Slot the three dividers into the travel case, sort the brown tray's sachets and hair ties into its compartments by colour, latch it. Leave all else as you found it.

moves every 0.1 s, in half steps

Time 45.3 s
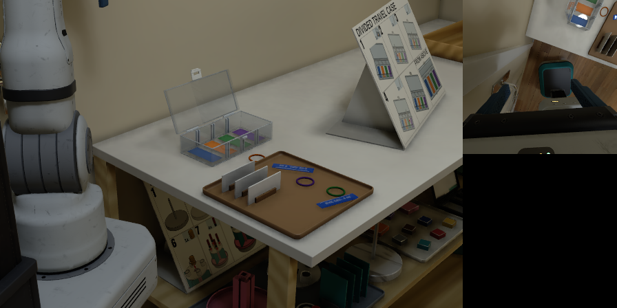C526 R428579569500600500594500466110e436507479

hold
R506502498
R517508493500502500500
R536516487500506500500
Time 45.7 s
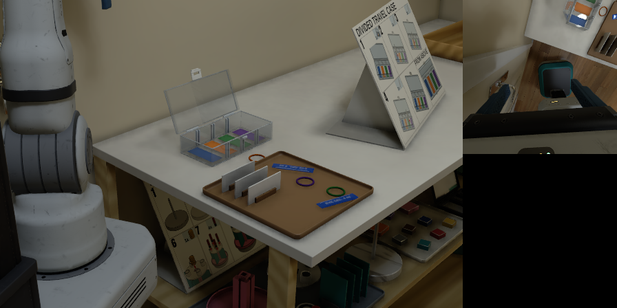C526 R430580568500600500594500465110e436507478

R557526481500508500500
R578534475500510500500
R590542467500512500500
R599546466500512500500
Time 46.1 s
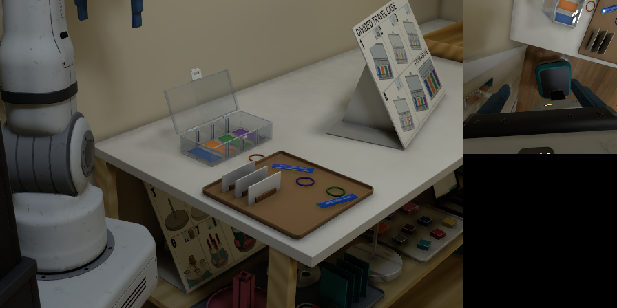C526 R447588563499600500591501458110e438506474

R600546465499512498500
R600546465499512498500
R600546465501512497500
R602548465501514497500
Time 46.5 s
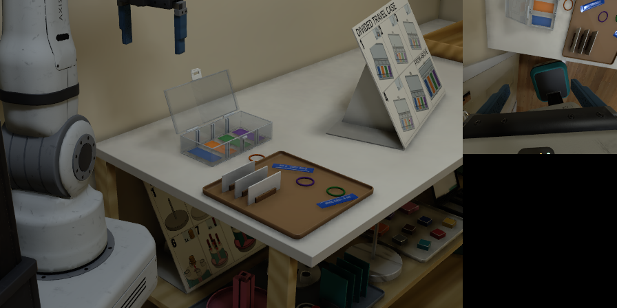C526 R467598555500600500586500450110e440506473

R602548465499514498500
R600548465499512498500
R600546465499512498500
R600548465499514498500
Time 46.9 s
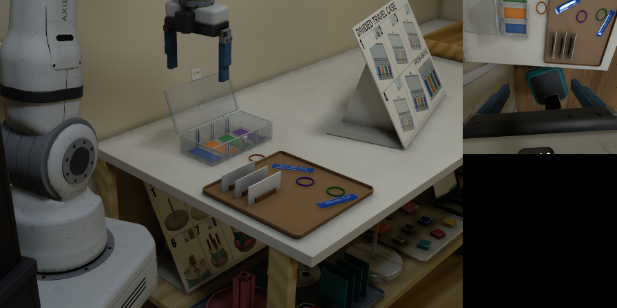C526 R488608548500600500581500442110e445507477

R603548467500514500500
R603548467500512500500
R601546467499512498500
R593544468499512498500
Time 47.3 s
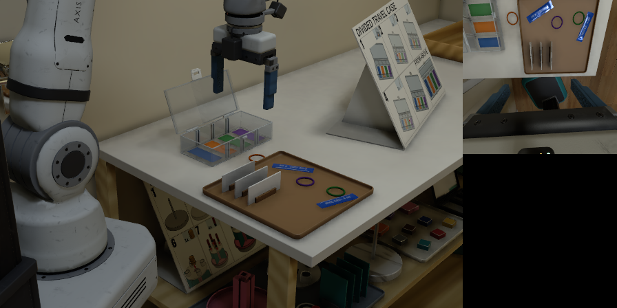C526 R509618541499600500575501434110e455509483

R584540472499510498500
R564530478499508498500
R544518486501506497500
R523510493
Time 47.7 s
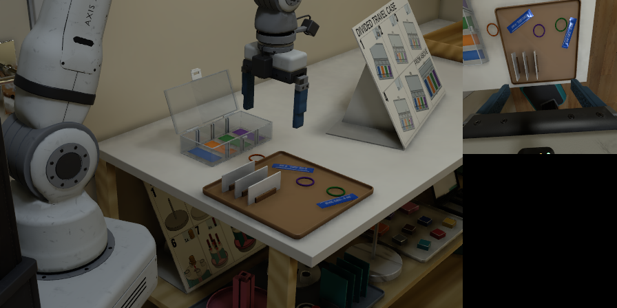C526 R521624537499600500572501430110e464512486

hold
hold
hold
R498500501499500498460
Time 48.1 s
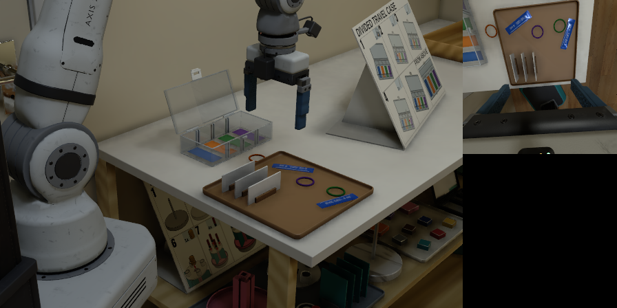C526 R522624536500600500572500430110e465513487

R495508504499500498460
R487518512502500499460
R476534521505500496460
R466550529507500495460
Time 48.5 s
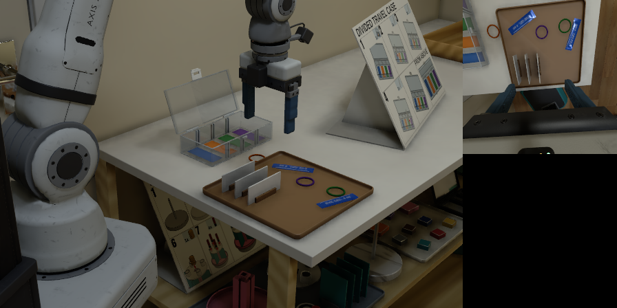C526 R518629540502600502572500430084e464513488

R456566540508500493460
R452576546510500492460
R453570543508498493460
R459558536508498493463
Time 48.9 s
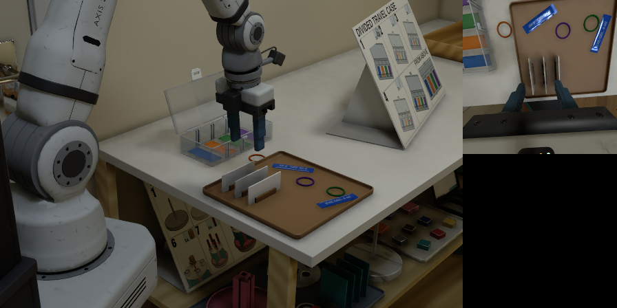C526 R509644549508599507572499431048e465516496

R471542525
R483526516504500498500
R492512507
R496504502502500499500
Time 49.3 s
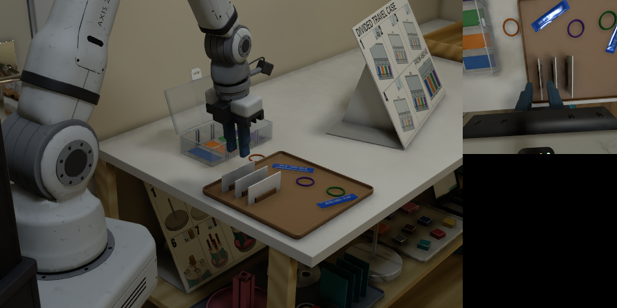C526 R505649552509599510572500431024e466518501

hold
hold
R502506499
R502516499
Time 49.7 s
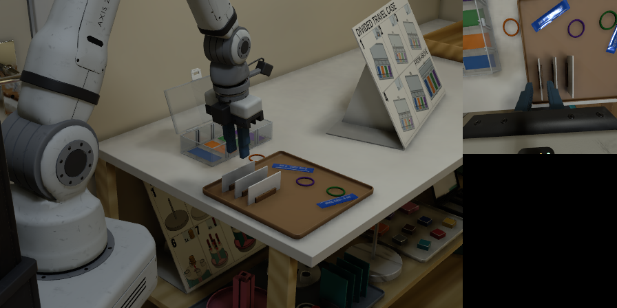C526 R505650551510599510572500431024e466518501

R500528500
R500540500
R502546499
R502544499
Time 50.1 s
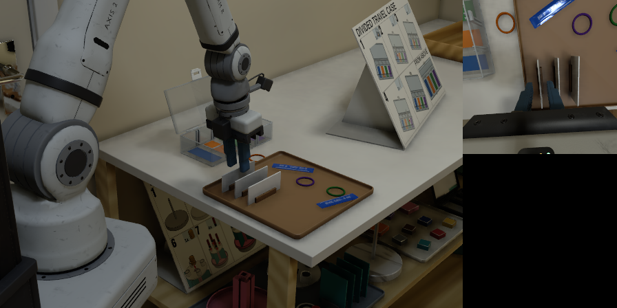C526 R506658551510599510572500431024e470521506

R500532500
R500522500500502500500
R500510500
hold
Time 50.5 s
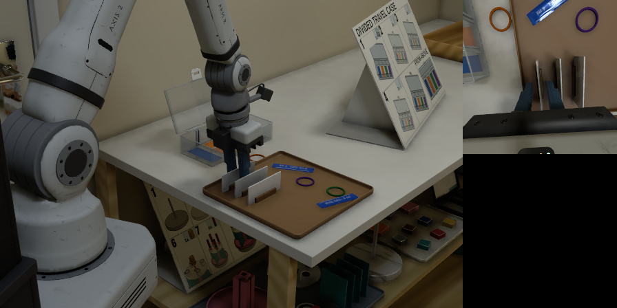C526 R506662552510599510572500430024e472524509

hold
R499500498500500500476
R500500500
hold
hold
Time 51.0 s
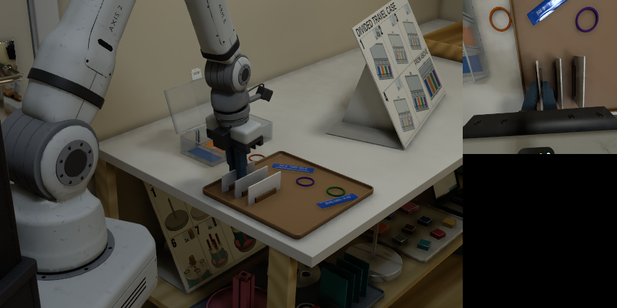C526 R506662552510599510572500430005e472524509

hold
hold
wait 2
R499488498
R499474498
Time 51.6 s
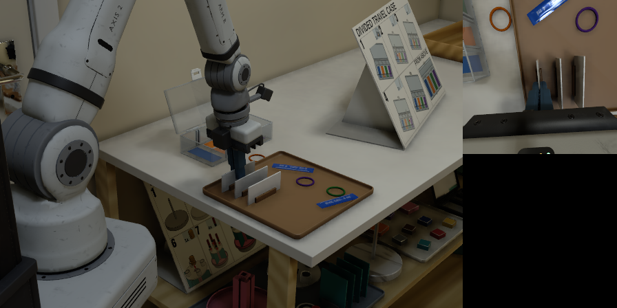C526 R506662552510599510572500430001e472524509

R500454500500498500500
R499442503500496500500
R497440508502490499500
R495448515502482499500
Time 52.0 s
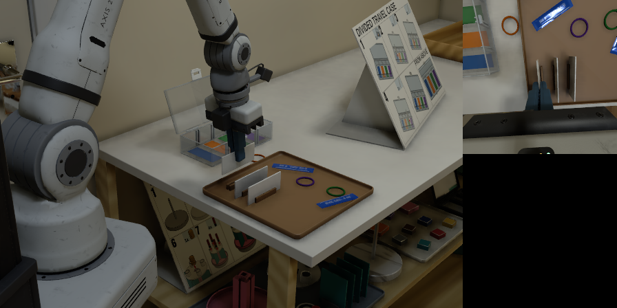C526 R505651552510599511574500433001e467519502

R494466522502474499500
R494482526500468500500
R491494530502466499500
R491498532502464499500
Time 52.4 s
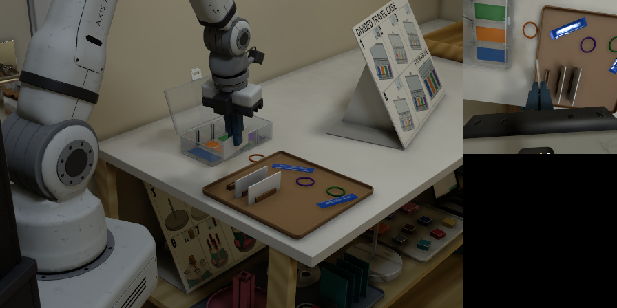C526 R504646557507599514587500450001e465517501

R491498530502464499500
R491498530502464499500
R491498532504462498500
R491498530504462498500
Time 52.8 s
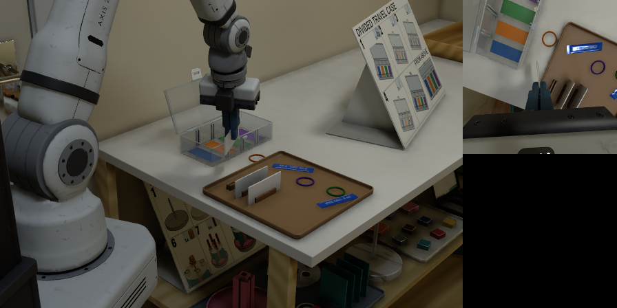C526 R502646564504599517597500475001e465519504

R491498530502464499500
R491498530502464499500
R491498530503464501500
R491498530504464500500
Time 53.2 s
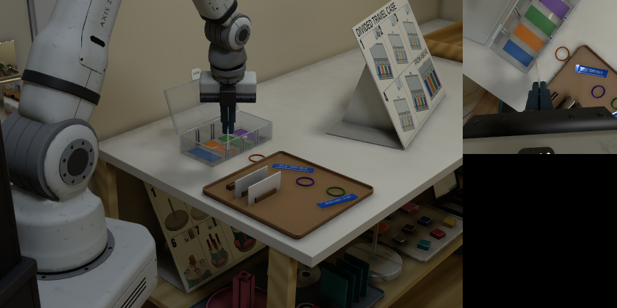C526 R500645570500598519600500502001e466520506

R491498530504464500500
R491498530503464501500
R491498530503464501500
R491498530503464501500
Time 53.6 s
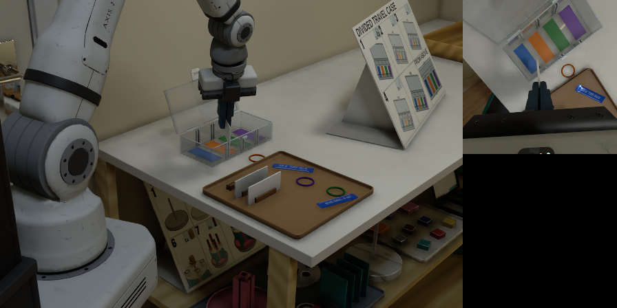C526 R498645576494598520597500525001e467522510

R490498528503462501500
R490498528503462501500
R490498528503464501500
R491498530503464501500
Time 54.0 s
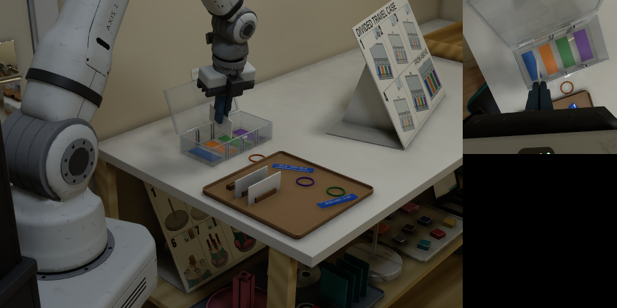C526 R496645582488597519586500551001e468525513

R490502528503466501500
R489506526503470501500
R489510522500478500500
R492512516500484500500
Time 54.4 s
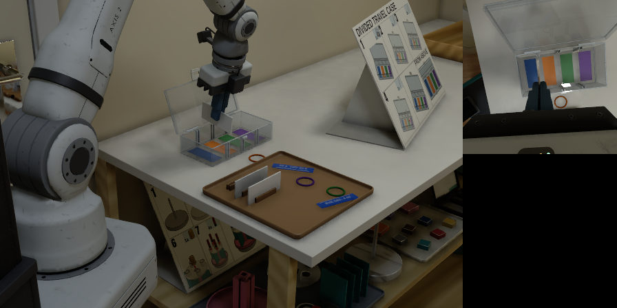C526 R494646588483597517571500570001e469528518

R493514509
R495510504501496502500
R498506501500498500500
hold
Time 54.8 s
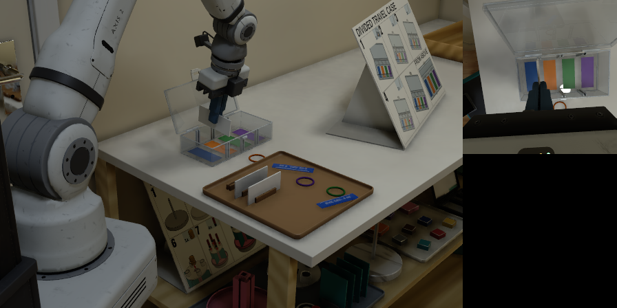C526 R493648590482597516568500574001e469530520

hold
hold
R498500501
R497502503
R493504505
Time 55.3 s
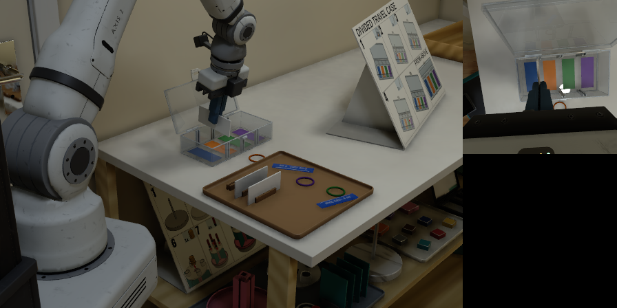C526 R493648590482597516568500573001e469530520

R494506507
R495506504
R499506503
R500508500
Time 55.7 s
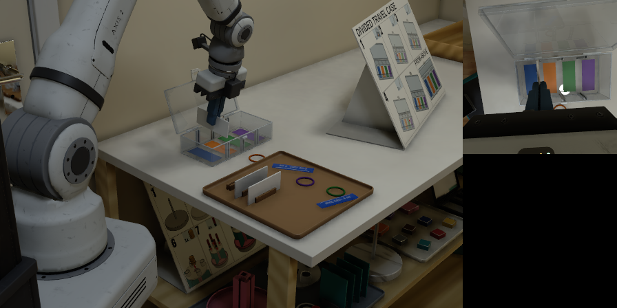C526 R492649591482597516568500574001e469531521

R500510500
R501510497
R501510497
R501510497500502500500
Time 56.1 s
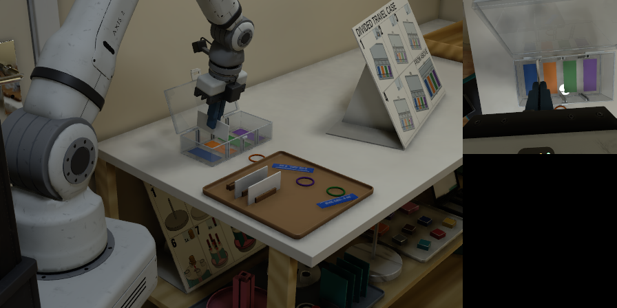C526 R492652591482597516568500574001e469532522

R502510499499502498500
R500512500496500495500
R498516501495500493500
R497522503492500490500
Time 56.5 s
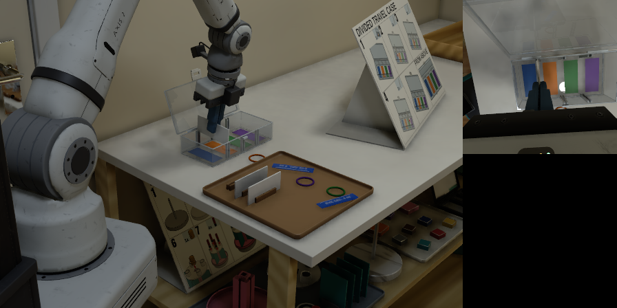C526 R492654591485598514568500573001e469533524

R497524503492500490500
R496528502493500494500
R497530499497500497500
R500526500
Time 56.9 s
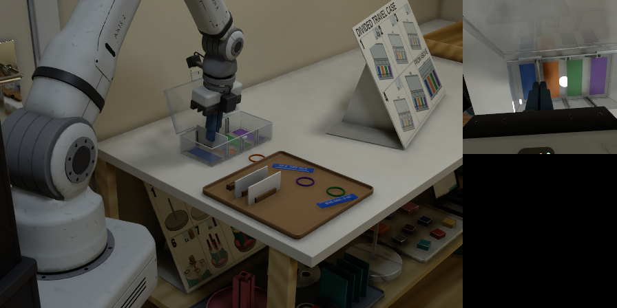C526 R491660591490599509568500573001e469536528

R500518500
R500508500
hold
hold
R500506500500500500523
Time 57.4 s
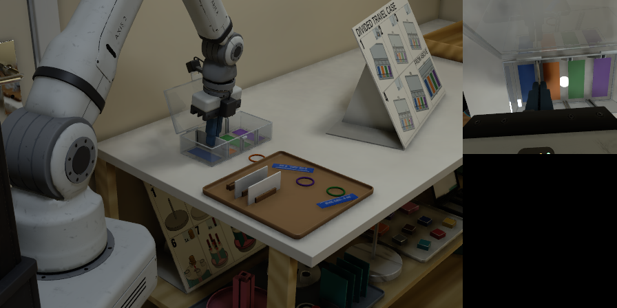C526 R491662591490599510568500573001e469537529

hold
hold
hold
hold
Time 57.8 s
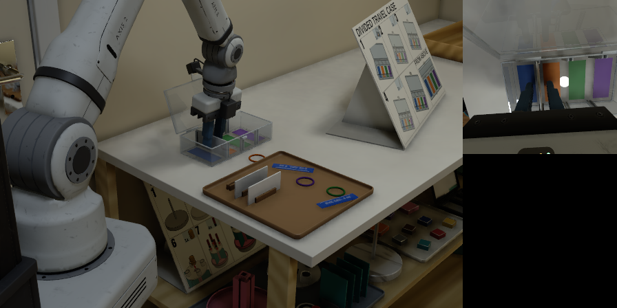C526 R491663591490599510568500573024e469538529

R499498498
R499494498
R500484500
R502470499
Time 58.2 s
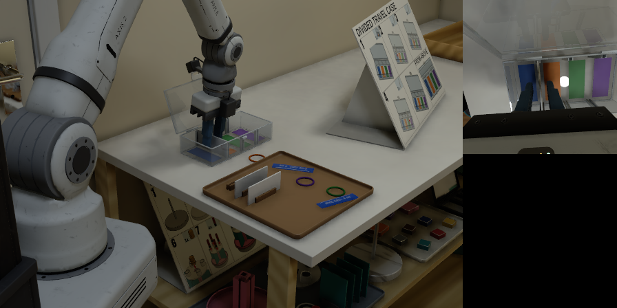C526 R491662591490599510568500573024e469537528

R502454499500502500500
R502446495500506500500
R505448487500512500500
R511460478500522500500
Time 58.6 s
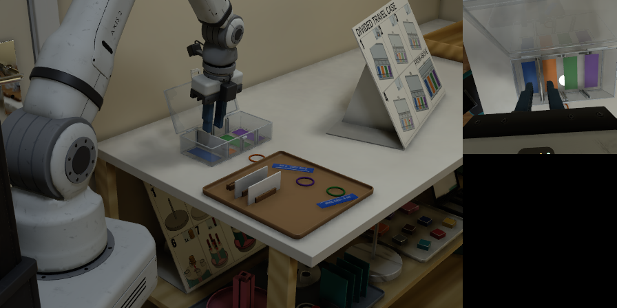C526 R492653590490599510570500571024e467532523

R514478471500530500500
R515490468500534500500
R516498465498536501500
R517498463500536500500
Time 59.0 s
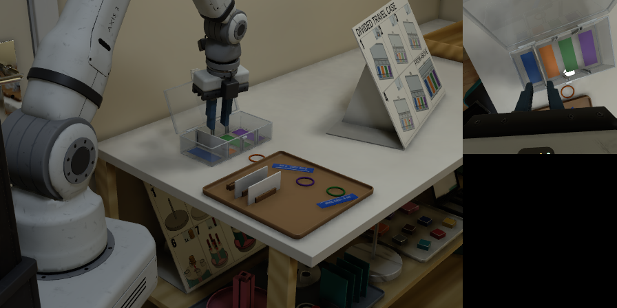C526 R495649583493599512586500551024e467527517

R519500462500538500500
R517500463500538500500
R517500463500538500500
R517500463500538500500
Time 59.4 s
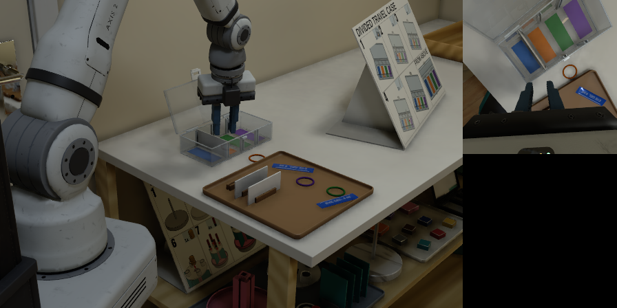C526 R498649576496599514596500529024e467524513

R517498463500536500500
R516500461498536501500
R517500463500538500500
R517500463500538500500
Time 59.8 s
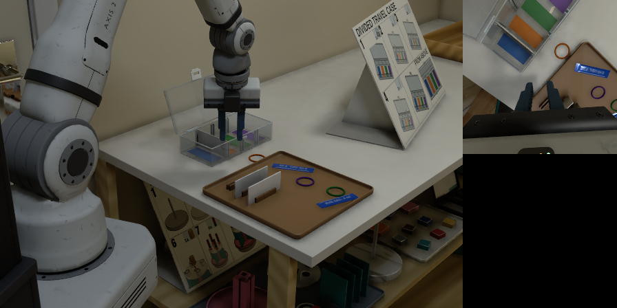C526 R502649568500599514600500498024e468522508

R516500461500538500500
R516500461500538500500
R517500463500536500500
R519500462498536501500
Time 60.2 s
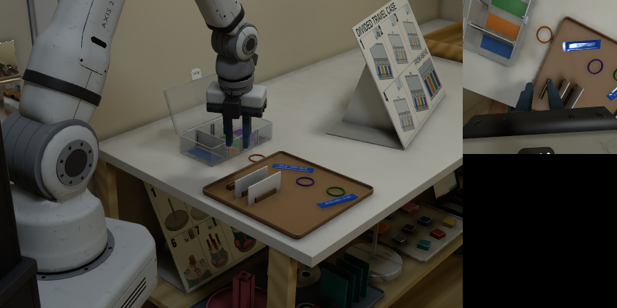C526 R506649559504599514596500471024e468520504

R519500462498538501500
R516500461500538500500
R516500461500538500500
R515500463499534498500
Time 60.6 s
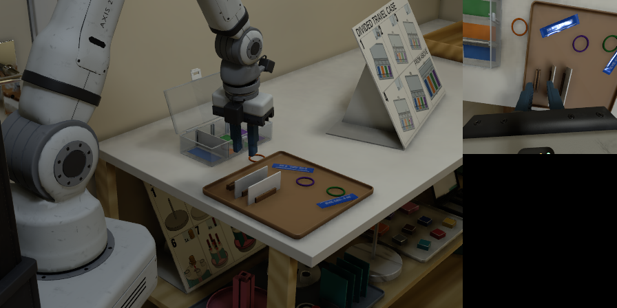C526 R509649551507599512584501446024e468518500

R516500470499530498500
R510500477500524500500
R508500482500518500500
R504500490500510500500
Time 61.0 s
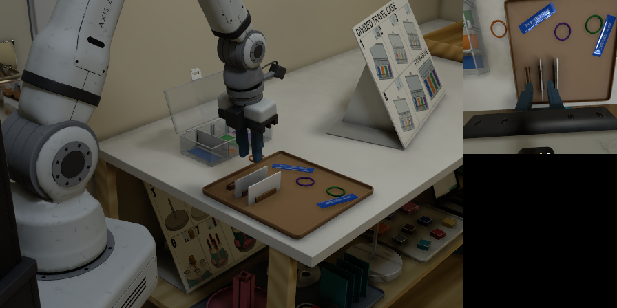C526 R512649546510599510573500431024e469518498

hold
hold
R500506500
R500514500
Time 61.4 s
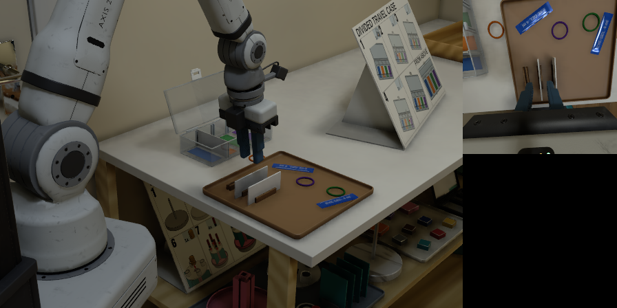C526 R512649545510599510572500430024e469518498

R500528500
R500540500
R500546500
R500544500
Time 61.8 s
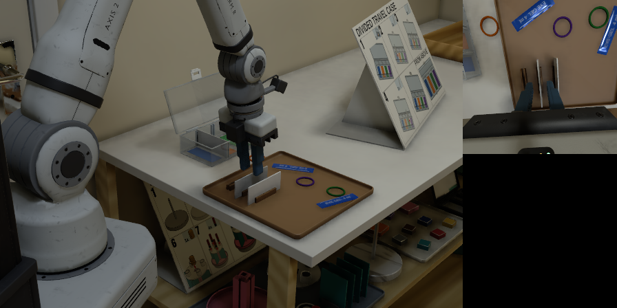C526 R512656545510599510572500430024e473521503

R497534499
R497522499
hold
R500502500
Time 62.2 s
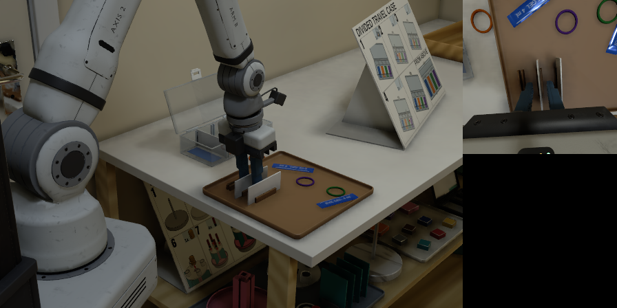C526 R512662545510599510572500430024e475524506

R500500500500500500476
hold
hold
hold
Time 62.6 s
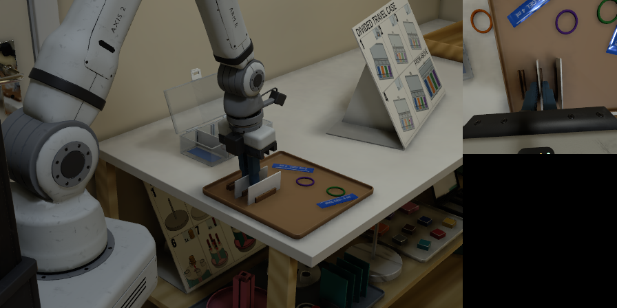C526 R512662546510599510572500430004e475524506

hold
hold
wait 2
R500488500
R500474500
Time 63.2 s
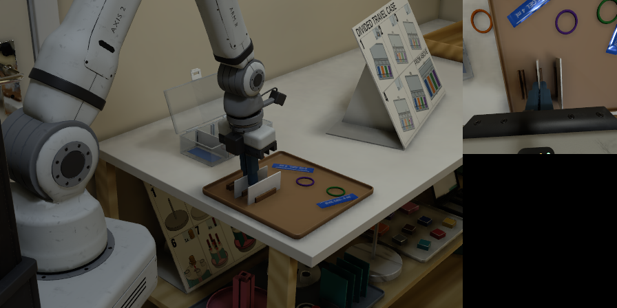C526 R512662546510599510572500430001e475524505

R500454500500498500500
R499440503500496500500
R496438512500490500500
R496446521502482499500
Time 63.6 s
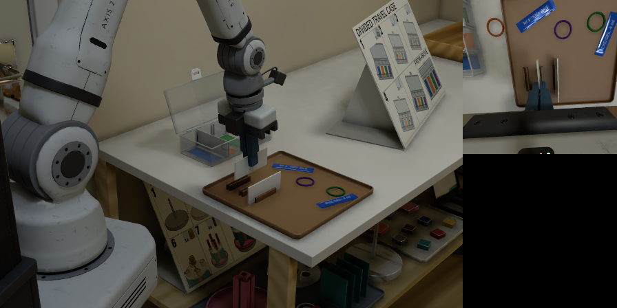C526 R512652546510599510573500432001e469518499

R496466532502474499500
R494484537501468497500
R491496542502466499500
R490496545502464499500
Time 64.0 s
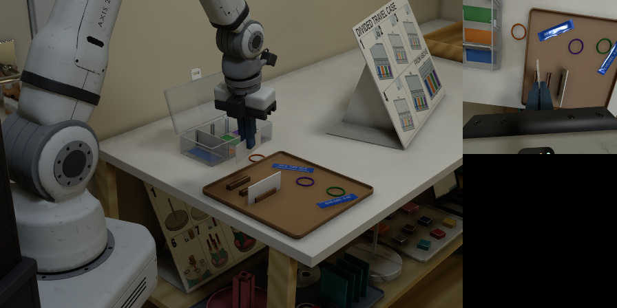C526 R510646554508599514587500451001e467518500

R492498544502462499500
R492498544504462498500
R492498544504464498500
R491498542502464499500
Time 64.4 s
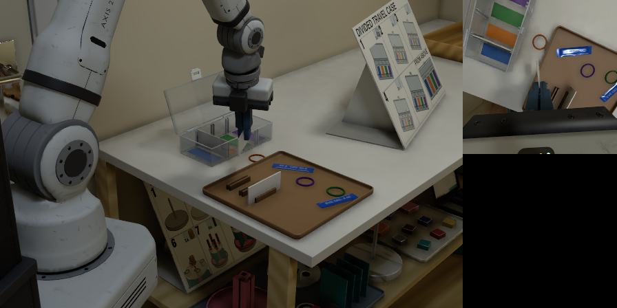C526 R508645563504598517597500476001e468520504

R491496542503464501500
R490498543503462501500
R492498544504462498500
R492498544504464498500
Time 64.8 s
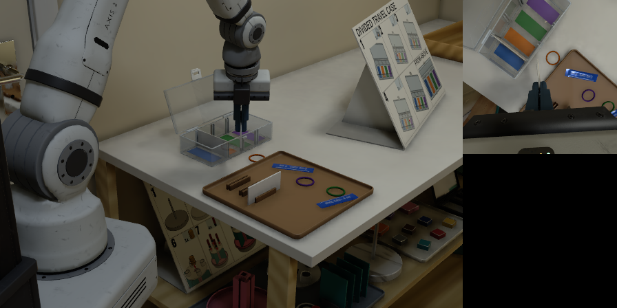C526 R507645571500598519600500500001e469522508

R490498543503464501500
R490498543503464501500
R490498543503464501500
R491498542503462501500
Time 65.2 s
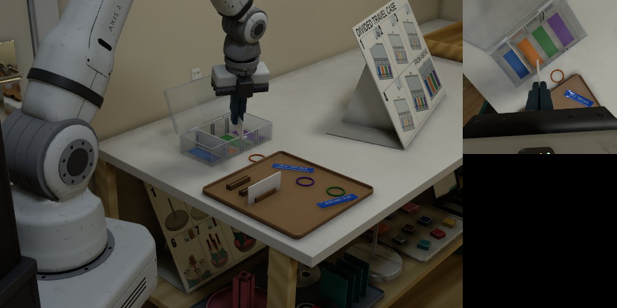C526 R505644582494598520596500529001e470526513

R491498542503462501500
R491498542503464501500
R491498541503464501500
R491498541503464501500
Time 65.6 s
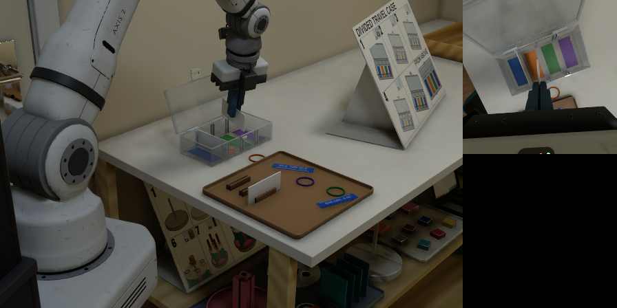C526 R503644591488597519584500554001e471530518

R490502539503466501500
R488508535503472501500
R490514528501480502500
R492518518501486502500
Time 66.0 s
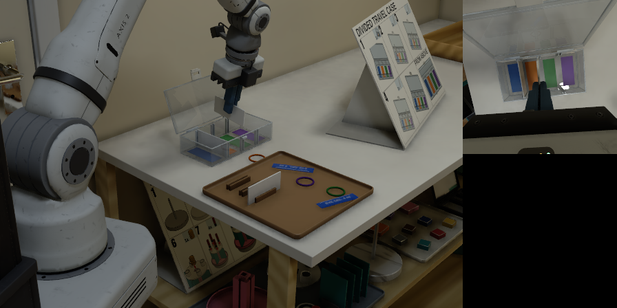C526 R501645598483597517571500571001e473535524

R496516510
R498512505
R499506503
hold
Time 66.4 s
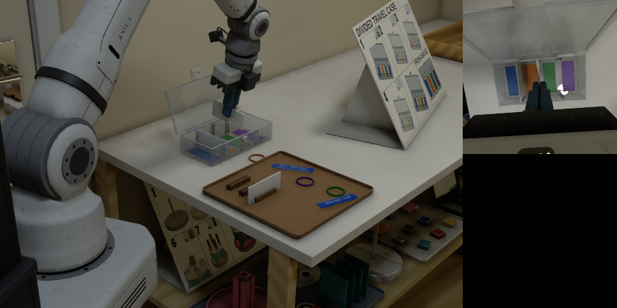C526 R500648600482597517569500573001e473537526

R499500498500498500500
hold
hold
R500502500
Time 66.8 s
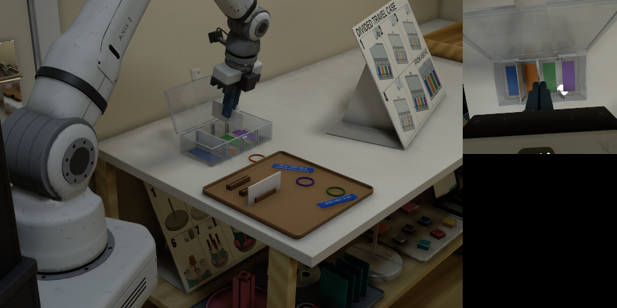C526 R500648600482597516568500573001e473537526

R500504500
R500508500
R500510500501502497500
R501512497
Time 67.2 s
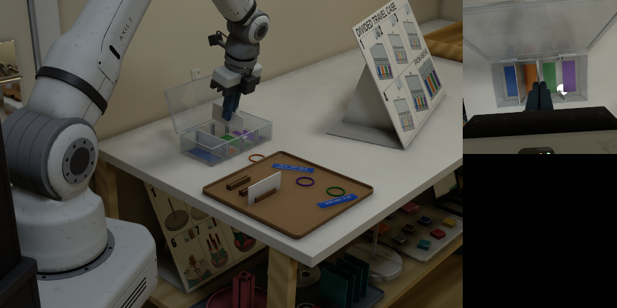C526 R500650600483597517569499573001e473538526

R501510497500500500500
R503510497
R502510499497500499500
R500514500496500495500
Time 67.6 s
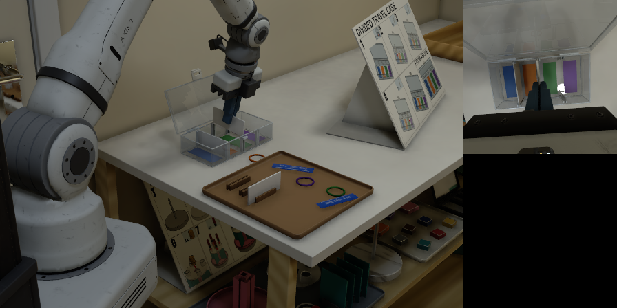C526 R501653599483597516569500573001e474539527

R498516501495500493500
R496520502493500492500
R497524503492500490500
R497530503493500492500
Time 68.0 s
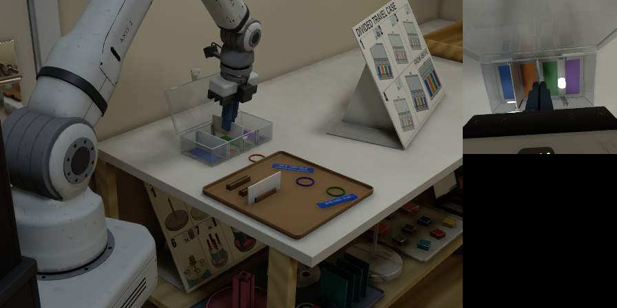C526 R500657600489599511568500573001e473541530

R498532501
R499526498
R499518498
R500510500
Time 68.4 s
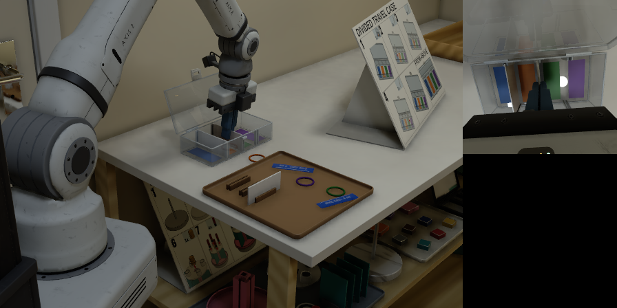C526 R500662600490599510569500573001e473544532

hold
hold
R500504500500500500523
hold
hold
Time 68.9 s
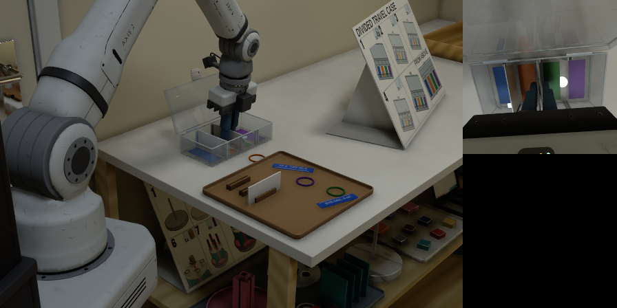C526 R500663600490599510568500573014e473544533

hold
hold
hold
R500494500
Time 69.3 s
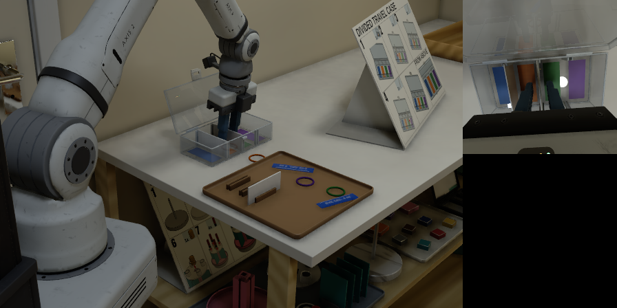C526 R500663600490599510568500573024e473544533

R499486498
R499470498
R501454497500502500500
R503446492500506500500
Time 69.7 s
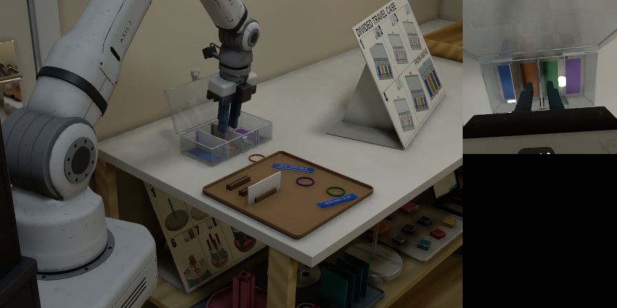C526 R500657600490599510569500572024e472541530

R506448483500512500500
R508462473500522500500
R511478463500530500500
R515492457500534500500
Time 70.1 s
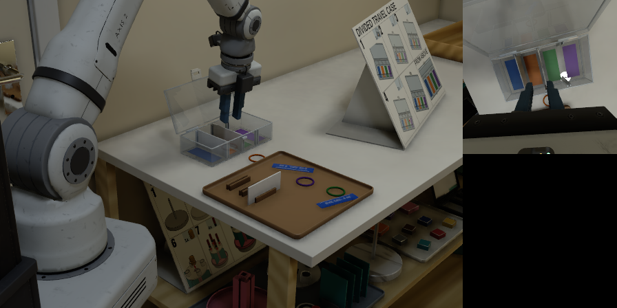C526 R502649593492599512581499559024e471534524

R515496453500536500500
R514498451498536501500
R516500450498538501500
R516500450500538500500
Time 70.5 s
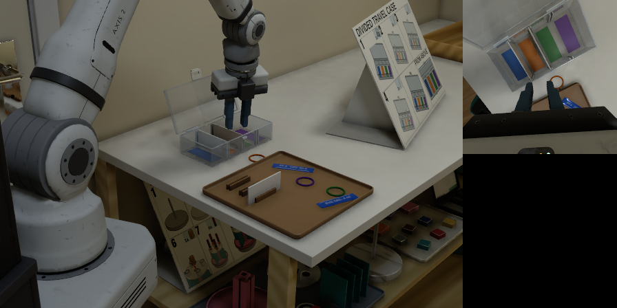C526 R505648584494599513592500538024e471530518

R516500450500538500500
R516498450500536500500
R514500451500536500500
R516500450500538500500
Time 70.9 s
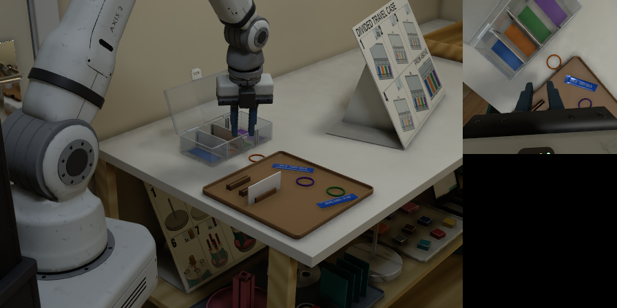C526 R508649574498599515599500512024e471525512

R516500448498538501500
R516500450498538501500
R514500451499536498500
R514500451499536498500
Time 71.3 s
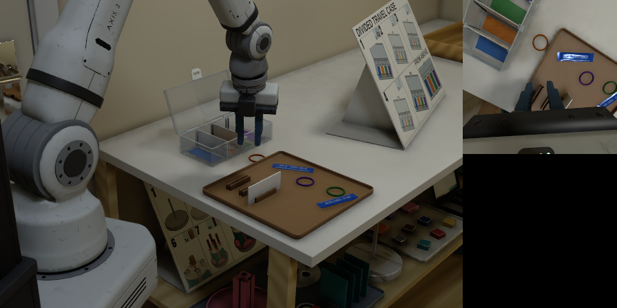C526 R511649563502599514599500484024e471522506

R516500448500538500500
R516500448500538500500
R516500450500538500500
R514500451498538501500
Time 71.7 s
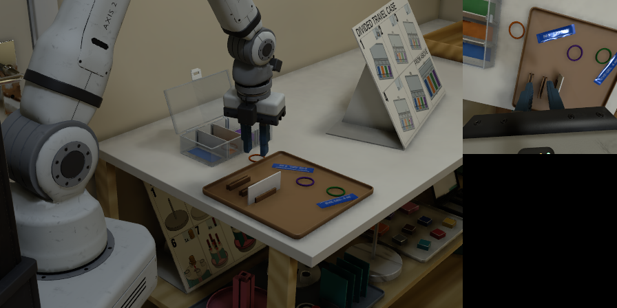C526 R515649551506599513589500455024e471520501

R516500450498538501500
R515500453500534500500
R512500456500530500500
R510500466500524500500
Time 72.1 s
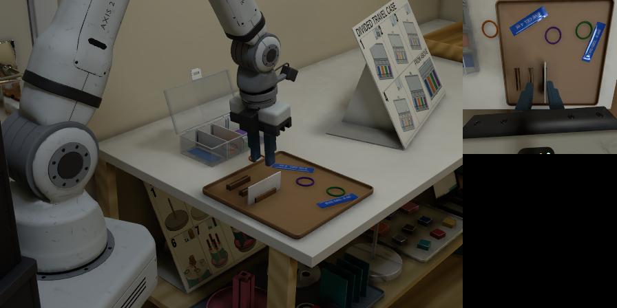C526 R517649542509599511577500436024e472518497

R506500478500516500500
R504500488500508500500
hold
hold
hold
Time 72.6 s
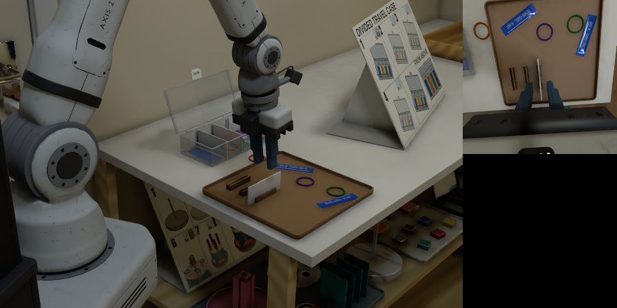C526 R518649539509599510572500431024e472518495

R500506500
R500514500
R500528500
R500540500
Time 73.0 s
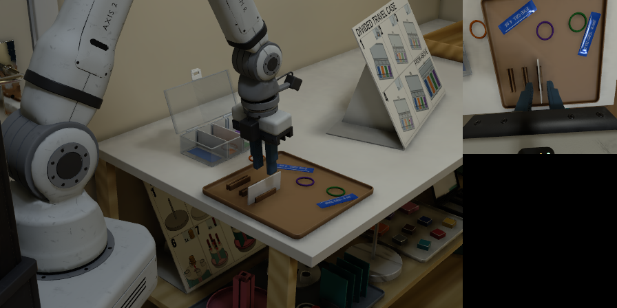C526 R518652539509599510572500431024e473519497

R498546501
R499544503
R500534500
R500522500
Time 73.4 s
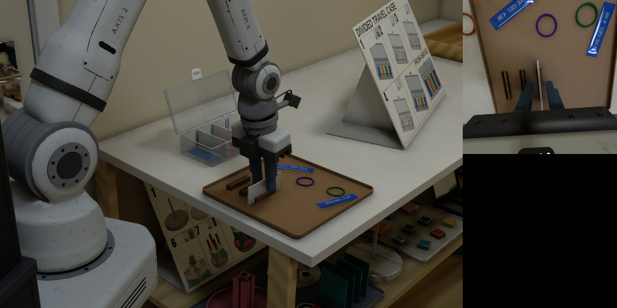C526 R518662540509599510572500431024e478523502

hold
R499502498
hold
R500500500500500500476
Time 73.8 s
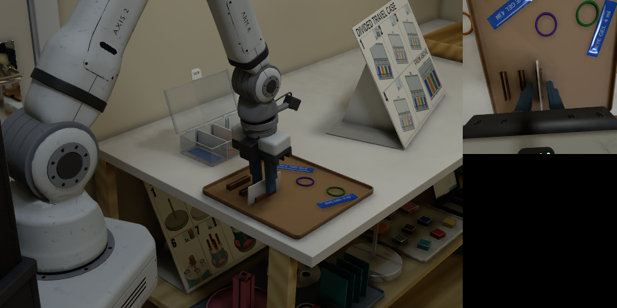C526 R518662539509599510572500431024e479524502

hold
hold
hold
hold
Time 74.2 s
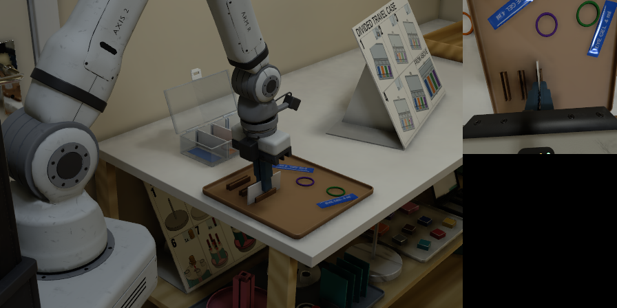C526 R518662540509599510572500431001e479524502

hold
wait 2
R500488500
R500474500
R498454501
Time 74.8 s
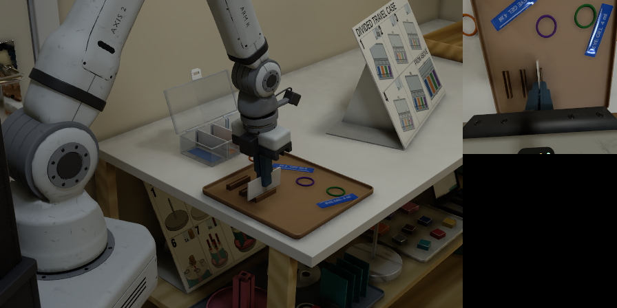C526 R518659540509599510572500431001e478523501

R500440504500496500500
R498438516499490498500
R496448528501482497500
R495466541502474499500
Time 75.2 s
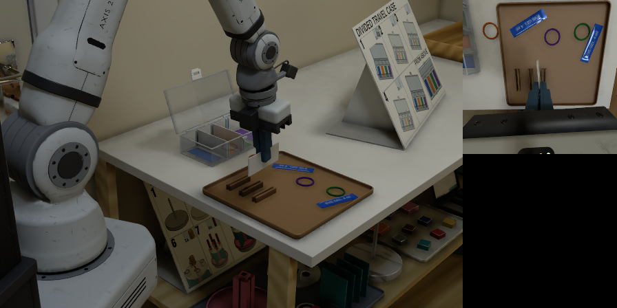C526 R518647544510599512578500438001e471518496

R494482548502468499500
R494494554502466499500
R493498557502464499500
R493498557502464499500
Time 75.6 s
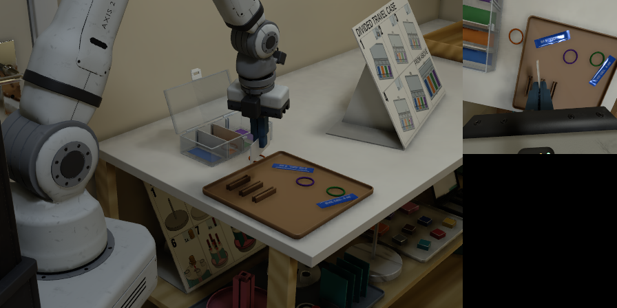C526 R516645555507599515592500460001e471519500

R494498554502464499500
R492498555504462498500
R492498555504462500500
R493498557503464501500
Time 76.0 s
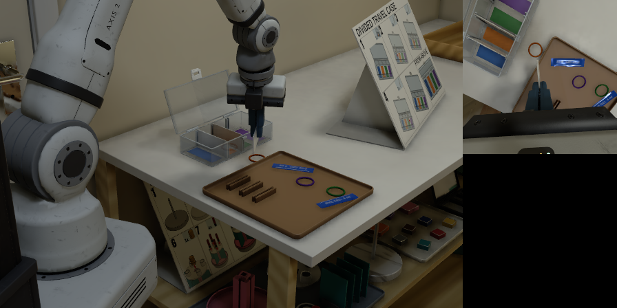C526 R515645567503598518599500486001e472522505

R493498557502464499500
R492498555504464498500
R491498553504462500500
R494498554503462501500
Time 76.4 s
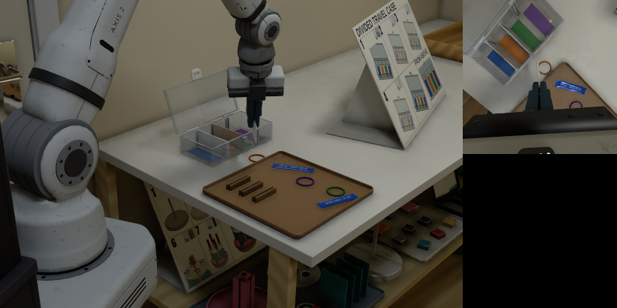C526 R513645578497598520599500513001e473526511

R492498555503464501500
R490498556503464501500
R491498553503464501500
R494498554503464501500
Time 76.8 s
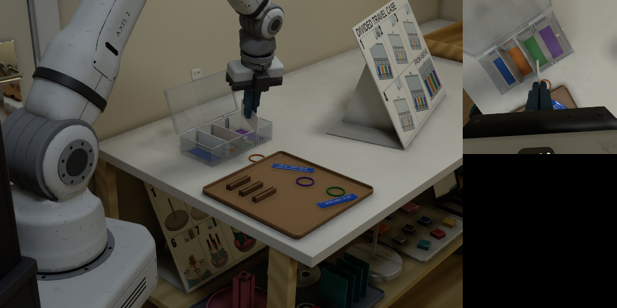C526 R512644590491598520592500539001e475531517

R492498555503464501500
R491498553503462501500
R491498553503464501500
R492502549503468501500
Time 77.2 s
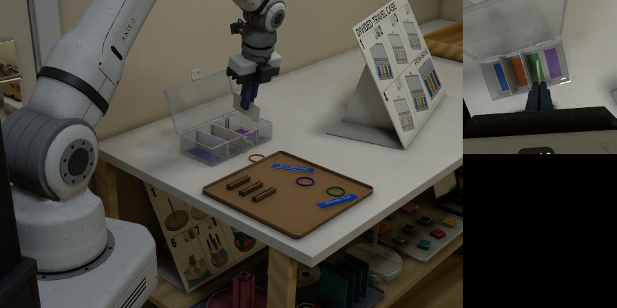C526 R510644602486597518579500562001e476537524

R490508545503472501500
R492514533503478501500
R493518525503486501500
R495516513500492500500
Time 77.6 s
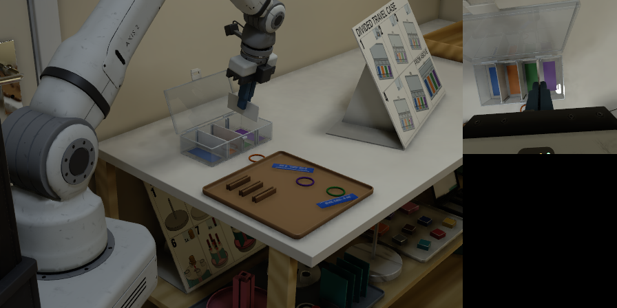C526 R509647608482597517569500572001e477543530

R496512506500498500500
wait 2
R500500500
R500500500
R500500500
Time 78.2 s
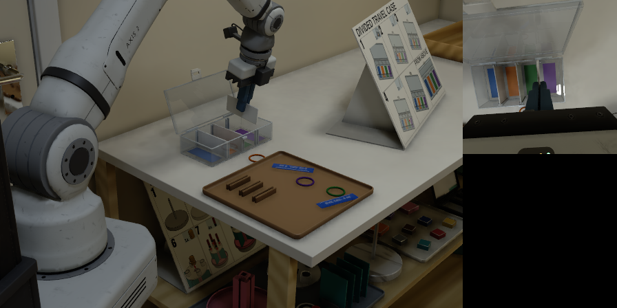C526 R508648609482597517569500573001e478545531

R500502500
R502504499
R502508499
R502510499
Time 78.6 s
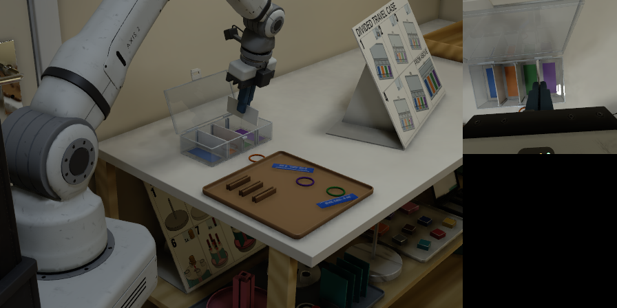C526 R509650609482597517569500573001e478545531

R501512497
R501510497
R501510497
R501510497499498498500
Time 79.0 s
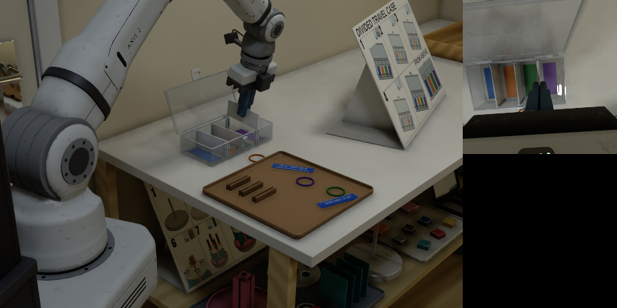C526 R509652608482597517569500573001e478546532

R500514500496498495500
R498516501495500493500
R497520503493500492500
R496526502492500490500
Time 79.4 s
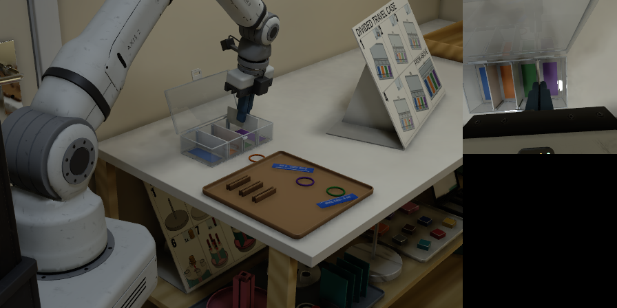C526 R509655609486598513568500573001e478548534

R498530501493500492500
R498532501
R500526500
R500518500
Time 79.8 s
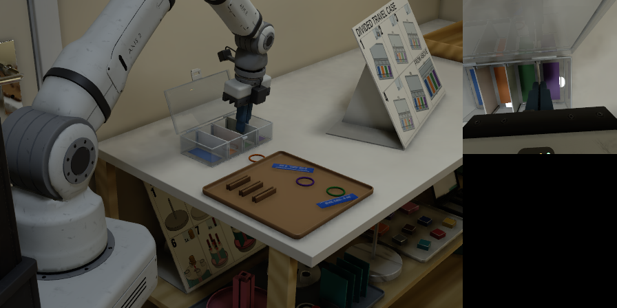C526 R508662609490599510568500573001e477551537

R499508498
hold
hold
R500504500500500500523
hold
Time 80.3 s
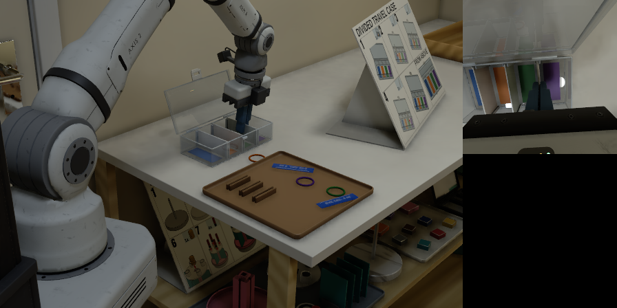C526 R508662609490599510568500573001e477552537

hold
hold
hold
hold
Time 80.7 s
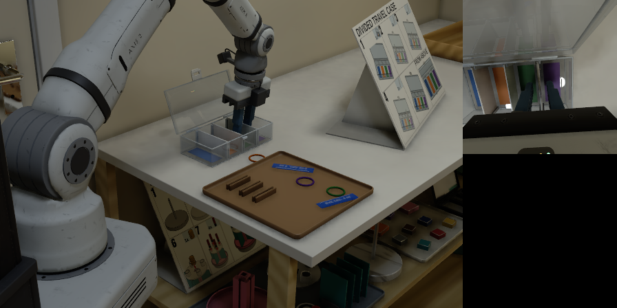C526 R508663609490599510568500573024e478552537

R500494500
R500486500
R501472497
R503458497
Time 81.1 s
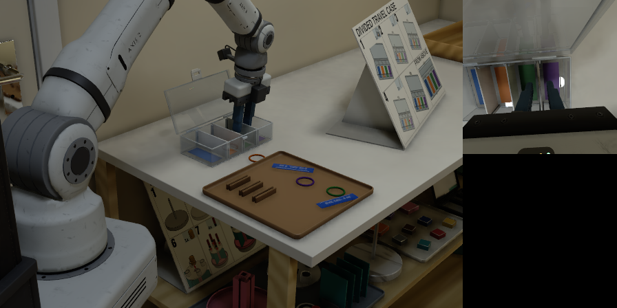C526 R508660609490599510568500573024e477550536

R507450486497500499500
R519452473
R531466455497500497500
R545482436497500497500
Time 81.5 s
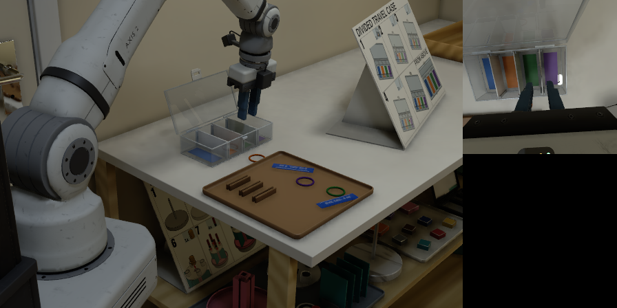C526 R512651603491599508568500573024e477544531

R554496422496500495496
R560504413496500495500
R562508410493500494500
R562510410493500494500
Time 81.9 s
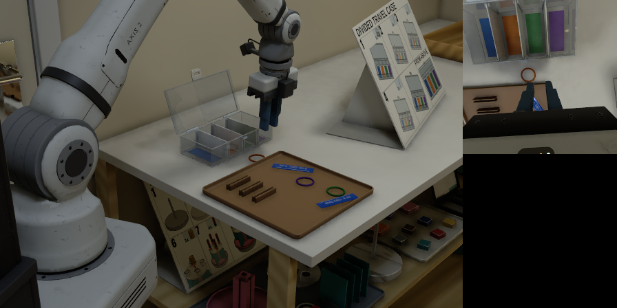C526 R524651586494600505568500573020e482539523

R562510410495500493500
R562508410496500495500
R558508416494500496500
R550508428494500496500
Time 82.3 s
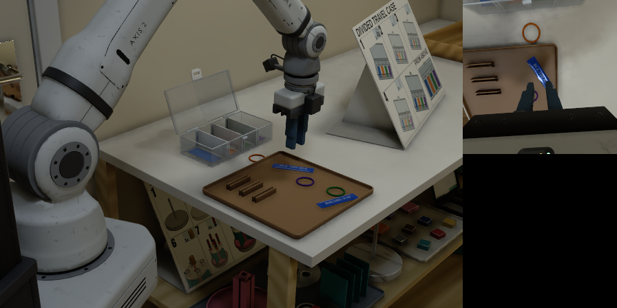C526 R537653567498600502568500573020e488537515

R537506444496500495500
R525502462
R515502479
hold
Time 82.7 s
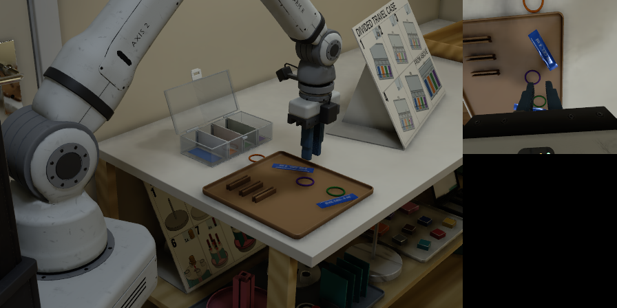C526 R543654558500600501569500573020e490536511

hold
hold
hold
R500506500
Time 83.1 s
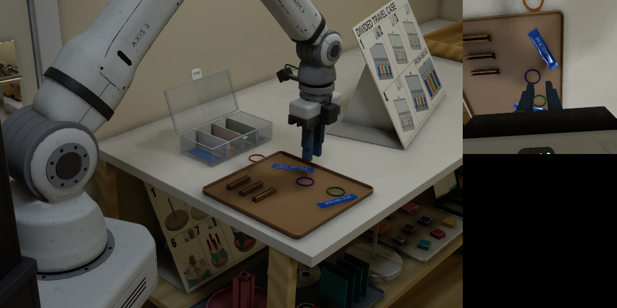C526 R543654558500600500568500573020e490536511

R500516500
R500530500
R498540501
R498544501
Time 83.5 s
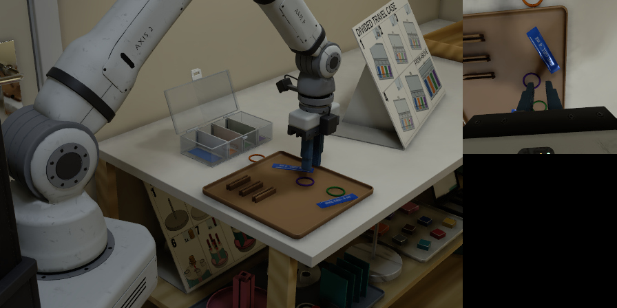C526 R543660558500600500568500573020e492539513

R498542501
R498532501
R498522501
R500510500
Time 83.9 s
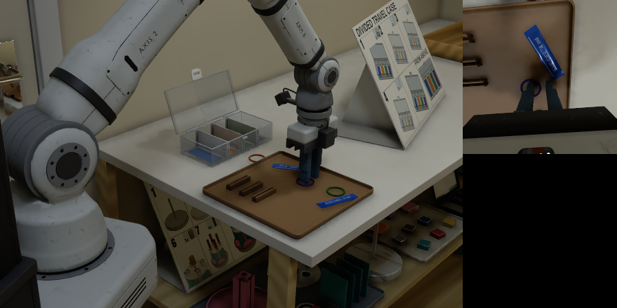C526 R543667558500600500568500573020e495543515

hold
R500502500499500498480
hold
hold
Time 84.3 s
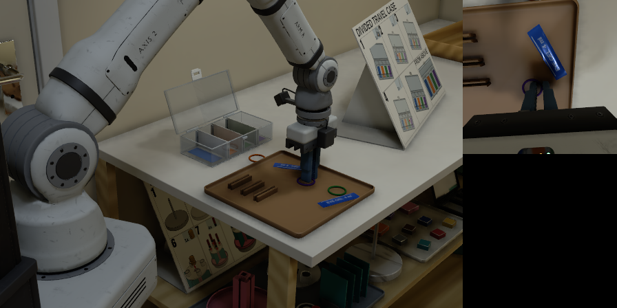C526 R543667558500600500568500573006e494543515

hold
hold
hold
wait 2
R503492501
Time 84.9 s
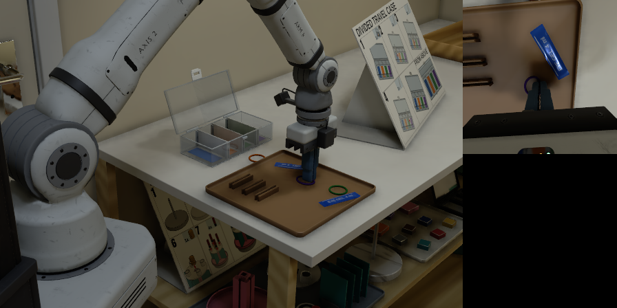C526 R543667558500600500568500573002e494543515

R503478501
R501454502
R496434506
R490428517
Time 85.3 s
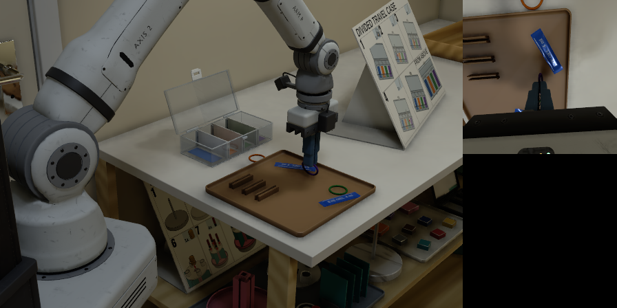C526 R542656559501600500569499573002e491538513

R481432534
R471448555
R461466574
R453480586
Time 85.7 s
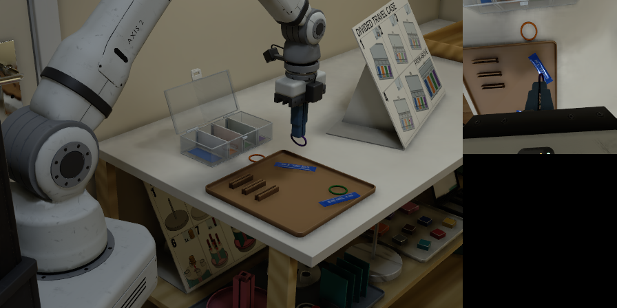C526 R537647570501600500569500573002e485535515

R450488594
R449490597
R447490597
R448490595
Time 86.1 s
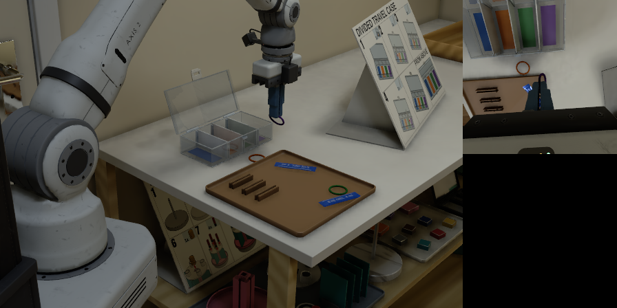C526 R525644592501600499569500573002e480540525

R447490593
R452496589
R457502580
R469510560
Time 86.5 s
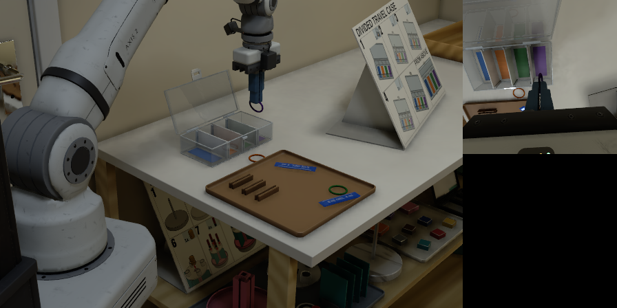C526 R515644610501600499568500573002e476548535

R478514541
R488514522
R495512509
R500508500
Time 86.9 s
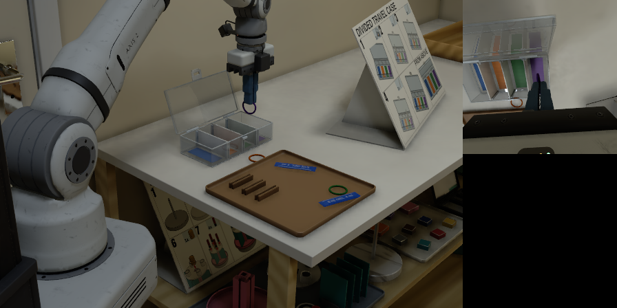C526 R513647614501600500568500573002e475552539

hold
hold
hold
hold
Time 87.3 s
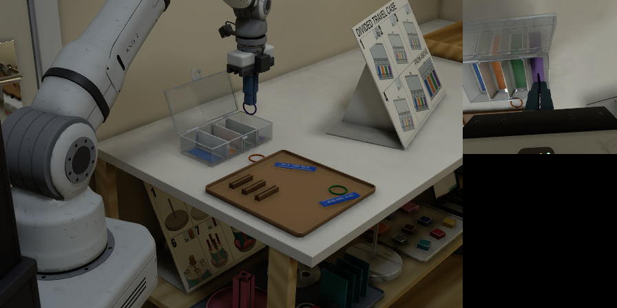C526 R513647614501600500568500573002e475552539

hold
hold
hold
R500506500
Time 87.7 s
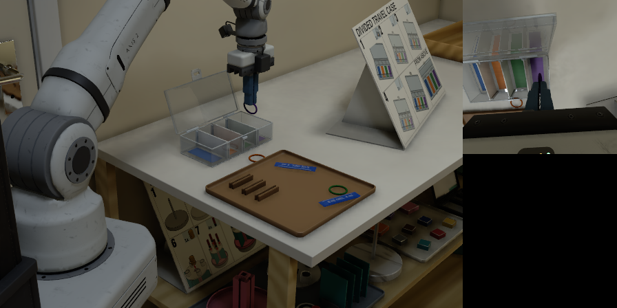C526 R513647614501600500568500573002e475552539

R499514498
R501526497
R501536497
R501544497
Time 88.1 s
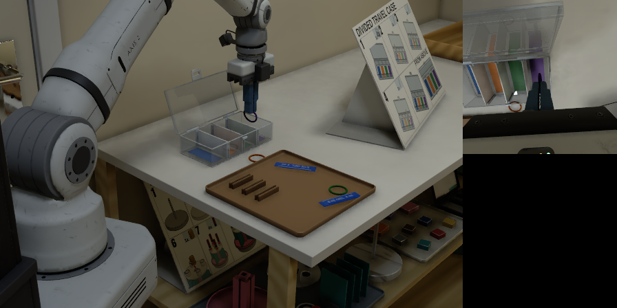C526 R513653614500600500568500573002e475554540

R500546500
R500538500
R500530500
R500518500
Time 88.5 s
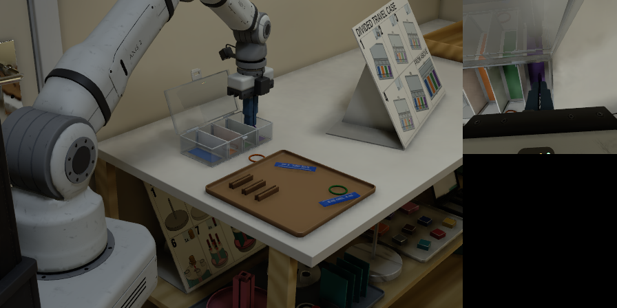C526 R514660614501600500568500573002e476558542

R499508498501502502512
hold
R500500500500500500500
hold
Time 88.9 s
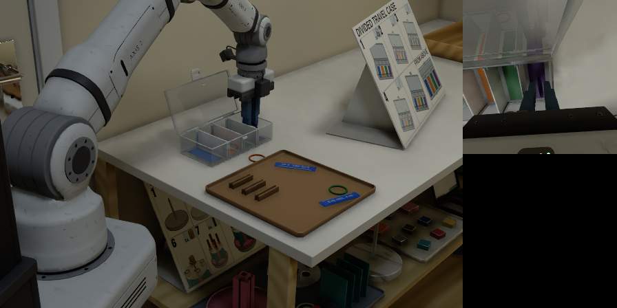C526 R514662614500600500569500573014e477559542

R500500500
hold
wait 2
R500490500
R499478498
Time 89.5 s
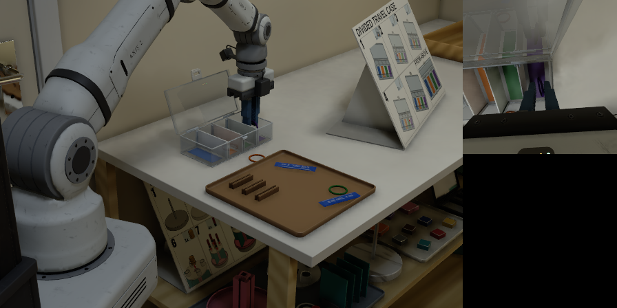C526 R514661614500600500569500573014e477558542

R502460495
R508450488
R519452473
R531462455
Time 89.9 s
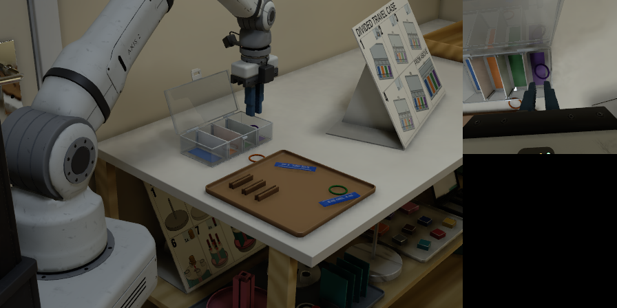C526 R515652611500600500569500573014e476553538

R544478434
R555492417500500500506
R562502408
R563506405
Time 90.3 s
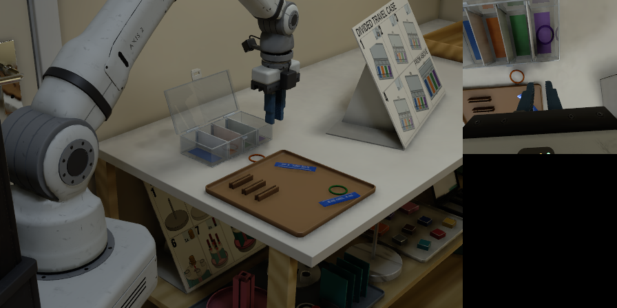C526 R528650592500600500569500573020e481545529

R563508405
R563508405
R565508404
R565508404
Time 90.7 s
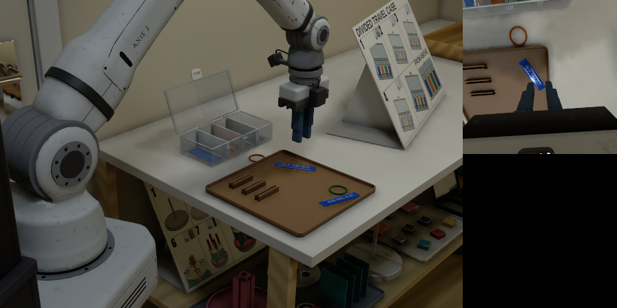C526 R539652575500600501569500573020e488540519

R563508405
R561506406
R556506415
R548506428
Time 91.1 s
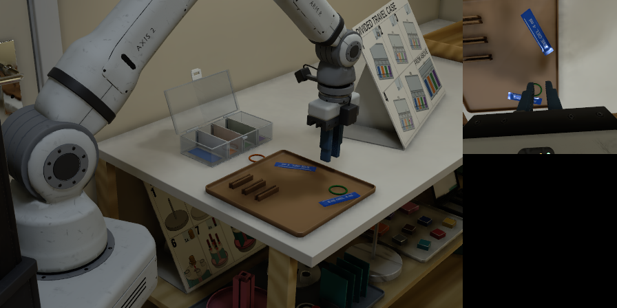C526 R553653554500600501569500573020e495539509

R533504450
R521502468
R509502485
hold
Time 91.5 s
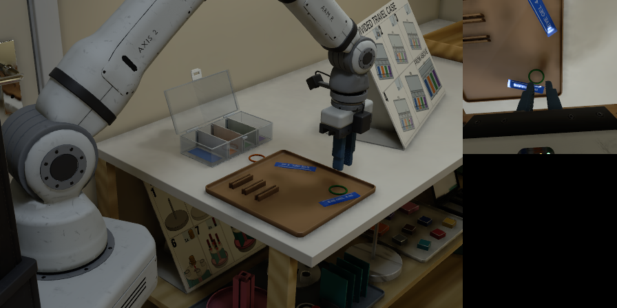C526 R557654548500600500569500573020e498539506

R500500500
hold
hold
hold
R501508502
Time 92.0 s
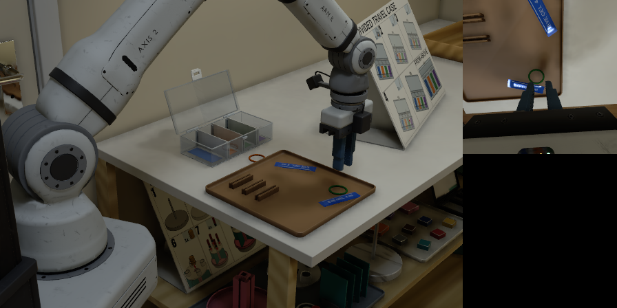C526 R557654548500600500569500573020e498539506

R503516503
R505530507
R506540509
R505546507
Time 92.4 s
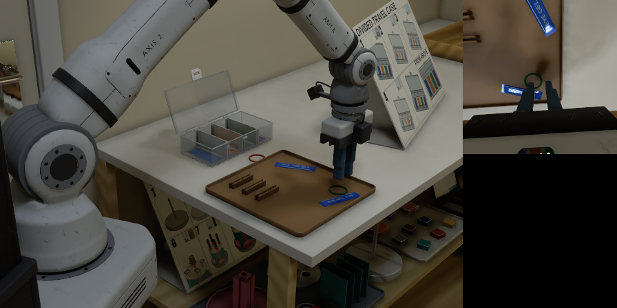C526 R558661549500600500569500573020e500542508

R503542503
R501530502
R500518500
hold
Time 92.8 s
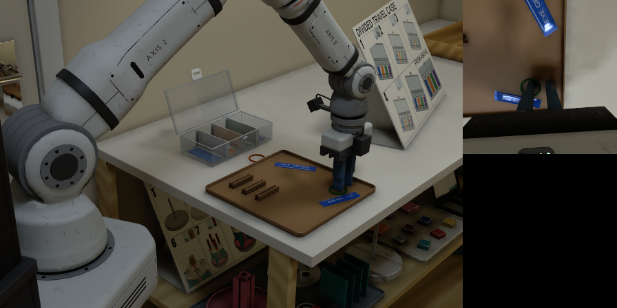C526 R559667549500600500569500573020e503546510

hold
R500500500500500500480
hold
hold
hold
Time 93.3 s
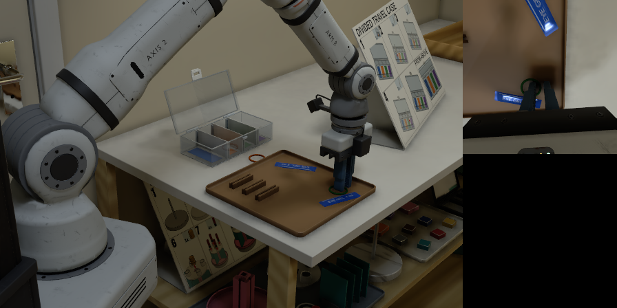C526 R559667549500600500569500573014e503546510

hold
hold
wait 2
R500488500
R500474500
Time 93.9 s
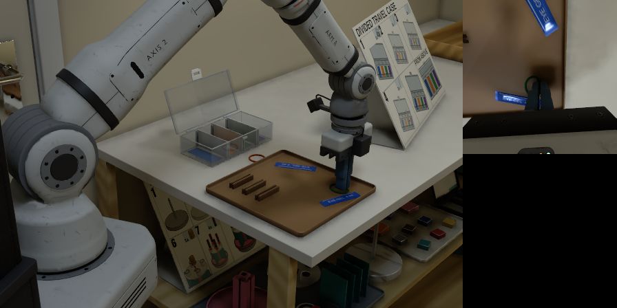C526 R559666549500600500569500573002e502546510

R498452501
R495436504
R485430515
R471434529
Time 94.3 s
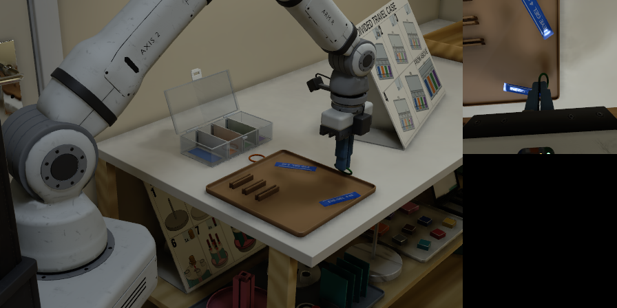C526 R557654551500600500569500573002e498540507

R452452548
R440468564
R429482574
R424488579
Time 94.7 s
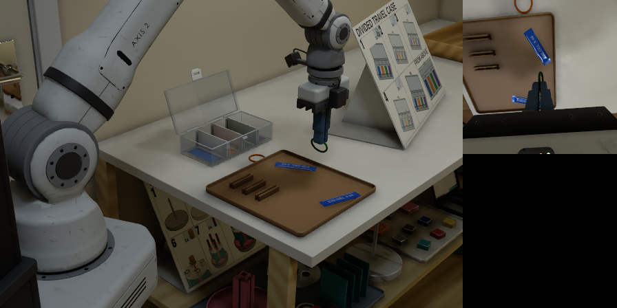C526 R545646563500600500569500573002e489536512

R422492579
R422492579
R422492579
R422490579
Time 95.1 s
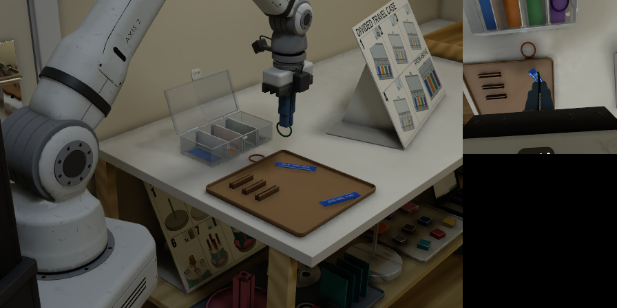C526 R529645580500600500569500573002e481536519

R422490579
R421492577
R426496573
R437502567
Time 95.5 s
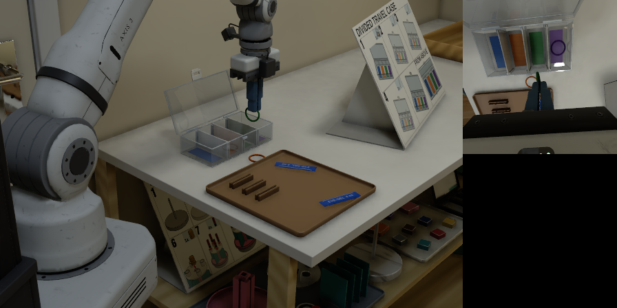C526 R513643597500600500569500573002e473538527

R449510551
R465516536
R482516518
R492514507
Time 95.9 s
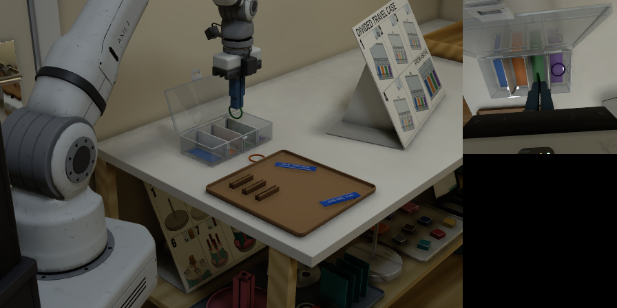C526 R505646605500600500569500573002e470542533

hold
hold
hold
hold
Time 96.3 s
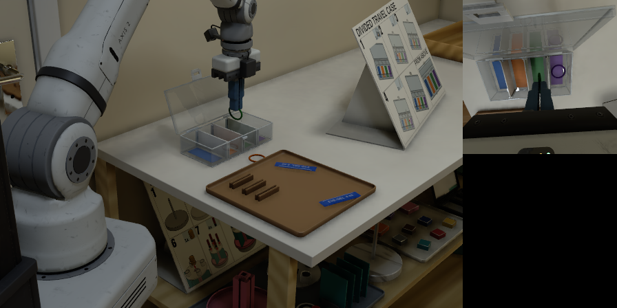C526 R505647605500600500569500573002e470542533

hold
hold
hold
R500500500
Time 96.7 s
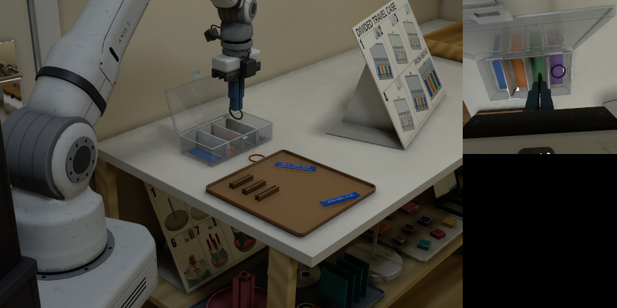C526 R505647605500600500569500573002e470542533

hold
R500504500
R499510498
R499522498
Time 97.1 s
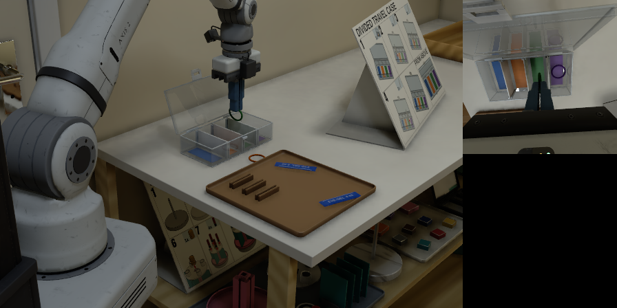C526 R505648605500600500569500573002e470543533

R499534498
R500542500
R500546500
R500542500
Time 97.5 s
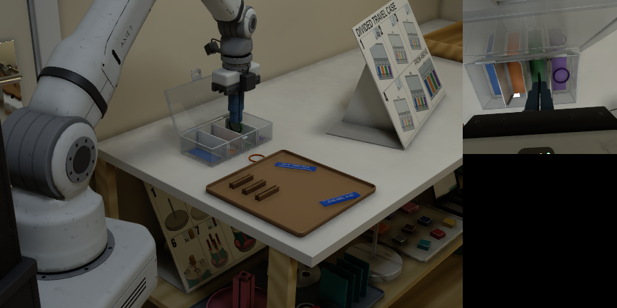C526 R505655605500600500569500573002e472547536

R499536498
R500522500
R500512500500500500511
hold
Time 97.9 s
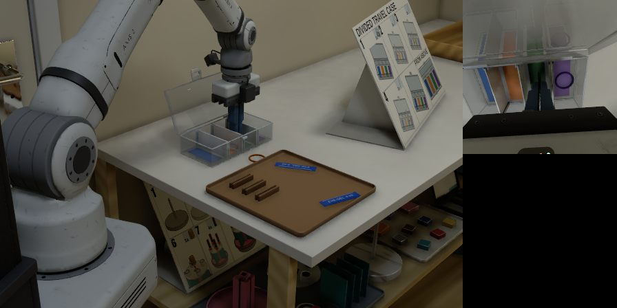C526 R505661605500600500569500573002e472549537

hold
hold
hold
hold
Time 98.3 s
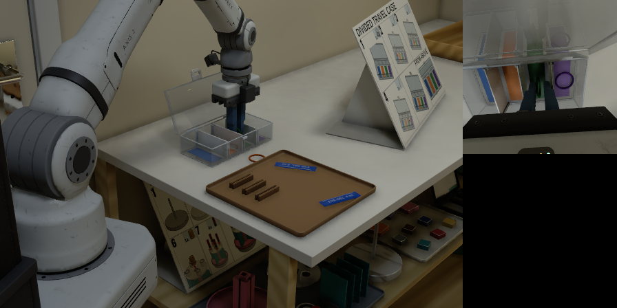C526 R505662605500600500569500573013e472549538

hold
hold
R499492498
R499482498
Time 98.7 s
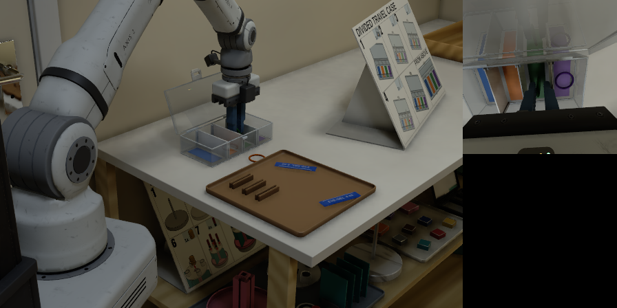C526 R505661605500600500569500573013e472549537

R501468497
R505458496
R515458483
R525466470
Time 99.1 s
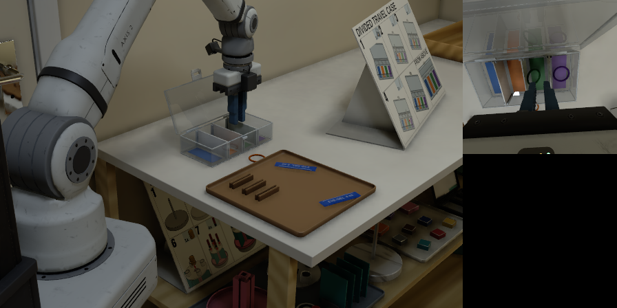C526 R506654603500600500569500573013e472545534

R538484454
R548502444500500500507
R547514442
R543516448
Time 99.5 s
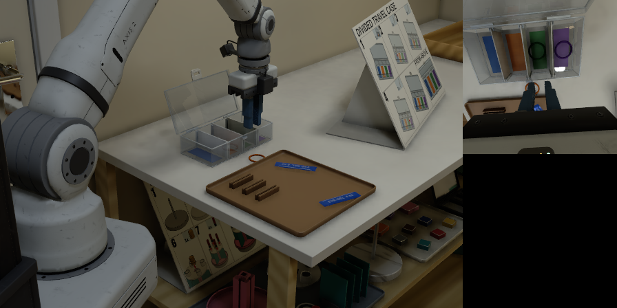C526 R515653593500600500569500573020e476541528

R530514462
R520508475
R508504488
hold
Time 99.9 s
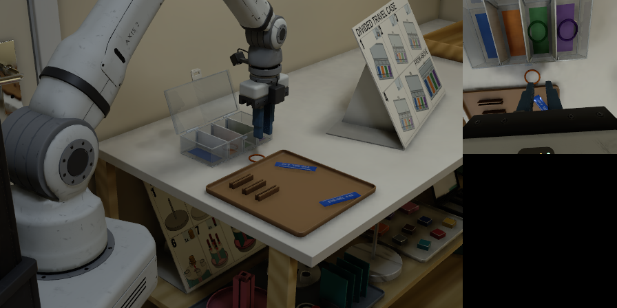C526 R520655587500600500569500573020e479540526

R500500500
hold
R500500500
R500506500
R500514500
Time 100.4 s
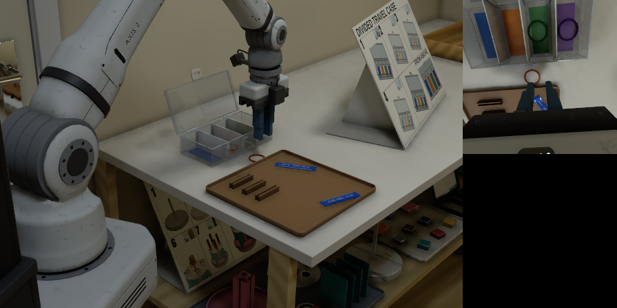C526 R520656587500600500569500573020e479541526

R500528500
R498540501
R498544501
R497542499
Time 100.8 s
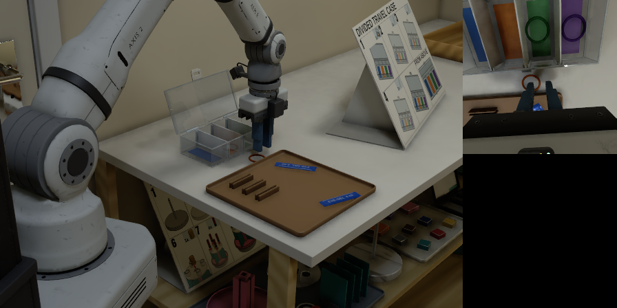C526 R519664587500600500569500573020e481544529

R497532499
R498522501
R500510500
hold
R500502500500500500480
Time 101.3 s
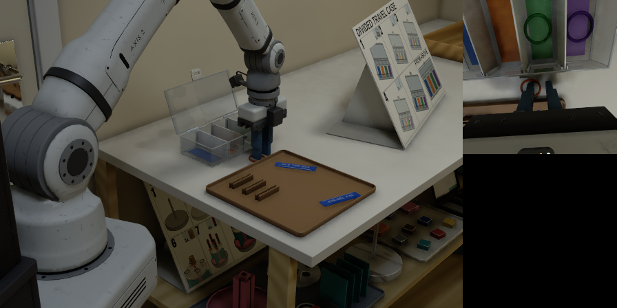C526 R519668587500600500569500573020e482547530

hold
hold
R500502500
hold
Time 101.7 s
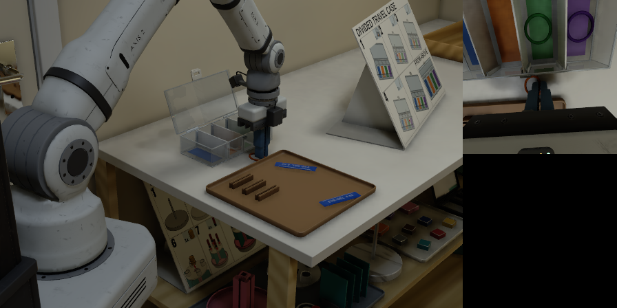C526 R519668587500600500569500573002e481547531

hold
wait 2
R502490499
R502474499
R500448500
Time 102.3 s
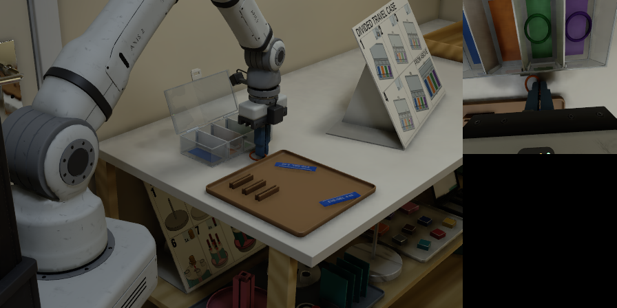C526 R519667587500600500569500573002e481546530

R498428501
R493414503
R481412508
R461428516
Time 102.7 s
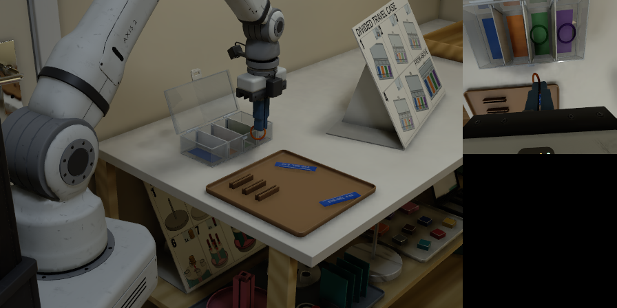C526 R518649588500600500569500573002e476537524

R443450523
R428478530
R420498531
R431514526
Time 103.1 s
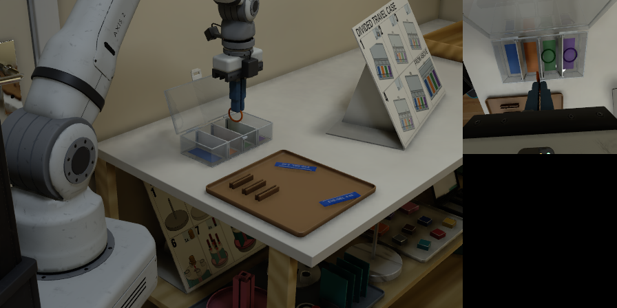C526 R506643593500600500569500573002e468534525

R449518519
R474518511
R491516504
R498510501
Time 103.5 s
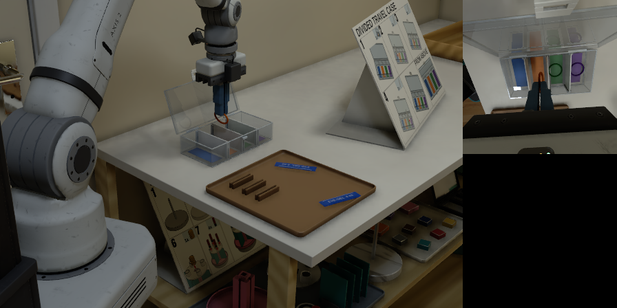C526 R497646596500600500569500573002e466535527

hold
hold
hold
R500506500
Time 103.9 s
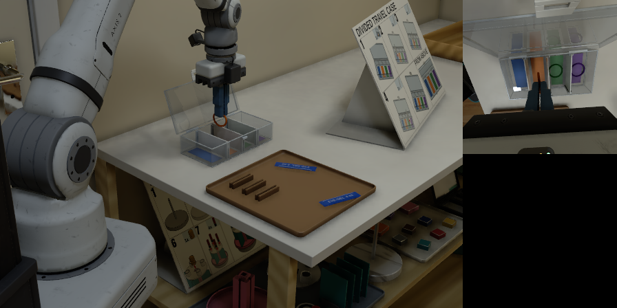C526 R497647596500600500569500573002e466535528

R500514500
R499526498
R499538498
R500546500
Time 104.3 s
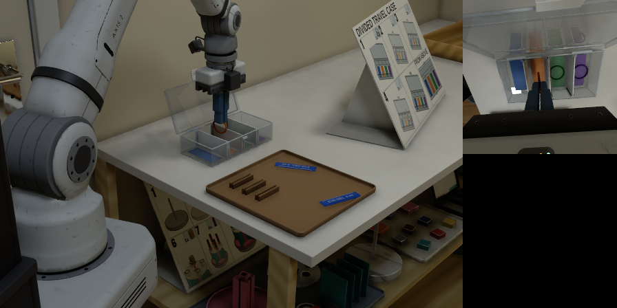C526 R496652596500600500569500573002e467537530

R500546500
R500540500
R499530498
R500518500
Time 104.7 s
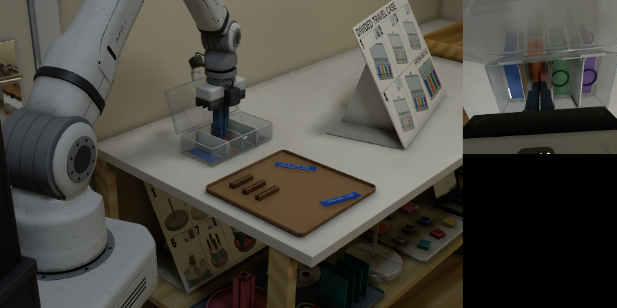C526 R496661596500600500569500573002e468541533

R500508500500500500511
hold
hold
hold
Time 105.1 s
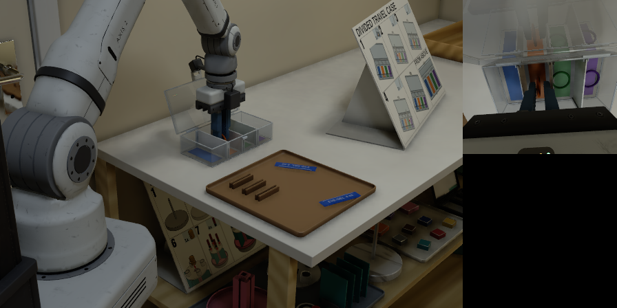C526 R496662596500600500569500573013e468542533

hold
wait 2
R500490500
R502478499
R505460496500498500500
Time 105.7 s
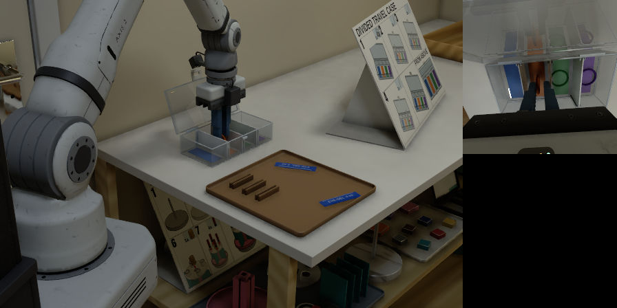C526 R497659596500600500569500573013e468541532

R511452491500496500500
R529454482500490500500
R550466469500482500500
R573484457500474500500
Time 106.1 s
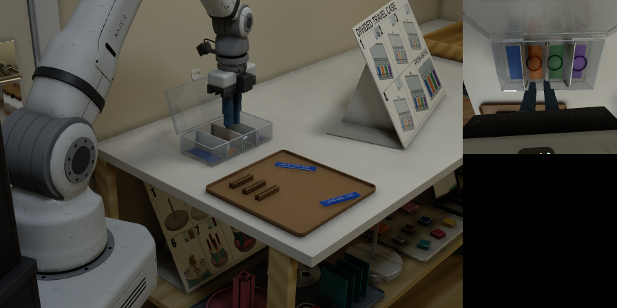C526 R504650591500600500561500579013e469536527

R587500447500468500518
R595512442500464500500
R596514439500464500500
R588512445499468498500
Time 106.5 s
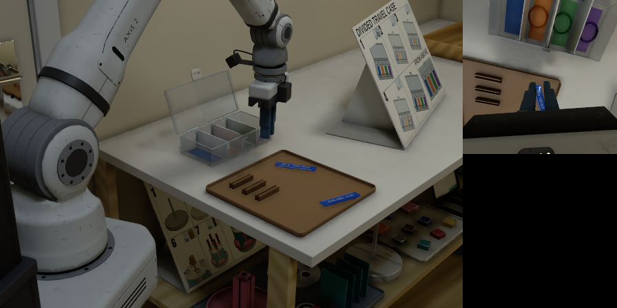C526 R521652580499600500542500591013e479537522

R576510454499474498500
R554508467499480498500
R535504479500488500500
R515502489500494500500
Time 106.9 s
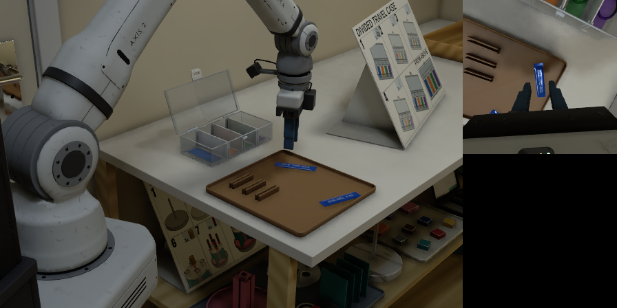C526 R534654573500600500527500596031e486538519

hold
hold
hold
hold
R502508499
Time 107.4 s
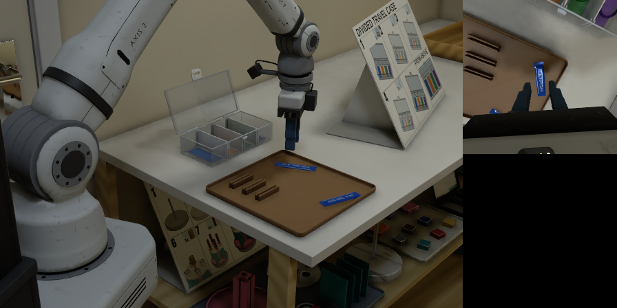C526 R534654572500600500527500596031e486538518

R506520498
R509536496
R509548496
R507548497
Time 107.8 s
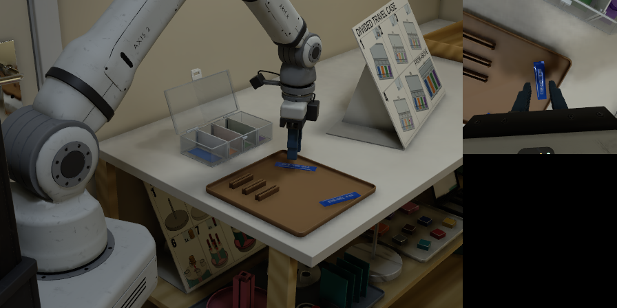C526 R536659572500600500527500596031e489542520

R504540498
R502524499
R500510500
R500502500
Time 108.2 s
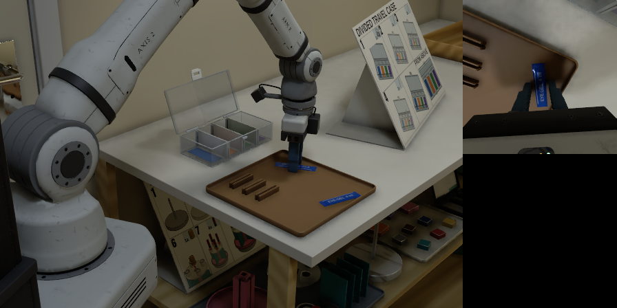C526 R536667572500600500527500596031e491545522

hold
R500502500500500500480
hold
hold
hold
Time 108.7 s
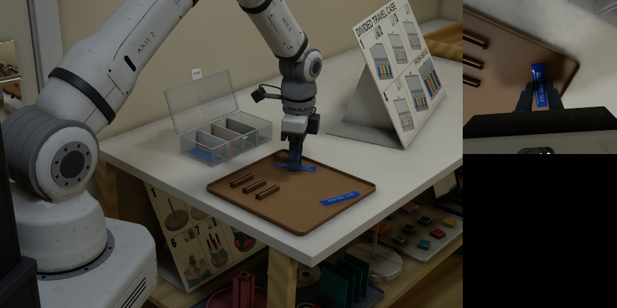C526 R536667572500600500527500596019e491546522

hold
hold
hold
hold
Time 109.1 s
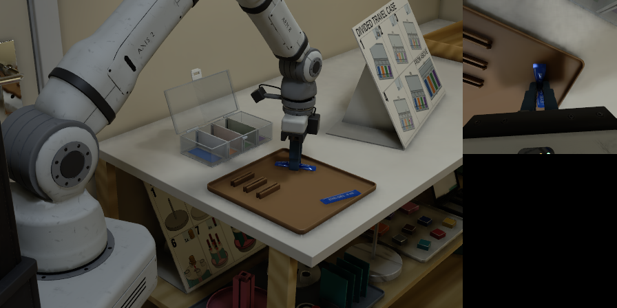C526 R536667572500600500527500596011e491546522

hold
hold
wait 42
R500488500
R498474501
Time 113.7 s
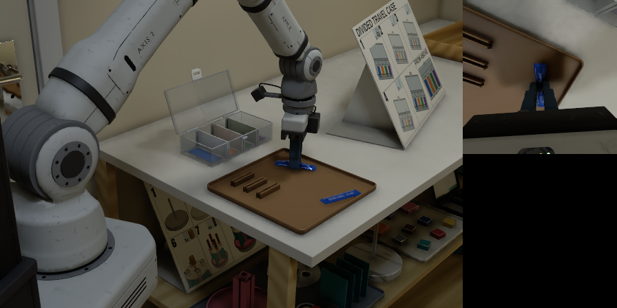C526 R536665572500600500527500596011e491545522

R493452503500502500500
R481440506500506500500
R460440512500512500500
R436450518500518500500
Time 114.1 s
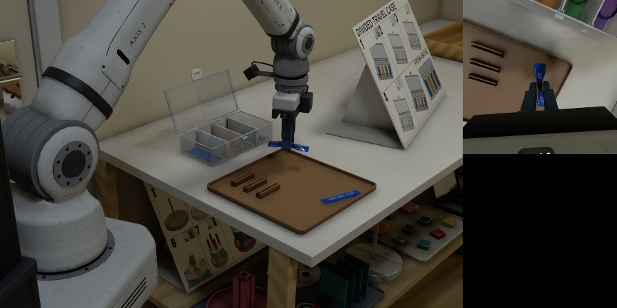C526 R532655573500600500531500595011e485538519

R413466525500524500500
R395482530500530500500
R388490533500532500500
R387492531500530500500
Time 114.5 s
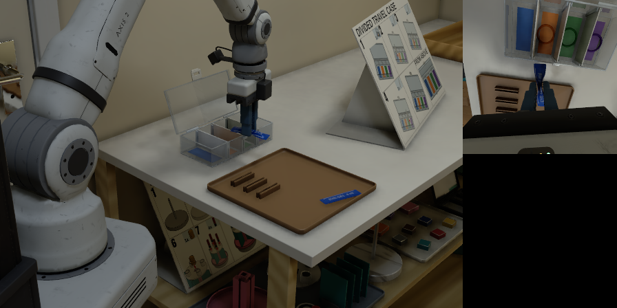C526 R509650580501600500552499585011e473532520

R393494529501530502500
R401500527499528503500
R421508524499522503500
R444516516500514500500
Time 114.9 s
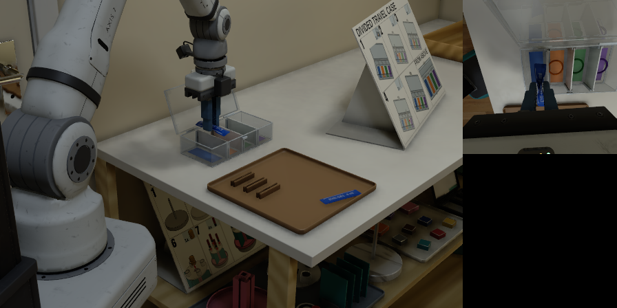C526 R490651585500600500567500574011e463530523

R471518508500508500500
R488514503501504502500
R496508502
hold
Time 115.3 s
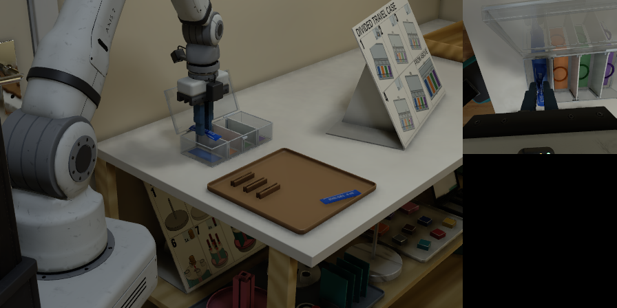C526 R487654586500600500569500572011e462531525

hold
hold
R500506500
R500512500
R500524500
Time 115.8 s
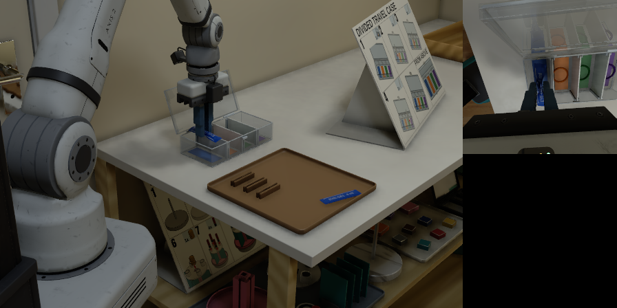C526 R487654586500600500569500573011e462532525

R500532500
R499532498
R500526500
R500516500
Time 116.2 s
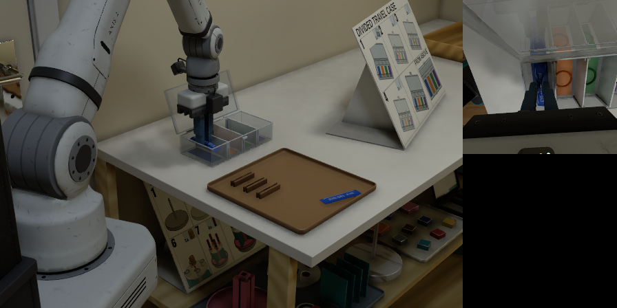C526 R487660586500600500569500573011e463535528

R500506500500500500512
R500500500
hold
hold
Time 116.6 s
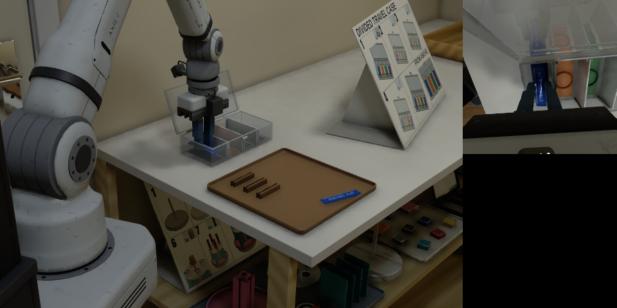C526 R487662586500600500569500573019e464535529

hold
hold
R500490500
R500478500
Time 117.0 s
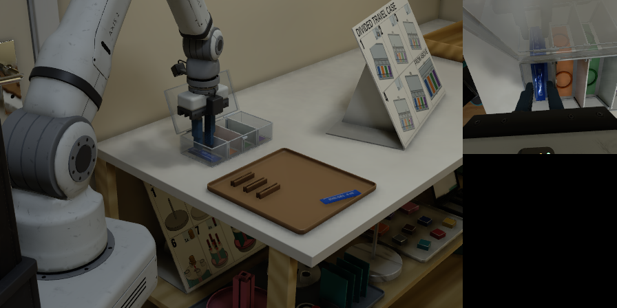C526 R487661586500600500569500573023e463535528

R501460497500502500500
R505450496500504500500
R515450489500512500500
R523460482500520500500
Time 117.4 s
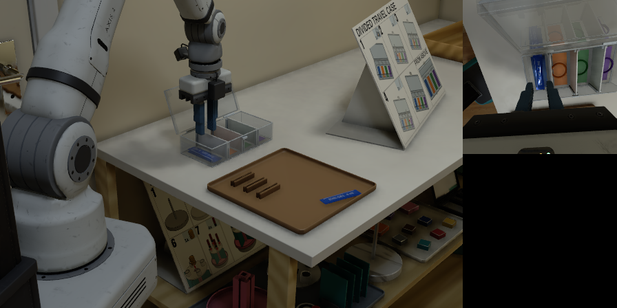C526 R489651585500600500573500568023e462530523

R533476476500528500500
R539492469500534500508
R543500467500538500500
R545504467500538500500
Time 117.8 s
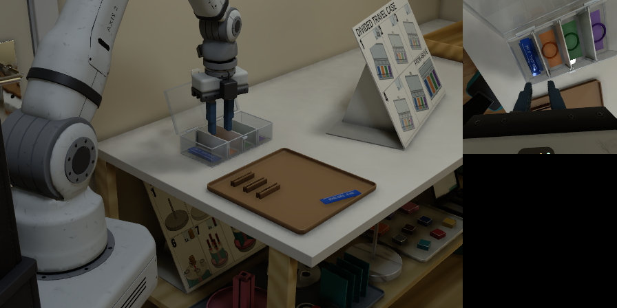C526 R497649578500600500588500548031e465528519

R545504467499538498500
R545504467499538498500
R545502467500538500500
R546504464500538500500
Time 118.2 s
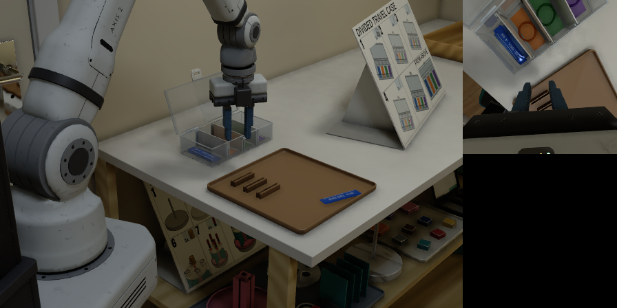C526 R507650571500600500598500522031e470528516

R544504465498538501500
R545504467498540501500
R545504468500540500500
R545504467500538500500
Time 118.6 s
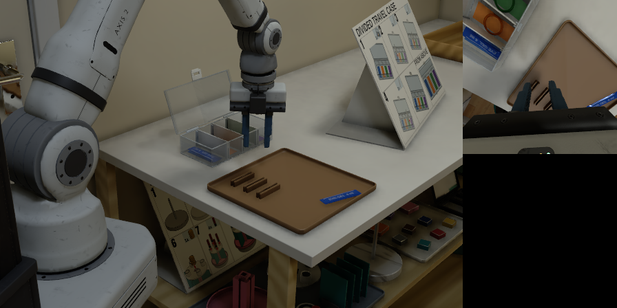C526 R516651564500600500600500493031e475528513

R544502465500538500500
R545502467499538498500
R545504467499538498500
R545504467500538500500
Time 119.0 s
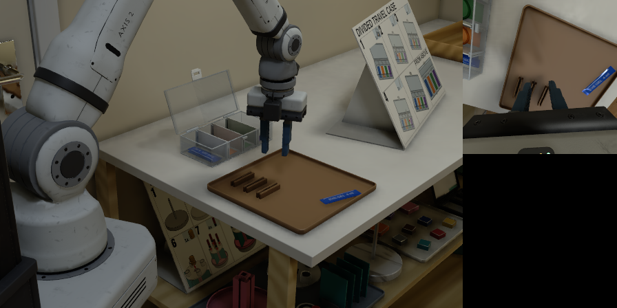C526 R525652557500600500594500466031e480528510

R545502467500538500500
R546502464500538500500
R544504465500538500500
R545504467500540500500
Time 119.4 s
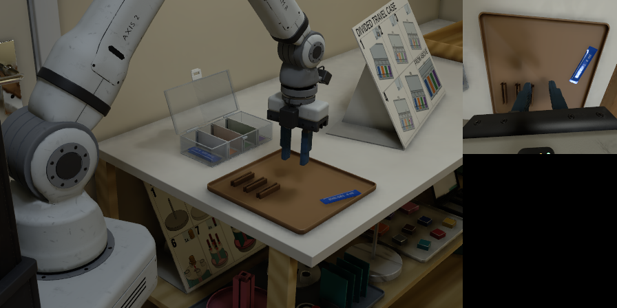C526 R534653551500600500583500444031e485529506

R545504467499540498500
R545504467499538498500
R545504467500538500500
R545502467500538500500
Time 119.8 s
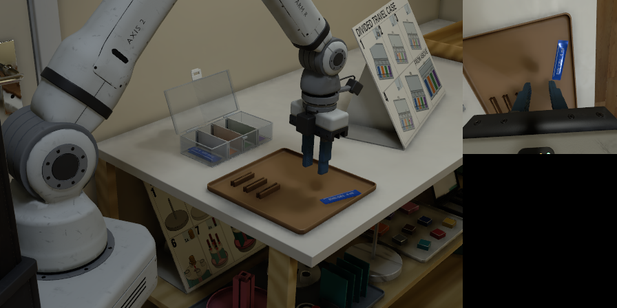C526 R544654543500600500560500420031e490531503

R540502471500534500500
R532502474500528500500
R525502481500520500500
R516500487500514500500
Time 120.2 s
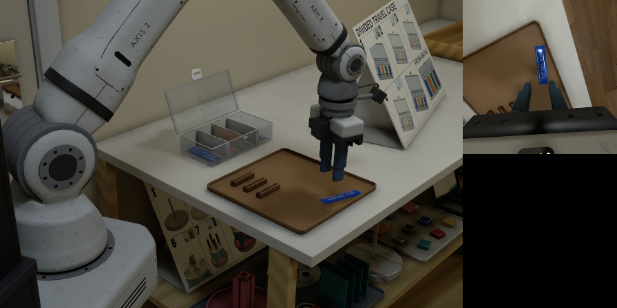C526 R550654538500600500546500411031e494533501

R507500495
hold
hold
R500504500
R500512500
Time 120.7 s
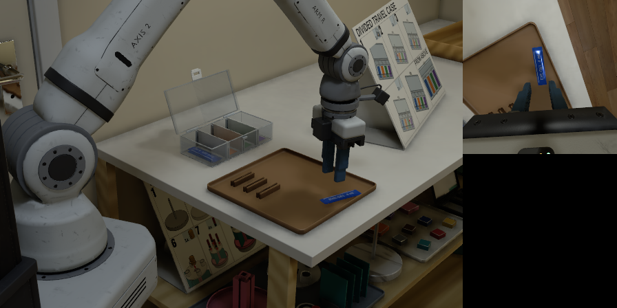C526 R551654538500600500543500410031e495533501

R500524500500498500500
R500532500500496500500
R499538498500494500500
R501540497499494498500
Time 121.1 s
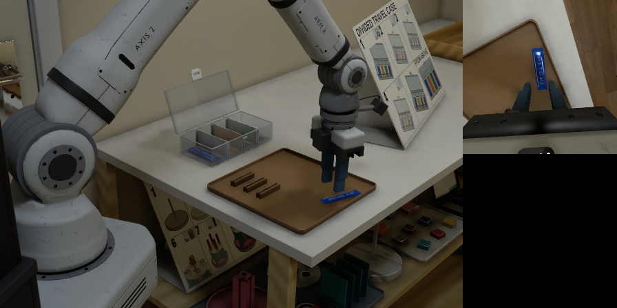C526 R551661537500600500545500411031e497536502

R501536497
R500528500500496500500
R500516500
R500508500
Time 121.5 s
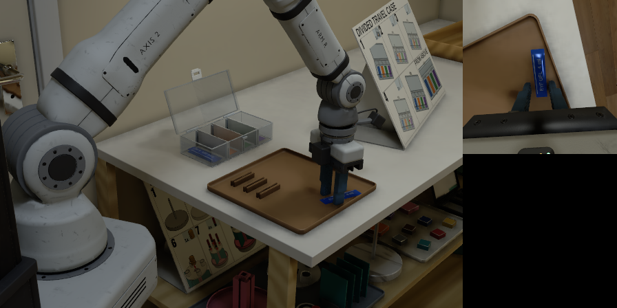C526 R551667537500600500548500412031e500539504

R500502500
hold
R500500500500500500480
hold
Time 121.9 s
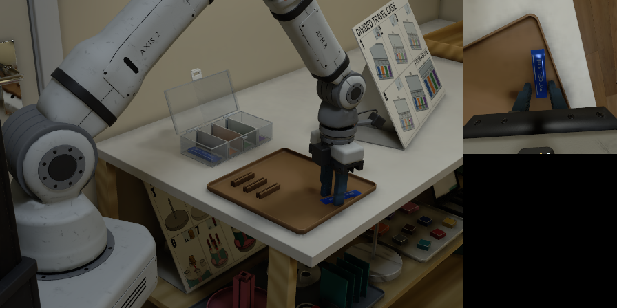C526 R551667537500600500548500412026e500540504

hold
hold
R500500500500500500497
hold
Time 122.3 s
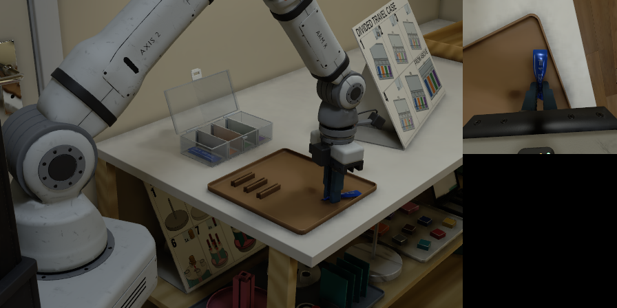C526 R551667537500600500548500412009e500540504

hold
hold
hold
R500488500
R500474500500500500505
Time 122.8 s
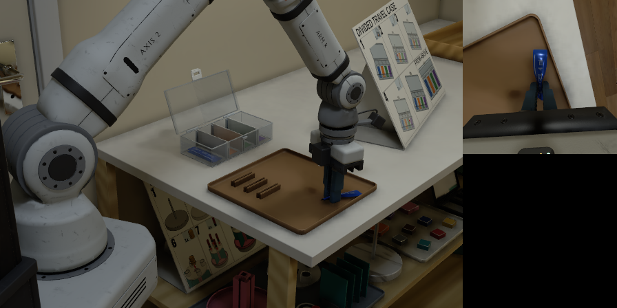C526 R551666537500600500548500412009e500539504

R494458502500496500500
R490452506500492500500
R480454515500482500500
R472462522500474500496
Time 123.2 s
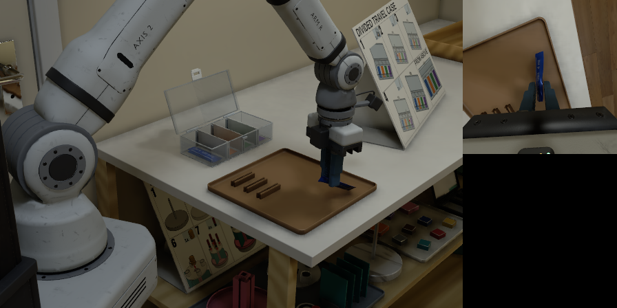C526 R549657539500600500554500416014e495534502

R464476528500468500500
R458488530500464500497
R456496531500462500500
R457496533500462500500
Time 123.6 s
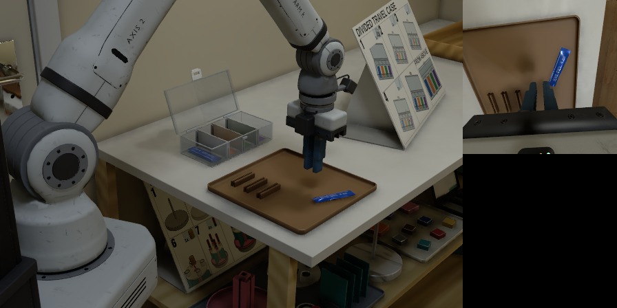C526 R542654544500600500571500429011e489531504

R457494533500462500500
R455494533500462500500
R455496532500462500500
R456496531501460502500
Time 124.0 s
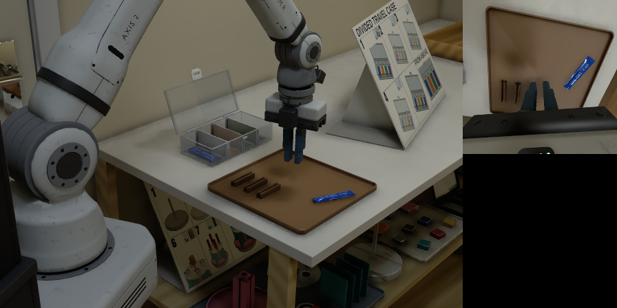C526 R532653552501600500589499455011e484529507

R457496533501460502500
R457496533500462500500
R456494531500462500500
R456494531500462500500
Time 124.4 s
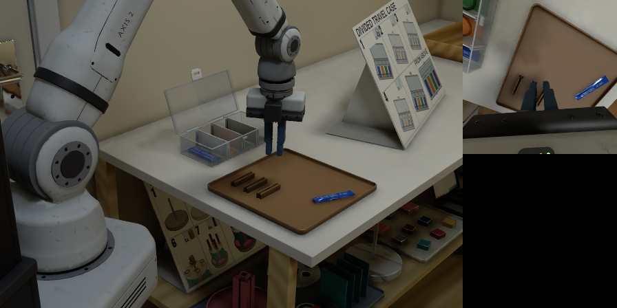C526 R523652559500600500598500482011e479528510

R457494533500462500500
R457496533500462500500
R457496533500462500500
R456496531501462502500
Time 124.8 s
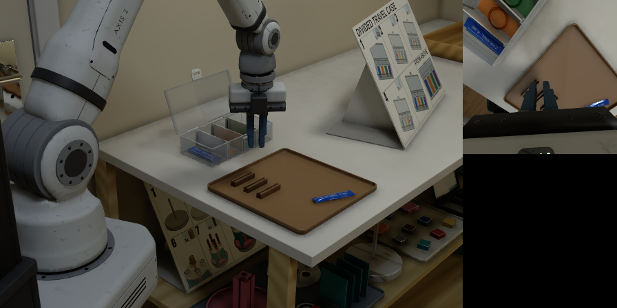C526 R514651566501600500600499510011e474528513

R455494532501462502500
R456494531500462500500
R457496533500462500500
R457496533500462500500
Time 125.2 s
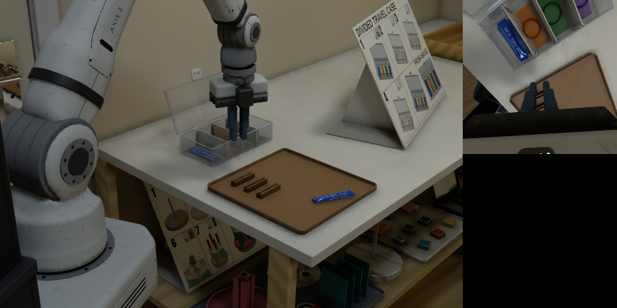C526 R505650572500600500593500537011e469527516

R457496533500462500500
R456496531500462500500
R458500530500464500500
R461504527500466500500
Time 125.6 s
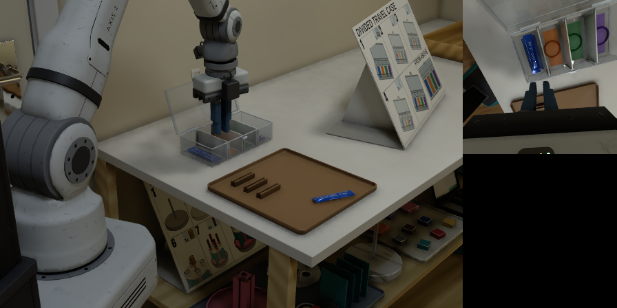C526 R496650579501600500579500561011e465528519

R470510521501474502500
R478516515501482502500
R489518509500490500500
R495516504
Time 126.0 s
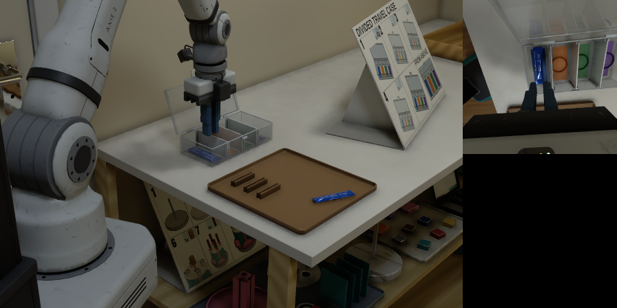C526 R491652583500600500569500572011e463530522

hold
hold
R499500498
hold
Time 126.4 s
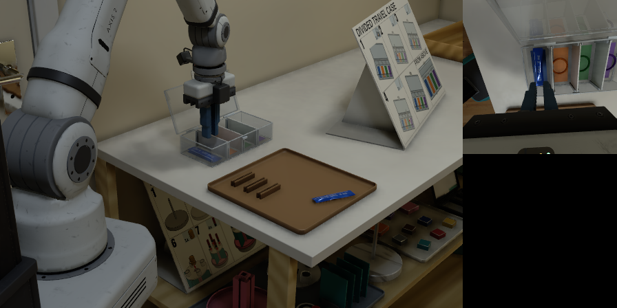C526 R491654583500600500569500572011e464530523

R500498500500500500520
R502494499
R505488496500504500500
R513486490500512500500
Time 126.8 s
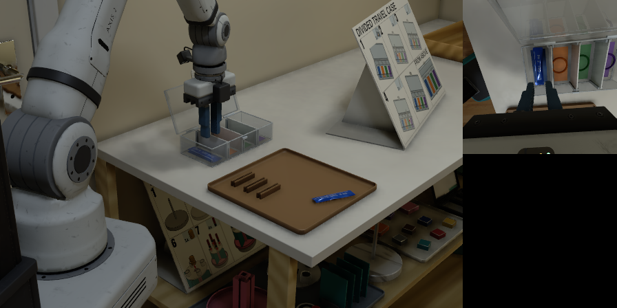C526 R491653583500600500569500572020e464530522

R520486485500518500500
R528490480500526500500
R535494475500532500500
R539498473500536500500
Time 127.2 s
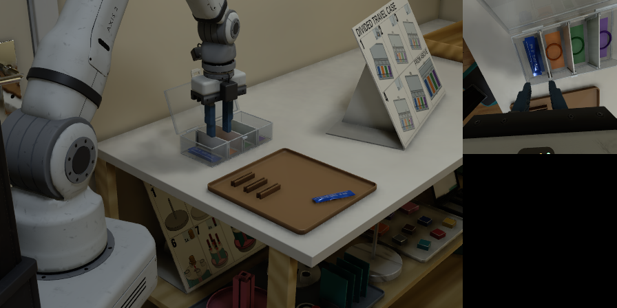C526 R496651579500600500580500561031e466528519

R541500473500538500500
R541502473500538500500
R540502471500538500500
R540502471500538500500
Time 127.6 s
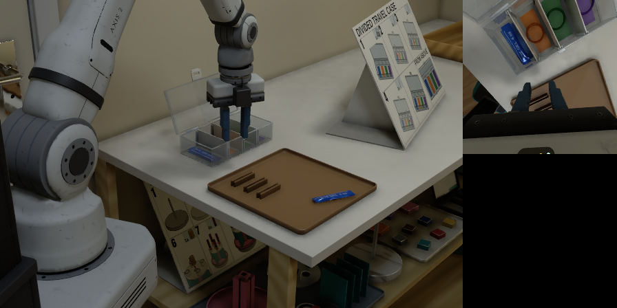C526 R505651573500600500594500533031e470528516

R540502471500536500500
R540502471500536500500
R540504471500536500500
R540502471500538500500
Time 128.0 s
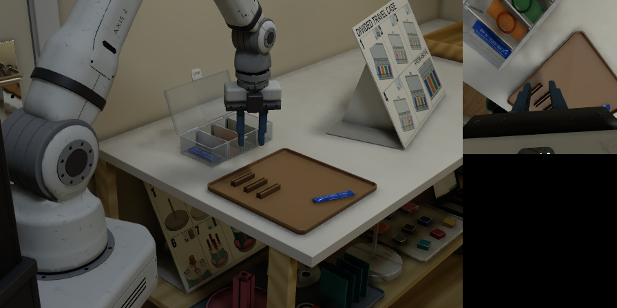C526 R512651567500600500599500510031e474528514

R540502471499538498500
R540502471499536498500
R541502473500536500500
R541502473500538500500
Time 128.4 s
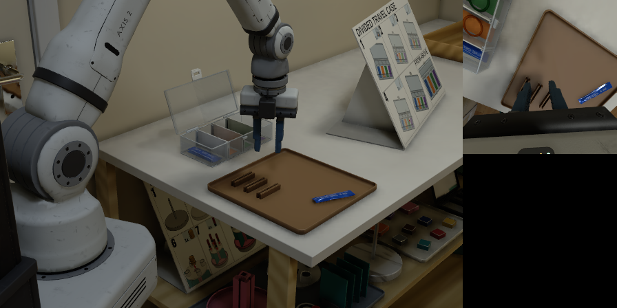C526 R522652560500600500598500480031e479529511

R540502471500538500500
R538502471500536500500
R540502471500536500500
R540502471500536500500
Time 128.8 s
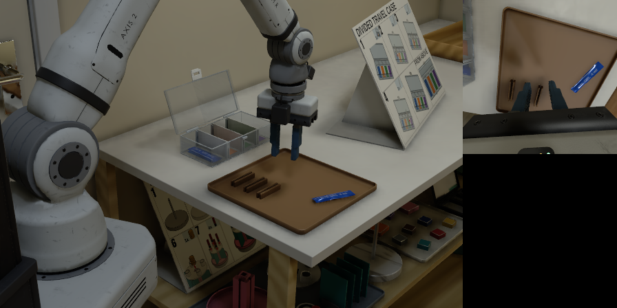C526 R530652554500600500589500454031e483529508

R540502471500538500500
R541502473500538500500
R541502473499536498500
R540502471499536498500
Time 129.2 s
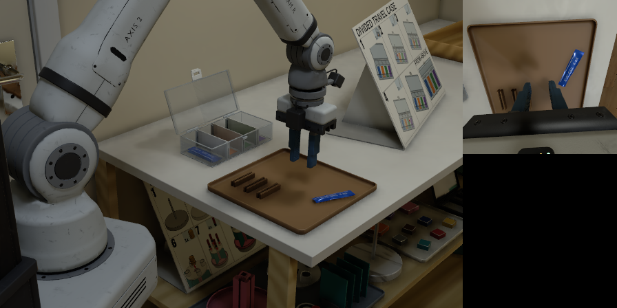C526 R539653548500600500573500432031e488531505

R540502471500538500500
R540502471500538500500
R539504473500536500500
R533502476500532500500
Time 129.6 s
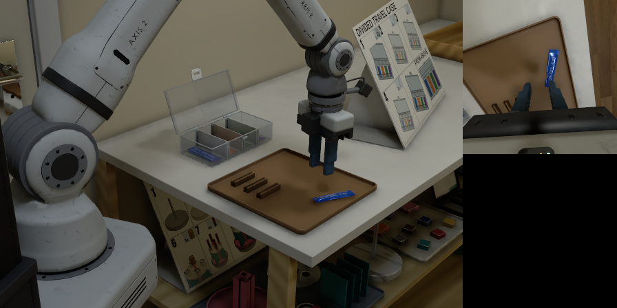C526 R547654542500600500552500415031e492532503

R530502479500528500500
R522500485500520500500
R513500490500512500500
hold
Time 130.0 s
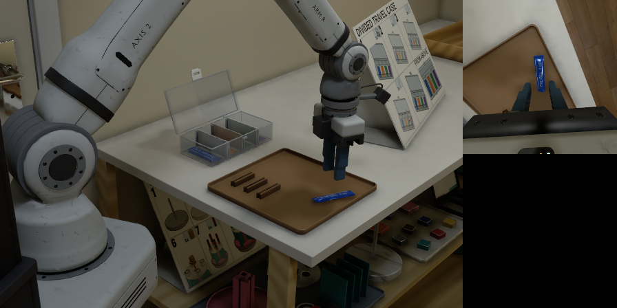C526 R552654539500600500538500407031e495533501

hold
R500500500
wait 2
R500504500
R500512500
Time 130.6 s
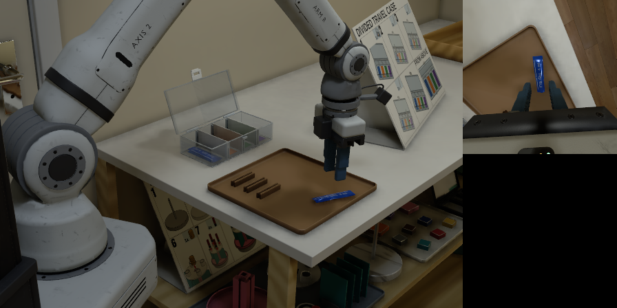C526 R552654539500600500538500407031e495534501

R500524500
R501532502
R501538502500502500500
R503540501
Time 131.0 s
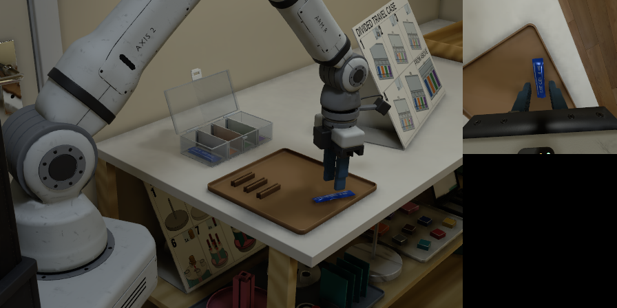C526 R552660539500600500537500407031e498537503

R502536499
R503528501
R500516500
R500508500
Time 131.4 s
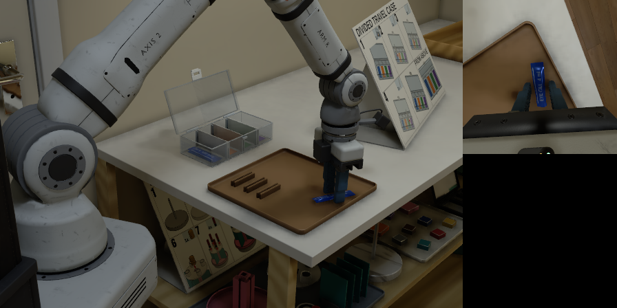C526 R553667539500600500537500407031e500540505

hold
hold
R500500500500500500480
hold
hold
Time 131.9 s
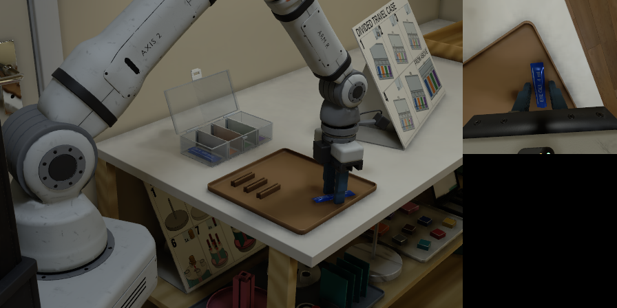C526 R553667539500600500537500407027e500541505

hold
hold
hold
hold
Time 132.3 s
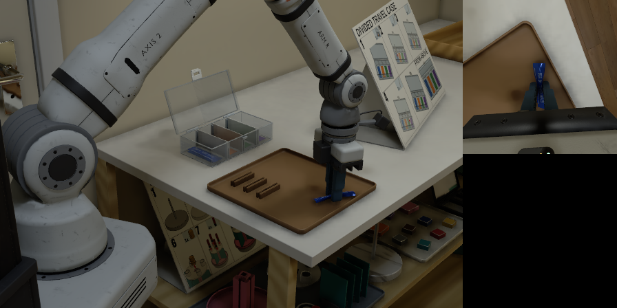C526 R553667539500600500537500407011e500541505

hold
R500488500
R498474501
R494458502500496500500
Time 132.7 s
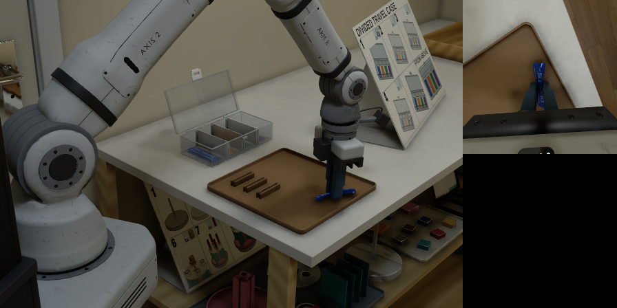C526 R552665539500600500537500407011e499539504

R490450506500490500500
R482452514500482500500
R472462520500476500500
R464478528500470500500
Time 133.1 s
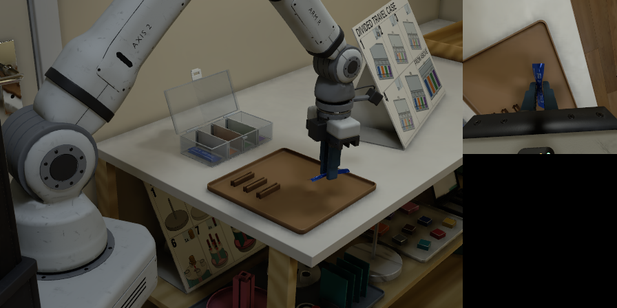C526 R550656541500600500545500411011e494534503

R458490530500464500500
R456494531500462500500
R456494531500462500500
R456496531500462500500
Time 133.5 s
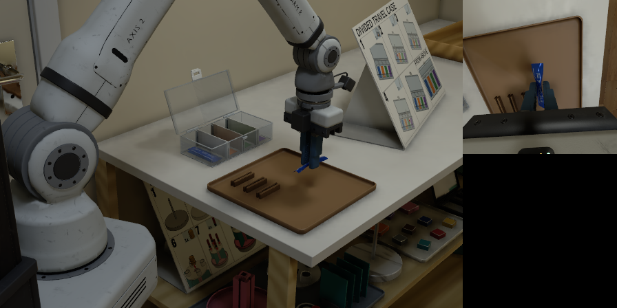C526 R541654547500600500567500425011e488531506

R456496531500462500500
R456496531500462500500
R456494531500462500500
R456496531500462500500
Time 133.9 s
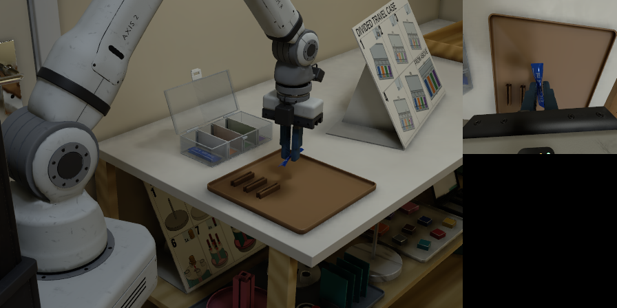C526 R531653555500600500587500450011e483530509

R456496531500462500500
R456496531500462500500
R456494531501462502500
R456494531501462502500
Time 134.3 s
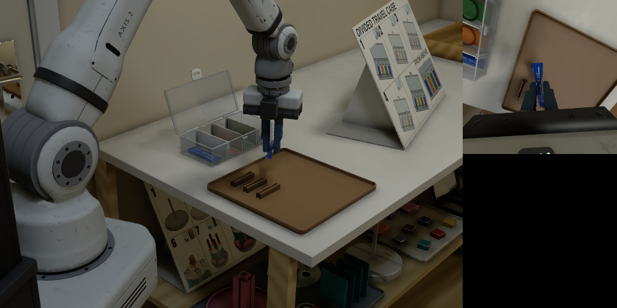C526 R523652561501600500596499473011e478529511

R456496531500462500500
R456496531500462500500
R456496529500462500500
R456494529500462500500
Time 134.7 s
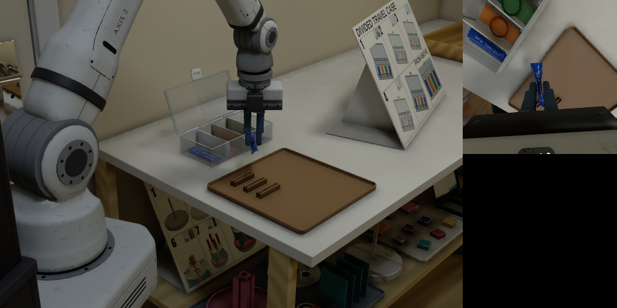C526 R514651567500600500600500500011e474528514

R456494531500462500500
R456496531500462500500
R456496531500462500500
R456496531500462500500
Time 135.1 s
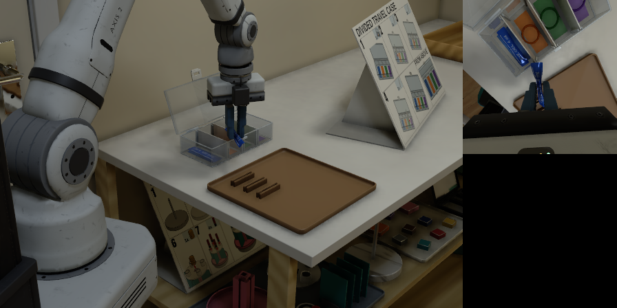C526 R504650574501600500596500528011e469528517

R456496531501462502500
R456496531501462502500
R456496531500462500500
R458500530500464500500
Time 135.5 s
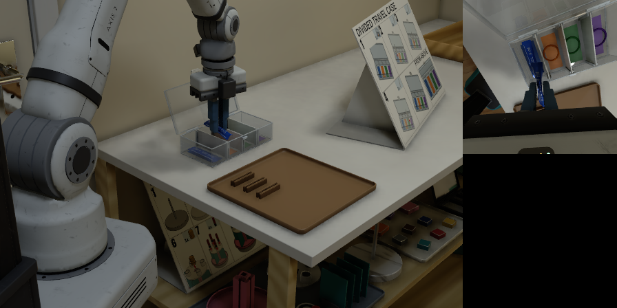C526 R495649580500600500584500554011e464528520

R461504527500468500500
R472510520500476500500
R478516515500482500500
R488518507500490500500
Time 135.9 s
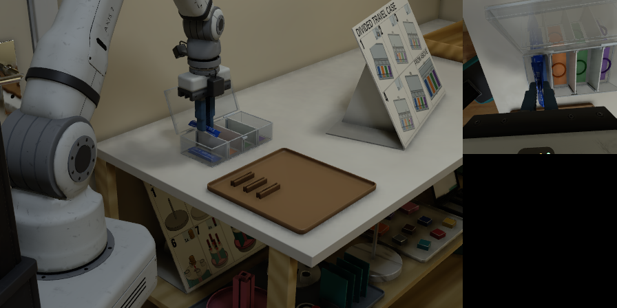C526 R488651586500600500570500571011e462530523

R494516502
R500508500
hold
hold
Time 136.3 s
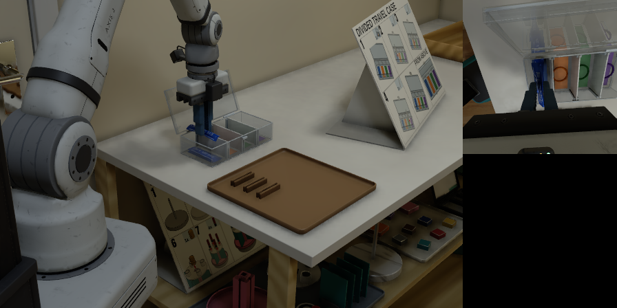C526 R487653586500600500569500572011e462531525

hold
R500506500
R499512498
R499524498
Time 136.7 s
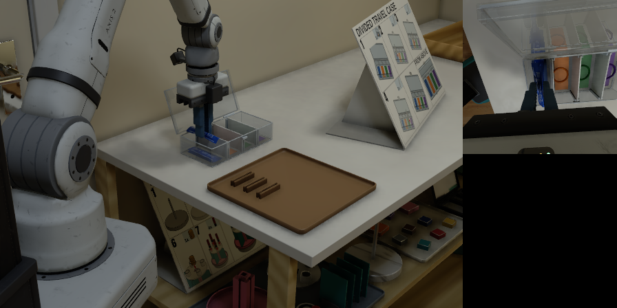C526 R487655586500600500569500572011e462532525

R500532500
R500532500
R500524500
R501514497
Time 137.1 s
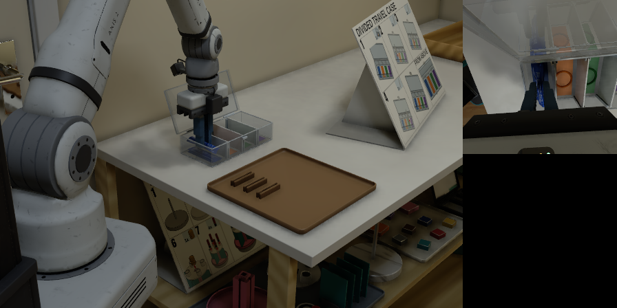C526 R487661586500600500569500572011e463535528

R502506499500498500512
R500502500
hold
hold
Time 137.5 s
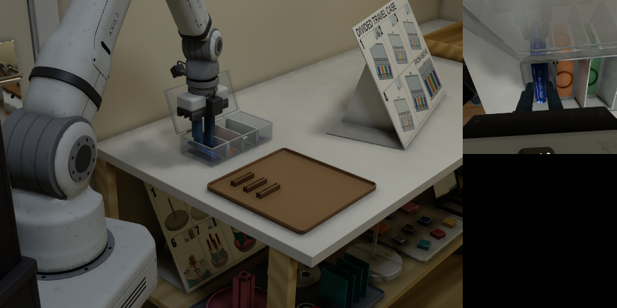C526 R487662586500600500568500573023e463535529

hold
hold
hold
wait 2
R500492500
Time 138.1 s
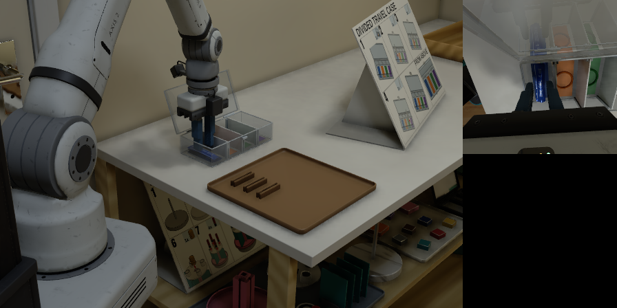C526 R487662586500600500568500573023e463535529

R500482500
R501464502
R502450504501500502500
R505434511503500503500
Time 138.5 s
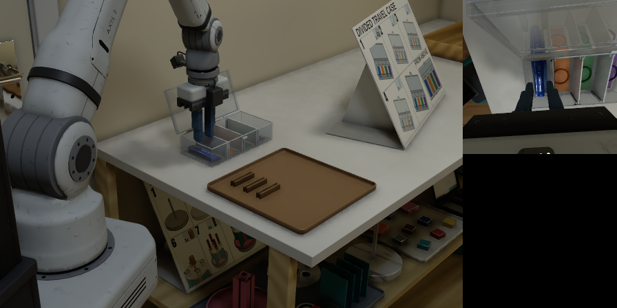C526 R487657586500600500568500573023e462532526

R508424520504502505500
R514418533507500508500
R517418543509500511523
R520416550512500513500
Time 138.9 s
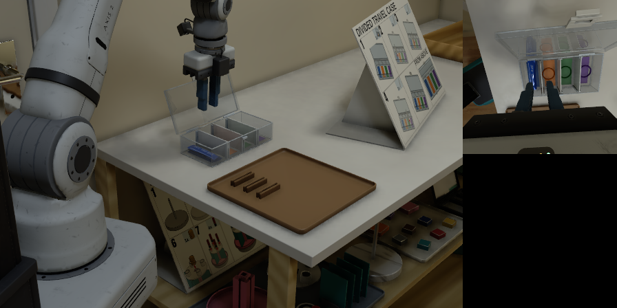C526 R490638593495600505569500573024e462528520

R519418553512500513500
R517428547509500511500
R515442537508500510500
R511460526507500506500
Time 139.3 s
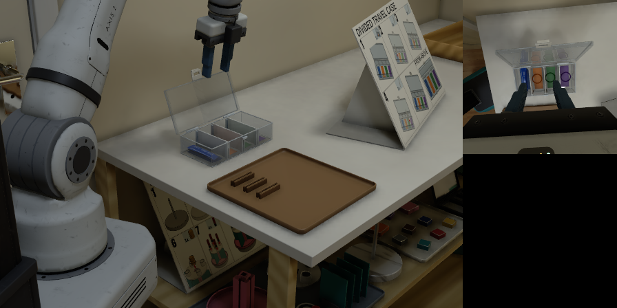C526 R494623603487598512569500573046e464528520

R507474517504500505500
hold
R501496502
hold
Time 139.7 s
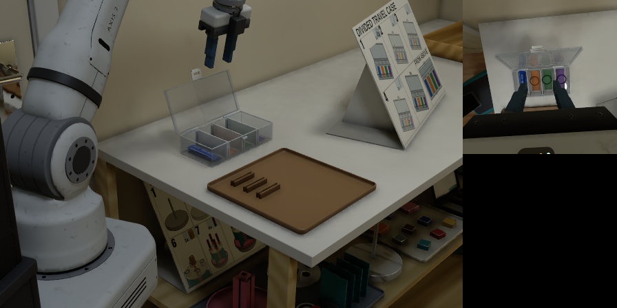C526 R495620605484598514569501573046e465529520

hold
R495504504503500501500
R489506511507500506500
R480510519512500513500
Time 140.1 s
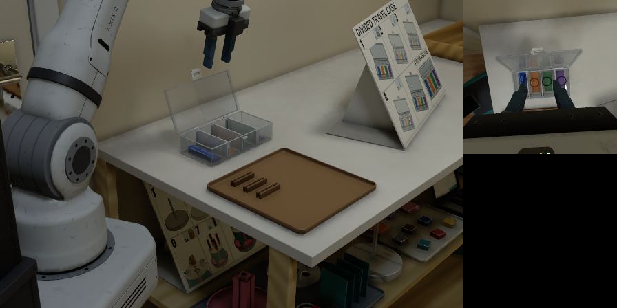C526 R494620605484598515569500573046e465529520

R474514526516500517500
R465520531519500520500
R462522533520500522500
R466524529518500518500
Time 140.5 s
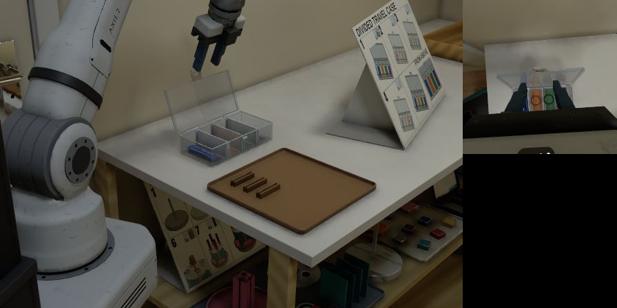C526 R486624612470591528568500573046e467530522

R474524526514502514500
R477526518507500508500
R484526513503500503500
R490520508
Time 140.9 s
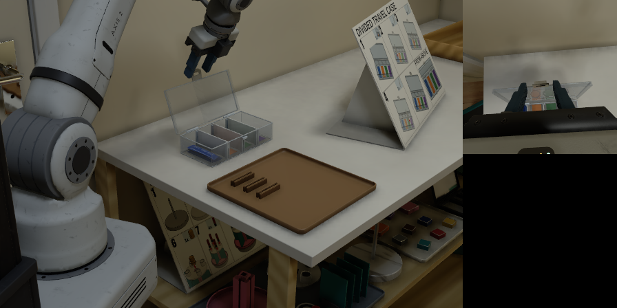C526 R482630616464587534569500573046e467533525

R493510505
R496504502
hold
R500500500501500502483
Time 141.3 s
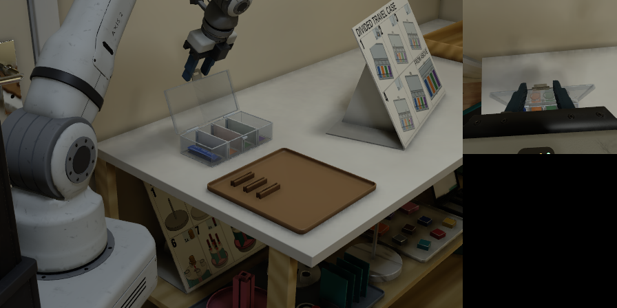C526 R481631617464587534569500573046e467534525

hold
R500500500500500500500
hold
hold
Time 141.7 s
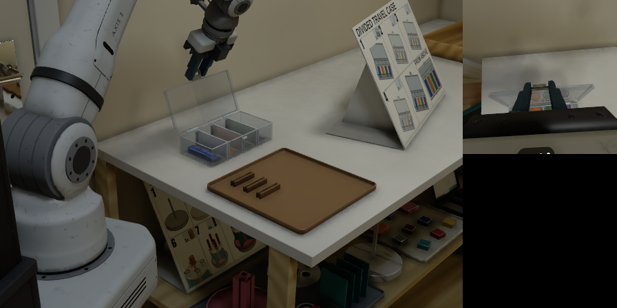C526 R481631617464587534569500573030e467534526

R500500500500500500497
hold
R500500500500500500496
R500500500500500500508
R501498497
R508496493497500499500
R517492484496500495500
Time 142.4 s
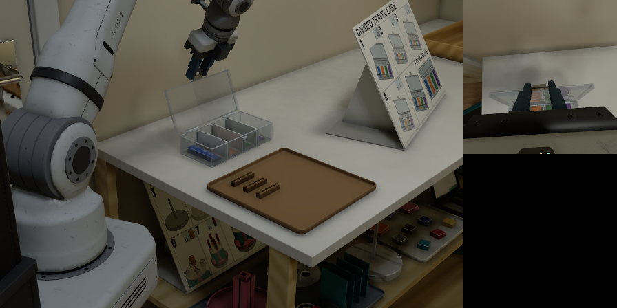C526 R482631617464587534569500573030e467534525

R531490470492500490500
R542490459489500489500
R548494454488500487500
R550500454488500486500
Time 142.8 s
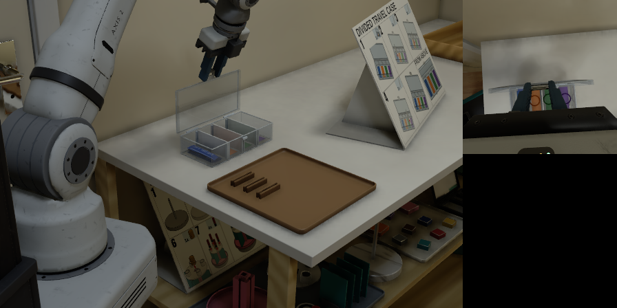C526 R491629608471592527569500573030e468531522

R550510454486500486500
R548518454488500486500
R547526457488500486500
R544532458488500486500
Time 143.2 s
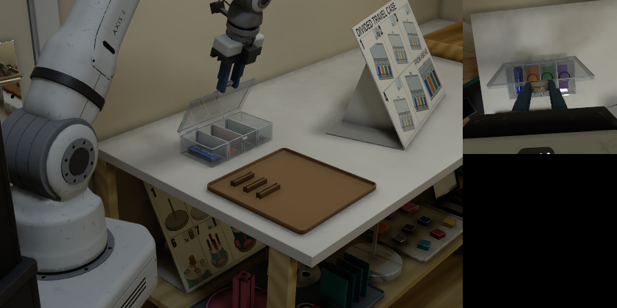C526 R501633598480596518569501573030e471531520

R541540462488500486500
R536546466488500486500
R532552472491500489500
R527554476493500492500
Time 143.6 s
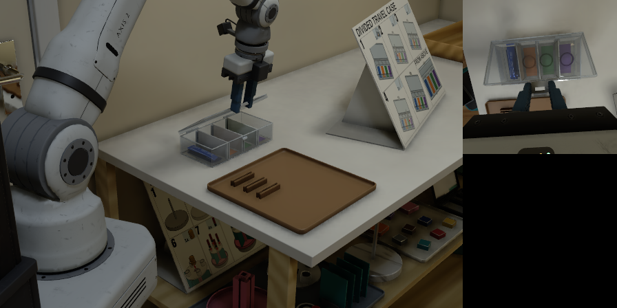C526 R508643592488599511569500573030e473533521

R520554481496500495500
R514550486
R509544490499500498500
R506540493
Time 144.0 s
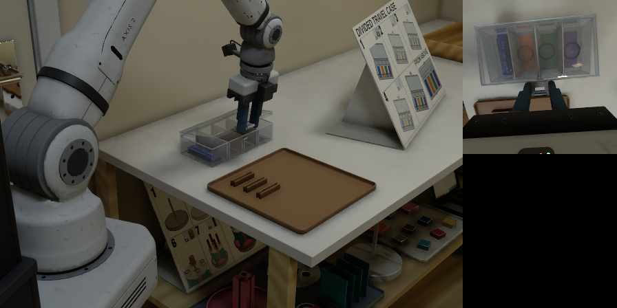C526 R511652589490599510569500573030e477537523

R503536497
R499530498
R498520501
R498512501500500500510
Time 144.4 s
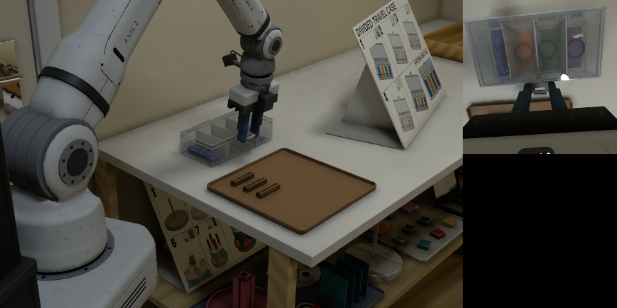C526 R511658589490599510569500573030e478539525

R498512501500500500507
hold
hold
R500496500
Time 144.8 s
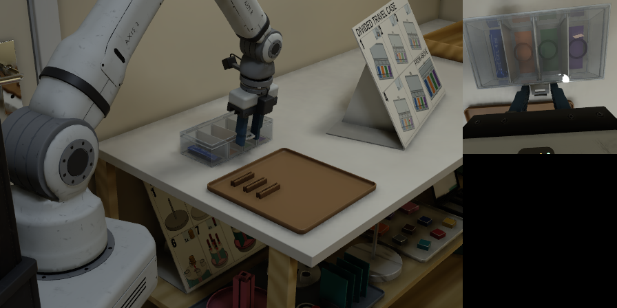C526 R511659589490599510569500573037e479540526

R503488497
R506478493
R510472492
R510474492
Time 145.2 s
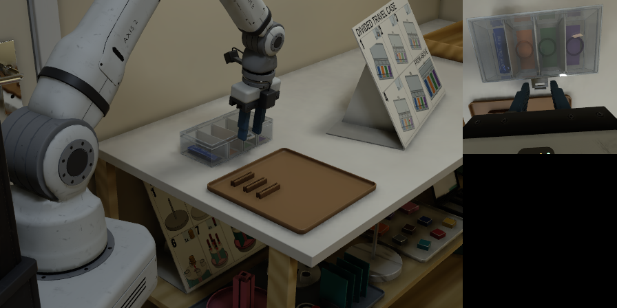C526 R512656588490599510569500573037e478538524

R505484496
R501494497
hold
hold
R500500500500500500473
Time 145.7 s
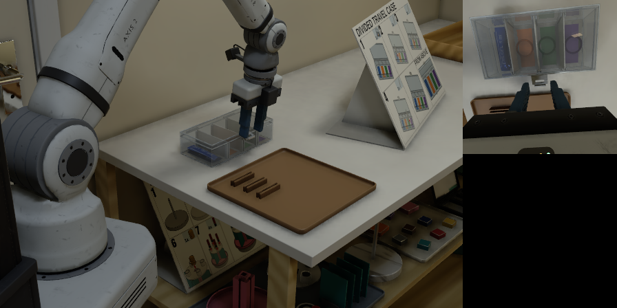C526 R513654587490599510569500573037e478537523

hold
hold
hold
hold
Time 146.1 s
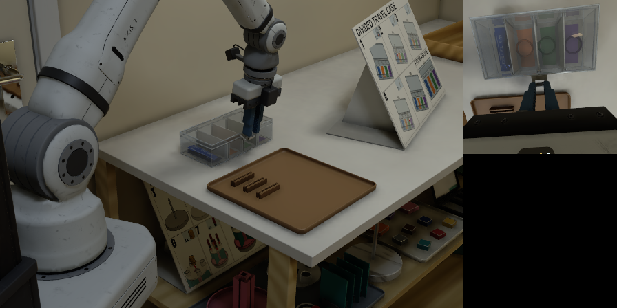C526 R513654587490599510569500573014e478537523

hold
R500502500
R502506499
R503512497
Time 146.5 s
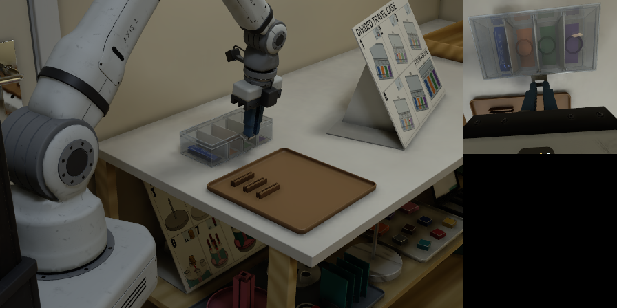C526 R513655587490599510569500573010e478537523

R505518496
R501520497
R496518502
R491512506
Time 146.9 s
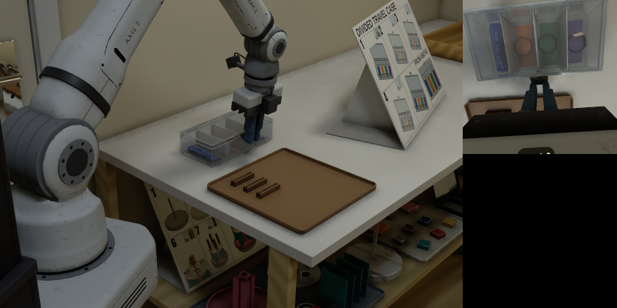C526 R513659587490599510569500573010e479539524

R489508509
R489504511
R491502510
R492500507
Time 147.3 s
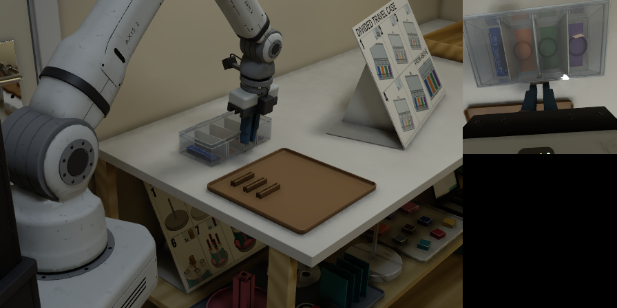C526 R511659589490599510569500573010e479540526

hold
hold
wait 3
R503494497
R506488493
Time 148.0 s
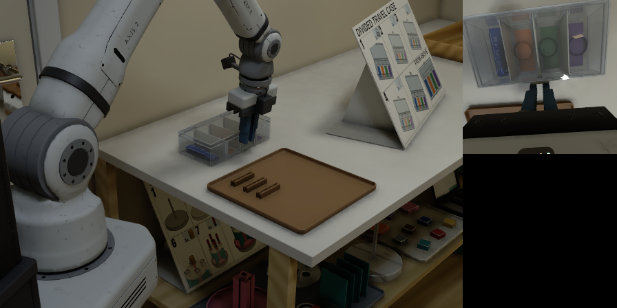C526 R511659589490599510569500573010e478540526

R508474493
R508460493
R505438496
R502420499498500501540
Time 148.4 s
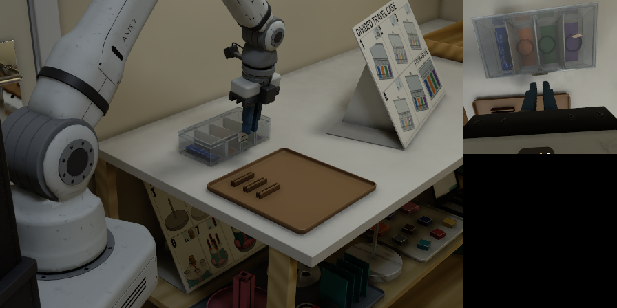C526 R512651588490599510569500573010e477536522

R502406499500500500540
R502406499500500500540
R503424497500500500540
R502450499498500501540
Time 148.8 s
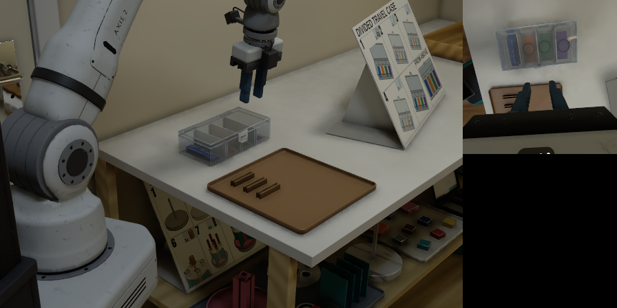C526 R512632587490599510569500573037e473529516

R502476499500500500540
R500492500500500500534
hold
hold
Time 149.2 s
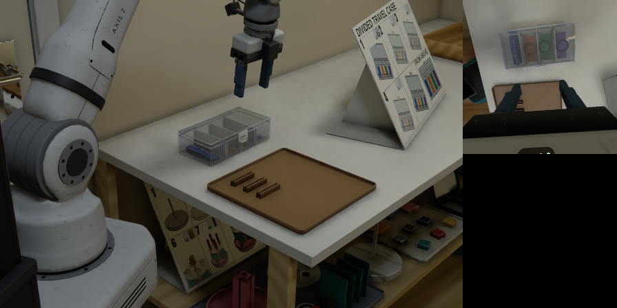C526 R513629587490599510569500573073e472528515

hold
hold
hold
hold
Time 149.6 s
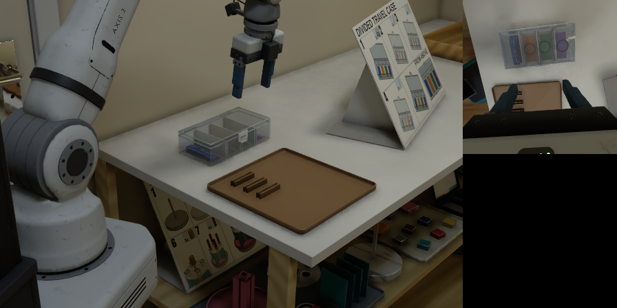C526 R513629587490599509569500573080e472528515

hold
hold
hold
hold
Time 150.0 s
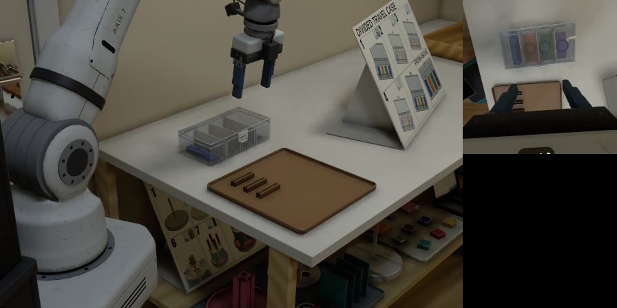C526 R513630587490599509569500573080e472528515

done
